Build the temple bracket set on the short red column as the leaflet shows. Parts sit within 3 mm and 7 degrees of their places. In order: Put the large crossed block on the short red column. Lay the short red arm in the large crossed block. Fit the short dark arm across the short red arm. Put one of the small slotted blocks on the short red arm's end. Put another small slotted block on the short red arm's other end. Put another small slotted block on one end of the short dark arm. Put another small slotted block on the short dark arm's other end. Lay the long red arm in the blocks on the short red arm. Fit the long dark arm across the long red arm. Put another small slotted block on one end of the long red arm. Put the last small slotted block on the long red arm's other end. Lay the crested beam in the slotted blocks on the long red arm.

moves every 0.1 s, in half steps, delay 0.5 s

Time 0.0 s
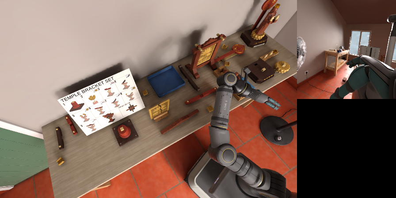C564 R620665321575566507540464416081t513490603i518589604m503590605e561674267

hold
R501496502
R500486500e500486500
R500472500e500472500
R500456500e500456500
R501440502e502444501
R501432502e503438503
R502430501e502436501
R502434499e500436500
R502434499e500436500
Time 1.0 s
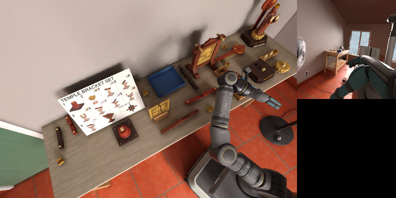C564 R620663321575566507540464416081t513490603i518589604m503590605e561673267

R500436500e500436500
R500436500e500438500
R500438500e500440500
R501440502e500440500
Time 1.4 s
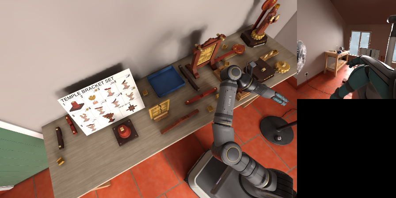C564 R620653322575566507540464416081t513490603i518589604m503590605e561664267

R501440502e500440500
R501440502e500438500
R500438500e500438500
R500440500e499440498
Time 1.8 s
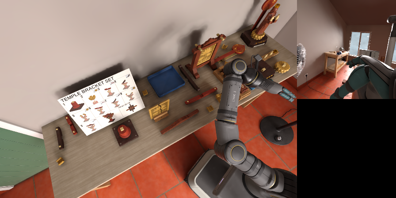C564 R620644321575566507540464416081t513490603i518589604m503590605e561655267

R500448500e498444499
R501462502e495456497
hold
hold
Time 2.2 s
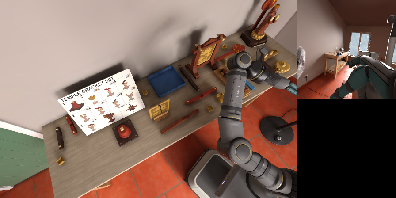C564 R620635322575566507540464416081t513490603i518589604m503590605e561646267

hold
hold
R495522506500498500500t500501500i500499500m500499500
R488548510501494502500t500505501i500495501m500495500
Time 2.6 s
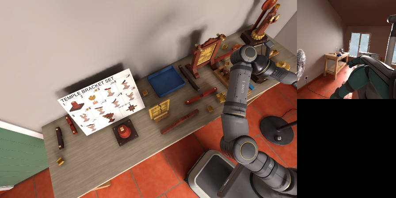C564 R620627321575566507540464416081t513490603i518589604m503590605e561637267

R478582504503482503500t500504501i500495501
R472606496506470505500t500507501i500493501m500495500
R470616482510458505500i500495500m500495500
R471618473511452507500t500502500i500499500m500499500
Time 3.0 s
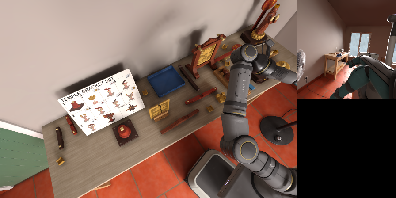C564 R620627322575566507540464416081t513490603i518589604m503590605e560635267

R474612470511448509500t500510501i500495501m500497500
R475606472509448510500t500501500i500499500
R478600482510448512500t500508501i500494501m500497500
R479596492508448512500t500497499i500502499m500499500
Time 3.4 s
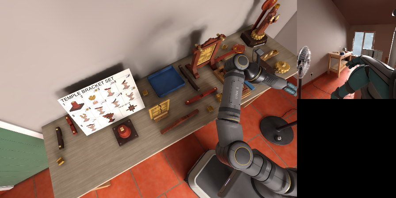C564 R617638322573567515548466419075t513496605i518582606m503584605e557639263

R480592504508446512500
R479590515506446513500
R480586525506446513500
R481584533504448513500t500499500
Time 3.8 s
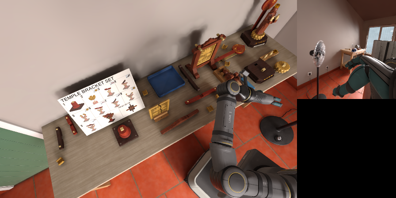C564 R612656319563568537569472434066t513501605i518578606m503581605e550644244

R481580541504448513500
R483578547502448514500
R483578553502446514500
R484578557502446514500
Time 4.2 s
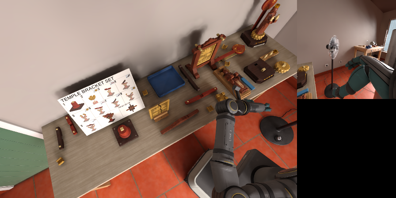C564 R608670320546570555587479454069t513499604i518580605m503580605e549646229

R483582562500446515500
R484584563500446515500
R481594562498446513500
R480600558498448513500
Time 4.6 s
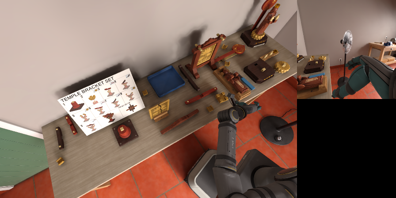C564 R605682326525571566597486479070t513498604i518580605m503580605e550645223

R478602546497454511500
R481598535499462511500
R485586521
R491570511
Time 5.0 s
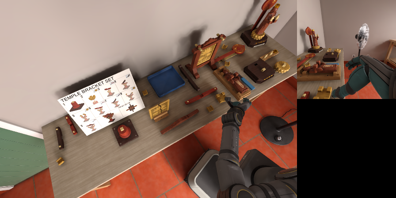C564 R602695335500572570600493507070t513498604i518580605m503580605e551640228

R497546505499494502500
hold
hold
hold
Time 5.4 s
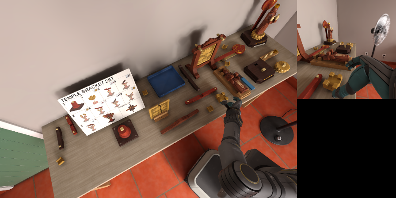C564 R598710342481572567595498530070t513498604i518580605m503580605e553633243

hold
hold
hold
Re509488508
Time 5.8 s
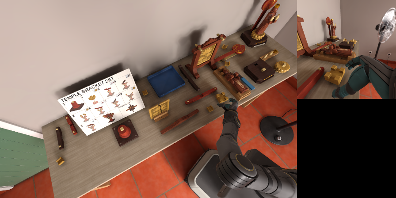C564 R597717343477572566594500533070t513498604i518580605m503580605e554635250

Re518474518
Re527460527
R500500500e538450537
Re549442546
Re564434554
Re579432560
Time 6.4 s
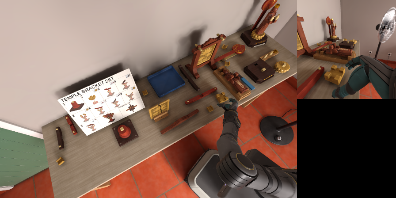C564 R597717343477572565594500534070t513498604i518580605m503580605e554635250

Re590434565
R501498502e597442565
Re603450563
Re603460559
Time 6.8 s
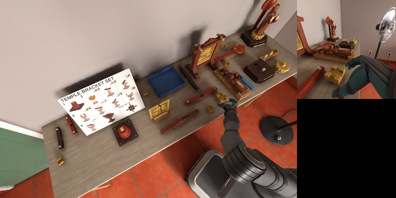C564 R597718343477572565594500534070t513498604i518580605m503580605e559628255

Re587472547
hold
hold
hold
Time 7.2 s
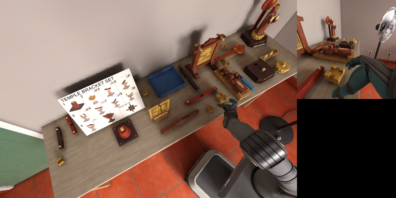C564 R597718343477572565594500533070t513498604i518580605m503580605e571619264

hold
hold
hold
R512502513
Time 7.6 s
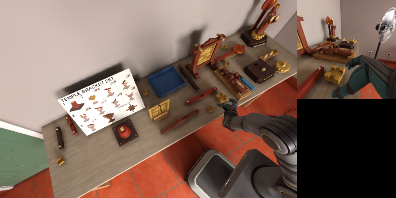C564 R597718343477572565594500533070t513499604i518580605m503580605e584614272

R524506524
R532516536
R531524541t500502500i500498500m500498500
R520534538t500505501i500496501
R509538531t500503500i500497500
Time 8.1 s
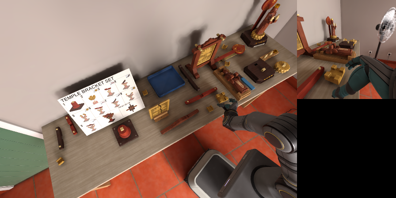C564 R597718343477572565594500534070t513499604i518580605m503580605e585613273

R500536521t500503500i500497500
R498530513t500508500i500494500m500497500
R498520507t500502500i500498500m500499500
Rt500499500i500501500m500498500
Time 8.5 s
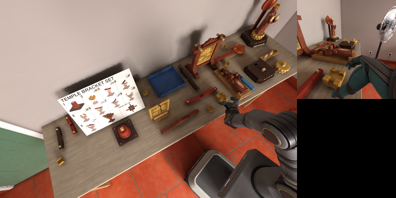C564 R601719347477572565594500534069t513499604i518580605m503580605e586615276

hold
Rt500502500i500497500m500497500
Ri500495500m500495500
Rm500495500
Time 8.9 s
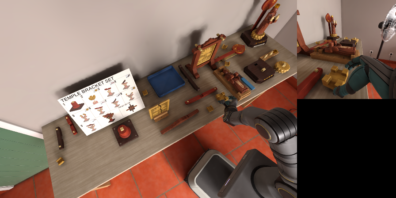C564 R602725351477572565594500534061t513504605i518575605m504578605e585621280

Rt500504500i500495500m500495500
Rt500499500i500501500m500495500
Rt500503500i500498500m500499500
Rt500511500i500494500m500498500
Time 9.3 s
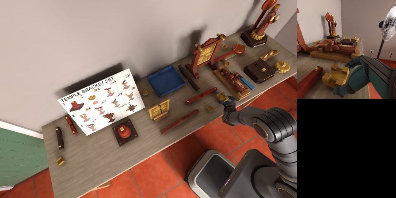C564 R602726351477572565594500534060t513504605i518575605m504576605e585622281

Rt501519498i500489499m500496499
Rt501519498i500489499m500495499
R501492502t501519498i500487499m500493499
R501482502t501518498
R500470500
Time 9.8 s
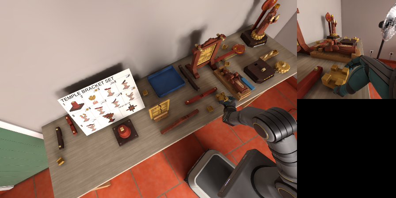C564 R602726351477572565594500534054t513505605i518571605m504571605e585622281

R500456500
R497436497
R493414492
R479398479
R469394466
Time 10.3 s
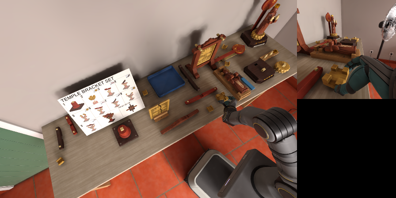C564 R602726351477572565594500534051t513507605i518571605m504571605e585621281

R460402458
R460414458
R466430464
R473446473
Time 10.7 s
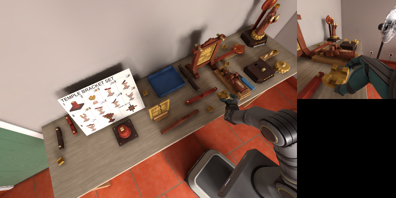C564 R601717351477572565594500534051t513507605i518571605m504571605e587615276

R482466482
hold
hold
hold
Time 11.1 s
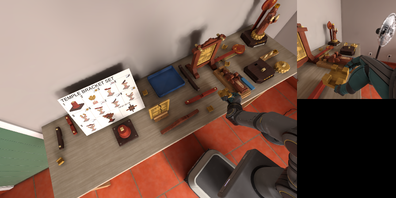C564 R596702346477572565594500534051t513507605i518571605m504571605e591604263

R500498500
hold
hold
B501503499
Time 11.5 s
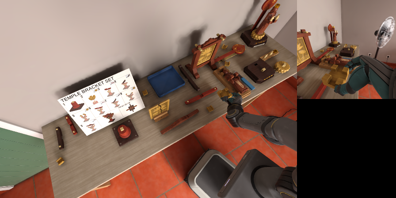C564 R593695342477572565594500534051t513507605i518571605m504571605e595601257

B502508498
B504515496
B506521495
B508528494
R498500501 B510533492
B512539490
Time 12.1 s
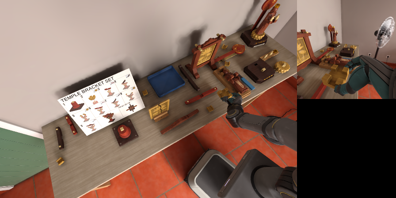C564 R593695342477572565594500534051t513507605i518571605m504571605e595600257

B514544489
B515550488
B516554487
B517559486
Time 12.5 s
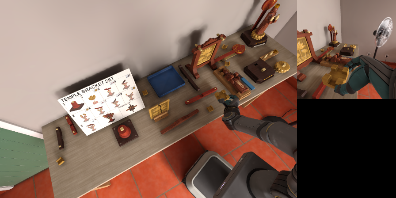C564 R587695338478572566595500532051t513507605i518571605m504571605e588600253

B519563485
B520566484
B521569483
B521571482
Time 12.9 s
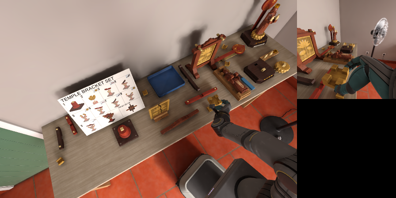C564 R575695331480572566596500530051t513507605i518571605m504571605e573600246

B522573482
B523575482
B523576482
Rt502518498i499487499 B523576481
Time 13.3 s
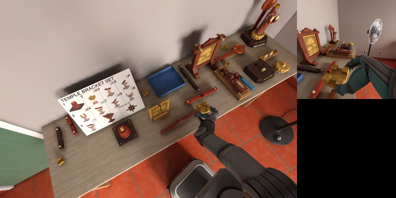C564 R556695321482572567597500525051t513507605i518571605m504571605e551600236

B523576481
B523576481
B523574482
B522572483
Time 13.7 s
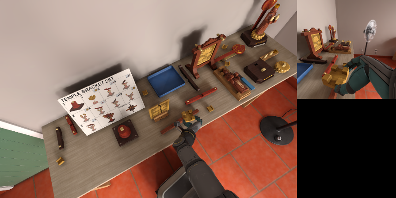C564 R534695310486572568598500521051t513507605i518571605m504571605e525600226

B521570483
B520567483
B519564484
B518560486
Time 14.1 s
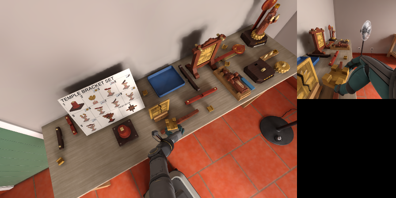C564 R510695300489572569599500515051t513507605i518570605m503571605e496600216

B517556487
B515551487
B514547488
B512541490
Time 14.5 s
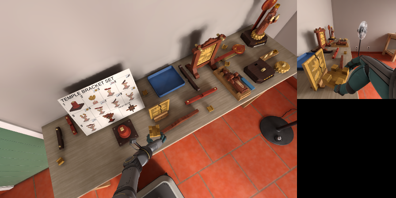C564 R487695291493572569599500511051t513507605i518570605m503571605e470600209

B511536492
B509529493
B507524494
B505517496
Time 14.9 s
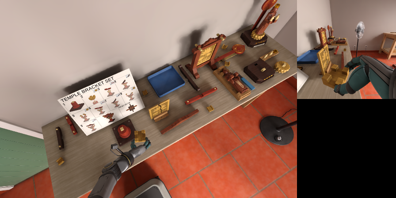C564 R468695286496572569600500507051t513507605i518570605m503571605e448600204

B503511497
hold
hold
hold
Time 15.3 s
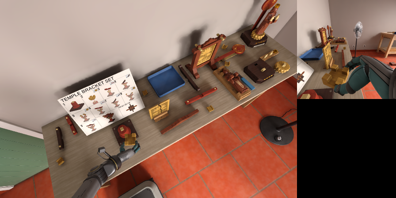C564 R456695282497572569600500504051t513507605i518570605m503571605e433600201

R493500519500496500500t500518498
R484498538500490500500
R478498559502478499500
R476498568502466501500
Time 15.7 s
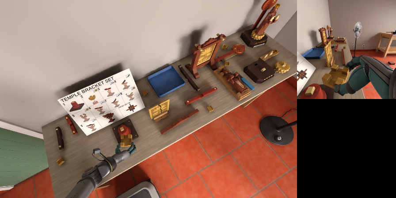C564 R452695281498572569600500503051t513507605i518570605m503571605e429600200

R477500570504458501500
R476500568502454501500
R476506566502454501500
R477512561502458501500
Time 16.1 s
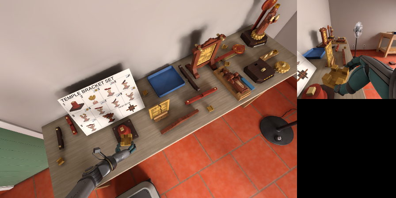C564 R452695283497572569600500505051t513507605i517570605m503571605e428601201

R483524547502468501500
R490530530
R494526514501490502500
hold
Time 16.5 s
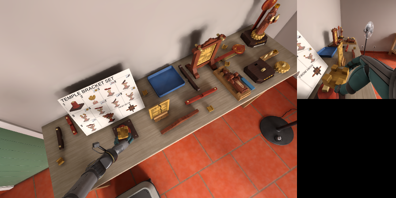C564 R448695293484571569597500523051t513507605i517570605m503571605e428603205

hold
hold
hold
hold
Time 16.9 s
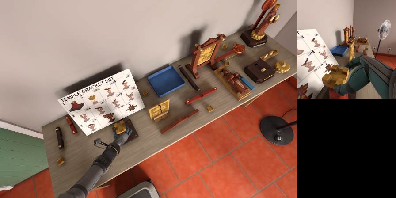C564 R444698301471570565591500541051t513507605i517570605m503571605e430606210

R501502502502498499500
R500504500
R500508500
R500510500
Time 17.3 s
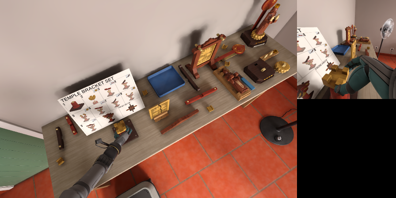C564 R444700302469570565591500542051t513507605i517570605m503571605e431607212

R500512500
R502514499
R502516499
R502516499
R501516502
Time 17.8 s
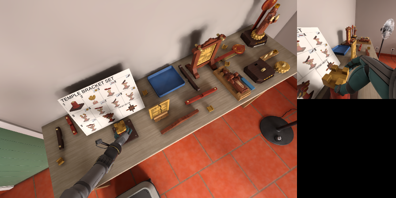C564 R444701302469570565590500543051t513507605i517570605m503571605e431607212

R501512502
hold
hold
hold
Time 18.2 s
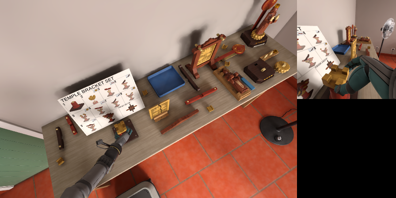C564 R444703302469570565590500543051t513507605i517570605m503571605e431608213

Rt501517498i500489499
Rt500508500i500495500m500497500
Rt500499500i500501500m500501500
hold
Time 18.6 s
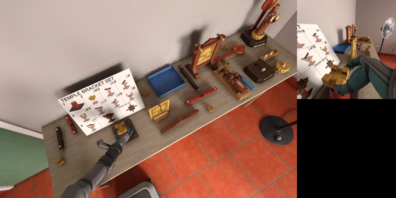C564 R444705302469570565590500543051t513507605i517570605m503571605e431609215

Rt500499500i500502500m500502500
Rt500499500i500502500m500503500
Rt500497500i500504500m500504500
Rt500495500i500505500m500505500
Rt500497500
hold
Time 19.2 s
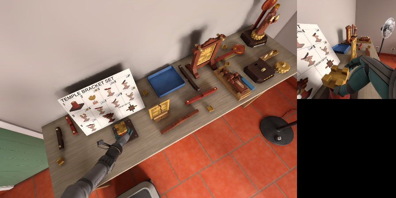C564 R444705302469570565590500543055t512505605i518572606m503572605e431609215

Rt500499500i500503500m500502500
R500488500t500498500i500503500m500503500
R500470500t501501500i500500499m500499500
R490446501t501507500i500493500m500493500
R473430502t500511500i500489500m500488500
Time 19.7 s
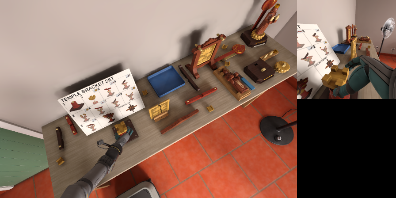C564 R444705302469570565590500543064t512501605i518577606m503577605e431609215

R441432505t500511500i500487500m500488500
R402446507t500511500i500489500m500489500
R369466510t500504500i500495500m500495500
R352480509t500503500i500497500m500496500
R344492509500498500500t500503500
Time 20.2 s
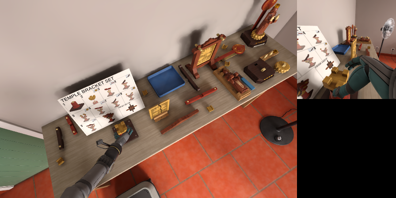C564 R444701302469570565590500543063t513501605i518577605m503577605e431607213

R344496509i500497499m500498499
R342500510501498502500t500500499i500499500
R344500509t500501500m500500499
R343502507m500501500
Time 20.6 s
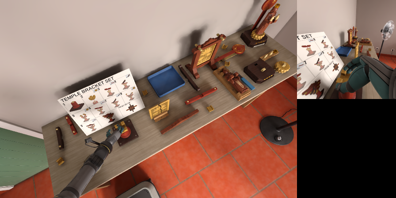C564 R432692303469569565590500543038t513513605i518564605m503564606e426604206

R343502507
R343504507
R344506509
R346516509502498501500
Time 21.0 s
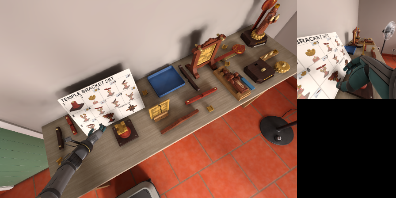C564 R409691304469569565590499544033t513516605i518561605m503562605e418607206

R350528509
R369554508
R393580507
R428598503
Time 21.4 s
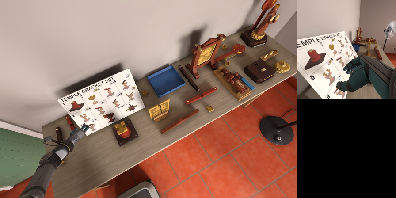C564 R385691305468569565590500544034t513516605i518562605m503562605e410613209

R459602502
R481592499
R494576500
R500552500
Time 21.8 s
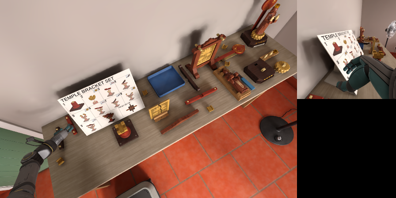C564 R363695307468569565590499544034t513516605i518562605m503562605e400624213

R502530501
hold
R502504501
hold
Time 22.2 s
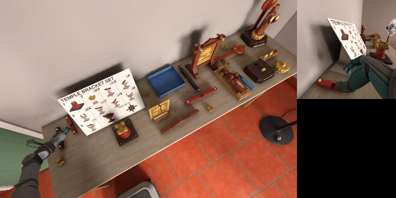C564 R353710307468568565590500544034t513516605i518562605m503562605e394639217

hold
R510506514500490500500
R518514524500480500500
R524526537500474500500
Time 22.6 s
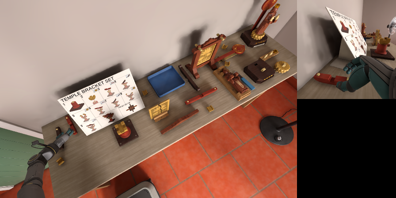C564 R353716307468568566589500545034t513516605i518562605m503562605e393643217

R522538537498472501500t500502500i500498500m500498501
R514552531498480501500t500505499i500497499m500499500
R507560523t500503500i500498500
R500556513500494500500t500502500i500499500m500499500
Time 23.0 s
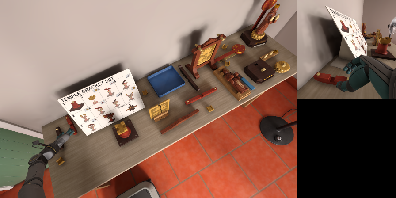C564 R353717308466568565589500546034t513516605i518562605m503562605e393643217

R498548507t500507499i500496500m500497500
R499530504t500501500i500499500m500500501
R501516502t500507498i500496499m500498499
Rt500497500i500501500m500499500
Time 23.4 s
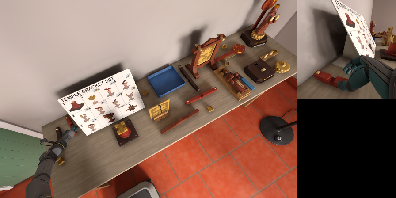C564 R356723313458568560582500557029t513519604i518560605m503561605e395644220

Rt500500501i500498501m500497500
Rt500501501i500497501m500496501
Ri500496500m500495500
Rt500505500i500493500m500495500
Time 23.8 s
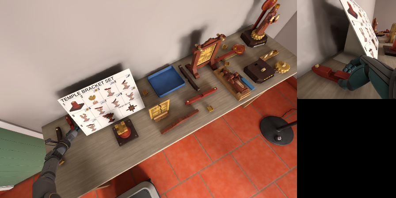C564 R355730314457568559581500559024t513523604i518558605m503560605e394651221

Rt500502500i500497500m500494500
Rm500499500
Rt500508498i500496498m500499499
Rt501515496i500492497m500497498
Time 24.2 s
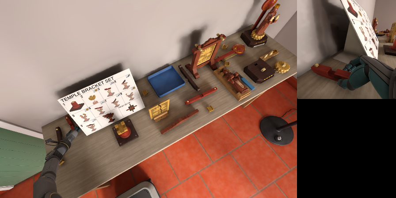C564 R356730314457568559581500559020t513523605i518556606m503557606e394652222

Rt501518494i500490496m500495497
R502492501
R502482501t502517494i499488496m500494498
R502468501
R504456499
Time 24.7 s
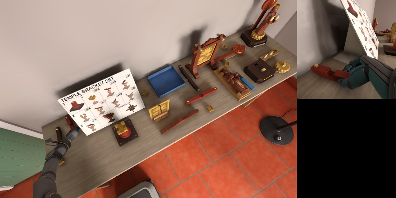C564 R355730314457568559581500559017t513524605i518553606m503554606e394652222

R512436492e504438486
R521418481e505414475
R524404453
R520402421
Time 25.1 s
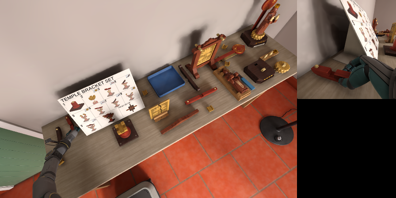C564 R356729314457568559581500559015t513526604i518553605m503554605e395651222

R508408393
R499414379500498500500
R511422384500490500500
R533428400500478500500
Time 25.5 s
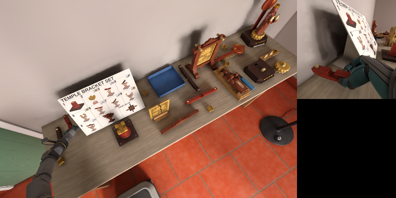C564 R357720313457568559581500559015t513526604i518553605m503553605e395644220

R557438426502464499500
R573450451501454502500
R577462471501450502500
R579472485499448502500
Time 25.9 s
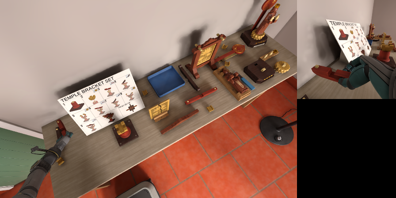C564 R358706298457568559581500559015t513526604i518553605m503553605e397626211

R579478493498446501500
R577480498500444500500
R577480500501444502500
R575480500501444502500
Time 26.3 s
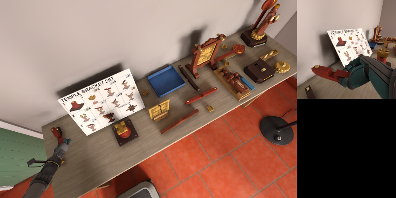C564 R365696287447567552569499572015t513526604i518553605m503553605e405611201

R575478500501444502500
R577478500501444502500
R582474501501444502500
R587472499499446502500
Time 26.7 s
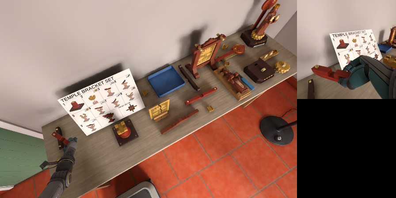C564 R377693285434567535547500588015t513526604i518553605m503553605e418604201

R594470493498454501500
R592470485496466501500
R579470478
R560472476
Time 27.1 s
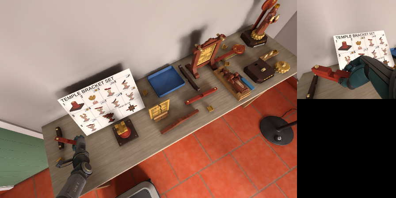C564 R388689285426566516521499598015t513526604i518553605m503553605e432601203

R538480482
hold
hold
hold
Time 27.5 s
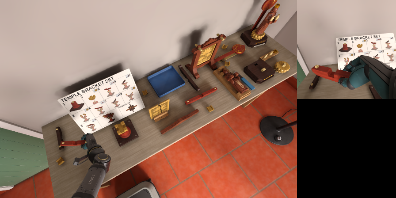C564 R401685284424565499498499600015t513526604i518553605m503553605e441601203

hold
hold
B501492500
B501478500
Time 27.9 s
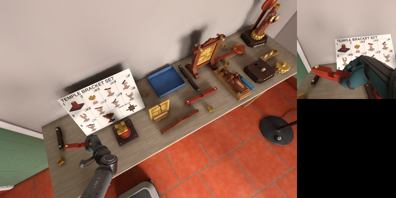C564 R407682281424565496496500600015t513526604i518553605m503553605e443600200

B502461500
B502448500
B503441501
B503441501
B503448501
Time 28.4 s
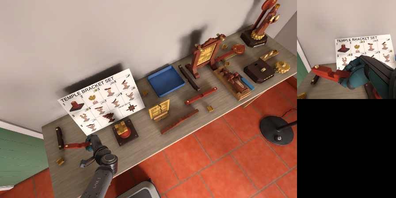C564 R408681281424565496495500600015t513526604i518553605m503553605e444599200

B502459500
B501475500
hold
hold
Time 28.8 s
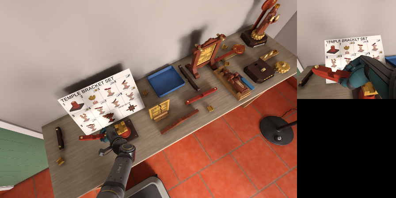C564 R427682292424565496495500600015t513526604i518553605m503553605e460599210

hold
hold
hold
hold
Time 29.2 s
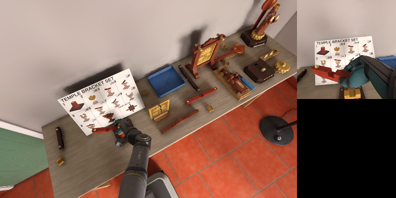C564 R440682300424565496495500600015t513526604i518553605m503553605e475599218

hold
R513506515500496500500
R526514530500490500500
R536522543501478502500
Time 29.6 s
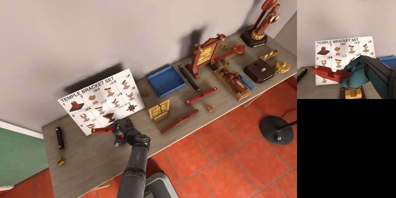C564 R439682299424565496495500600015t513526604i518553605m503553605e475599218

R540528551501466502500
R540530551502460501500
R538534549502456499500
R531542541502456499500
R524552532502460499500
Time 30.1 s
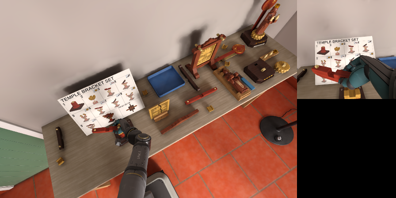C564 R440682300424565495494500600015t513526604i518553605m503553605e476600220

R516554520502470499500
R509548510
R503532503500492500500
hold
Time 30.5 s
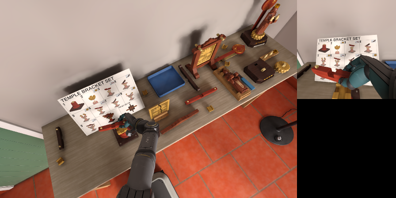C564 R446686308426564482475499597015t513526604i518553605m503553605e480608232

R500508500
hold
hold
hold
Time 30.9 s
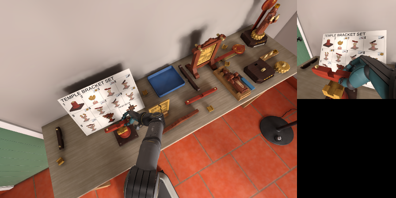C564 R449694311430565469458499591015t513526604i518553605m503553605e483618242

hold
R500500500501498502500
R502502499
R502508499
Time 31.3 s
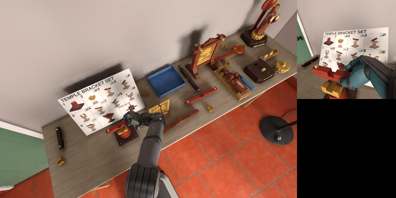C564 R449696311431565468457499590015t513526604i518553605m503553605e483620243

R502512499
R500514500
R500516500
R500516500
R500516500
R500516500
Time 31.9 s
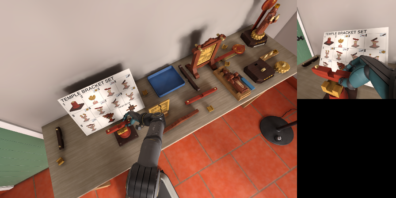C564 R449697311431564468457498590015t513526604i518553605m503553605e483620244

R500514500502502499500
hold
hold
hold
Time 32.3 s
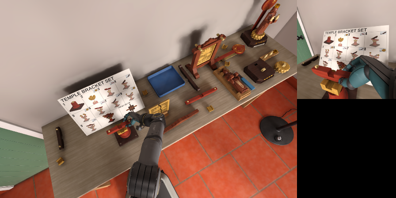C564 R450699311431564468456498590015t513526604i518553605m503553605e484622245

hold
Rt501510498i499492498m501496499
Rt500502500i500499500m500499500
Rt500499500i500501500m500501500
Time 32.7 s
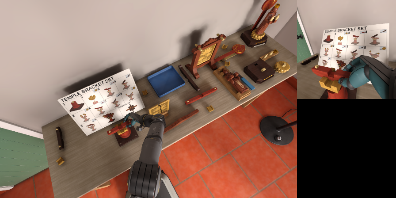C564 R450701311431565468457498590015t513526604i518553605m503553605e484623245

Rt500499500i500502500m500502500
Rt500499500i500502500m500503500
Rt500498500i500503500m500503500
Rt500495500i500505500m500504500
hold
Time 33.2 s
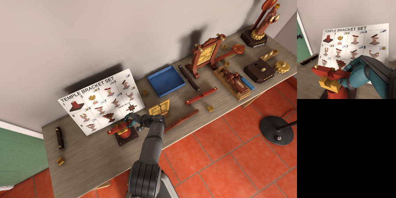C564 R450702311430565469457498590016t513525605i517553606m503553606e484623245

Rt500497500
hold
hold
hold
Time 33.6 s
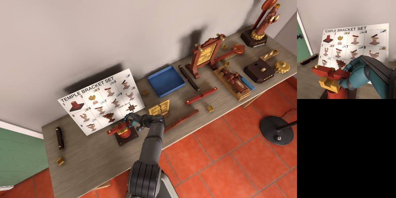C564 R450702311430565469457498590022t513523605i518556606m503557606e484623245

R500494500t500498500i500502500m500503500
R500478500
R498456501500504500500
R491432498500514500500
R479420498500528500500
R459426496500540500500
R442440494499548498500
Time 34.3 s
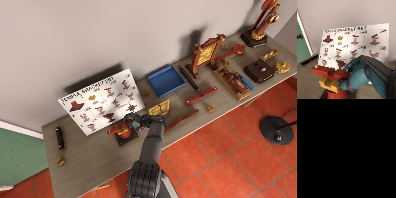C564 R450701311430565469457498590029t513519605i518560606m503560606e484622245

R429454494499552498500
R423462494499554498500
R420466493499552498500
R422468490498548499500
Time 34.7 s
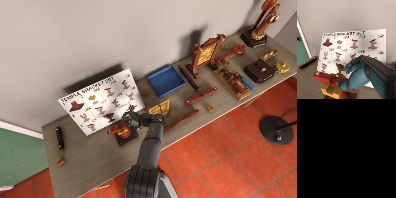C564 R449694311429565473462497593032t513517605i518562606m503562606e482617241

R431474492498536499500
R446480493498524499500
R465488496
R481492499
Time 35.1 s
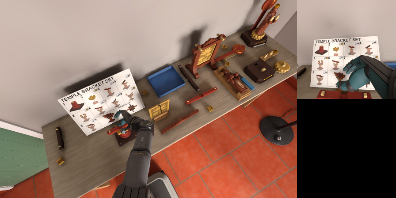C564 R439685311425565492487497599033t513517605i518562606m503562606e477606230

R492496500500502500500
hold
hold
hold
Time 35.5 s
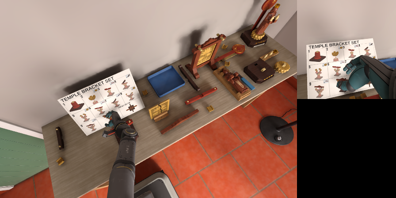C564 R428681310425566507508498600033t513517605i518562606m503562606e472601222

B500502500
B500511500
B500525500
B500541500
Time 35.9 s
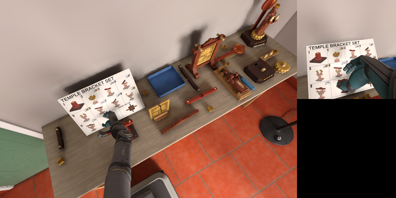C564 R426680310425566509511499599033t513517605i518562606m503562606e471601221

B500553500
B500561500
B500564500
B500562500
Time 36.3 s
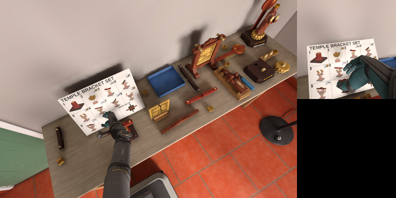C564 R424680310425566509511499599033t513517605i518562606m503562606e469601221

B500557500
B500548500
B500535500
B500520500
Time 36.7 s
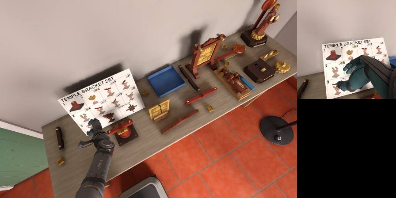C564 R404680299425566509511498599033t513517605i518562606m503562606e452601212

hold
hold
R502500501
hold
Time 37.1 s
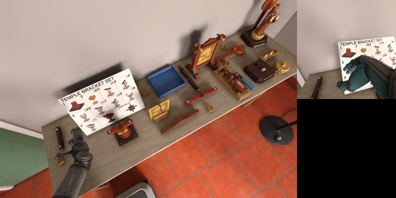C564 R384680289425566509511498599033t513517605i518562606m503562606e431601201

hold
hold
hold
R482514497
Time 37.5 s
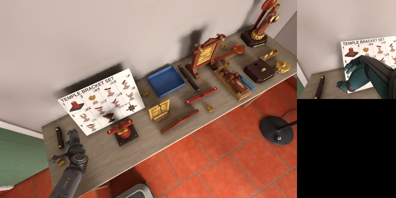C564 R382680288425566509511499599033t513517605i518562606m503562606e427601199

R461530489
R443552463
R432566441
R420574436500504500500
R412576449500510500500
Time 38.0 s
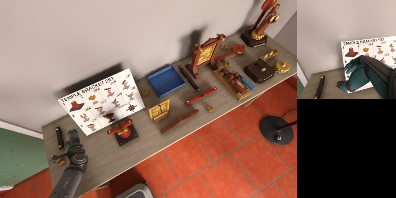C564 R382680288425566509511498599033t513517605i518562606m503562606e427601199

R413568476499524498500
R422554496499538498500
R434540511498548499500
R443530517498552499500
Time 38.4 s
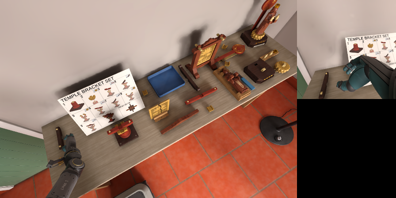C564 R374687283425566509511498599033t513517605i518562606m503562606e424602201

R448524522498554499500
R451522523499556498500
R453520523499556498500
R452518521499556498500
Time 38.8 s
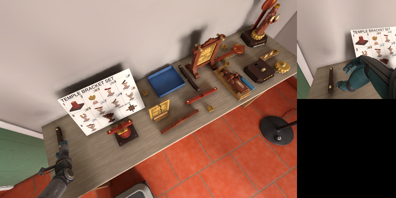C564 R361697279427566518522498598033t513517605i518562606m503562606e415605204

R454520520498556501500
R451522519498556501500
R451526517498556501500
R450532515496556501500
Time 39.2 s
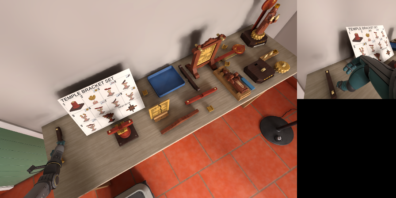C564 R353701283435567536548499588033t513517605i518562606m503562606e401609202

R451542511496556501500
R456554505496552501500
R469558501496540499500
R480556498498526501500
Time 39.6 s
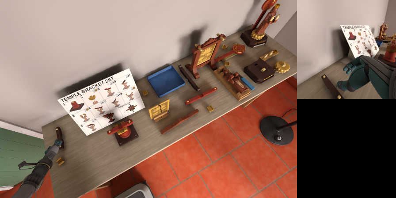C564 R346704286448567553570499571033t513517605i518562606m503562606e388616200

R493540498
hold
hold
hold
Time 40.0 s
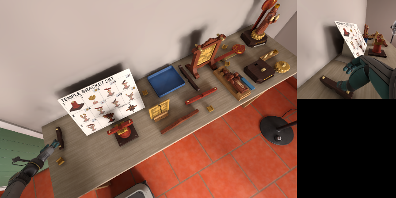C564 R339710289464567565587500549033t513517605i518562606m503562606e380629203

hold
hold
hold
R503498503
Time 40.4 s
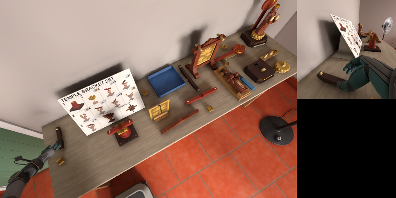C564 R338716288470568567591500541033t513517605i518562606m503562606e377638205

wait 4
R506504507
R510512514
R512526519498500499500
R511538522t500501500i500498500m500498500
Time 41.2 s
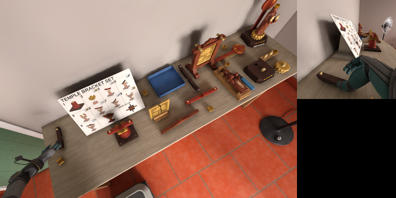C564 R338716288469568567591500541033t513517605i518562606m503562606e377638205

R508552519
R503560516t500503500i500497500m500497500
R501558510t500506499i500495499m500498499
R500548506t500502500i500498500m500498500
R501532502m500499500
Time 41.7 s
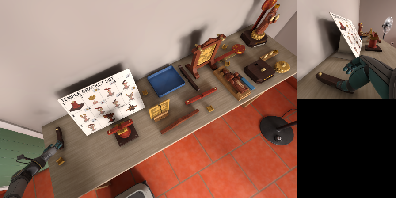C564 R339718290470568567591500541033t513517605i518562606m503562606e377639206

Rt500499500i500501500
hold
Rt500503500i500495500m500497500
Rt500505500i500494500m500495500
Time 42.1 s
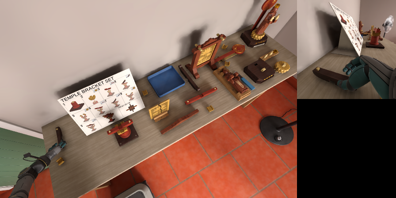C564 R339727292470569566591500541025t513521605i518558605m503559605e376647209

Rt500505500m500495500
Rt500505500i500493500m500494500
Rt500499500i500499500m500494500
Rt500504499i500497499m500499499
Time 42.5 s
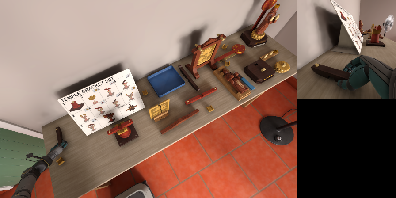C564 R339730293470569566591500541025t513521605i518558605m503559605e376650209

Rt501511496i500494497m500498498
Rt501518495i500490497m500498498
R502498501t502518494i499489496m500495498
R502490501
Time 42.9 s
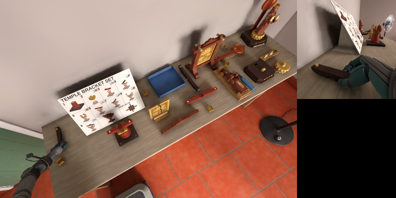C564 R339730293470569566591500541017t513523605i518553606m503553606e376650209

R502482501
R501468502
R502454499
R509434495e506442486
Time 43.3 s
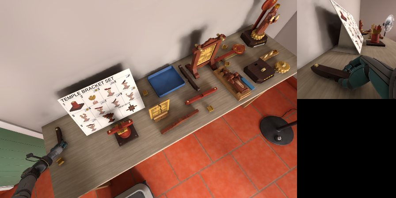C564 R339730293470569566591500541016t513525604i518552606m503553605e376650209

R517410488
R538394474
R559384459
R576382446500502500500
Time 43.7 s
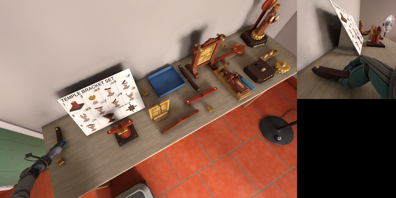C564 R339727293470569566591500541015t513525604i517552606m503553605e376649209

R586382439
R587386436
R588392438
R579402445
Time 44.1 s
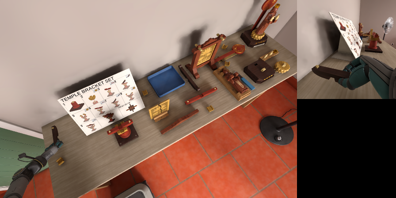C564 R342715291470569566591500542015t513525604i517553606m503553605e377638207

R571416452
R557432460
R543448470t501516495i500488496m501495498
R528466481
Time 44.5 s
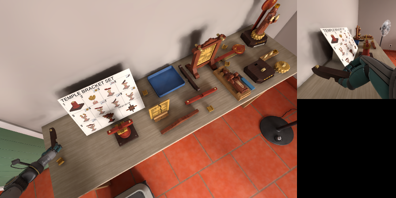C564 R354697282470568566591500541015t513525604i517553606m503553605e386618199

hold
hold
hold
hold
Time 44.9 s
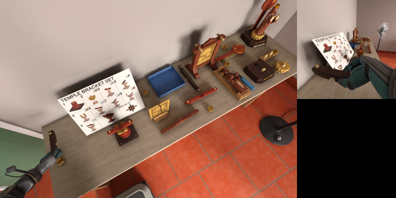C564 R364685274470568566591500541015t513525604i517553606m503553605e398605191

B500499500
B500494500
B500483500
B500470500
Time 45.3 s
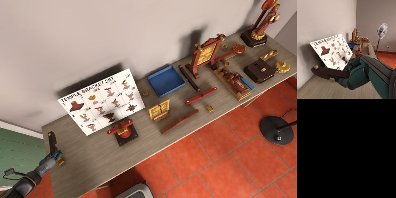C564 R367682272470569566591500541015t512525604i518552606m504553605e402602188

R507498504 B500458500
B500449500
B500440499
B500434499
B500430499
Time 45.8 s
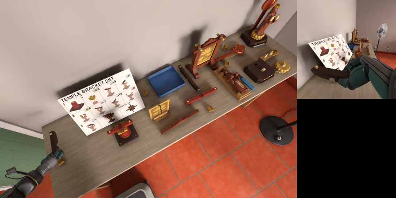C564 R370682274470569566591500541015t512525604i518552606m504553605e404602189

B500430500
B500431500
B500435500
B501441500
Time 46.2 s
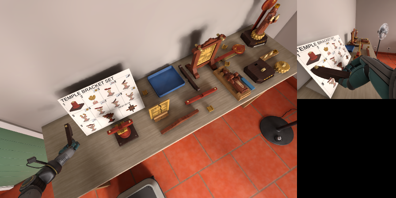C564 R389681284470569566591500541015t512525604i518552606m504553605e422602198

B501449500
B500460499
B499471499
B500484500
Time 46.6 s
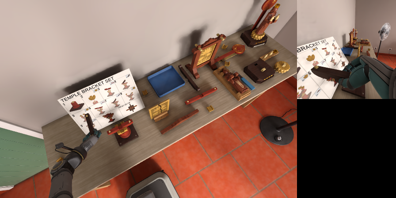C564 R415681297470569566591500541015t512525604i518552606m504553605e447602211

hold
hold
hold
hold
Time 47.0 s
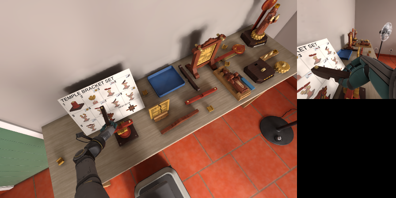C564 R432682306470569566591500541015t512525604i518552606m504553605e466602221

hold
Rt503516495
hold
hold
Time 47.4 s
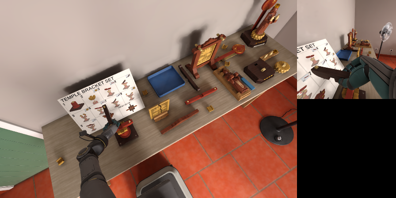C564 R434682307470569566591500541015t512525604i518552606m504553605e469602223

R516504491
R533510478502498501500
R554518463505498503500
R563526454507498504500
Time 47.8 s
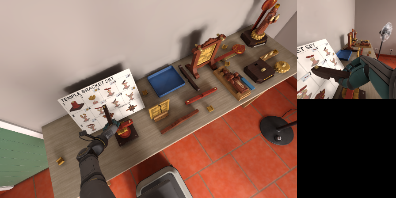C564 R434681307470569566591500541015t513525604i518552606m504553605e469602223

R558538457507498504500
R547550467507498504500
R528552481
R514548492
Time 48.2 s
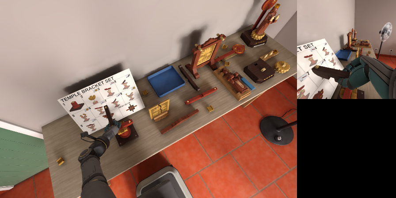C564 R436682305470568567591500541015t513525604i518552606m504553605e470601222

R505532496502500501500
R504518499
hold
hold
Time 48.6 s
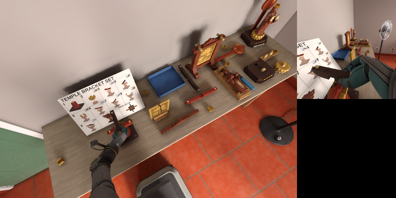C564 R445688299468565569591500542015t513525604i518552606m504553605e473600220

hold
R501500502
hold
R500502500
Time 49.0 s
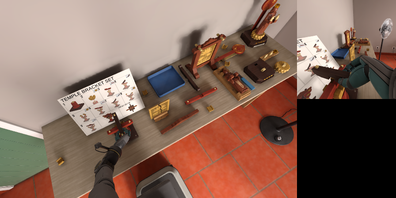C564 R446693299467564570591500542015t513525604i518552606m504553605e470601221

R498504501502498499500
R498508501
R500510500
R500514500
R502514499
R500516500
R500516500
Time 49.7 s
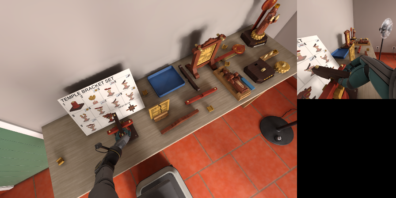C564 R445693298467563570591500542015t513525604i518552606m504553605e469602222

R500516500
R501516502
R501516502
R502516501
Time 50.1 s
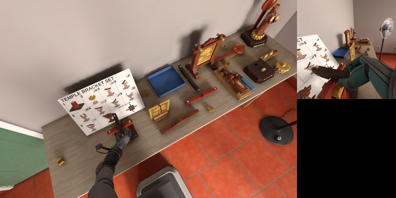C564 R445695298467563570590499543015t513525604i518552606m504553605e468603222

R502516501
R502516501500498500500
R502516501500496500500
hold
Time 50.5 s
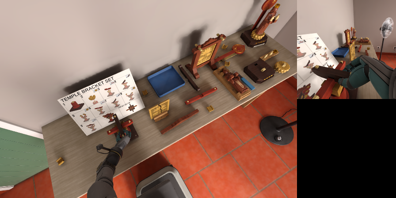C564 R445698298467563570590499543015t513525604i518552606m504553605e466604223

hold
R500502500
hold
hold
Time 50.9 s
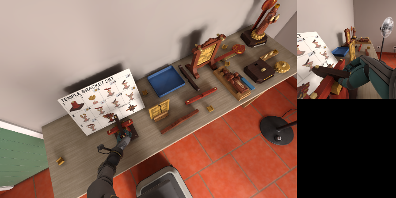C564 R445700298467563570590499543015t513525604i518552606m504553605e464605225

hold
Rt501516495
hold
R501500502
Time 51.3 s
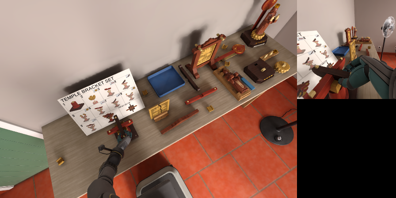C564 R445702298466563570590499545015t513525604i518552606m504553605e464606225

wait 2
Rt500510497i500493497m500497499
Rt500502500i500499500m500499500
Rt500499500i500501500m500501500
Rt500499500i500502500m500502500
Rt500498500i500502500m500502500
Rt500498500i500502500m500503500
Rt500495500i500506500m500505500
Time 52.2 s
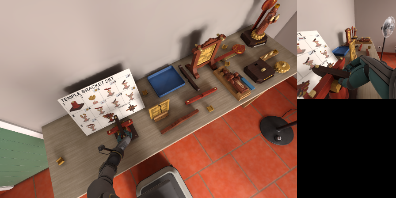C564 R445702298466563570590499545015t513525604i518552605m504553605e463606225

Rt500497500i500505500m500504500
hold
Ri500501500
R500494500t500497500i500502500m500503500
R500478500
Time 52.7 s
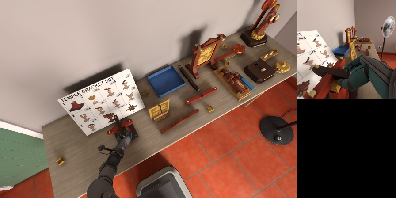C564 R445702298466563570590499545021t513522605i518555606m504555605e463606225

R509464503
R534456509
R566464520t500497500i500503500m500503500
R600480533t500494500i500506500m500506500
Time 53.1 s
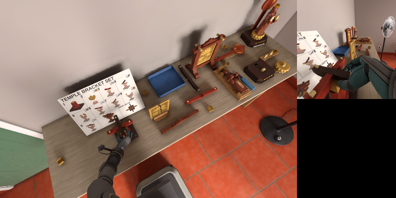C564 R445702298466563570590499545028t513519605i518560606m504559605e463606225

R622496545t500494500
R633508554
R637514561500502500500
R639516565
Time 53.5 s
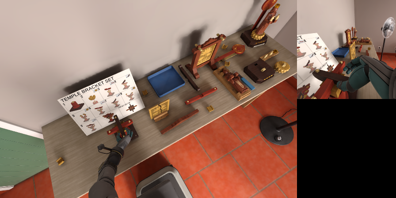C564 R447697299466563570590499545033t513517605i518562606m504562605e467603224

R638518569
R638518571500502500500
R638520569
R639520567500502500500
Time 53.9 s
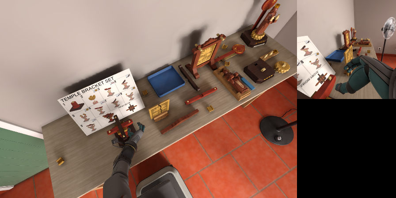C564 R464696305466563570589499545044t512511605i518567606m504568605e474601224

R639520560500502500500
R644520555
R645520546500502500500
R648522535501502502500
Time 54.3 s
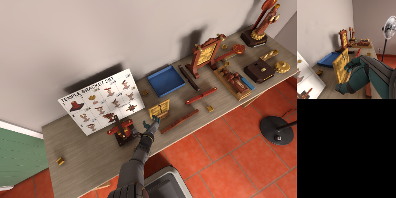C564 R485699316466563570590499544045t512511605i518567606m504568605e477602231

R649522524
R652524513500502500500
R651524503500502500500
R653524494500504500500e580538528
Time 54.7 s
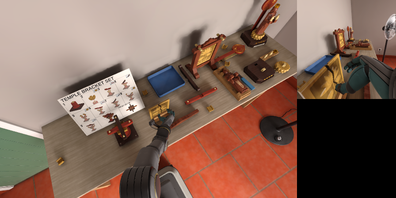C564 R506702325467563571590499543045t512511605i518567606m504568605e483607241

R652524490e580540524
R652526490e582546521
R650528492
R644530501
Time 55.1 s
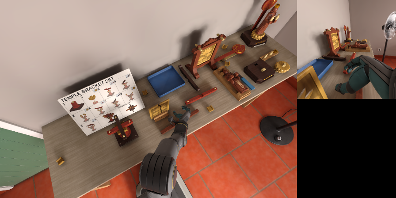C564 R528705329467562571591500542045t512511605i518567606m504568605e494611249

R633532506500502500500
R616536511
R592540514
R560544511
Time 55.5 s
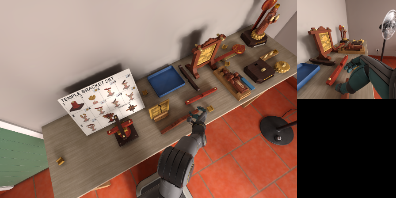C564 R551709328468562572591500541045t512511605i518567606m504568605e506617253

R533540507
R514528504
R504516501
hold
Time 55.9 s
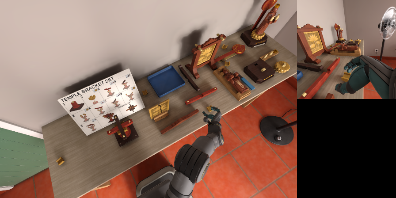C564 R571714329468562572591500541045t512511605i518567606m504568605e519626255

hold
hold
hold
hold
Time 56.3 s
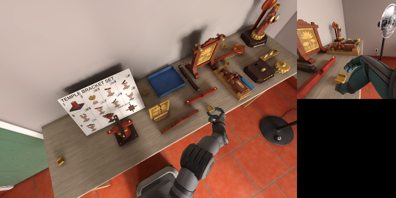C564 R577720330468562572592500540045t512511605i518567606m504568605e525634257

hold
R498498501
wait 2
R505504511
R511510522
R516520533
R515526537t500502500i500499500
R508534535m500498500
R502540529t500503500i500497500m500497500
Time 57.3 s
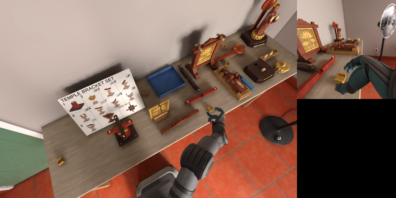C564 R577720330468562572592500540045t512511605i518567606m504568605e525634257

R498538520t500504500m500499500
R497532511t501508499i500495499m500498499
R497520505t500502500i500498500m500499500
Rt500499500i500500499
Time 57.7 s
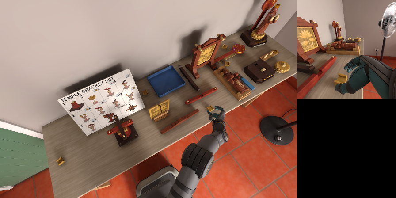C564 R579722334468562572592500540045t512511605i518567606m504568605e526638258

R498504501i500502500
Rt500502500i500497500m500498500
Rt500505500m500495500
Ri500496500m500495500
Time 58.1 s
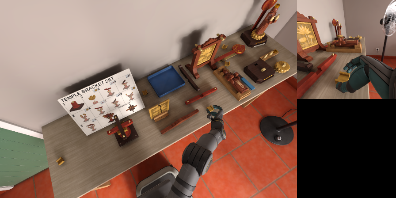C564 R579728338468562572592500540037t513515604i518564606m504566605e527644260

Rt500504500i500495500m500495500
Rt500499500i499500500m500495500
Rt500504499i500498499m500499499
Rt501511498i500495499m500498499
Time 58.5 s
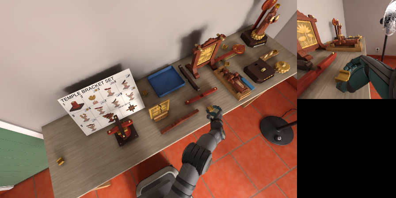C564 R579729338468562572592500540037t513515604i518564605m504565605e527646260

Rt501516496i500492498m500498498
Rt501514497m500497499
R500492500i499491498m500495499
R500482500
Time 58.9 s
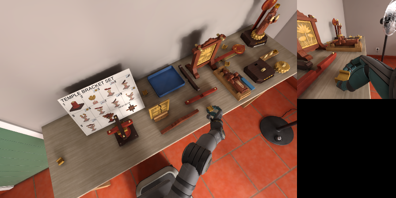C564 R579729338468562572592500540030t513517605i518560605m504559606e527646260

R500466500e489476499
R498452501i500491498
R498444501
R498442501
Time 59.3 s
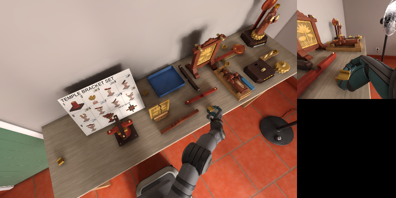C564 R579729338468562572592500540028t513520604i518560605m504561605e527646260

R498452501
R498464501
hold
hold
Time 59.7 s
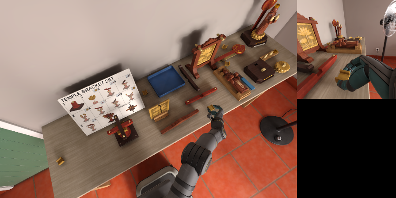C564 R579725338469562572592500540028t513520604i517560605m503560605e526643260

hold
R501498502
hold
hold
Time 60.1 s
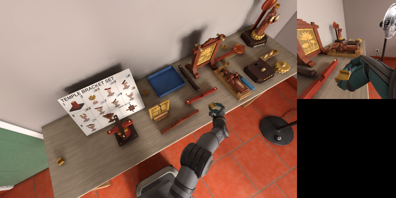C564 R579718338469562572592500540028t513520604i517560605m503560605e525637258

R498474501
R498446501
R496406499500498500500
R489380499500494500500
R474364495500484500500
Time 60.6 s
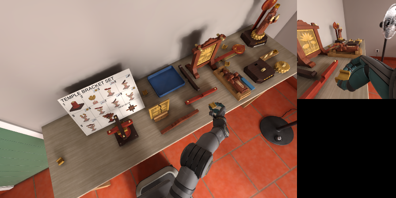C564 R579717338468562572592500540028t513520604i517560605m503560605e525636258

R451362490500472500500
R421380480500460500500e469418447
R397404468500452500500
R379434459498448501500
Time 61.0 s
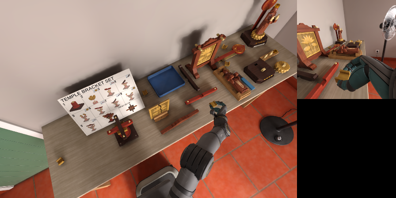C564 R579711338468562572592500540028t513520604i517560605m503560605e524632256

R374458450498446501500
R375476446498444501500
R377486445500442500500
R381492444501442502500
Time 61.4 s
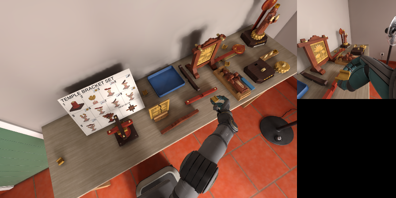C564 R573691337461562568587500550028t513520604i517560605m503560605e521619249

R381496446501442502500
R384498449501442502500
R384500454500442500500
R383500458500442500500
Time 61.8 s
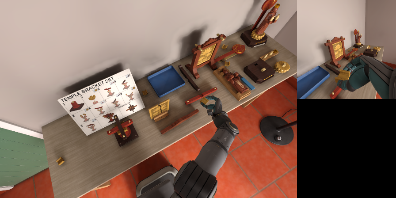C564 R555683330445562555571500571028t513520604i517560605m503560605e516610242

R379500465500442500500
R376500470501442502500
R373500480500444500500
R369500489498444501500
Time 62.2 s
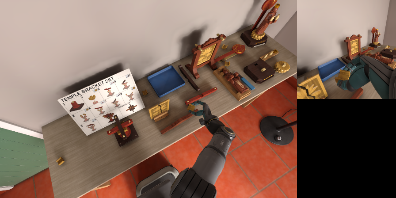C564 R537682321431562537547500588028t513520604i517560605m503560605e513606238

R364500499498444501500
R357500510500444500500
R351500520500444500500
R346502523501446502500
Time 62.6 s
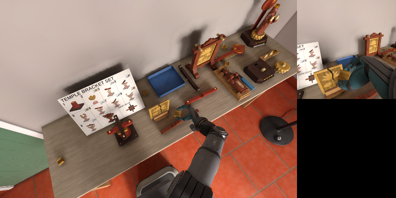C564 R519682315423562516520499598028t513520604i517560605m503560605e511605237

R342502524501450502500
R344508518500458500500
R348512510500468500500
R366520499500480500500
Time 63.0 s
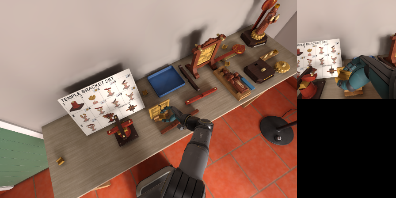C564 R499682313422562493491500600028t513520604i517560605m503560605e507605239

R389530492
R424540491
R456544492
R480536498
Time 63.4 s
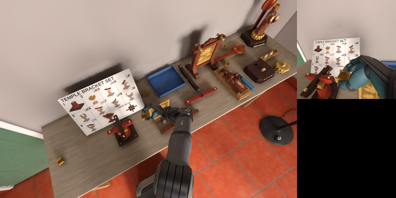C564 R476682315427562472464500593028t513520604i517560605m503560605e503608245

hold
hold
R500502500
Rt500513497
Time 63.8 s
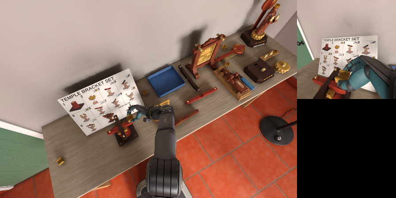C564 R457686315429562466456500590028t513520604i517560605m503560605e497610247

hold
hold
hold
hold
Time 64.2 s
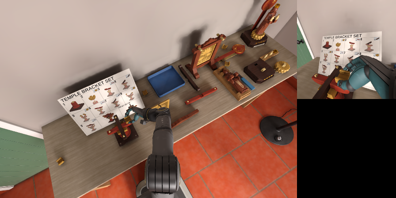C564 R455690314429562466456500590028t513520604i517560605m503560605e497612249

R502500499
hold
hold
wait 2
R502500501
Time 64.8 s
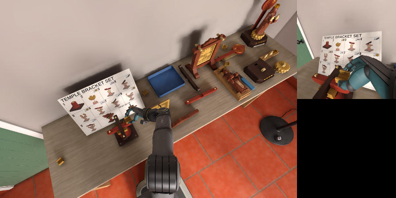C564 R455690314429562466456500590028t512520604i517560605m503560605e497612249

R502504501502500499500
R502506499
R502510499
R500512500
R500512500
R501512502
R500512500
hold
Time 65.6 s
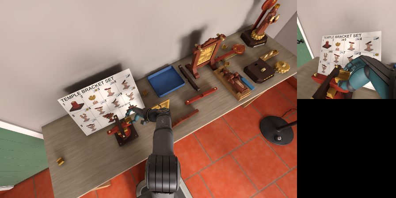C564 R455691314429562466456499590028t512520604i517560605m503560605e497612249

R500506500
hold
hold
hold
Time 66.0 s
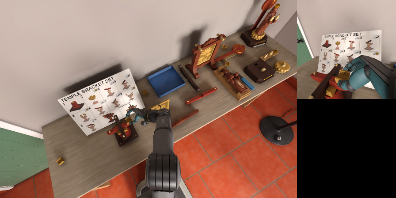C564 R455693314430563466456499590028t512520604i517560605m503560605e497613250

Rt501510498i500493499m500496499
Rt500503500i500498500m500499500
Rt500499500i500501500m500501500
Rt500499500i500501500
Rt500499500i500502500m500502500
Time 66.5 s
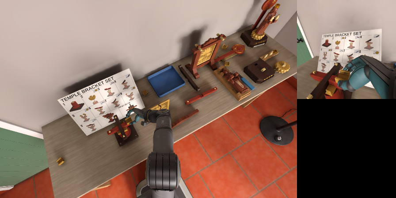C564 R455694314430563466456499590028t512520604i518560605m503560605e497613251

Rt500498500i500502500m500503500
Rt500496500i500505500m500504500
Rt500496500i500503500
hold
Rt500498500
R500496500t500498500i500502500m500501500
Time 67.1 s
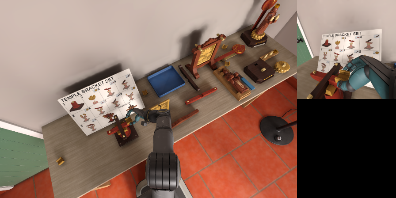C564 R455694314430563466456499590031t513518605i518561605m503562605e497613251

R500482500t500497500i500503500m500503500
R496466499t500497500
R476460490
R450464480
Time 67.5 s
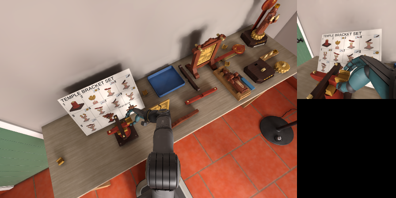C564 R455694314430563466456499590039t512514605i518565605m503565605e497613251

R416484465500496500500
R389502452500494500500e476484482
R375518446500492500500
R368528442500490500500
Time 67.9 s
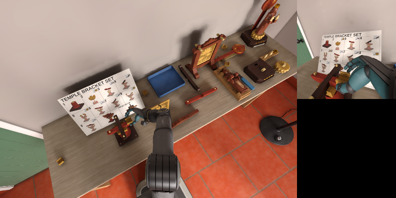C564 R455691314430563467456499590044t512511605i518568605m503568606e497612250

R365532440498488501500
R365534438498488501500
R365536438498488501500
R365536438500488500500
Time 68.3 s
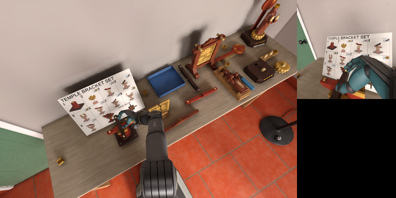C564 R443689309430563465455499589045t512511605i518568605m503568605e494609246

R365536440500486500500
R363536441500486500500
R363536441500486500500
R363536441500486500500
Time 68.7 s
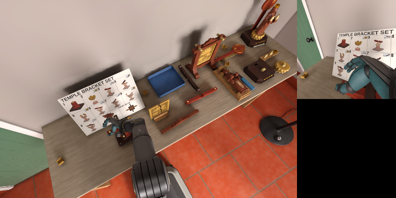C564 R423694300432562461450499586045t512511605i518568605m503568605e489609246

R365536440500488500500
R365536440500488500500
R365536440498488501500
R368538442498488501500
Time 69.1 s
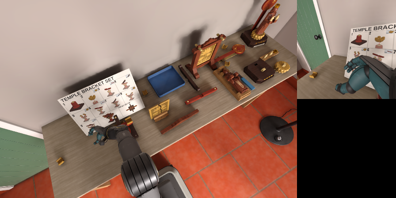C564 R403699290435562456444500583045t512511605i518568605m503568605e482613249

R370540443498490501500
R377542445500492500500
R394544453500494500500
R413546461
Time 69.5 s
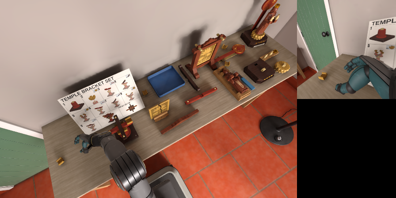C564 R382705281438562452438500578045t512511605i518568605m503568605e472620251

R442548474501498502500
R466546485
R486534494
R496520499
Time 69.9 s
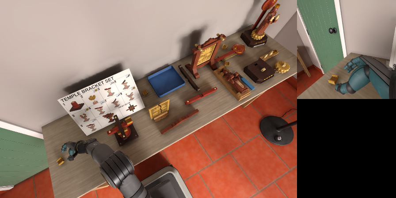C564 R363711272441562447433501575045t512511605i518568605m503568605e461629252

hold
hold
hold
hold
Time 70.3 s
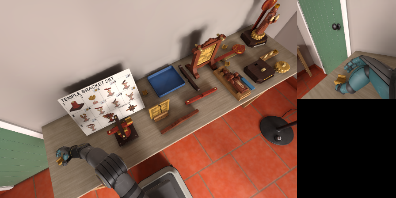C564 R353718268442562447432500574045t512511605i518568605m503568605e454639252

hold
hold
hold
R502496501
hold
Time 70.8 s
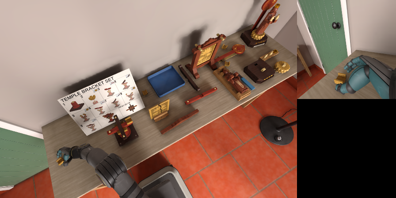C564 R353720268442561447433500574045t512511605i518568605m503568605e453641252

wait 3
R490504503
R476508505
R466518506
R463526503t500501500
R468536497t501506500i500497500m500498500
R475542493t500503500i500498500
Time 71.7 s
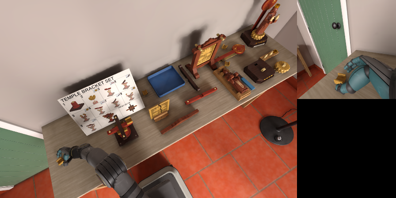C564 R353720268442561447433500574045t512511605i518568605m503568605e453641252

R485540492t500503500
R492534494t500507499i500495499m500497499
Rt500502500i500499500m500499500
R500510500t500499500i500499500m500498500
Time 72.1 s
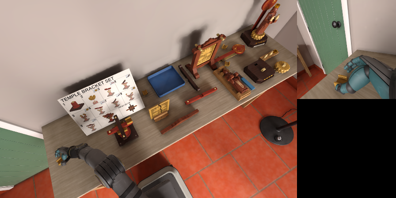C564 R348722269442561447432500574045t512511605i518568605m503568605e450645251

hold
Rt500502500i500498500m500497500
Rt500504500i500495500m500495500
Rm500495500
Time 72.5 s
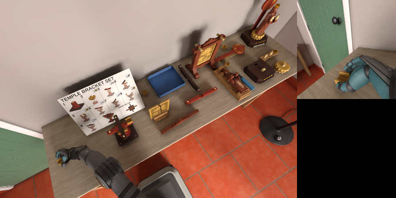C564 R346728267442561447432500574035t513517604i518564605m503566605e448652250

Rt500504500i500496500m500495500
Rt501500500i500501500m500499500
Rt500505499i500497499m500499499
Rt501511498i500494499m500498499
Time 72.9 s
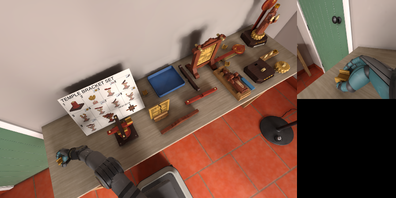C564 R345729267442561447433500574035t513516604i518563605m503564605e447653250

Rt501514496i500491498m500496498
Rt501513497
R500490500t501513497m500495499
R500480500i499491498
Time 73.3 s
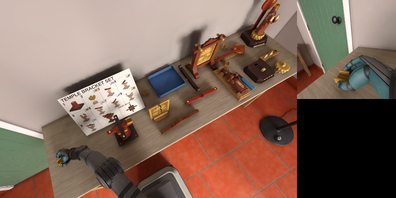C564 R346729267442561447433500574030t513518605i518561605m503560606e447653250

R500464500
R502452501
R502444501
R502444501
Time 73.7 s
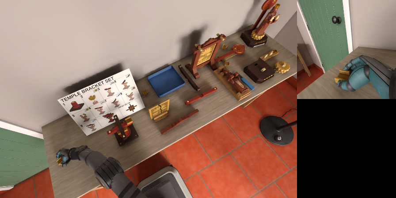C564 R345729267442561447433500574028t513520604i518560605m503560605e447653250

R502452499
R502464499
hold
hold
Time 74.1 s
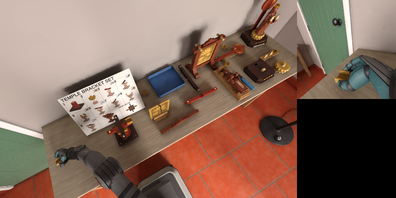C564 R345725268442562447433500574028t513520604i517560605m503560605e448650250

hold
hold
R509476503
R521456508
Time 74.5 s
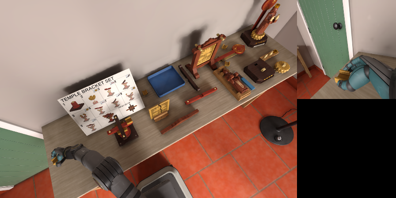C564 R345718267442562447433500574028t513520604i517560605m503560605e449644249

R552438522t500513497
R586436535
R614440545
R631448553
R638452555
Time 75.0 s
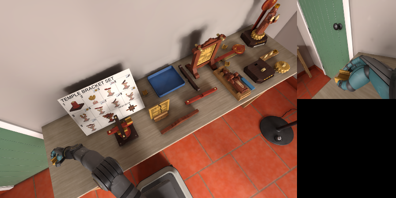C564 R346717267442561447433500574028t513520604i517560605m503560605e449643249

R642456555500502500500
R644458555500506500500
R646460554500514500500
R646462554500520500500
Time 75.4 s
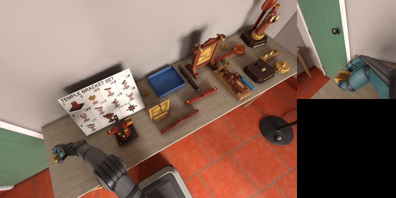C564 R355708272441562447433500574028t512520604i517560605m503560605e456633251

R646462554500524500500
R646460554500526500500
R646460554500526500500
R641462554500526500500
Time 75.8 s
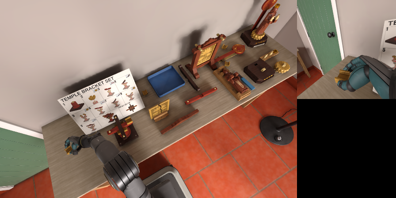C564 R375701280441562448434499575028t512520604i517560605m503560605e468622251

R636466551500522500500
R623472547500516500500
R606480541
R581494532
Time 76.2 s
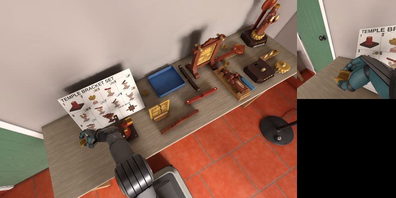C564 R397695288435562455442499582028t512520604i517560605m503560605e479613247

R557508523
R533512513
hold
hold
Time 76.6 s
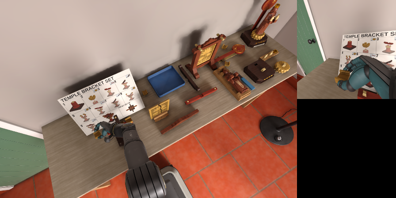C564 R417690297430562464453499588028t512520604i517560605m503560605e487607243

hold
hold
hold
hold
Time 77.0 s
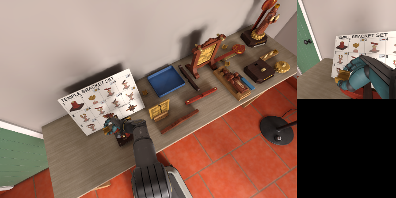C564 R428690301430562465455499589028t512520604i517560605m503560605e490607243

hold
R498500501
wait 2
R500500500
R502502499501502502500
R502506499
R502510499
R502512499
R502512499
R500512500
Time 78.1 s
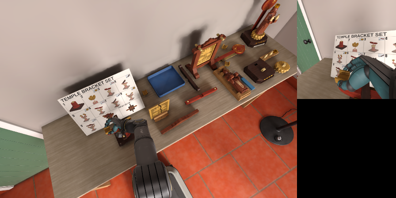C564 R428690301430562465455499589028t512520604i517560605m503560605e490607244

R500514500
R500512500
hold
hold
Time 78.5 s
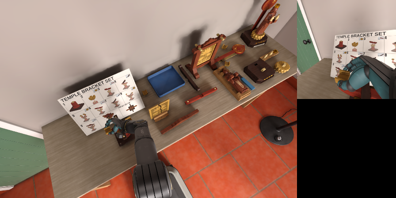C564 R428692301429561466455498589028t512520604i517560605m503560605e490607244

hold
hold
Rt500510498i500494499m500496499
Rt500503500i500498500m500499500
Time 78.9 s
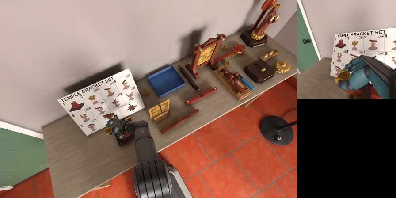C564 R428694301429561466455498589028t512520604i517560605m503560605e490608245

Rt500499500i500501500m500501500
Rt500499500i500501500
Rt500498500i500502500m500502500
Rt500498500i500502500m500503500
Rt500496500i500504500m500504500
Rt500496500
hold
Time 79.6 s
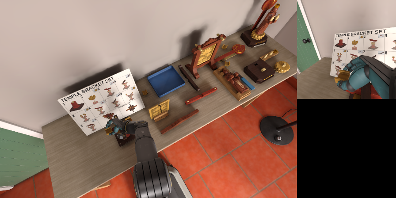C564 R429694301429561466455498589029t512519605i517560605m503561606e490609246

hold
R501496502t501498500i500502500m500502500
R500482500t501497500i500503500m500503500
R500462500
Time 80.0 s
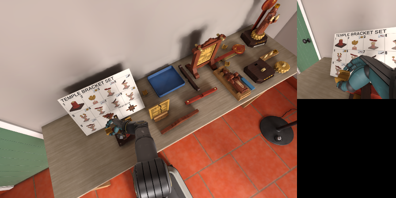C564 R429694301429561466455498589035t512516604i517563605m503564605e490609246

R508436493501492498500t500498500
R519418486503484495500
R542420466505470490500
R564430447507462488500
R575448438507460488500
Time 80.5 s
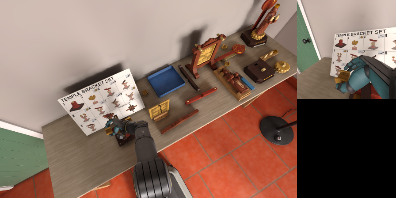C564 R429694301429561466455498589042t513513604i517567605m503567605e490608245

R577460437505464488500
R567470446503472491500
R552478457503480495500
R536486473501488498500
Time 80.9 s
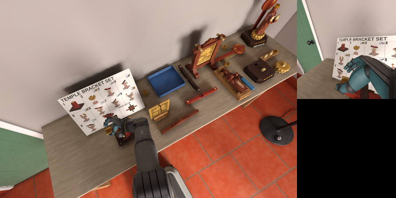C564 R431683299432563462450498586045t513511604i517568605m503568605e491604239

hold
hold
hold
hold
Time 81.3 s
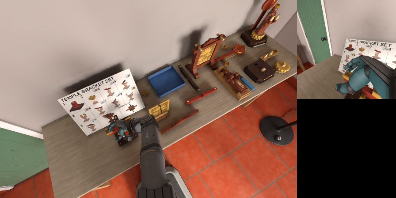C564 R442676289444569453435499576045t513511604i517568605m503568605e493600231

R500500500
hold
B500497500
B501492500
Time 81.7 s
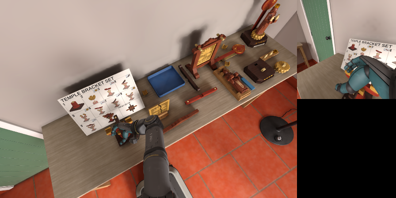C564 R446675286448570451431499572045t513511604i517568605m503568605e494599228

B502486500
B503480500
B503475500
B504469500
B505463500
B506457500
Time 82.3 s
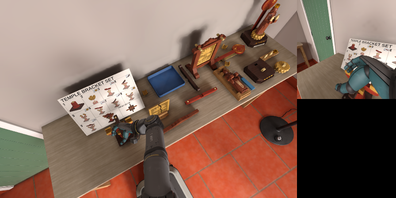C564 R447675286448570451431499572045t513511604i517568605m503568605e495599229

B506453500
B507448500
B507444500
B508439499
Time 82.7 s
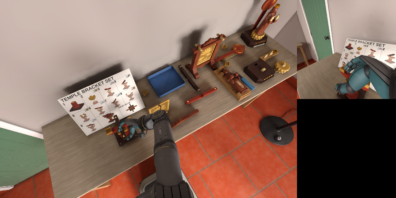C564 R455675292448570451431499572045t513511604i517568605m503568605e503599235

B508436499
B509432500
B509430500
B510427500
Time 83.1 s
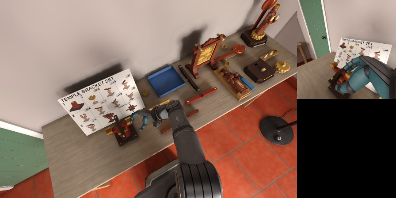C564 R471675302448570451431499572045t513511604i517568605m503568605e518599245

B510425500
B510423500
B510421499
B510420499
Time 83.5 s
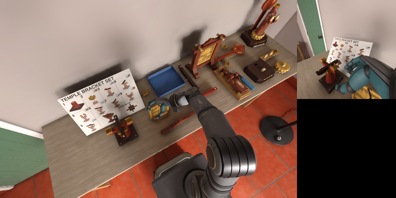C564 R492675317448570451431499572045t513511604i517568605m503568605e540599260

B510420500
B510421500
B511421500
B511422500
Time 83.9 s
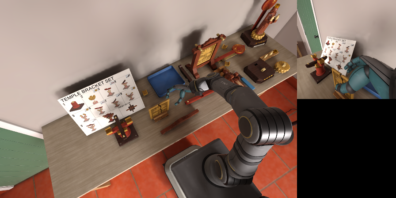C564 R517675334448570451431499572045t513511604i517568605m503568605e565599277

B510424500
B509426500
B509428500
B509430500
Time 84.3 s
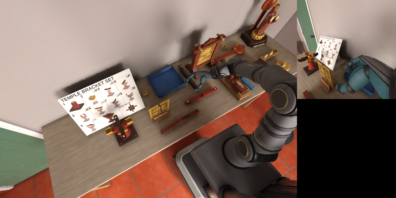C564 R544675352448570451431499572045t513511604i517568605m503568605e591599295

B509433499
B508437499
B508442500
B507446500
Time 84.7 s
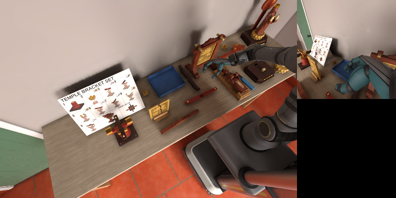C564 R570675370448570451431499572045t513511604i517568605m503568605e617599312

B507450500
B506455500
B505460500
B504465500
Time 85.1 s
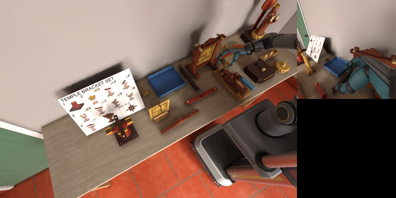C564 R593675385447570451431499572045t513511604i517568605m503568605e640599328

B504471500
B503477500
B502483500
B501488500
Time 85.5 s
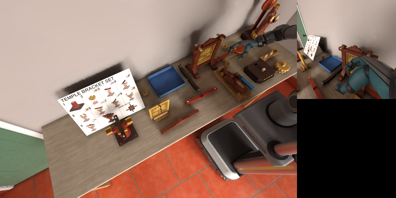C564 R610675397447570451431499572045t513511604i517568605m503568605e657599340

hold
hold
hold
hold
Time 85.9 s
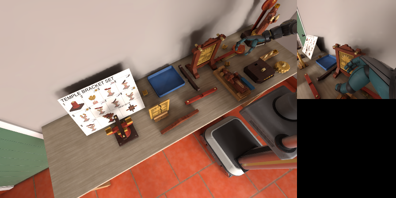C564 R620675404447569451431499572045t513511604i517568605m503568605e667599346

hold
R504518513500498500500
R508538527501494498500
R516564545505484494500
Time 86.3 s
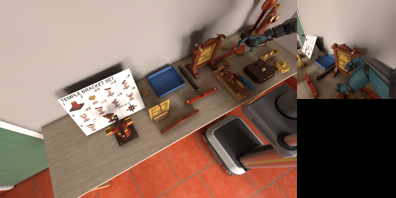C564 R623675406447570451431499572045t513511604i517568605m503568605e670599348

R520584559508472493500
R521596565510462491500
R522600566512458490500
R521598565514456490500
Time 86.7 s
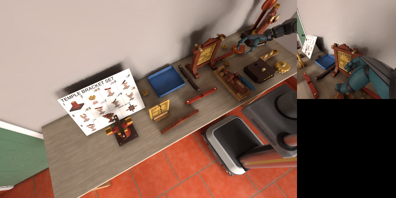C564 R623675406448570451431499572045t513511604i517568605m503568605e670599348

R521598565516454489500
R521598563516454491500
R520600559516456491500
R517596549513464494500
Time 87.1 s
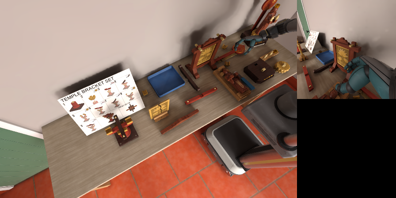C564 R625686413455572447423499564045t513511604i517568605m503568605e670606361

R512588538511470495500
R507574525508480498500
R504560513506488498500
R502538506
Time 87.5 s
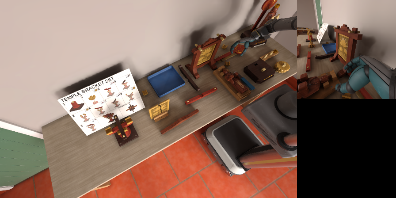C564 R629701423472578444410499544045t513511604i517568605m503568605e669620377

R501522502
hold
hold
hold
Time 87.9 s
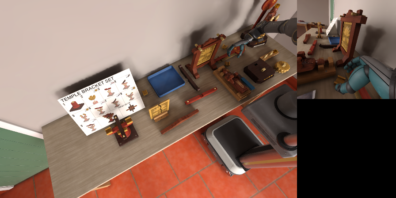C564 R631715429485582445404500527045t513511604i517568605m503568605e667635385

hold
R489502499
R478508496
R469518493
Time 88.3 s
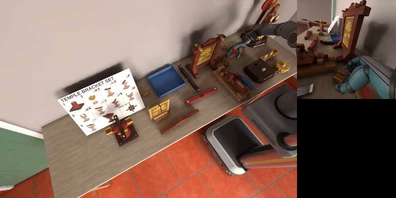C564 R632720430486583446403500525045t513511604i517568605m503568605e667639387

R467526489t500501500e490510503
R476536489t500505500i500497500m500498500e497514503
R484540488t500503500i500498500
R493540490
R496532493t500507499i500495499m500497499
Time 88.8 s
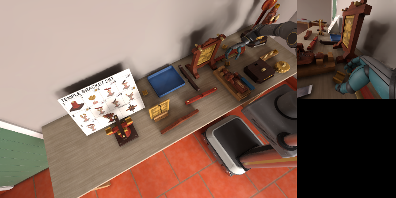C564 R630720430486583446403500525045t513511604i517568605m503568605e666639387

R499522496t500502500i500499500m500499500
R499512498t500506499i500496499m500497499
Rt500497500i500501500m500499500
Rt500501500i500498500m500498500
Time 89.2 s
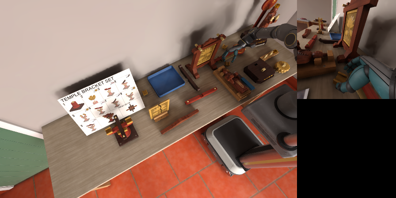C564 R626726428486583446403500525040t513514605i517566605m503567605e665641387

Rt500503501i500497501m500496501
Rt500503500
Rt500504500i500496500m500495500
Rt499500500i500499500m500499500
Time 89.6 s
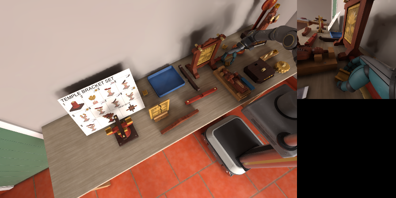C564 R626729427486583446403500525034t513518604i517563605m503564605e665644388

Rt500506499i500497499m500498499
Rt501511498i500494499m500497499
Rt501515496i500492498m501495498
R500498500
R500490500i500491498
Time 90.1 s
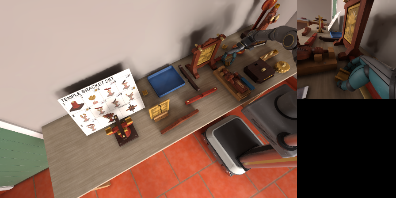C564 R626729427486583446403500525030t513519605i517561606m503561606e665644388

R500482500t501513497m500495499
R500468500
R500456500
R500432500
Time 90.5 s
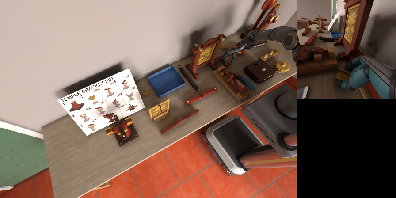C564 R626729427486583446403500525028t513520604i517560605m503561605e665644388

R500406500
R499380498
R499360496e505416461
R494350487e504410451
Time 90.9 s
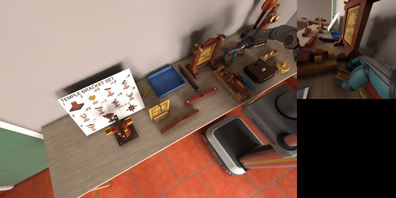C564 R626727427486583446403500525028t513520604i518560605m504561605e665642387

R488348472e504408443
R474360449
R461376424
R447408399498492501500
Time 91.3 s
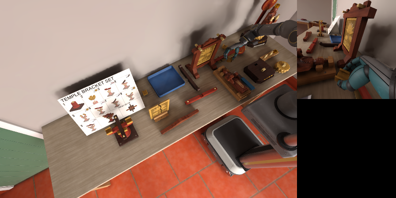C564 R626715427486583446403500525028t513520604i518560605m504560605e665634384

R435438380498484501500
R429466369498472501500
R426484364500464500500
R423494360500458500500
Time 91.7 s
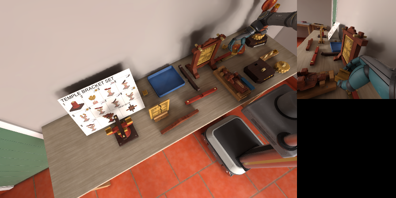C564 R624693424486583446403500525028t513520604i518560605m504560605e665620376

R423498360500454500500
R422498358500454500500
R423498360500454500500
R425498362498460501500
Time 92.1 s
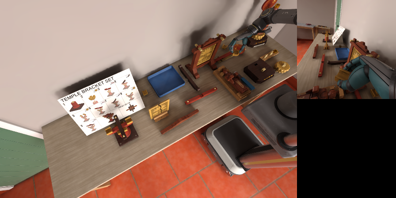C564 R616682408489583445402500520028t513520604i518560605m504560605e663608364

R429500367498466499500
R437500379498476501500
R446500395500486500500
R456498415
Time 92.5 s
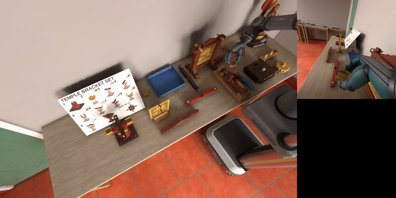C564 R604681387501583445400500497028t513520604i518560605m504560605e659603356

R466498435
R479498458
hold
hold
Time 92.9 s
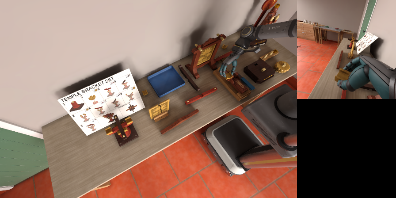C564 R594681367512583445402500478028t513520604i518560605m504560605e655601351

hold
Rt502513497
R501500502
hold
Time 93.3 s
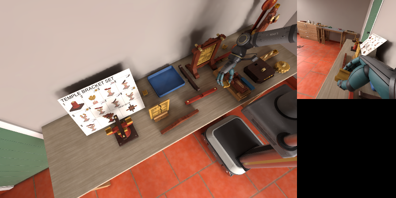C564 R587681355514583446403500475028t513520604i518560605m504560605e655600346

hold
hold
hold
R503500503
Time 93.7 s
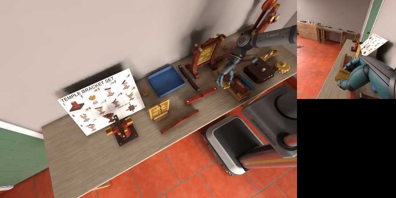C564 R587681354514583446403500475028t513520604i518560605m504560605e655600346

hold
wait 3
B500502500
B500508500
B500516500
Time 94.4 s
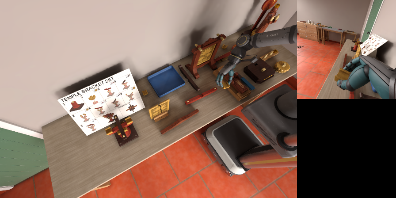C564 R587681354514583446403500475028t514520604i518560605m504560605e655600346

B500526500
B500535500
B500543500
B500550500
B500557500
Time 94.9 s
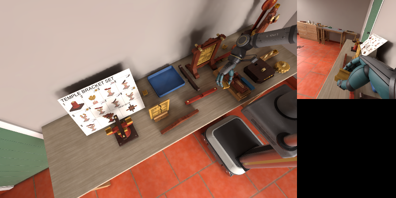C564 R587681354514583446403500476028t514520604i518560605m504560605e654600346

B500563500
B500567500
B500571500
B501574500
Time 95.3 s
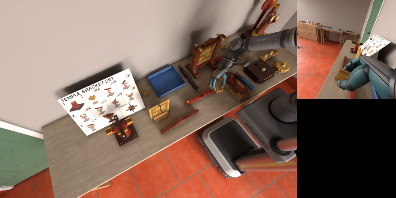C564 R575681348514583446403500476028t514520604i518560605m504560605e642600340

B501576500
B500576500
B500576500
B500574500
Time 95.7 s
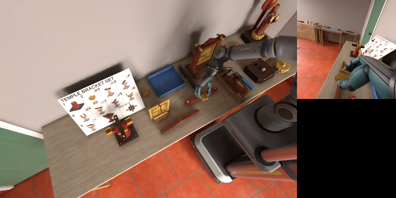C564 R553681337514583446403500475028t514520604i518560605m504560605e620600329

B500571500
R501498502 B500566500
B500561500
B500555500
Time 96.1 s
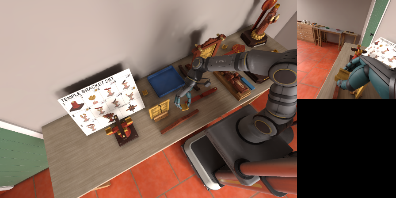C564 R526681324514583446403500475028t514520604i518560605m504560605e593600316

B500549500
B500541500
B500533500
B500524500
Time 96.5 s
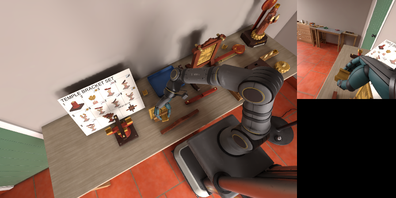C564 R500681311514583446403500475028t514520604i518560605m504560605e567600303

B500515500
hold
Rt500513497m500495498
hold
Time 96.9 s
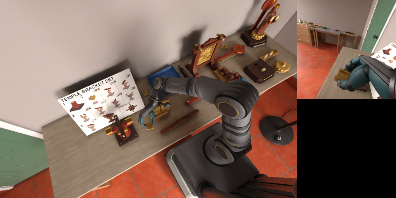C564 R482681302514583446403500475028t514520604i518560605m504560605e549600293

hold
hold
hold
hold
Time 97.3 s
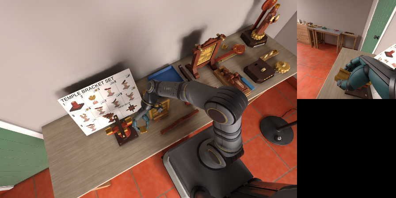C564 R475681298514583446403500475028t514520604i518560605m504560605e543600290

R481500499500498500500
R457504496500496500500
R422506490500488500500
R396508487500482500500
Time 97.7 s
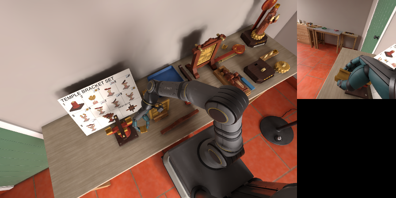C564 R476681299514583446403500475028t513520604i518560605m503560605e543600290

R382508483501478502500
R380512484501476502500
R395524484501478502500
R417536487501482502500
R448544493501488502500
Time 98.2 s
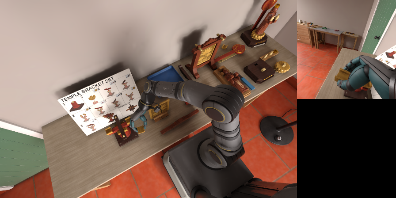C564 R471681298515583446404500473028t513520604i518560605m503560605e540601292

R472544498501492502500
R489532499
hold
hold
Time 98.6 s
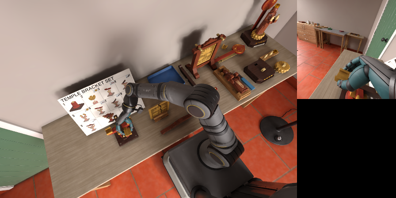C564 R454683296521583449408500462028t513520604i518560605m503560605e528610299

hold
hold
hold
hold
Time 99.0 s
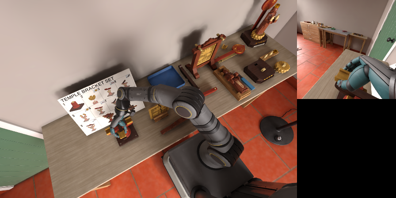C564 R447689295524583450410500457028t513520604i518560605m503560605e521617301

R502498501
R504498501
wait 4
R502500501499500498500
R502502501498498499500
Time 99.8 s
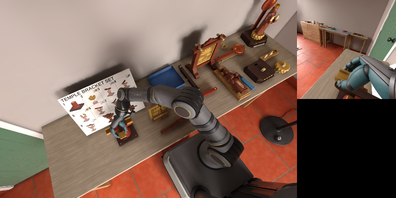C564 R447690294524583450410500456028t513520604i518560605m503560605e521618302

R502506501
R502510501
R502510501500500500500
R502512501
R502512501
R500512500
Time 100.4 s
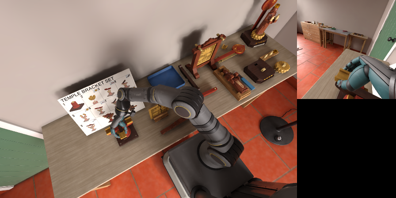C564 R447691294525583450410500456028t513520604i518560605m503560605e521618302

hold
hold
R502502501
R502500501
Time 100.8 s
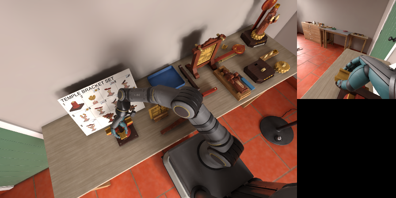C564 R447692294525583450410500456028t513520604i518560605m503560605e521618302

hold
hold
Rt500510498i500493499m500496499
Rt500503500i500498500m500499500
Rt500499500i500501500m500501500
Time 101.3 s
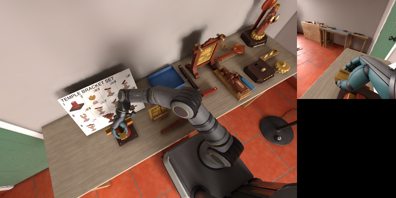C564 R447694294525583450410500456028t513520604i518560605m503560605e520619302

Rt500499500i500502500
Rt500499500i500502500m500502500
Rt500498500i500503500m500503500
Rt500496500i500504500m500504500
Rt500496500i500503500
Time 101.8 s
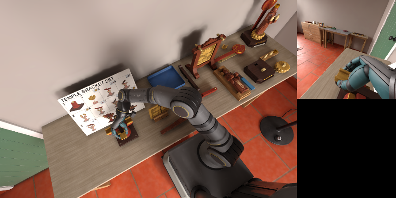C564 R447694294525583450410500456029t513519605i518560605m503560605e520619302

hold
Rt500498500
R502496501t500498500i500502500m500502500
R502482501t500497500i500503500m500503500
R505462503
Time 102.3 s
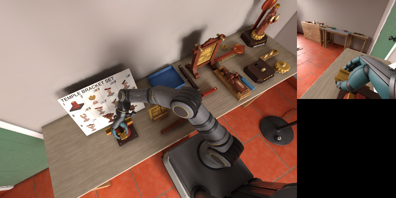C564 R447694294525583450410500456035t513517605i518564605m503564605e520619302

R519442513t500498500
R538432528502504501500
R568438553510510505500e565444487
R597450573517516507500e584434481
R616466588526522509500
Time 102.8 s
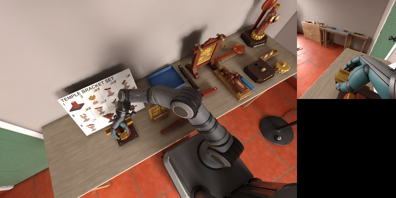C564 R447694294525583450410500456042t513513605i518566605m503567605e520619302

R626476594530526510500
R629482595534528511500
R631486594536530510500
R631486594538532509500
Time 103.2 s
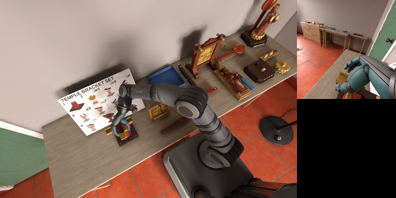C564 R451685298523584450410500457045t513511605i518568605m503568605e525614300

R629488595540534507500
R626490594542536506500
R624490592543536504500
R623490590542536502500
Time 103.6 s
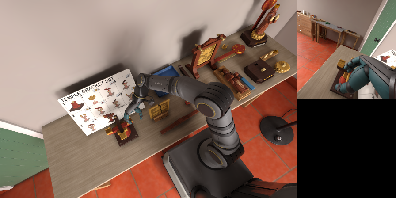C564 R468681311513591461405500469045t513511605i518568605m503568605e539603295

R623490590544534499500
R626492592543534497500
R626492594543534496500
R627492596540534494500
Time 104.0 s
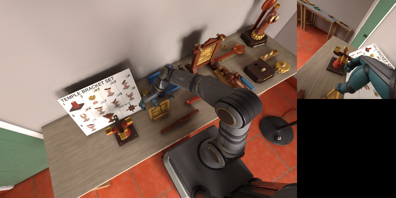C564 R487679326503598478401500486045t513511605i518568605m503568605e550597286

R625492596538532493500
R622492595533530492500
R617492592531526491500
R609492584525522493500
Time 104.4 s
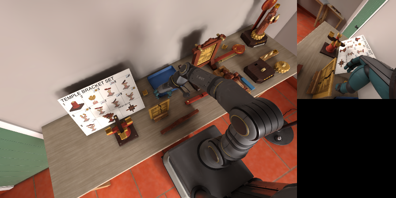C564 R505678341499600501400499504045t513511605i518568605m503568605e556595277

R595494574519516492500
R579496560
R560496547
R538498530
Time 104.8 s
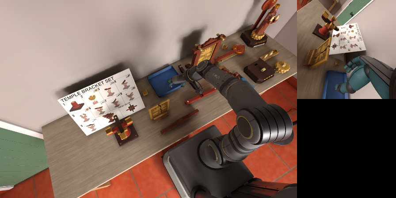C564 R524677355504598520402499521045t513511605i518568605m503568605e558594275

hold
hold
hold
hold
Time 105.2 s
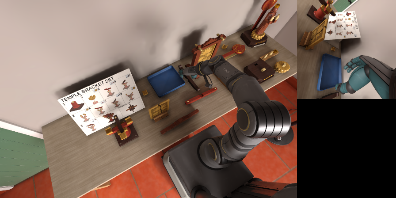C564 R539675368510595530405500530045t513511605i518568605m503568605e559595278

hold
hold
R498500501
R496500501
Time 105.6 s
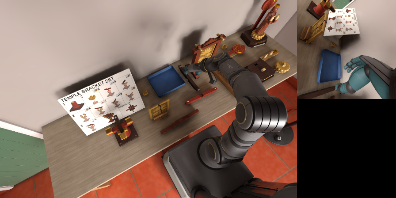C564 R544675371510594531405500531045t513511605i518568605m503568605e559595281

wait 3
R501500502
hold
hold
B500497500
B500488500
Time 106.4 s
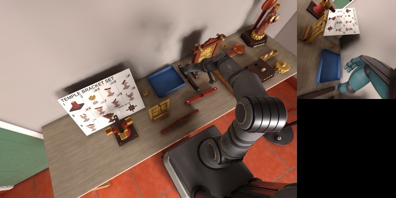C564 R544675371510594531405500531045t513511605i518568605m503568605e559595282

B500474500
B500460500
B500449499
B500440499
B500435499
B500432500
B500433500
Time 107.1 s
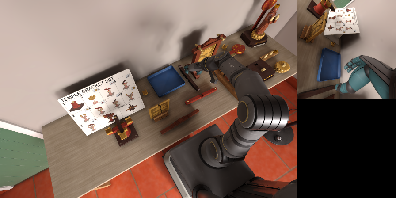C564 R547675373511594531405501531045t513511605i518568605m503568605e563595284

B500436499
B500443499
B500453499
B500466500
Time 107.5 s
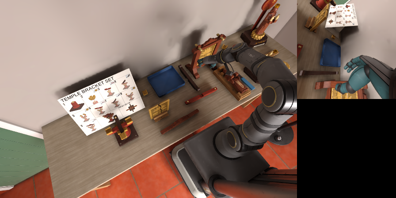C564 R568675384511594531405500531045t513511605i518568605m503568605e584595294

B500480500
hold
hold
hold
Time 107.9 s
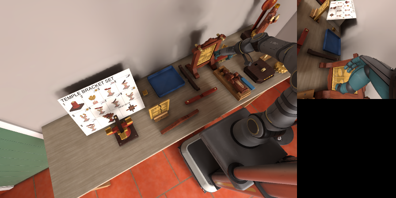C564 R592675395510595531405500531045t513511605i518568605m503568605e607595305

hold
hold
R512512517
R521528529502500499500
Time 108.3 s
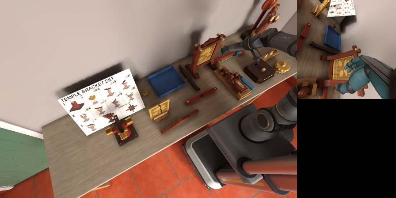C564 R601675400510595531405500531045t513511605i518568605m503568605e615595310

R541554513504504499500
R559576487510508497500
R572592474513512496500
R576598488517514493500
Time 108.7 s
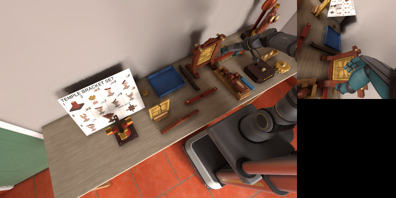C564 R600675399511594531405500531045t513511605i518568605m503568605e615595310

R571590533518518490500
R559578578518520490500
R547562615520520490500
R536552635522520489500
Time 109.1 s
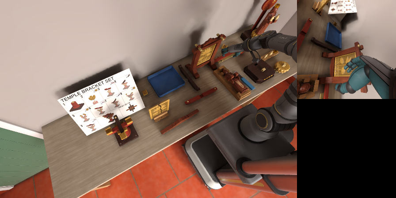C564 R605681402511594532405500533045t513511605i518568605m503568605e616596314

R532544647521520487500
R528540650521520487500
R527540653521520487500
R525540651521518487500
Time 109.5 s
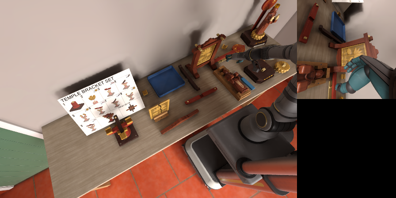C564 R616695404517590540409500540045t513511605i518568605m503568605e617599321

R525542647519516488500
R526546641517516488500
R527552619514512492500
R524558593511510495500
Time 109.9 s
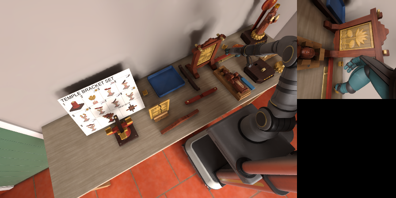C564 R622702424527585546413501550045t513511605i518568605m503568605e618608337

R518558561
R511554536506502498500
R503538518
hold
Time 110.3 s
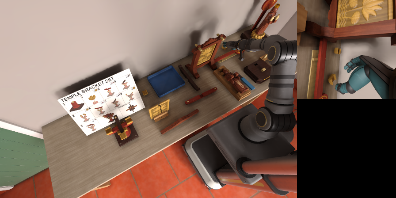C564 R626709446536578551418501557045t513511605i518568605m503568605e618621350

R499506502502500499500
R500502500
hold
hold
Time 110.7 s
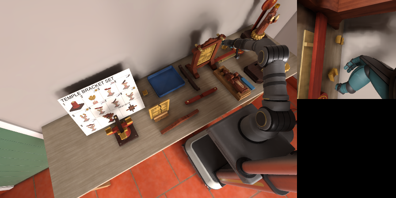C564 R630718458540575552421500561045t513511605i518568605m503568605e619635357

R498504513
R496508528
R496518541
R499526544499498498500t500501500
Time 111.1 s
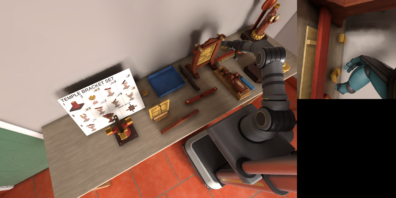C564 R630721459541575553421500561045t513511605i518568605m503568605e619637358

R504536541t500505500i500497500m500498500
R509540531t500503500i500498500
R508540520m500499500
R508532512t500507499i500495500m500497500
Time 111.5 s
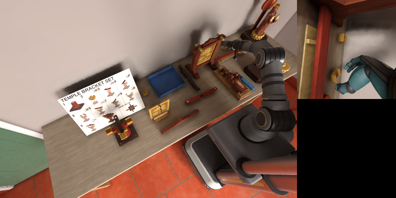C564 R630721460541574553421500561045t513511605i518568605m503568605e619639359

R504522507t500501500i500499500m500499500
Rt500506499i500496499m500497499
Rt500497500i500501500m500499500
Rt500501500i500497500m500497500
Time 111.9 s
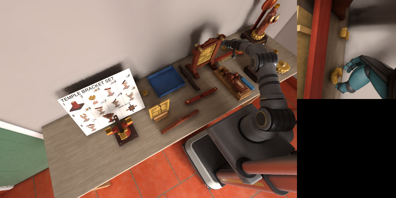C564 R630726466541574553420501560041t513514605i518566605m503567605e620649361

Rt500503500i500496500m500496500
Rt500504500m500495500
Rt500504500i500495500m500495500
Rt500499500i499500500m500501500
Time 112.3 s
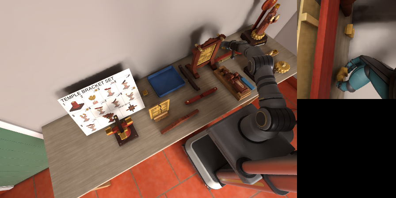C564 R631730468541574553420501560035t513517604i518564605m503565605e620655362

Rt500505499i500498499m500500499
Rt501511498i500495499m500498499
Rt501514497i500492498m500496499
R500498500
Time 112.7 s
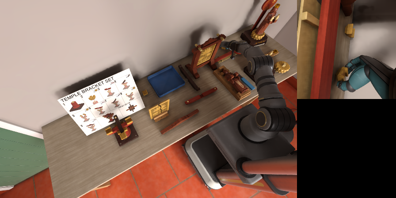C564 R631730468541574553420501560030t513518604i518561605m503561605e620655362

R500492500i499491498m500495499
R500482500
R500468500
R500454500
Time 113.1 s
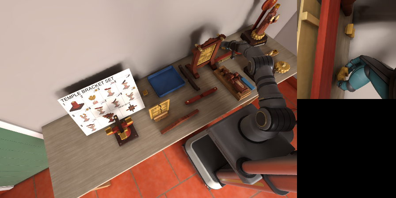C564 R631730468541574553420501560029t513520604i518560605m503561605e620655362

R500430500
R499408498
R500380500
R499360498
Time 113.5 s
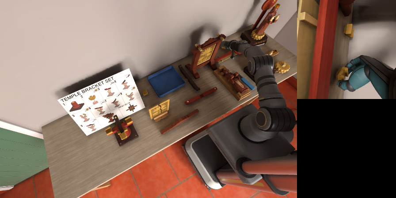C564 R631729468541574553420501560028t513520604i517560605m503560605e620655362

R499348498
R499342496
R493342492
R486342488
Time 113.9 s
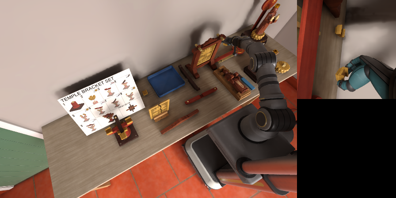C564 R631719468541574553420501560028t513520604i517560605m503560605e619648361

R475346478
R464350471
R448358459
R434370447e461420434
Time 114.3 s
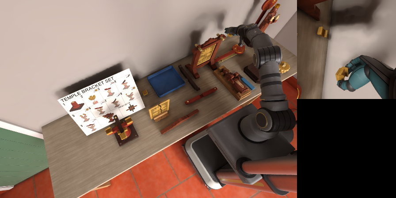C564 R630697468541574553420501560028t513520604i517560605m503560605e615636358

R417390433
R404410422
R392434413t500513497
R385452409
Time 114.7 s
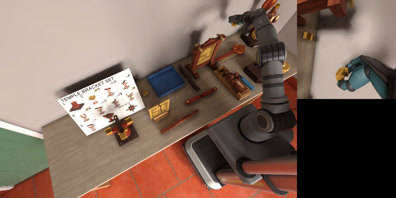C564 R627674465541574553420501560028t513520604i517560605m503560605e610625352

R381470404500492500500
R379482403499484502500
R380490400498474501500
R380496400498468501500
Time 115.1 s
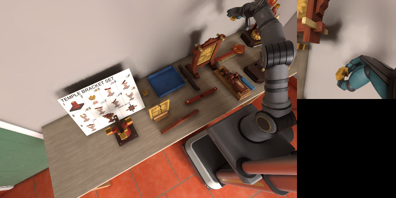C564 R614657455541574553420501560028t513520604i517560605m503560605e604613342

R380498400498462501500
R378500401498458501500
R378500401498454501500
R380500400500452500500
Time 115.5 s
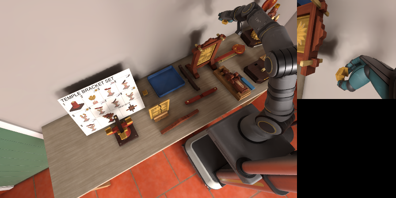C564 R596652441538574555418500557028t513520604i517560605m503560605e598604326

R380500400500450500500
R381500402500448500500
R381500402498448501500
R381500402498448501500
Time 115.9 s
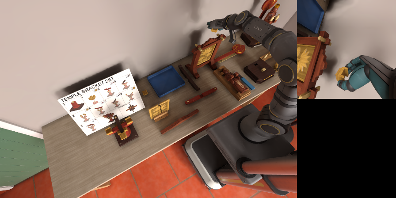C564 R578651426527574561408500540028t513520604i517560605m503560605e602598315

R381500402498448501500
R381500402500448500500
R381504402500450500500
R381508404499452502500
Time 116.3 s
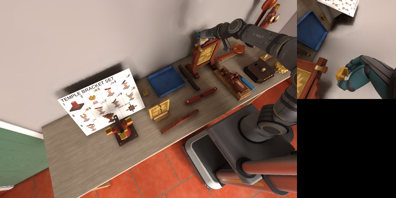C564 R559652411511574566401501515028t513520604i517560605m503560605e607596308

R379514405499456502500
R382522406499458502500
R384538407500462500500
R392556413500466500500
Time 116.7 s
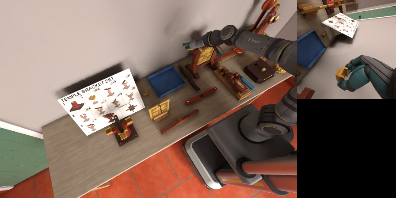C564 R541652396493574567401501489028t513520604i517560605m503560605e609595305

R409580427
R429602446
R457610467
R478608484
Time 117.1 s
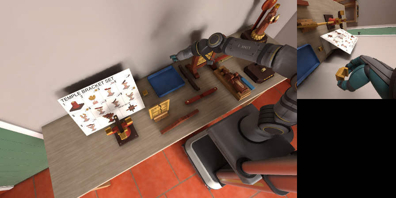C564 R522654382477574563406500466028t513520604i517560605m503560605e605595305

R494590493
R499572498
R502546499
hold
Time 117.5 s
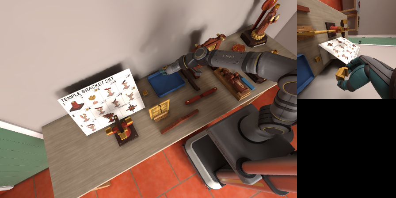C564 R508666370470574560411500455028t513520604i517560605m503560605e598597307

R502510501
hold
hold
hold
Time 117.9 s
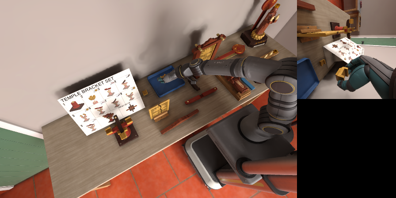C564 R506679369470574560411500455028t513520604i517560605m503560605e592600310

B500501500
B499506500
B498515500
B497527500
B495538500
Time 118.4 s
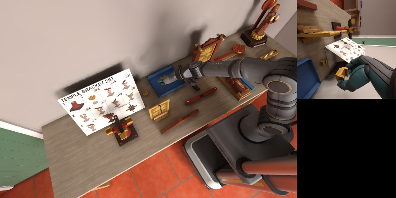C564 R506682369470574560411500455028t513520604i517560605m503560605e591601311

B494548500
B493556500
B492563500
B491568500
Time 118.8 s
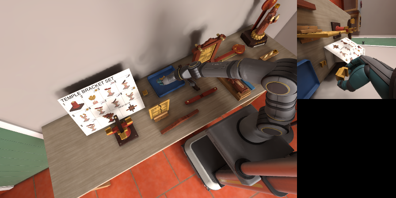C564 R504682367470574560411500455028t513520604i517560605m503560605e589601310

B491571500
B491572500
B491571500
B491568500
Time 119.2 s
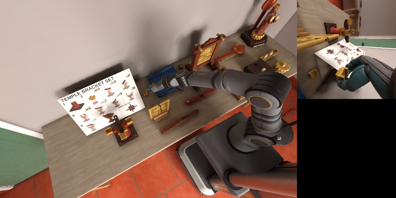C564 R487682356470574560411500455028t513520604i517560605m503560605e573601300

B492564501
B493558501
B494549500
B495540500
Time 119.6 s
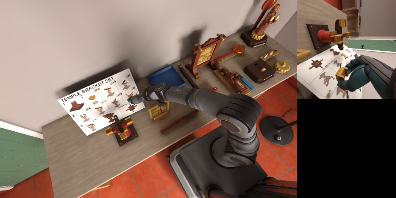C564 R462682340470574560411500455028t513520604i517560605m503560605e550601284

B496529500
B498518500
hold
hold
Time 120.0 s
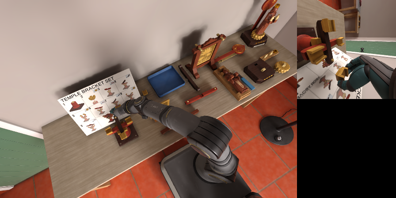C564 R441682325470574560411500455028t513520604i517560605m503560605e528601269

hold
hold
hold
hold
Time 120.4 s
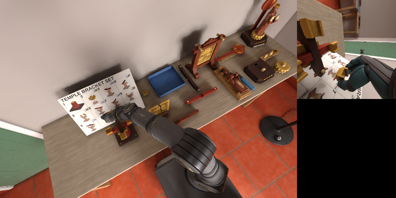C564 R432682319470574560411500455028t513520604i517560605m503560605e517601262

hold
R507520502500502500500
R511542501500504500500
R511556501
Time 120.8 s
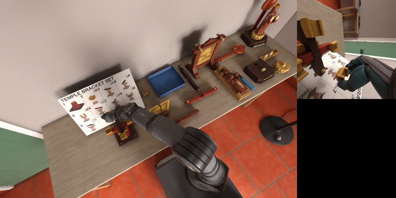C564 R433682320470574560411500455028t513520604i517560605m503560605e517601262

R507556502500504500500
R504540501
hold
hold
hold
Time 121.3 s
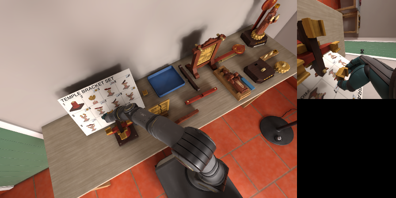C564 R433684320470574560411500455028t513520604i517560605m503560605e516601263

hold
hold
hold
hold
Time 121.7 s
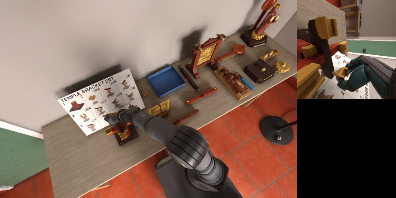C564 R434691320471574560410500457028t513520604i517560605m503560605e513603264

hold
R502498501
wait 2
R502500501
R505502503500502500500
R505506503
R505510503
R502512501
R502512501
R501512502
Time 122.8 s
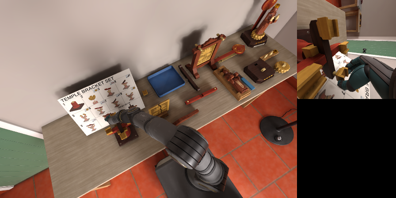C564 R434691320471574561410500457028t513520604i517560605m503560605e513603264

R501512502
R501512502
hold
hold
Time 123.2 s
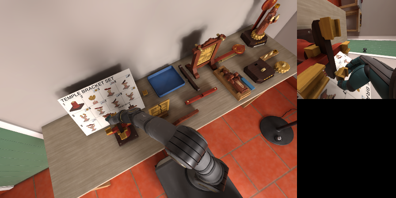C564 R435692320472574561409500458028t513520604i517560605m503560605e513603264

hold
hold
Rt501506499i501496500m500498500
Rt499500500i500499500m500499500
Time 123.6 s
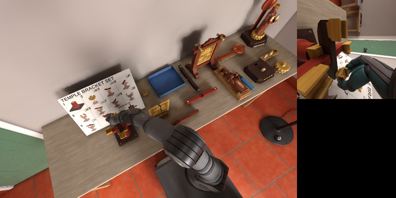C564 R434694320472574561409500458028t512520604i517560605m503560605e512604265

Rt500499500i500501500m500501500
Rt500498500i499502500m500502500
Rt500498500i500502500m500503500
Rt500498500i500503500m500503500
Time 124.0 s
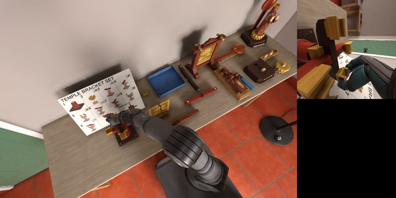C564 R434695320472574561409500458028t512520604i517560605m503560605e511604265

Rt500496500i500503500
Rm500502500
Rt501497500
hold
R502490501t501496500i501503500m500503500
R502472501
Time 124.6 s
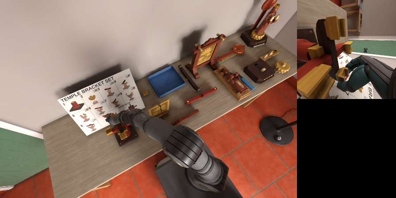C564 R434695320472574561409500458035t512517604i517563605m503564605e511604265

R516460506500502500500
R540456515498504499500t500499500
R568464532491510498500t500506500i500495500m500495500
R590480550480520496500t500506500
R601494564472530496500t500502500i500498500m500498500
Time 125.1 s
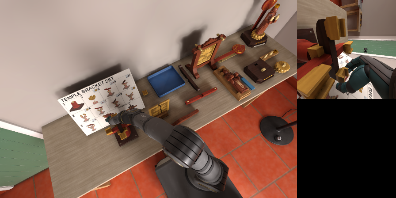C564 R434695320472574561409500458040t513513604i517565605m503566605e511604265

R599504573465536496500t500505500i500497500m500499500
R593508574463540496500t500501500i500499500m500498500
R587510574461540497500t500504500i500497500
R580512572462540499500t500499500i499500500
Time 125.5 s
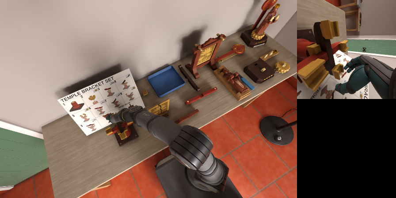C564 R439689322473575561409500459043t513511604i518567605m503567605e517601264

R576512571461540501500t500499500
R573512568461540503500t500499500i500501500
R572510566462540505500
R574510559462540507500
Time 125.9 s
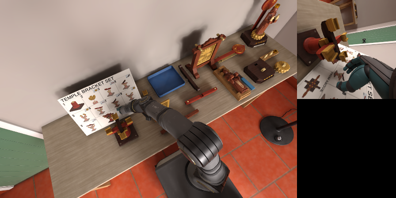C564 R453689331484584552403497475034t513517605i518562605m503564605e521600266

R576510557463540509500
R576510552464540511500
R577512548466538512500
R580512543467538516500
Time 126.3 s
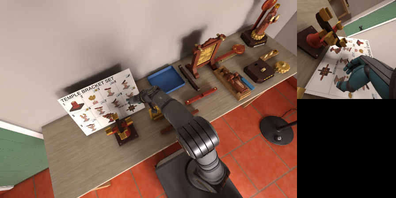C564 R465691341493593536400494496033t513516605i517562605m503562605e520602270

R582512538468538518500
R583512533468540520500
R584512529468540520500
R587512524469540522500
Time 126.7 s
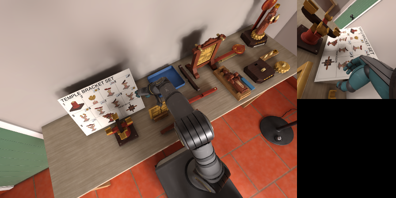C564 R476693349495598519402491518033t513516605i518562605m503562605e520605276

R588512522470540524500
R591512517472538525500
R591512512472538525500
R594512507475538526500e528516529
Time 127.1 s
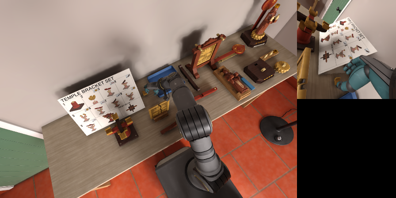C564 R488695355488599503409488539033t513516605i518562605m503562605e521607282

R596512507475540528500
R599514504478540530500
R600516506478540532500
R604518506481540533500
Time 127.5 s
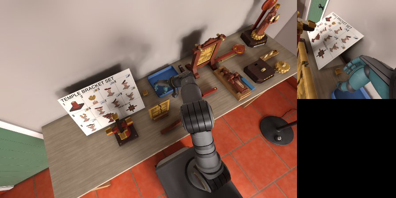C564 R500696358476597491420486559033t513516605i518562605m503562605e525610287

R609518507483540532500
R614520510485538534500
R619524514485538534500
R616530519489534533500
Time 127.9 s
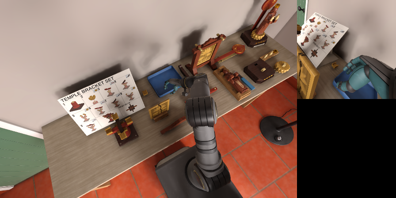C564 R514698359460590485436484575033t513516605i518562605m503562605e530612291

R607538524491528526500
R584544523495520518500
R555548517
R530540510
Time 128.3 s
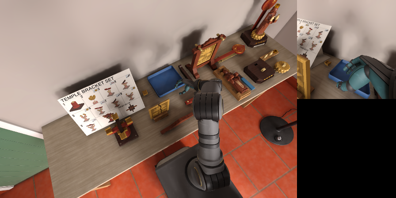C564 R529700360443581487456483588033t513516605i518562605m503562605e537616297

R512528505
R504514501500502500500
hold
hold
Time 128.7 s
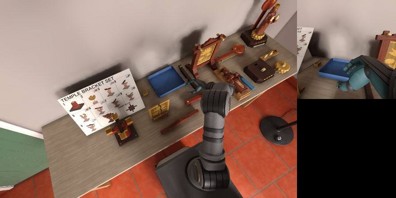C564 R545705363430571492473483595033t513516605i518562605m503562605e547625303

hold
hold
hold
hold
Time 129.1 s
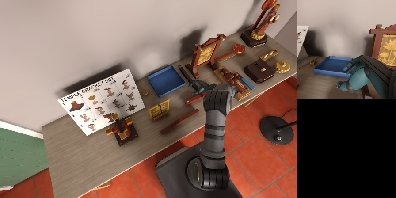C564 R549710365428569494476483595033t513516605i518562605m503562605e550630306

R498500501
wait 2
B498496500
B492486500
B483472500
B475460500
B471453500
B472453500
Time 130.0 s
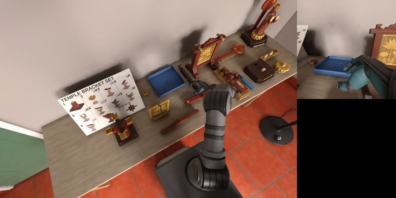C564 R549711365428569494476483596033t513516605i518562605m503562605e550630306

B476460500
B483472500
B492487500
hold
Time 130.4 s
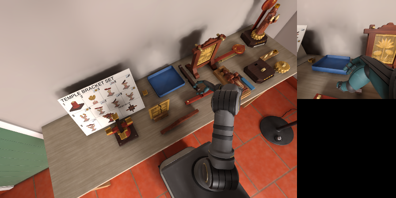C564 R560711364428569494476483596033t513516605i518562605m503562605e561630305

hold
hold
hold
hold
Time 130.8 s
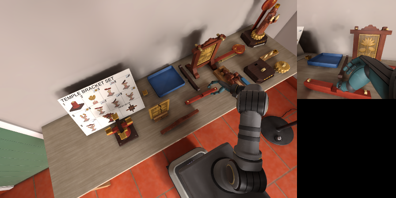C564 R580711362428569494476483596033t513516605i518562605m503562605e580630303

hold
R498522499
R498544499
R498560499
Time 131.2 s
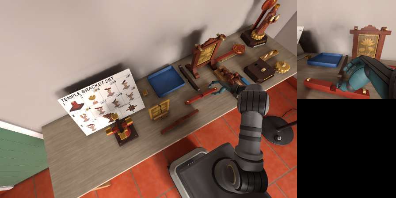C564 R579711362428569494476483596033t513516605i518562605m503562605e581630303

R498558499
R500542500
hold
hold
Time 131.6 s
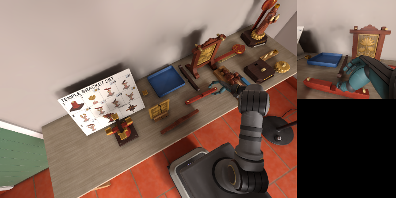C564 R580712362428569494476483596033t513516605i518562605m503562605e581630303

hold
hold
hold
R490504509
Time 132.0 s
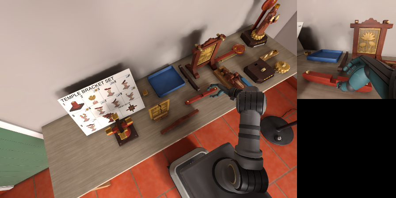C564 R579720362428569494476483596033t513516605i518562605m503562605e582636306

R482508516
R473518523
R469526522t500502500i500498500m500499500
R471536515t500505499i500497499m500498499
R475542507t500502500i500498500m500498500
R484540501t500503500i500498500
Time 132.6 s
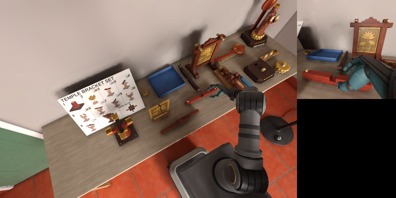C564 R580721362428569494476483596033t513516605i518562605m503562605e582637306

R489534499t501508499i500495500m500497500
R496522499t500501500i500499500m500499500
R498512499t500507498i500495499m500497499
Rt499497500i500501500m501500500
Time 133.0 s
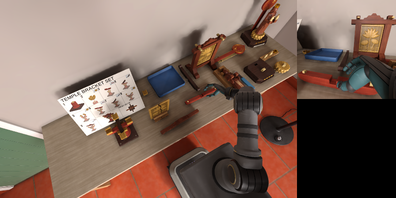C564 R575724365428569494476483596031t513518604i518561605m503561605e581640307

Rt499500500i500499500m500498500
Rt500496501i500502501m500496501
hold
Rm500495500
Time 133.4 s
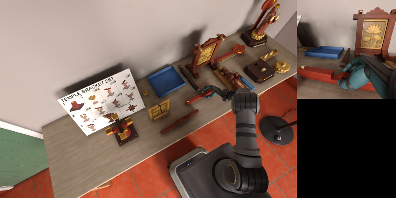C564 R573730365428569494476483596022t513523604i518557605m503559605e581643308

Rm500494500
Rm500494499
Ri500498500m500499500
Rt500508499i500494499m500499499
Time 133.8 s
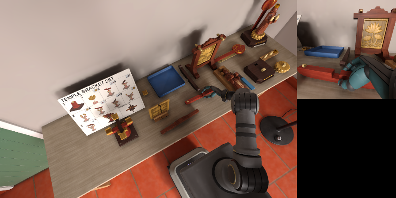C564 R573730365428569494476483596023t513522604i518557605m503556606e581644308

Rt501516496i500490497m500497498
Rt501520494i499488496m500494497
Rm501492496
R500492500i499491497m501491496
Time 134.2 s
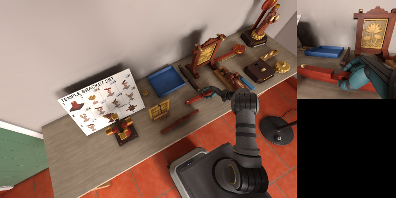C564 R573730365428569494476483596022t513520604i518558606m503551606e581644308

R500482500
R500466500
R500452500
R500444500500498500500
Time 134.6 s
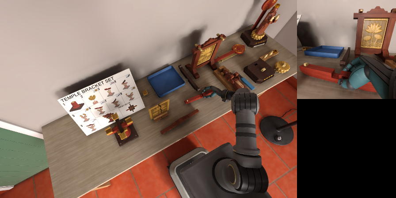C564 R573730365428569494476483596016t513524604i517553604m503552605e581644308

R500442500
R500452500
R500464500
R500478500
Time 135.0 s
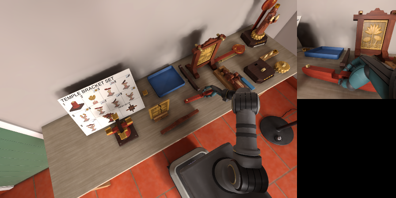C564 R573728365428569494476483596015t513524604i517552604m504551605e581642308

hold
hold
hold
hold
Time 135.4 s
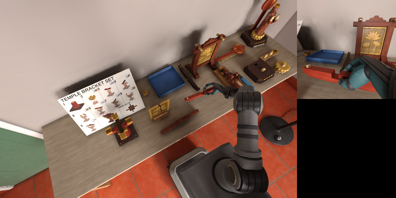C564 R573720365428569494475483595015t513524604i517552604m504551605e580636306

R500474500
R500446500
R500406500
R496378499
R484360494499498502500
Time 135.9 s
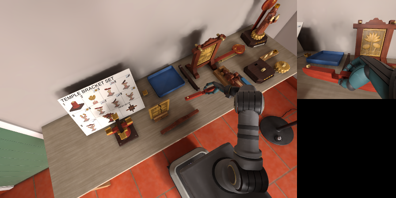C564 R573718365428569494475483595015t513524604i517552604m504551605e579634305

R469354486
R442364474499496502500
R418380462499496502500
R392408453499494502500
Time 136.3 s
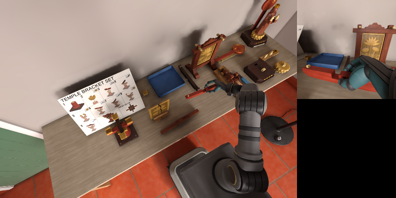C564 R573710365428569494475483595015t513524604i517552604m504551605e579630303

R375432446499494504500
R363456441
R356470439499496504500
R354484437499494502500
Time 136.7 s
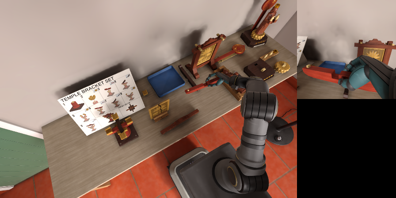C564 R568689363428569493475483595015t513524604i517552604m504551605e575617295

R354490437499494504500
R354496437499494502500t500517495m500493498
R356498437499494504500
R356500437
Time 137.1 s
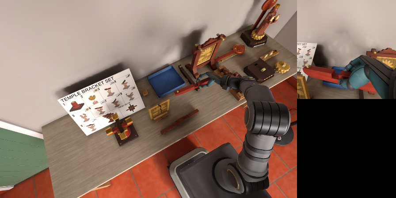C564 R550678355427568491473483595015t513524604i517552604m504551605e569605281

R356500437499496502500
R354500437499496502500
R353500436499494502500
R355500435497494505500
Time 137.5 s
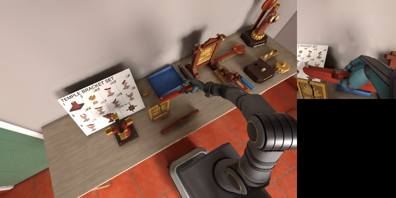C564 R528677346426566489471483594015t513524604i517552604m503551605e566600271

R355500435
R356500437499496502500
R354500437499496502500e452510492
R354500437499496502500
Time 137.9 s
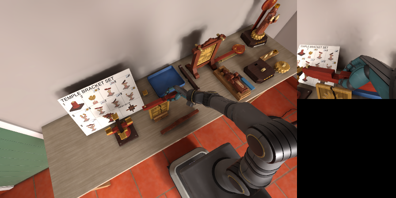C564 R506677336425565487469483593015t512524604i517552604m503551606e563598265

R356504437499496502500
R358506438499496504500
R365512440
R379520446
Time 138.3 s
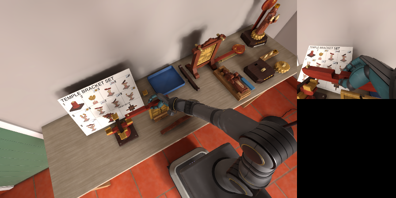C564 R484677326425564485467483593015t512524604i517552604m503551606e559598263

R399530455
R433538470
R461542482
R484532494
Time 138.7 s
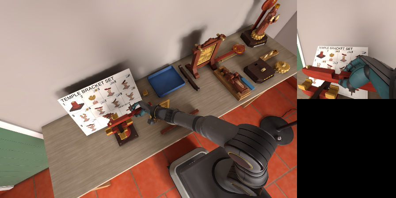C564 R462678317424563483465483592015t512524604i517552604m503551606e551601263

R496518499
hold
hold
hold
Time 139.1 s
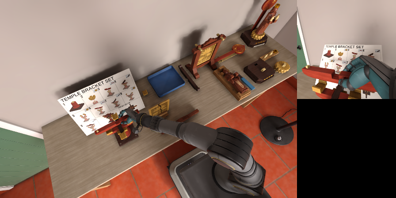C564 R447682310424563482464483592015t512524604i517552604m503551606e541605263

hold
hold
hold
hold
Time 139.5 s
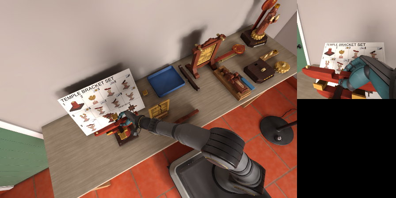C564 R445686310424562482464483592015t512524604i517552604m503551606e537607263

R502498501
hold
Rt502517494i501492498m500492496
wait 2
R502500501498500501500
R504502501498502499500
R504504501
R504508501498502499500
R504512501
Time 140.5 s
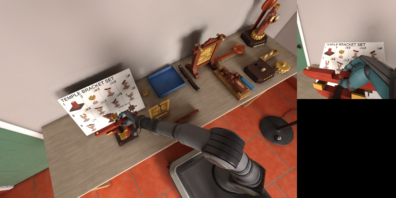C564 R445686310424562482464483592015t512524604i518552605m503551605e537607263

R502514501
R502514501
R500514500
R502514499
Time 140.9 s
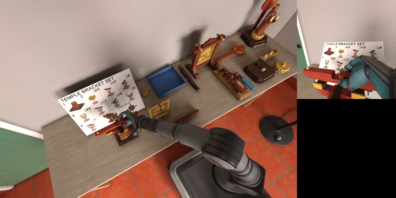C564 R446686310424563482465484592015t512524604i518552605m502551605e537607263

R502514501500498500500
R502510501
hold
hold
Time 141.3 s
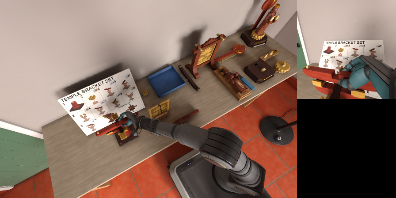C564 R446688310424563482465485593015t512524604i518552605m502551605e536608264

hold
R501500502t501511497i499495498m501495498
Rt500503500i500499500m500499500
Rt500499500i500501500m500501500
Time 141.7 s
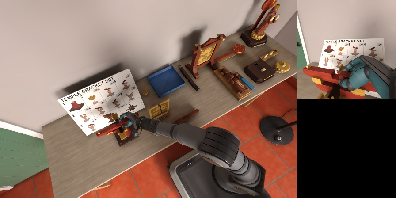C564 R446690310424563482465485592015t512524604i518552605m502551605e535609264

Rt500499500i500502500m500501500
Rt500499500i500502500m500502500
Rt500498500i500503500m500503500
Rt500496500i500504500m500504500
Ri500503500
Rt500498500m500505500
Ri500501500
R502494501t500498500i500504500m501505500
R502478501
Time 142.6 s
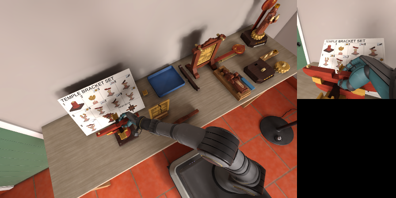C564 R446691310424563481465485592022t512521604i518556605m503554605e535610265

R507458504
R518438511
R539430526500504500500
R569440548498510501500e557464487
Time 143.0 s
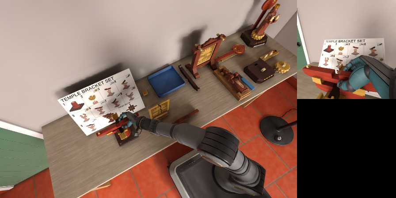C564 R446691310424563481465485592028t512518604i518558605m503559605e535610265

R595456565498520499500e557466489
R613472579496528499500e553472490
R623484582496532499500e550476491
R626490585496536499500
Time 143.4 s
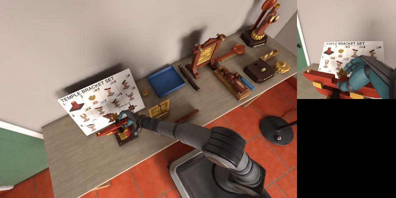C564 R447685310424563481465485592033t512517604i518562605m503562605e538607264

R626494587496540501500
R626496587496544501500
R626500585496546501500
R626500585496548499500
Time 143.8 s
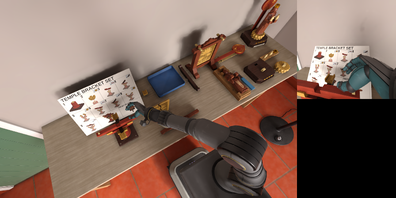C564 R460678320423563488474486595033t512517604i518562605m504562605e546602262

R626500585494548500500
R626500585494550502500
R626500585494550502500
R626500585494552502500
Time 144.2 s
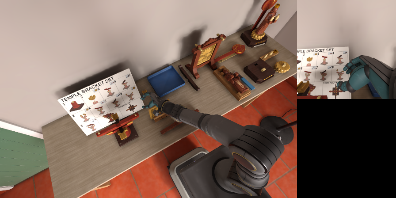C564 R479677333422562503494488599033t512517604i518562605m504562605e553599261

R626500585496552501500
R626500585497552503500
R624502586497552503500
R624504586497552503500
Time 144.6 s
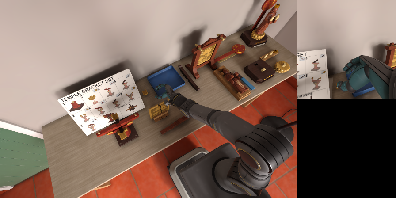C564 R498677346425562520519491598033t512517604i518562605m504562605e556598261

R621512585495550504500e468520533
R621520585497550503500e461528543
R617534582497548503500e456538555
R611554577499546502500e451550567
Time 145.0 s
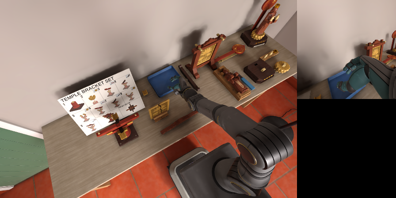C564 R517677360432562538544493590033t512517604i518562605m504562605e557599263

R598578569499544502500
R579604556499542502500
R559622543499540504500
R537634526499536504500
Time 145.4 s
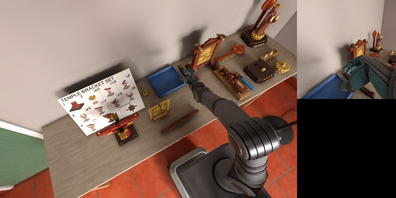C564 R535679373442562553566496575033t512517604i518562605m504562605e554601268

R521634515499530502500
R510624505499522502500
R504608501500514500500
R502588499500508500500
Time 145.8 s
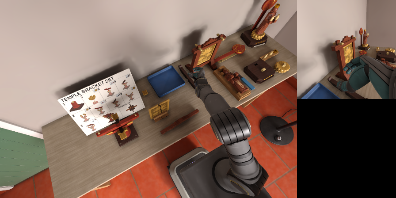C564 R550691384455562564581498559033t512517604i518562605m504562605e546609278

R501566498
R501540498
hold
hold
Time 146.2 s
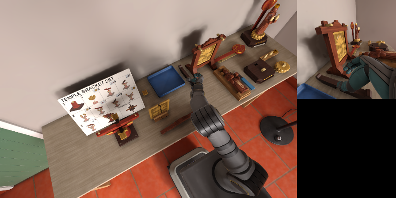C564 R553710386464562570589500546033t512517604i518562605m504562605e536625287

R500502500
hold
hold
hold
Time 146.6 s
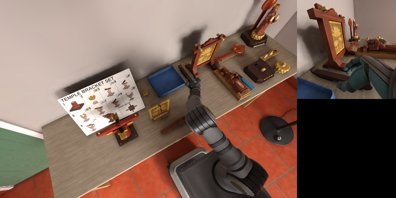C564 R554720386466562571590500543033t512517604i518562605m504562605e534633291

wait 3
R505504511
R513510523
R516518533
R515526537t500501500i499499500m500498500
R508536535t501505499m500498499
R500542529t500503500m500497500
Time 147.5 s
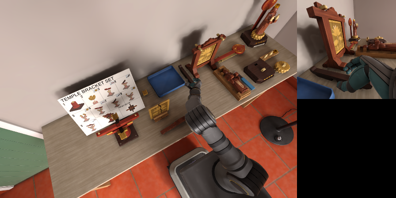C564 R554721386466562571590500544033t512517604i518562605m504562605e533634291

R498540520t500502500m500499500e495546512
R497534511t501507499i500496499m500497499
Rt500499500i500499500m500499500
Rt500506499i500496500m500497499
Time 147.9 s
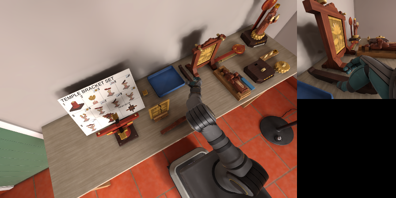C564 R555723391466562571590500544032t512517604i518561605m504561605e535637294

R500504500t500497501i500501501m500500501
Rt500501500i501500500
Rt501507499i500496500m500498500
Rt501515496i500491498m500494498
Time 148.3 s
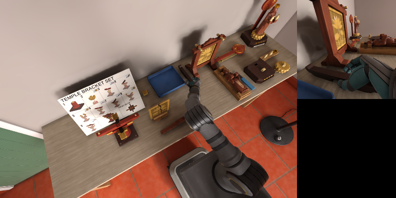C564 R555729394466562571590500544024t513522604i517559604m504559605e535644297

Rt500500501i500499501m500498500
Rt499497501i500501500
Rt500505499i500496499m500498499
Rt501514496i500490497m500495498
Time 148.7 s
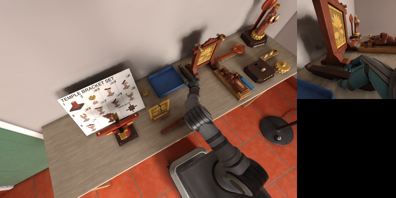C564 R555730394466562571590500544024t513522604i518559605m504558605e535646297

Rt502518494i499488497m500493498
hold
R500492500
R500482500
R501470502i500489496
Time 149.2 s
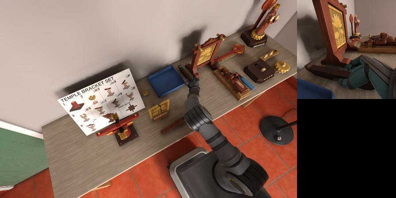C564 R555730394466562571590500544019t513525604i518556605m504556605e535646297

R500456500
R492436494
R480418481
R463408455
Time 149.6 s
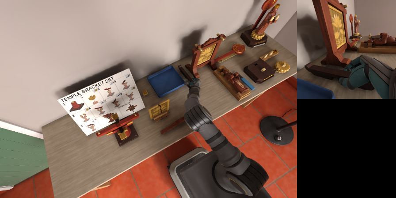C564 R555730394466562571590500544015t513527604i517554605m503555605e535646297

R451410427
R449418398502500501500e464414402
R454428380
R460436368
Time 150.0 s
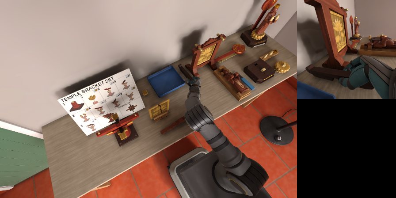C564 R555725394466562571590500544015t513527604i517554605m503555605e535641295

R467442362502500501500
R468444359503500503500
R466444360505500503500
R457440365
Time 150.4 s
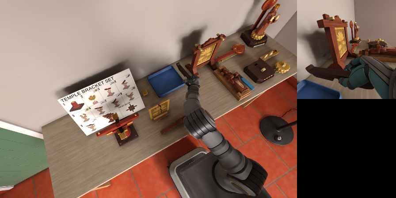C564 R549711385466561571590500544015t513527604i517554605m503555605e530629285

R446436374504500501500
R425430397
R407428426502502501500
R391426464
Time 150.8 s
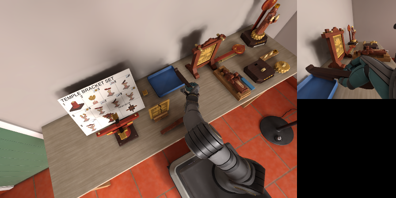C564 R543702365465560572590500544015t513527604i517554605m503555605e529616268

R380428496501502502500
R372428526502500501500
R370432541
R371432545503498503500
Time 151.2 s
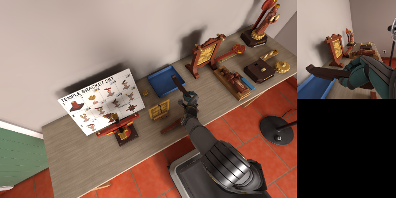C564 R535692346464558573590500544015t513527604i517554605m503555605e537605252

R378434539
R392438522
R407444505t501516494e473518502
R428452490
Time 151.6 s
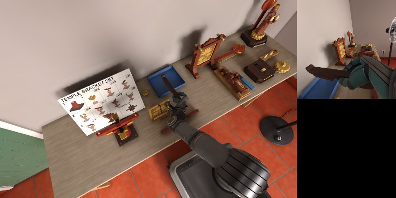C564 R518681343465557574590500543015t513527604i517554605m503555605e542602249

R447462483
R468474484
R484486490
hold
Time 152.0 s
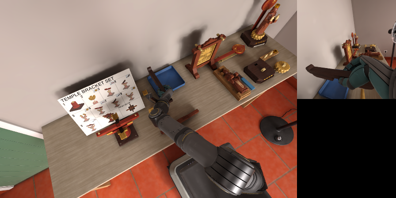C564 R499671348464556575590500544015t513527604i517554605m503554605e536605251

hold
hold
hold
hold
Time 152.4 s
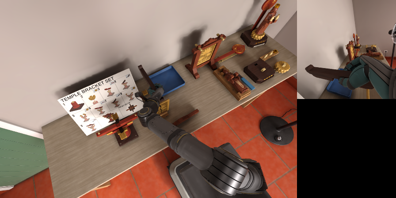C564 R489665347463556575590500544015t512527604i517554605m503555605e534607250

hold
hold
R503498503
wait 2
B498504500
B492514500
B484529500
R498498494502500499500 B478541500
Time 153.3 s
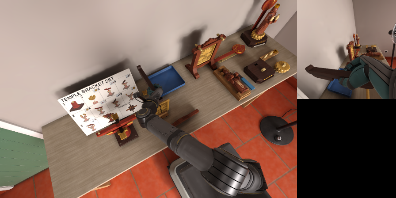C564 R489664346463555575590500544015t512527604i517554605m503555605e534607250

B474548500
B474548500
B477541500
B485528500
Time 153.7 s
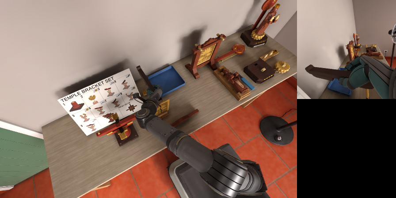C564 R487664344463556574590501544015t512527604i517554605m503555605e533606248

B493513500
hold
hold
hold
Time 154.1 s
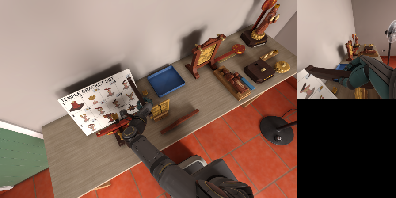C564 R474664325463555575590500544015t512527604i517554605m503555605e522607231

hold
hold
hold
hold
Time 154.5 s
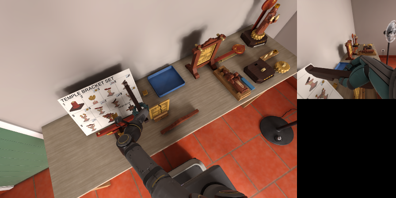C564 R472664321463555575590500544015t512527604i517554605m503555605e517606224

R481506487
R460514470
R428526447498500501500
R406534432498502501500
R391540422498504501500
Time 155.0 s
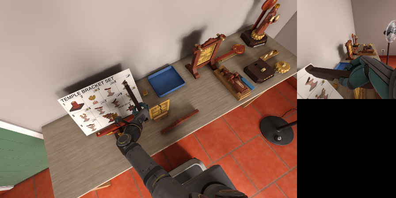C564 R471664321463555575590500544015t512527604i517554605m503555605e517607225

R390546420
R401552427e437568485
R421558440499502498500e444566488
R449560461e457556490
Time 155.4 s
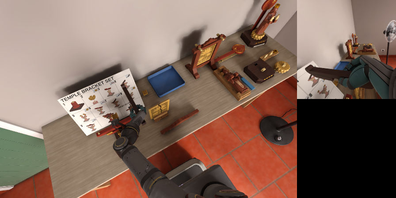C564 R467666318463555575590500544015t512527604i517554605m503555605e515608224

R473556479e469542495
R489540493
hold
hold
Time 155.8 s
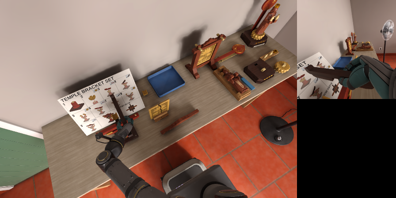C564 R450672306465556575591500542015t512527604i517554605m503555605e506616222

hold
hold
hold
R502500501
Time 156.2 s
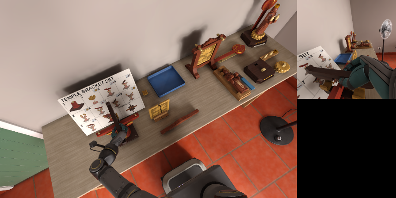C564 R444681301466556575591499542015t512527604i517554605m503555605e500624221

R502502499
R502508499500502500500
R502512499
R502514501
R502514501
R502514501
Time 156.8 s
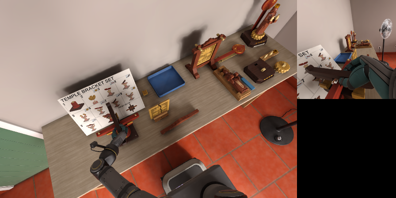C564 R444682301466556575591500542015t512527604i517554605m503555605e500625221

R501514502
R500516500
R500516500
R502516499
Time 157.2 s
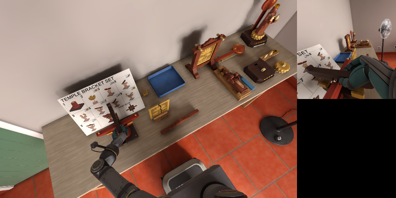C564 R444684301466556576591499541015t512527604i517554605m503555605e499625221

R502516501
R502514501
R502516501498496501500
R502514501
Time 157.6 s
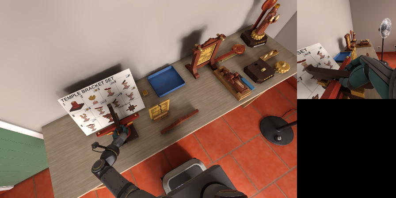C564 R444686301466556576591500541015t512527604i517554605m503555605e498627221

hold
hold
R502502499500498500500
hold
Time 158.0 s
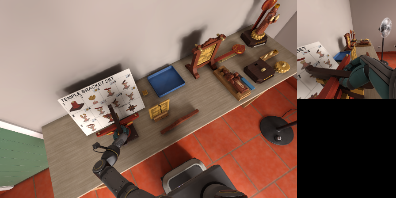C564 R444689301466556576591500541015t512527604i517554605m503555605e498628221

hold
hold
Rt501511497i500492498m500496499
Rt500503499i500498499m500499499
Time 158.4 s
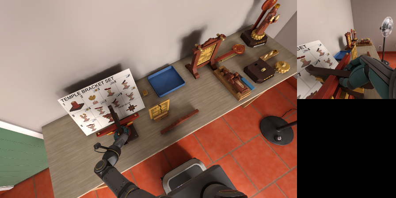C564 R444691301465557575590500543015t512527604i517554605m503555605e497628221

Rt500499500i500501500m500501500
Rt500499500i500501500m500502500
Rt500498500i500502500m500502500
Rt500498500i500502500m500502500
Rt500497500i500503500m500503500
Rt500497500
Rt500497500i500501500
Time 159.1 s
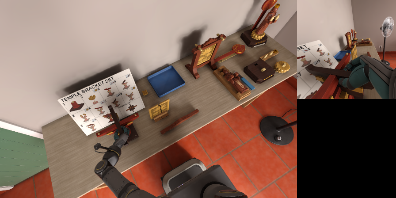C564 R444691300464557574590500543018t513525604i518555605m503556605e498628221

Rt500497500i500501500
R501494502t500495500i500503500m500503500
R501480502
R502460499t500496500i500503500m500503500
R508434491t500492500i500507500m500507500
R520422477
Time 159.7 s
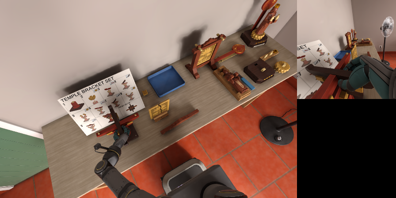C564 R444691300464557574590500543026t513521604i518559605m503559605e498628221

R548432450e552432464
R575454423e567422451
R596476402498498501500e580418447
R597492398498492501500e586424453
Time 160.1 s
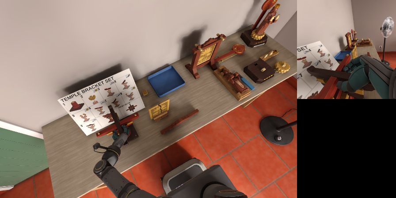C564 R444688300464557574590500543033t513517604i518562605m503563605e498627221

R564510406498478499500
R526528421497466497500
R506558442497456497500
R503584461495450497500
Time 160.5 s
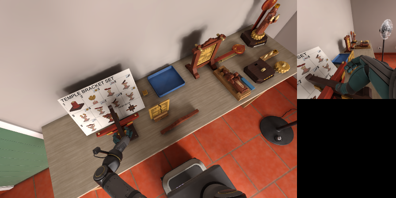C564 R450678293464556574590500544045t512511604i518568605m503568605e505617217

R508606477494448495500
R509616489494448495500
R509616495494456495500
R508606500495464497500e453548470
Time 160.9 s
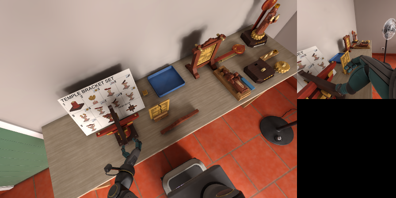C564 R459679278456557569585500553045t512510604i518568605m503568605e516608211

R506590500495476497500
R504570501
R504544501
hold
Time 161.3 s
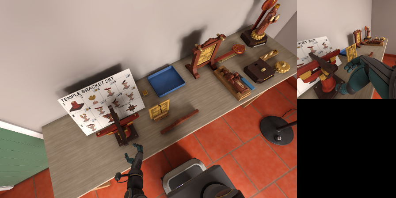C564 R459694274441559555567500574045t512510604i518568605m503568605e516608208

R503508503
hold
hold
hold
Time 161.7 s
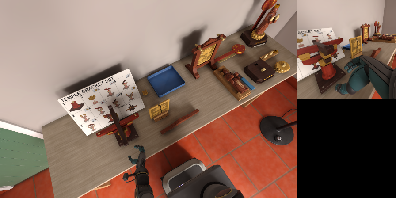C564 R459708273435561545557500582045t512510604i518568605m503568605e510615204

B501498500
B502493500
B504486500
B506478500
B508471500
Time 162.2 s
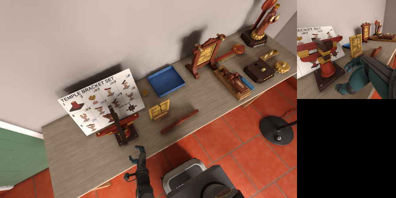C564 R460710274435561545557500582045t512510604i518568605m503568605e508617204

B510464500
B512458500
B513451500
B515446500
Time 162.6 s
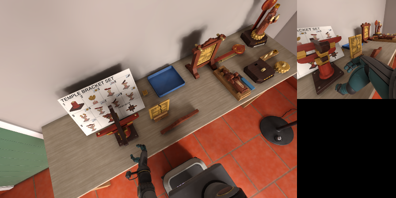C564 R462710276435561545557500582045t512510604i518568605m503568605e510617205

B516441500
B518437500
B519433500
B520430500
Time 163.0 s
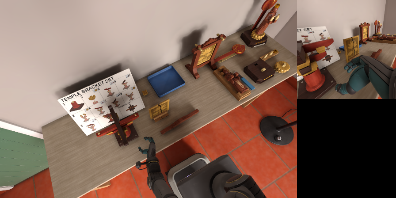C564 R474710287435561545557500582045t512510604i518568605m503568605e520617215

B520427500
B521425501
B521424501
B521425500
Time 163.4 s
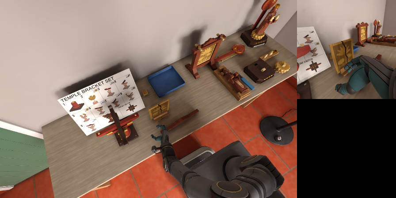C564 R492710303435561545557500582045t512510604i518568605m503568605e538617231

B521425500
B521427500
B520428500
B519432500
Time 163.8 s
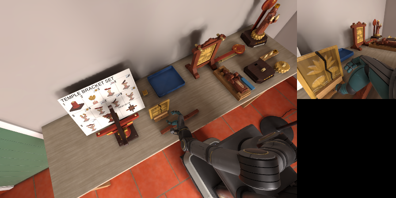C564 R515710324435561545557500582045t512510604i518568605m503568605e561617251

B518435500
B517439500
B515444500
B514449500
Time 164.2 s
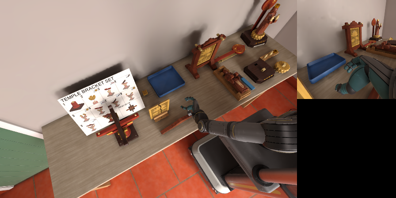C564 R538710345435561545557500582045t512510604i518568605m503568605e584617272

B512455500
B511462500
B509469500
B507476500
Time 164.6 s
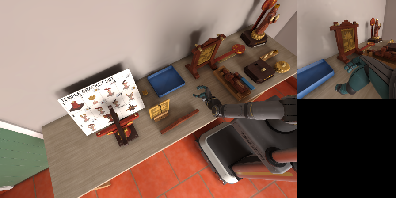C564 R558710363435561545557500582045t512510604i518568605m503568605e604617291

B505482500
B503490500
hold
hold
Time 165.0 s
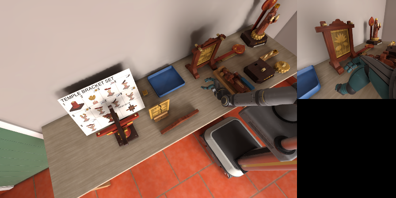C564 R572710375435561545557501582045t512510604i518568605m503568605e619617304

hold
hold
hold
R502474501
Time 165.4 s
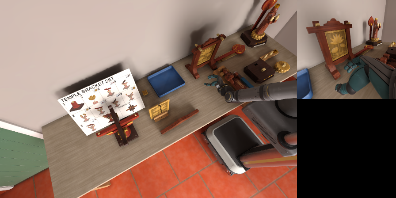C564 R577710380435561545557501582045t512510604i518568605m503568605e625617309

R504448505
R511416522
R520400546
R541410580
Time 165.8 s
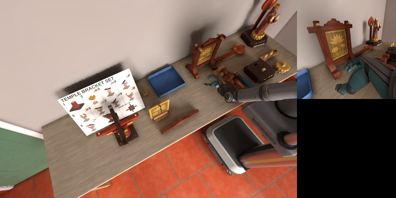C564 R576710379435561545557500582045t512510604i518568605m503568605e624617309

R559434607
R575460626
R584478633
R591488636500494500500
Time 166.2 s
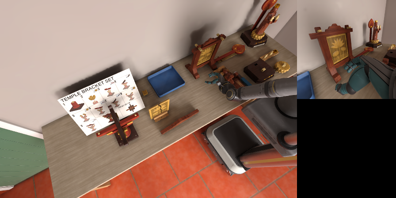C564 R577703380435561545557500582045t512510604i518568605m503568605e628613311

R593494635498488499500
R592498633497474497500
R587500629497464497500
R579500623498454494500
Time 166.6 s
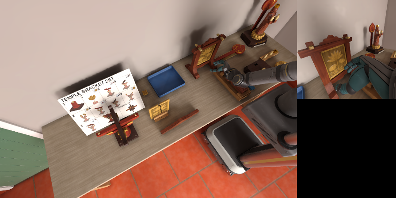C564 R585692395435561545557500582045t512510604i518568605m503568605e637604319

R566500616499448496500
R553498614498444494500
R538500612498442494500
R509504608498442494500
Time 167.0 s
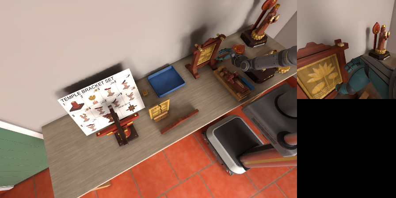C564 R598691416432562540551501586045t512510604i518568605m503568605e639603329

R483512603498442494500
R473530598498444494500
R480552594500444494500
R493580580500444494500
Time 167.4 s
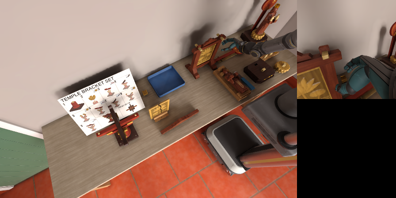C564 R607691433426563521527500596045t512510604i518568605m503568605e646603346

R503604564501446496500
R504614541501452496500
R504612520501462498500
R502596508
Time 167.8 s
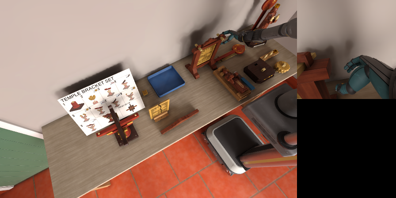C564 R605693448425566499499500600045t512510604i518568605m503568605e649610363

R501578502500488500500
R498552501
hold
hold
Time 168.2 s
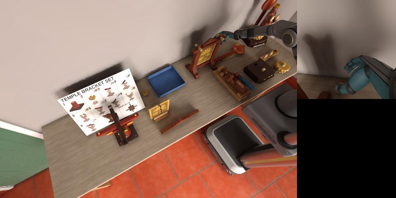C564 R606708457430568479472501596045t512510604i518568605m503568605e650628379

hold
hold
hold
hold
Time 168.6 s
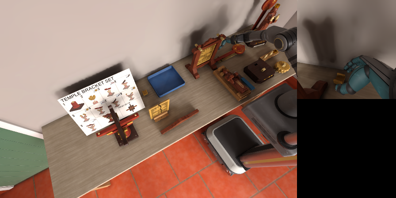C564 R606719458432568474465501594045t512510604i518568605m503568605e651640385

hold
R499498498
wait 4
R492504507
R481510514500498500500
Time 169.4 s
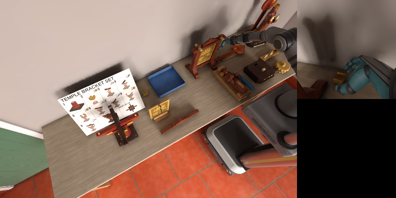C564 R606720457432568474465501594045t512510604i518568605m503568605e651641385

R472518517
R467526516t500502500i500499500m500498500
R471536509t500505500i500497500
R476542503t500503500i500498500
R483540499t500502500
R491532498t500507500i500496500m500497500
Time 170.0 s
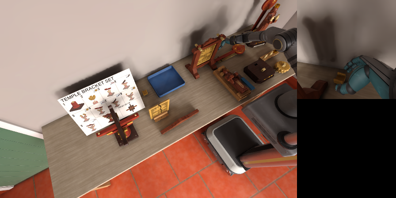C564 R605720458432568474465501594045t512510604i518568605m503568605e650642385

R496520499t500501500i500499500m500499500
Rt500506500i500496500m500498500
R500504500t500498500i500501500
Rt500501500i500498500m500497500
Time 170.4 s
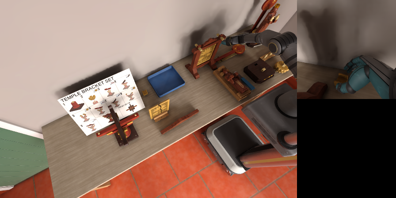C564 R600725460432568473464501593041t513513604i518566605m503567605e649648386

Rt500503500i500496500m500495500
Rm500495500
Ri500496500m500495500
Rt500501500i500501500m500499500
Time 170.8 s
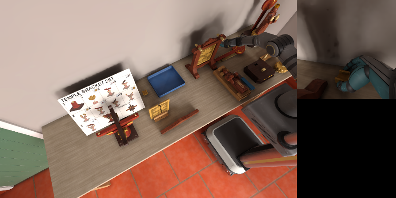C564 R599729460432568473464501593035t513517604i518564605m503565605e649651387

Rt500506499i500497499m500499499
Rt501511498i500494499m500498499
Rt501514497i500492499m500496499
R500498500
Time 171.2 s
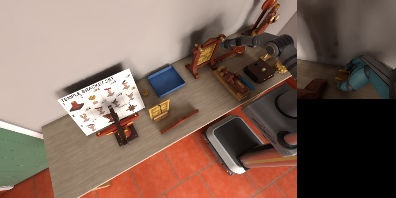C564 R599730460432568473464501593030t513518604i518561605m503561605e649652387

R500492500t501513497i500491498m500494498
R500482500
R500468500
R500454500
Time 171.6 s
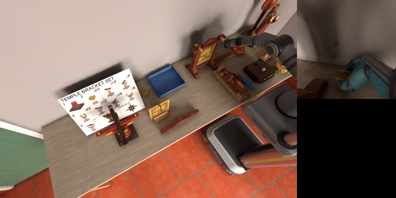C564 R599730460432568473464501593028t513519604i518560605m503561605e649652387

R502432499
R500406500
R502380499500498500500
R502360499
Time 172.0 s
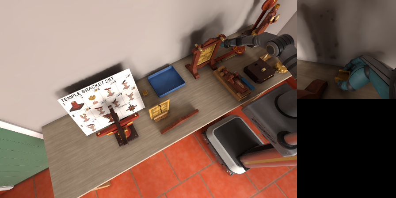C564 R599728460432568473464501593028t513520604i518559605m503560605e649651387

R502348499500496500500
R499342498
R500342494500496500500
R501342489
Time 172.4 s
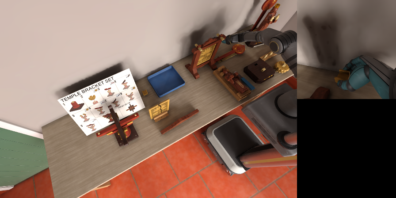C564 R599718460432568473464501593028t513520604i518559605m503560605e649644385

R499342482500496500500
R498344473500496500500
R497350457500496500500
R495362435500496500500
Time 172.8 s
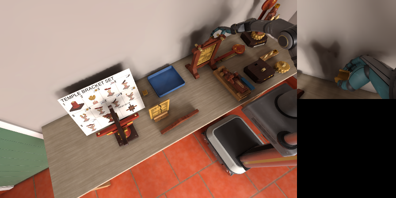C564 R599696460432568472463500593028t513520604i518559605m503560605e648632380

R495392406500496500500
R491424380
R491458359498496501500
R490480348498496501500
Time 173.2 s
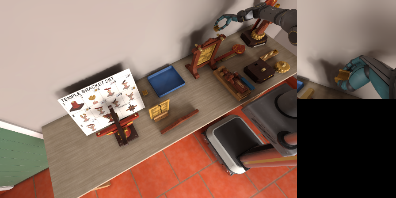C564 R598672457433569471461500592028t513520604i518559605m503560605e649621373

R488494343498494501500
R488500343
R489504345
R489510351499496498500
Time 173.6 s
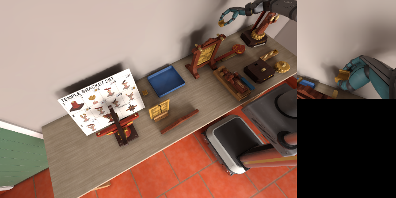C564 R597656443433569471460500592028t513520604i518559605m503560605e651608361

R490522369
R494536395
R496546432
R497548463500498500500i499491498m501495499
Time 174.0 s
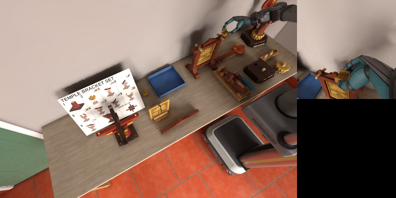C564 R596654420433568469458500591028t513520604i518559605m503560605e660598343

R500538485
hold
hold
hold
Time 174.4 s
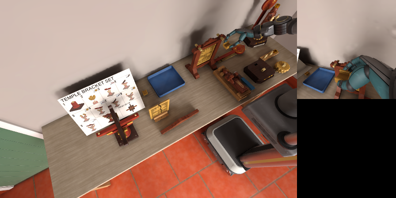C564 R594658400434568469457500590028t513520604i518559605m503560605e671594331

hold
hold
hold
hold
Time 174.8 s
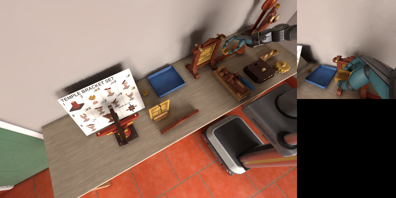C564 R594663397434568468457500590028t513520604i518559605m504560605e671594330

B500504500
B499510500
B498518500
B498526500
B498534500
B497541499
B496547499
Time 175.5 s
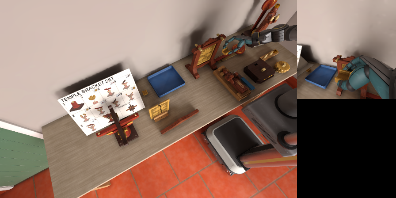C564 R594663397434568468457500590028t513520604i518559605m504560605e671594330

B495554499
B495559500
B495564500
B495568500
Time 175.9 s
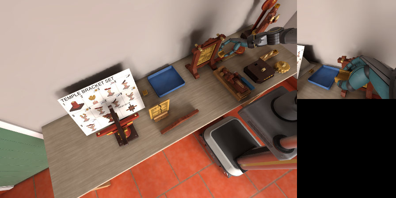C564 R586663392434568468457500590028t513520604i518559605m504560605e663594325

B494572499
B494574499
B494576499
B494577500
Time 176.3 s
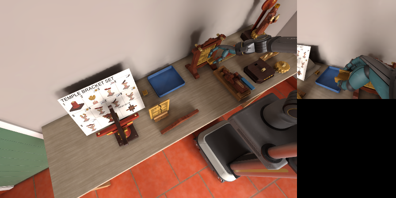C564 R568663381434568468457500590028t513520604i518559605m504560605e645594314

B493578500
B493578499
B494576499
B494573499
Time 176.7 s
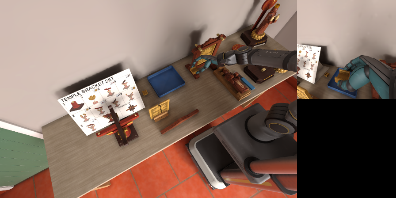C564 R544663367434568468457500590028t513520604i518559605m504560605e620594300

B494570500
B494567499
B495563499
R501500502 B496558499
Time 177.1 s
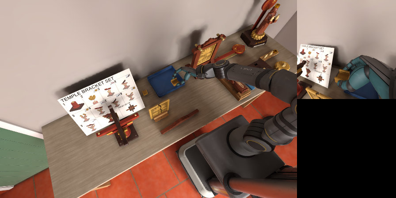C564 R517663351434568469457500590028t513520604i518559605m504560605e594594283

B496552500
B496545500
B497538500
B498531500
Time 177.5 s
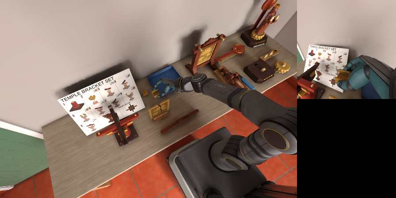C564 R492663336434568469457500590028t513520604i518559605m504560605e569594269

B498524500
B499516500
B499508500
hold
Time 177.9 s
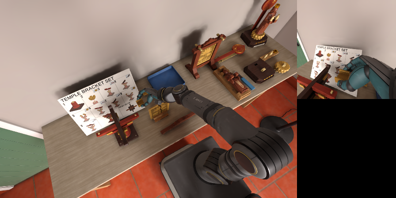C564 R473664325434568469457500590028t513520604i518559605m504560605e550594258

hold
hold
hold
R504522499
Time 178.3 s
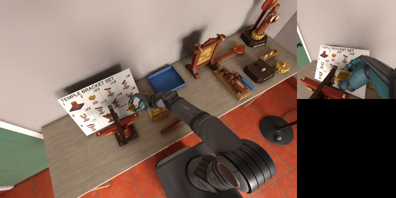C564 R465664319434568469457500590028t513520604i518559605m504560605e541594252

R508544498
R508566498
R506576500500502500500
R504572501
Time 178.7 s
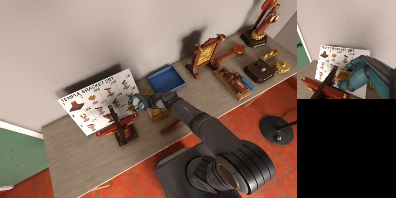C564 R465663319434568469457500590028t513520604i518559605m504560605e541594252

R504562501
R502540501
hold
hold
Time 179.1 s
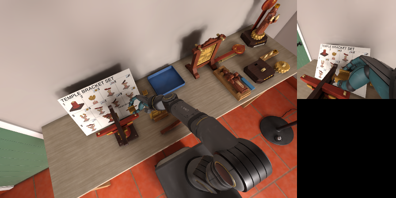C564 R465668319434568469457500590028t513520604i518559605m504560605e539594254

hold
hold
hold
R501502502498500501500
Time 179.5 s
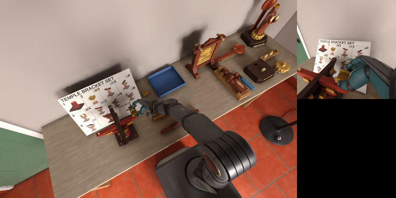C564 R465678319434568469458500591028t513520604i518559605m504560605e534595258

R502502501
R502506501496498499500
R502508501
R501512502
R501514502t502514497m499496499
R501514502
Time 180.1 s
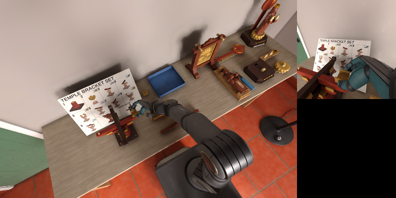C564 R465679319434568469458500591028t513520604i518559605m504560605e533596259

R501514502
R501510502
hold
R500504500
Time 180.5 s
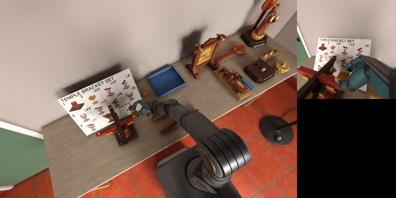C564 R466680319434568468457502590028t513520604i518559605m504560605e532596260

hold
hold
Rt500513497
hold
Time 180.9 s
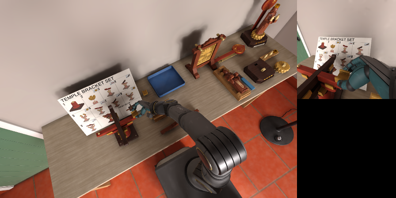C564 R466682319434568467457502590028t513520604i518559605m503560605e531596261

hold
hold
hold
R501502502
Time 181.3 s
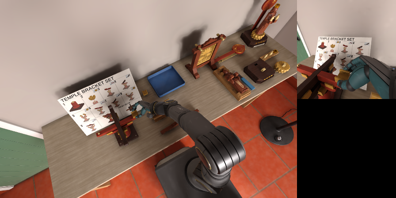C564 R466683319434568467457502590027t514520604i518559605m503560605e531596261

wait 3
Rt500510498i500493499m501497500
Rt500503500i500498500m500499500
Rt500499500i500501500m500501500
Rt500499500i500501500
Rt500499500i500502500m500502500
Rt500498500i500503500m500503500
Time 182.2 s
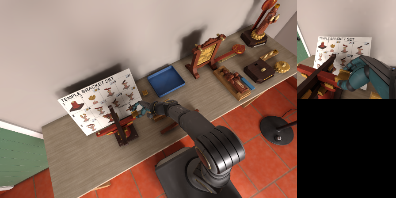C564 R466683319434568467457502590028t513520604i518559605m503560605e530597261

Rt500495500i500505500m500505500
Ri500504500m500503500
Ri500502500
hold
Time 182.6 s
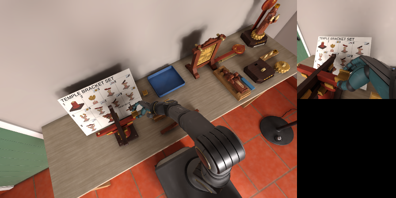C564 R466683319434568467457502590031t513518605i518561605m503561606e530597261

R501496502t500498500i500501500m501502500
R501482502t500497500i500503500m501503500
R501466504
R505454517503496497500i500502500
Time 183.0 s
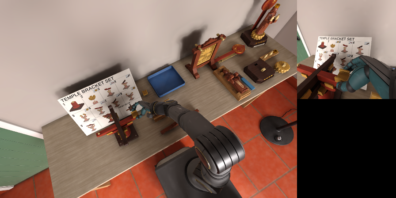C564 R466683319434568467457502590038t513514605i518565605m503565606e530597261

R510452533506490492500
R514462548512482484500
R514476554518474478500
R514488554524468474500
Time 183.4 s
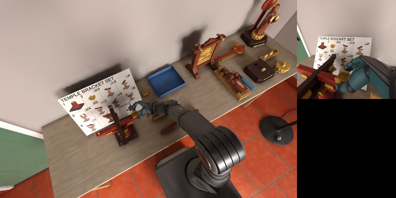C564 R466682319434568467457502590043t513511605i518567605m504567606e531596261

R511496551527464471500
R510498547529464472500
R509500543530464474500
R510500541530464476500
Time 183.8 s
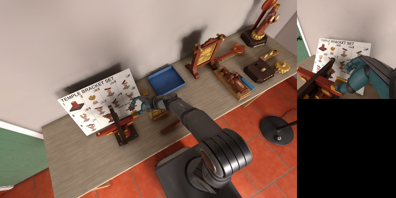C564 R467676323439572466452501588045t513510605i518568605m504568606e533596259

R510500539533464478500
R509500537534462479500
R508500535535462479500
R508502535536462481500
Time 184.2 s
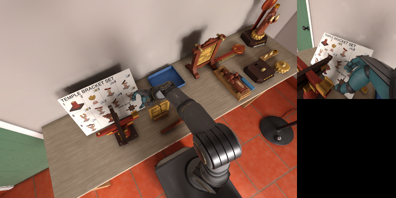C564 R469675331456584468437497578045t513510605i518568605m504568606e530597263

R508502533537464483500
R510502533536464487500
R510502533536464489500
R510502533539464490500
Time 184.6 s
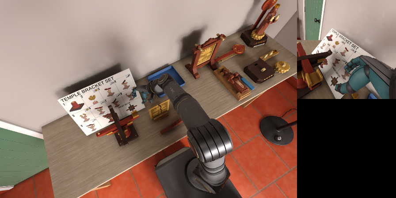C564 R471676337472593476423493564045t513510605i518568605m504568606e527599267

R510502533539464490500
R510502533539464492500
R512502532540464494500
R514502531539462497500
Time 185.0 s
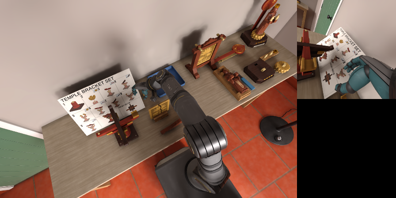C564 R472676342484598490412490546045t513510605i518568605m504568606e525600269

R514504531539462499500
R514504533540462501500
R514504533540464502500
R515506535539464505500
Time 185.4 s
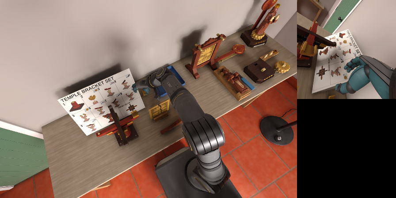C564 R474677347489599507404487526045t513510605i518568605m504568606e524601271

R515508535540464507500
R515512537538462509500
R516514539539462511500
R518520538539464511500
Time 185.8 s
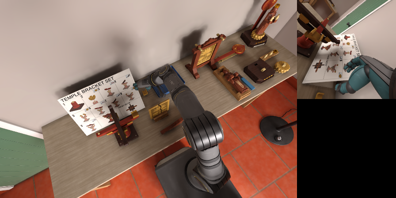C564 R476677353486596525401485504045t513510605i518568605m504568606e524602274

R518528540538464514500
R518542540536466514500
R519560542531468514500
R516590541522478510500
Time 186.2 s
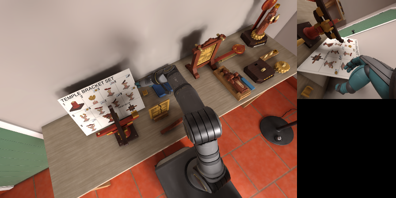C564 R477678358477589540403483482045t513510605i518568605m504568606e525604278

R513618536
R510636526
R507642517502498501500
R504632507
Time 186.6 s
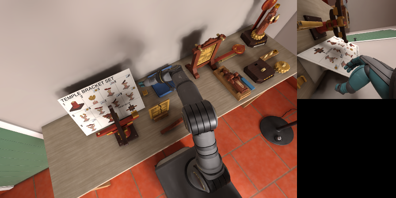C564 R480682365462578550410482461045t513510605i518568605m504568606e526609285

R503616503
R500592500
R500572500
R502546499
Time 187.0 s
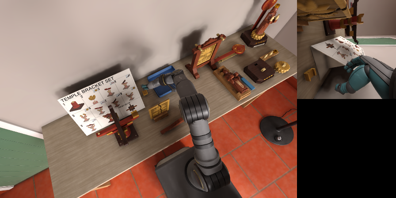C564 R481699370456573553414482453045t513510605i518568605m504568606e526619296

hold
hold
R500502500
hold
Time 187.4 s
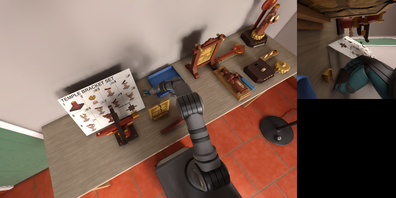C564 R481716371455572553414482452045t513510605i518568605m504568606e525630304

hold
R486504502
R473510506500498500500
R460518512500496500500
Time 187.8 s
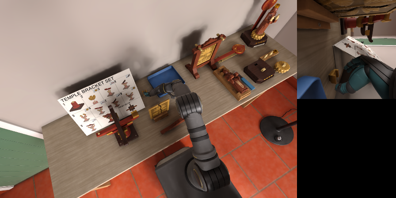C564 R481721371456572553414482452045t513510605i518568605m504568606e525634306

R457526517t500501500m500499500
R465534521500496500500t500505500i500497500m500498500
R475540522t500503500i500498500m500497500
R484538517m500499500
R491532513t500507499i500495499m500497499
R495522506t500502500i500498500m500499500
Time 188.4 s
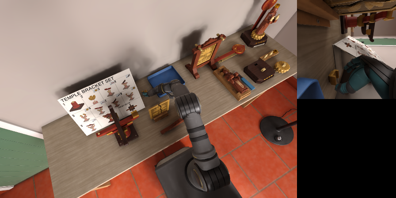C564 R478722371455572553414482452045t513510605i518568605m504568606e524636306

R499512502t500507499i500495499m500497499
Rt500498500i500501500m500499500
Rt500501500i500498500m500497500
Rt500503500i500496500m500496500
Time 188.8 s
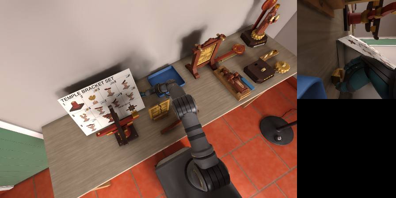C564 R474728374454572552415482450041t513513605i518566605m504566606e522644308

Rm500495500
Rt500501500i500496500m500495500
Rt500503500i500499500m499500500
Rt501508498i500497499m500499499
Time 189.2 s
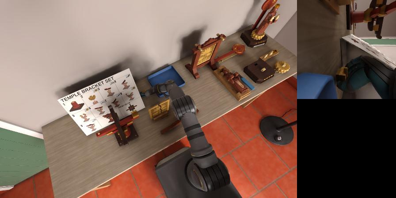C564 R473730375454572552415482450033t513518604i518562605m504564605e522647309

Rt501514497i500494499m500498499
Rt501514497i500493499m500496499
R500498500i500492498m500495499
R502492499i499491498
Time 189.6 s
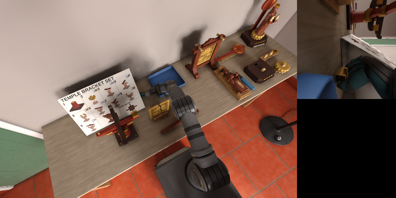C564 R473730375454572552415482450030t513517605i518560605m504560605e522647309

R502482499
R502466499t501513497
R500452500
R500444500
R500444500
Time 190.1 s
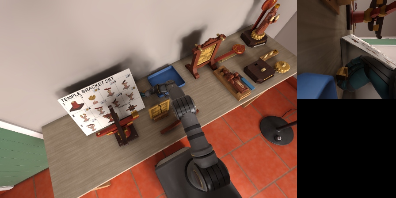C564 R473730375454572552415482450028t513520604i518560605m503561605e522647309

R501452502
R501464502
R501478502
hold
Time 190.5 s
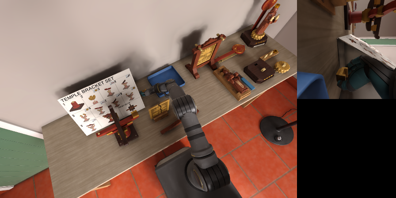C564 R473727375454572552415482450028t513520604i517560605m503561605e522644308

hold
hold
hold
hold
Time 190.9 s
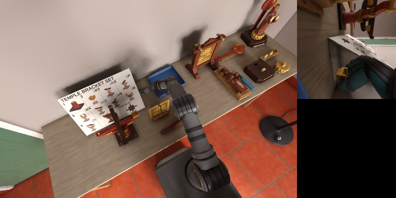C564 R473719375454572552415482450028t513520604i517560605m503561605e522638306

R502476508503502503500
R503452516509506508500
R506418534517510514500
R509394545525514520500
R513378557532518524500
R512370561537520526500
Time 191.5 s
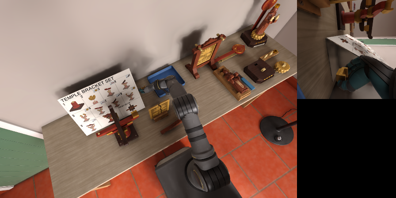C564 R473718375454572552415482450028t513520604i517560605m503561605e522637306

R512366559542522527500
R508362556542524527500
R506358548543524527500
R503356543543526527500
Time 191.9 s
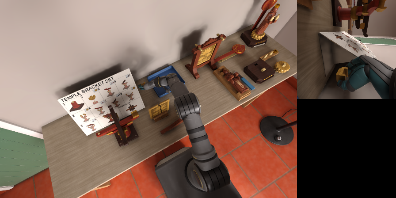C564 R473709379453566558414481452028t513520604i517560605m503561605e524633305

R498354536542526527500
R490352530542526527500
R482350518540528528500
R474350510538528528500
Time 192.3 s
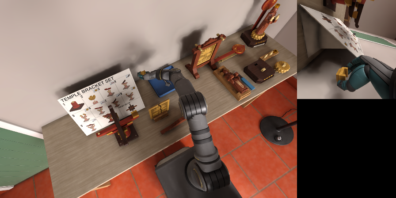C564 R475688389452547574412478458028t513520604i517560605m503561605e527626302

R461352497536528529500t500513497
R450354488533528532500
R437360477527530536500
R425368466522530537500
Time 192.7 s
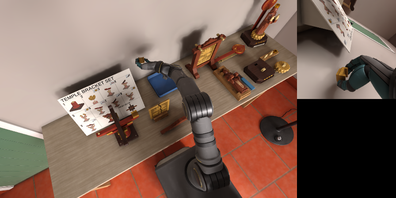C564 R475666395458522588410474464028t513520604i517560605m503561605e529620298

R413382455512532540500
R404400445504532543500
R402428438494532543500
R401456434485530542500
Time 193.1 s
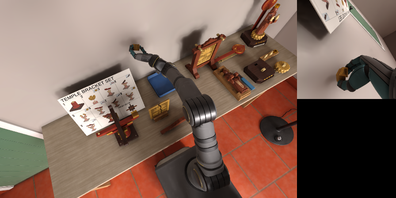C564 R470643396470499595410467471028t512520604i517560605m503561605e528614292

R406484430476530539500
R412508428469530534500
R417534425463530530500
R423552423460528527500
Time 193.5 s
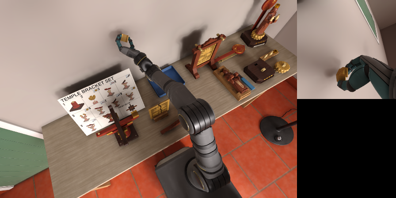C564 R459623391487486598415451482028t512520604i517560605m503561605e523610286

R427570417456528521500
R432580414455526516500
R436590406451526511500
R441596401452524506500
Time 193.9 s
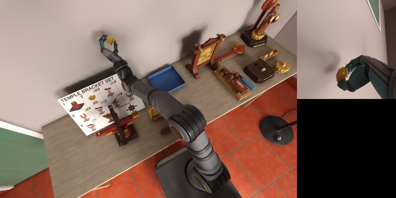C564 R445618380505494600425433500028t512520604i517560605m503561605e516610281

R447598395451524502500
R453600391452522500500
R460598387455520497500
R465596385457518494500
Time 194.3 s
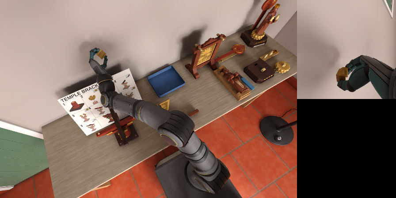C564 R433628368518516597436427524028t512520604i517560605m503561605e508612278

R469592382458516492500
R474590378457516490500
R477586373459514489500
R480584372461512487500
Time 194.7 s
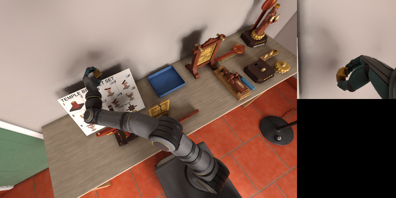C564 R425643353529540587442435549028t512520604i517560605m503561605e500617275

R484578371462510486500
R489574372464508486500
R493564381467508487500
R495556393471506488500
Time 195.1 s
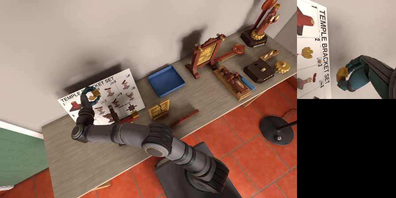C564 R420660332539558571446452569028t512520604i517560605m503561605e492623271

R498544409476504489500
R498536425481502491500
R502522449486502494500
R502512472
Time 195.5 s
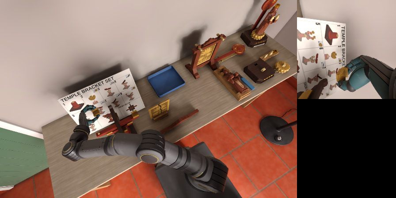C564 R417671315546567558447468578028t512520604i517560605m503561605e488627268

hold
hold
hold
hold
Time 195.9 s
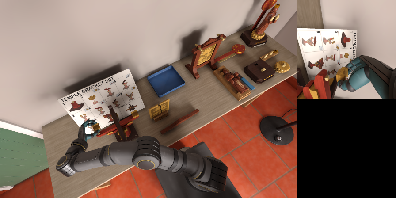C564 R417679299552571548447482583028t512520604i517560605m503561605e485631264

hold
hold
R503498503
hold
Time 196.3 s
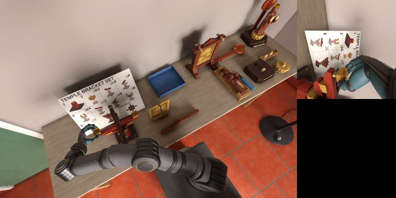C564 R417680295553572545448486584028t512520604i517560605m503561605e484632263

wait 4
R504500501
R504504501501502502500
R504508501
R502510501
R502512501
R502512501
R502514501
R502512501
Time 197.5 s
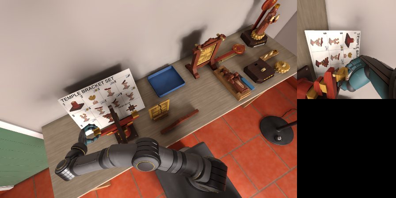C564 R417681295553572545448486584028t512520604i517560605m503561605e484631263

hold
hold
hold
hold
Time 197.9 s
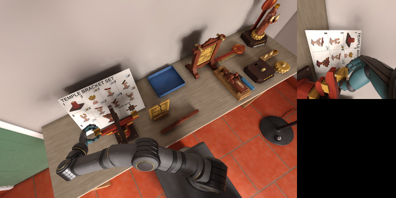C564 R417682295553572545449485584028t512520604i517560605m503561605e484632263

R501490502
R501482502
R501476502
R502480501
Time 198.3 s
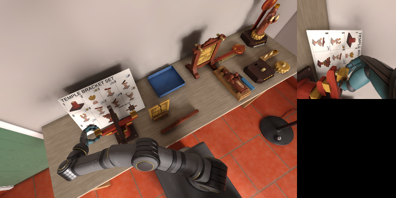C564 R417684295553572545449485584028t512520604i517560605m503561605e484632263

R502486501
hold
hold
Rt502513497m500494498
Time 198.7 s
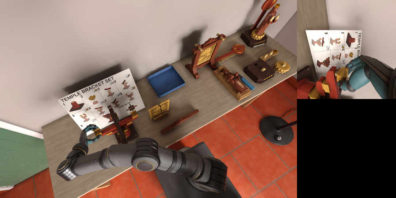C564 R417682295553572545449485585028t512520604i517560605m503561605e484632263

hold
hold
R501500502501500496500
R498502501505500488500
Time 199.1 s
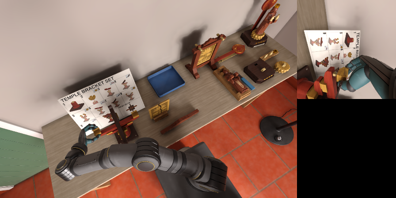C564 R417680295553572545449485584028t512520604i517560605m503561605e484631263

R498506501506502486500
R498510501507502488500
R501512502
R502514501
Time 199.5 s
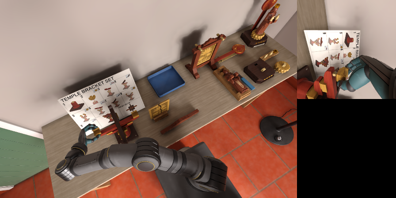C564 R417680295553572545449485584028t513520604i517560605m503560605e484631263

R502514501
R502514501
R502512501
hold
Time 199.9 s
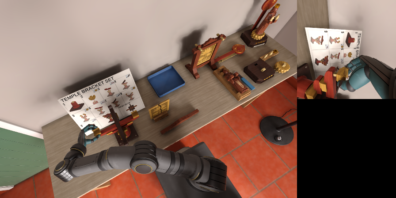C564 R417681295557568546448486584028t513520604i517560605m503560605e482634261

hold
hold
hold
R501490502
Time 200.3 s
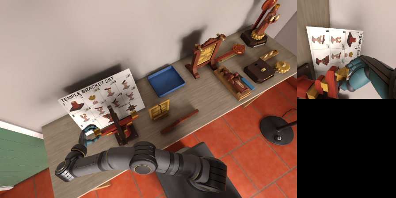C564 R417683295558567547448486584028t513520604i517560605m503560605e482636261

R501482502
R501476502
R502480501
R502486501
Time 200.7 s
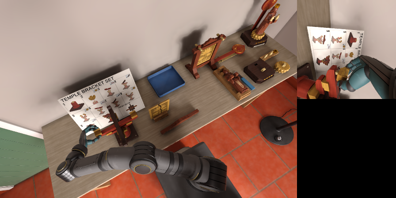C564 R417684295558567547448486584028t513520604i517559605m503560605e482636261

hold
hold
Rt500513497m500496499
hold
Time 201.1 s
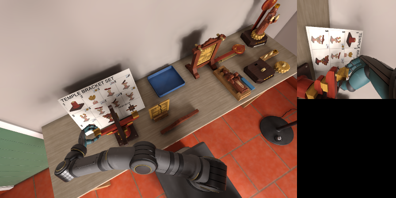C564 R417682295558567547448486584028t513520604i517559605m503560605e482636261

hold
R501500502501500496500
R501502504503502489500
R499506504502502487500
R501510504
R501510504
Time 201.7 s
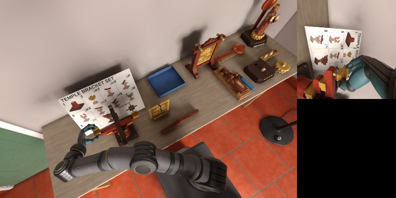C564 R417681295558567547448486584028t513520604i517559605m503560605e482635261

R503512503501500498500
R502512501
R502514501
R502512501
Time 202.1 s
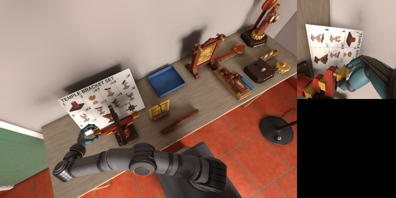C564 R417681296562564547448488585028t513520604i517559605m503560605e481637260

hold
hold
hold
hold
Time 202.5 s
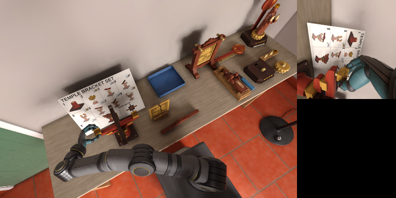C564 R417683296563562547448488585028t512520604i517559605m503561605e480639259

R501490502
R502482501
R502476499
R502480499
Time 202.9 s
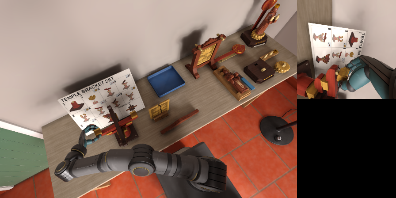C564 R417684296563562547448488585028t512520604i517559605m503561605e480640259

R500486500
hold
hold
hold
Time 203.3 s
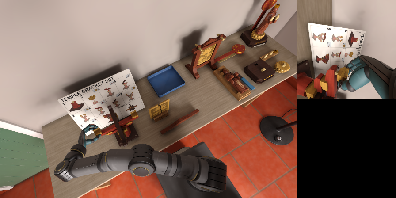C564 R417683296563562547448488585028t512520604i517559605m503561605e480640259

R502498501
hold
hold
hold
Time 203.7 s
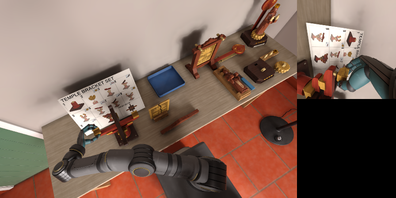C564 R417681296563562547448488585028t512520604i517559605m503561605e480639259

R502502499502502499500
R502504499504502499500
R500508500
R500510500
R502512499
R502510499
R502512501
R502512501
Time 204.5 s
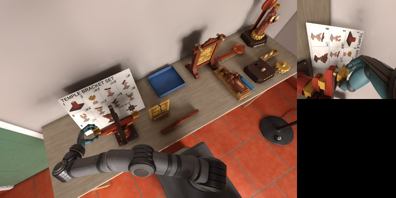C564 R417681295563562547449488585028t512520604i517559605m503561605e480639259

hold
hold
hold
hold
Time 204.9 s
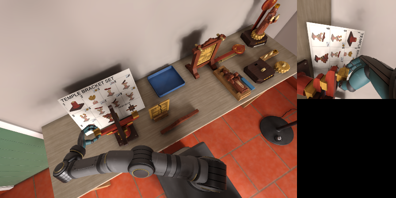C564 R417682295564561548449487585028t512520604i517559605m503561605e479641258

Rt501510498i500494499m501496499
Rt500503500i500498500m500499500
Rt500499500i500501500m500501500
Rt500499500i500501500
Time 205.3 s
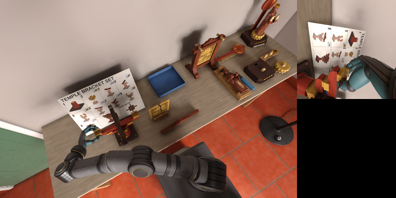C564 R417684295564561548449487585028t512520604i517559605m503561605e479641258

Rt500498500i500502500m500502500
Rt500498500i500502500m500503500
Rt500496500i500504500m500504500
Ri500503500m500502500
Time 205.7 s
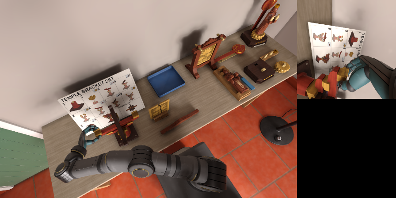C564 R417684295564561548449487585029t512519604i517560605m503561605e479641258

Rt501497500m500501500
hold
R501496502t501497500i500502500m500502500
R501482502t500497500i500503500m500503500
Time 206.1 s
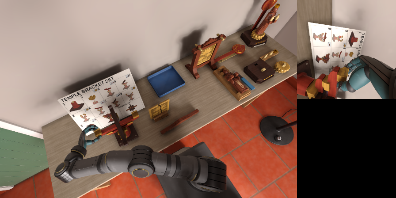C564 R417684295564561548449487585034t512517604i517562605m503564605e479641258

R503462503t500503500i500497500m500497500
R512440507t500505500i500497500m500498500
R527424515498500501500t501510499i500494500m500496500
R559426528496500501500t500502500i500498500m500498500
R589436544494500502500t500504500i500497500m500498500
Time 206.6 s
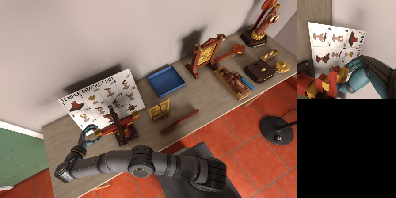C564 R417684295564561548449487585040t512513604i517565605m503565605e479641258

R615448555495502504500t500498500i500501500
R629460560493502504500t500498500
R630466559492502502500
R624472557492502502500
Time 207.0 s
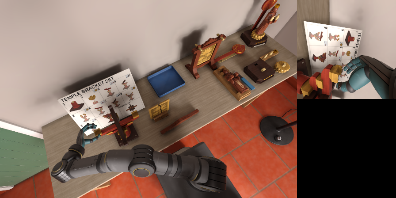C564 R418677296563561548449487585035t513517604i517563605m503564605e481637259

R611476550
R597480544496502501500
R578482537
R561486530
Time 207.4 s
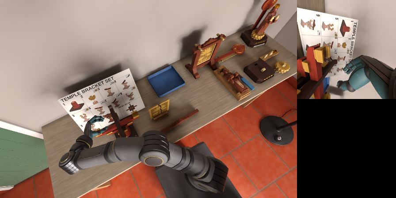C564 R432669303562563546449489585032t513518604i517562605m503562605e494619267

R539490520
hold
hold
hold
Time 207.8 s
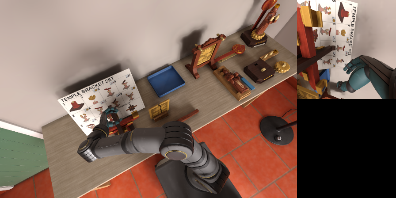C564 R449665311562565544449490586033t513517604i517563605m503562605e509607269

hold
hold
B493505500
B482514500
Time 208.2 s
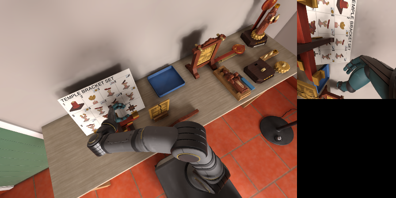C564 R457663314562566543450491586033t513517604i517563605m503562605e515603267

B468524500
R500498492500500500500 B459531500
R501498496 B453535500
B453535500
B457532500
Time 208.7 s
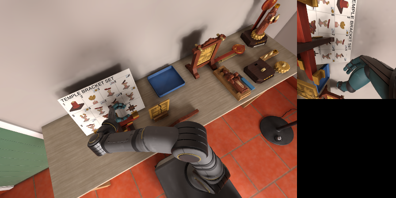C564 R457663314562566543450491586033t513517604i517563605m503562605e515603266

B465526501
B477518501
hold
hold
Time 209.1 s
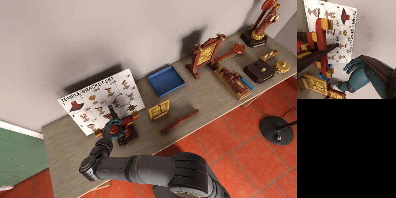C564 R452663289562566543450491586033t513517604i517563605m503562605e511603242

hold
hold
hold
hold
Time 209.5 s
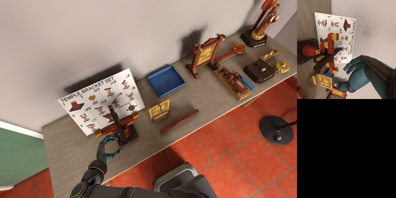C564 R449663276562566543450491586033t513517604i517563605m503562605e508603230

hold
R522512510
R544526520
R573544534
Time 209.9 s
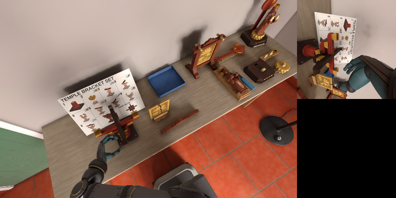C564 R450663277562566543450491586033t513517604i517563605m503562605e508603230

R595558547497500503500
R612568554
R622572557493502504500
R624576559492502502500
R627576560490502503500
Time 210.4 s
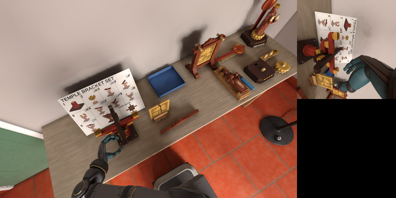C564 R451664278562566543450491586033t513517604i517563605m503562605e509602229

R627576560490500503500
R627576560490500503500
R627576560491502505500
R626578558493502504500
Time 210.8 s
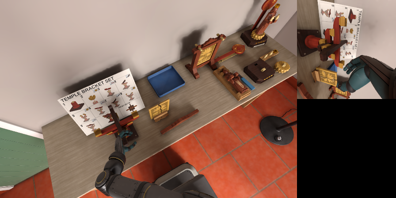C564 R466674285561567542450492586033t513517604i517563605m503562605e516599227

R626580558493502504500
R624580557492500502500
R619580556492500502500
R612580554492500502500
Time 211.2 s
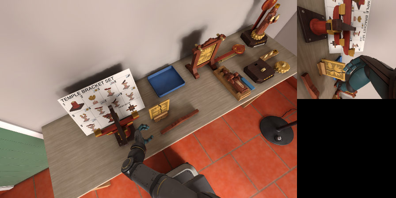C564 R485685294560570539450495587034t513517604i517563605m503562605e521598227

R599578545
R580574537
R554568526498500501500
R532558516e513536557
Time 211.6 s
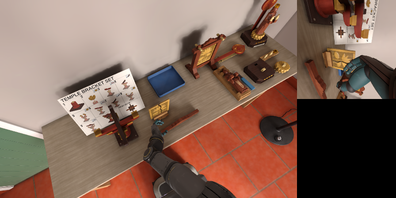C564 R503697303559572536451497587034t513517604i517563605m503562605e524599232

R515540508
hold
hold
hold
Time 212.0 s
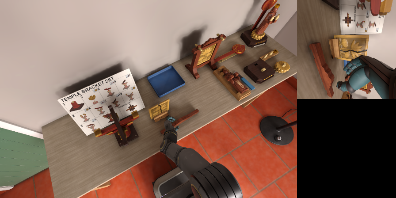C564 R519709310559574533451500587034t513517604i517563605m503562605e526603242

hold
hold
hold
R498500501
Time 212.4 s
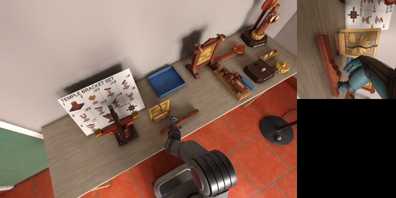C564 R523716312559574533451500587034t513517604i517563605m503562605e528608249

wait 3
R500500500
hold
hold
R504504513
R508510527
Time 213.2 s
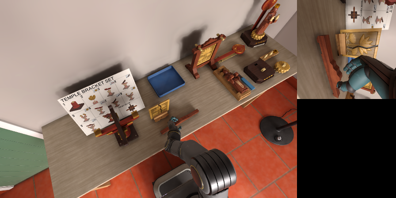C564 R523717312559574533451500587034t513517604i517563605m503562605e528608250

R514518540
R519528542498500501500t500502500i500498500m500498500
R521536535t500504500i500497500m500499500
R523542527t500502500i500498500m500498500
R519540515t500502500
R513534509t500507499i500495499m500497499
Rt500501500i500499500m500499500
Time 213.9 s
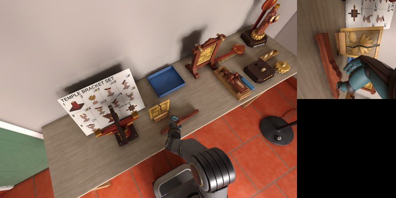C564 R524718315559574533451500587034t513517604i517563605m503562605e528609251

Rt500507499i500495499m500497500
Rt500498501i500501501m500499501
Rt500500501i500499500m500498500
Rt500497500i501497500m500495500
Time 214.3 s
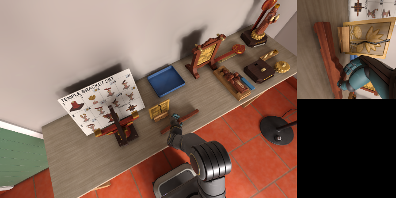C564 R527724319559574532451500587029t513519604i517560605m503560605e529614257

Rt500498500i500495500
R500500500i500496500m500495500
Ri500496500m500495500
Ri500495500m500495500
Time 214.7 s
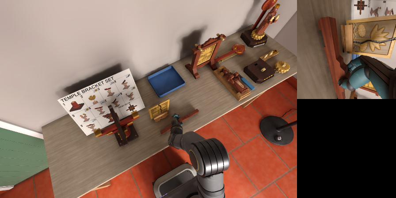C564 R527726320559574532451500587021t513523604i517557605m503558605e529616259

Rm500495500
Rt500502500i500500499m500499500
Rt501510498i500497499m500499499
Rt501517496i500494497m501497498
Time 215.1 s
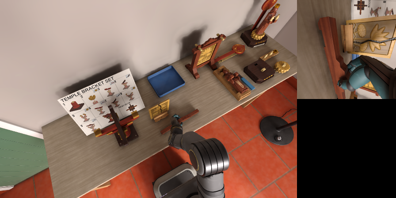C564 R527726320559574532451500587021t513521604i518554605m503554605e529616259

Rt502519495i499490497m501494497
R500492500t502516495i499490496
R500482500t502517495i499488496m500492496
R501466502
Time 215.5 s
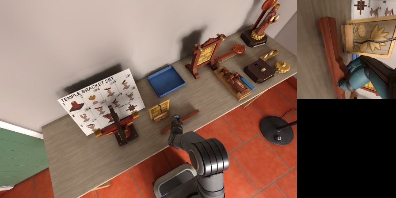C564 R527726320559574532451500587018t513519605i518550605m503550606e529616259

R500452500t501517495m500492497
R501442502m500493497
R500442500
R500452500
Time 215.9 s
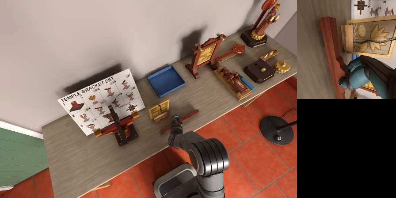C564 R527726320559574532451500587015t513523604i517551605m504551606e529616259

R500464500
hold
R501488502
hold
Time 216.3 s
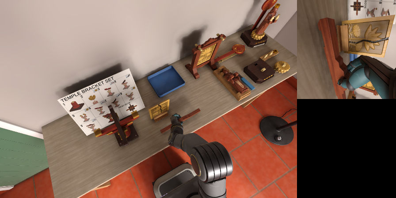C564 R527721320558574532451500587015t513523604i517550605m503550605e529612255

hold
R500498500
hold
R500496500t500517495i500489496
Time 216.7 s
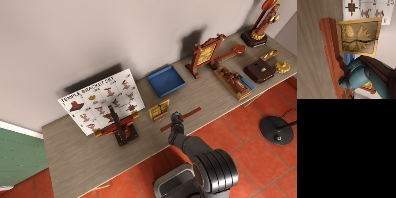C564 R527714320558574532451500587015t513523604i517550605m503550605e529608250

R500476500
R500450500
R500414500
R500386500
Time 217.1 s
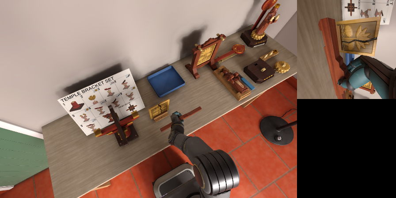C564 R527714320559574532451500587015t513523604i517550605m503550605e529607249

R494366500
R485356498498502501500
R468356497
R447362491
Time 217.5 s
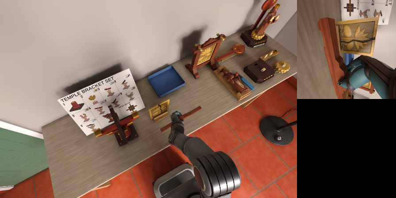C564 R527711320558574532451500587015t513523604i518550605m503550605e529606247

R422382476499500502500
R403404456497500503500
R389434437
R383458424496502501500
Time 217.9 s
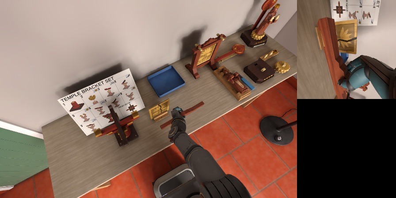C564 R527694320559574532452501588015t513523604i518550605m503550605e530598233

R376476422
R370486430496502499500
R363490447496502501500
R357494468
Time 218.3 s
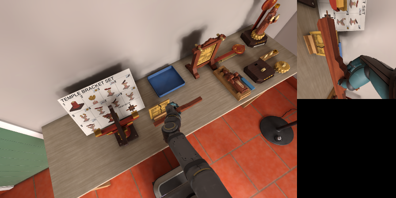C564 R518674317558575532452500588015t513523604i518550605m503550605e530595220

R353494490
R352494509498502501500
R352494522e429544597
R352496530498502501500e420556595
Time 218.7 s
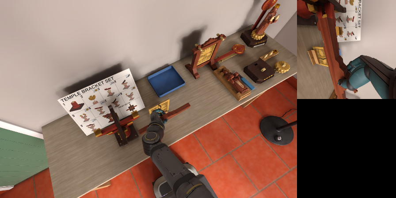C564 R499669306558576530453501588015t513523604i518550605m503550605e529595215

R357498531
R364498528499500502500
R378500518499500502500
R394504509
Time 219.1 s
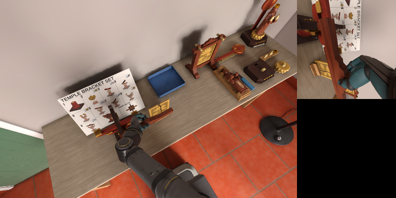C564 R478668302558576528454503589015t513523604i518550605m503550605e522597225

R421512501t499517494
R446518500
R470516498
hold
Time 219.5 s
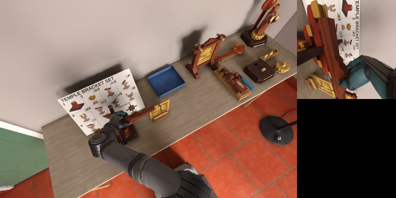C564 R456667306559576527454504589015t513523604i518550605m503550605e509606238

hold
hold
hold
hold
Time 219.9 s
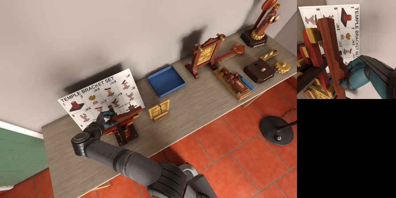C564 R441669307558577526455504589015t512523604i518550605m503550605e499615243

hold
R504498501t502517495
hold
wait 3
R502500501502502499500
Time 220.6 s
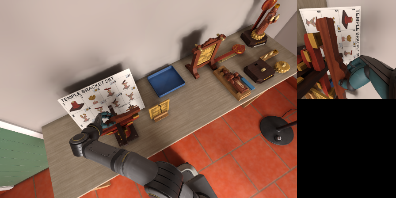C564 R439670307558577527454504589015t512523604i518550605m503550605e498616243

R502502501504504501500
R504504501505506503500
R504508499
R504512499502502501500
R502514499
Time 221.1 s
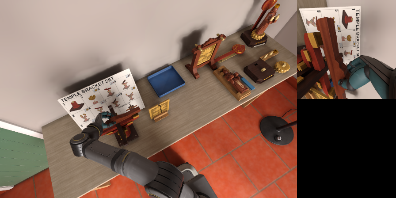C564 R440670307558577527454504589015t512523604i518550605m503550605e498616243

R502516499
R501516502
R501516502
R501514502500498500500
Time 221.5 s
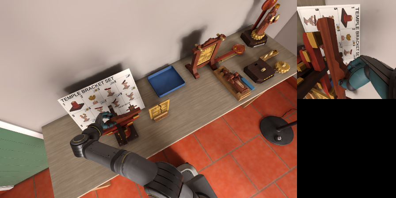C564 R440671307558577527457501590015t512523604i518550605m503550605e498616243

R502514499500494500500
R502512499500492500500
hold
R502504499
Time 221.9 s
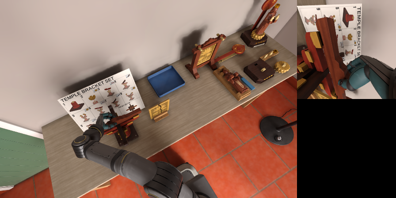C564 R440674307558577527456501590015t512523604i518550605m503550605e497617243

hold
hold
hold
Rt501510498i500494498m500496499
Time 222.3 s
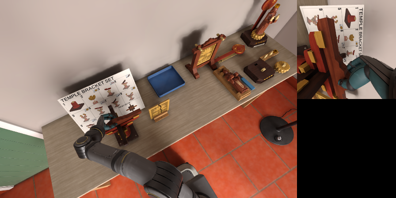C564 R440676307558576529454501589015t513523604i518550605m503550605e497617243

Rt500501500i500499500m500499500
Rt500499500i500501500m500501500
Rt500499500i500502500m500502500
Rt500498500i500502500m500502500
Rt500498500i500503500m500503500
Rt500495500i500507500m500507500
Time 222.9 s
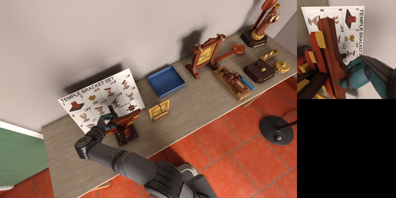C564 R440677307557577530453501588016t513522604i518550605m503550605e498616243

Rt500498500
Rt501500500
Rt500501500
R502492501t500499500i500503500m501503500
R502476501
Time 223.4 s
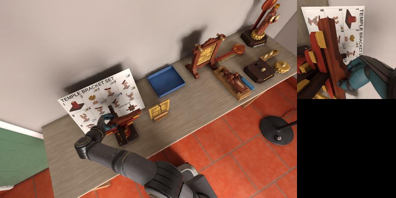C564 R440677307557577530453501588022t512519604i518554605m503553606e498616243

R501452498t500496500i500504500m500505500
R500426492t500491500i500509500m500509500
R497408476t500487500i500513500m500514500
R493402450t500488500i500512500
R491408428
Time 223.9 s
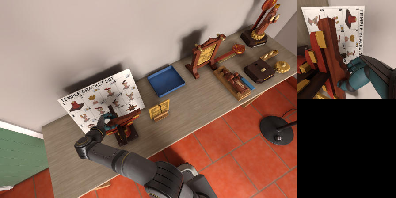C564 R440677307557577530453501588029t513518604i518560605m503560606e498616243

R490420419
R490434426
R492448438
R495462456
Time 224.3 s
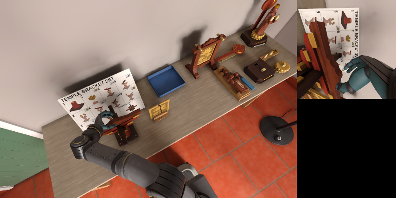C564 R440668306557577530453501588046t512511605i518569606m503569606e499614242

hold
R500488487
hold
hold
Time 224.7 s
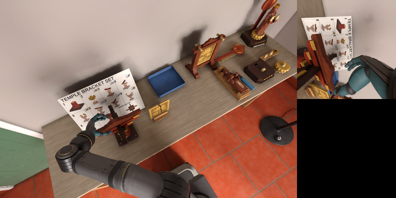C564 R438655295557577530453501588060t512503604i518576605m504576606e501610236

hold
hold
hold
hold
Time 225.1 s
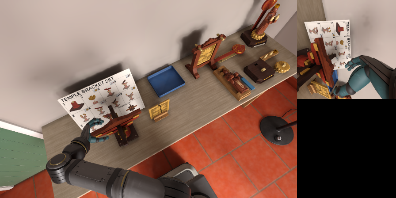C564 R437651289557577530453501588061t512503604i518576605m504576606e501608234

hold
hold
hold
hold
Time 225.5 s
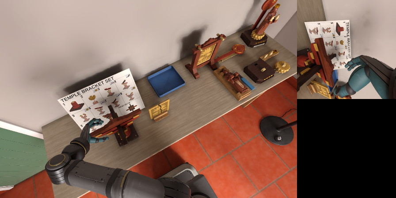C564 R437650289557577530453501588061t512503604i518576605m504576606e501608234

hold
hold
hold
hold
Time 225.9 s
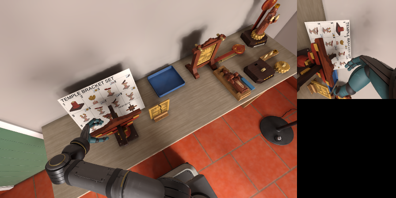C564 R437650289557577530453501588061t512503604i518576605m504576606e501608234

done
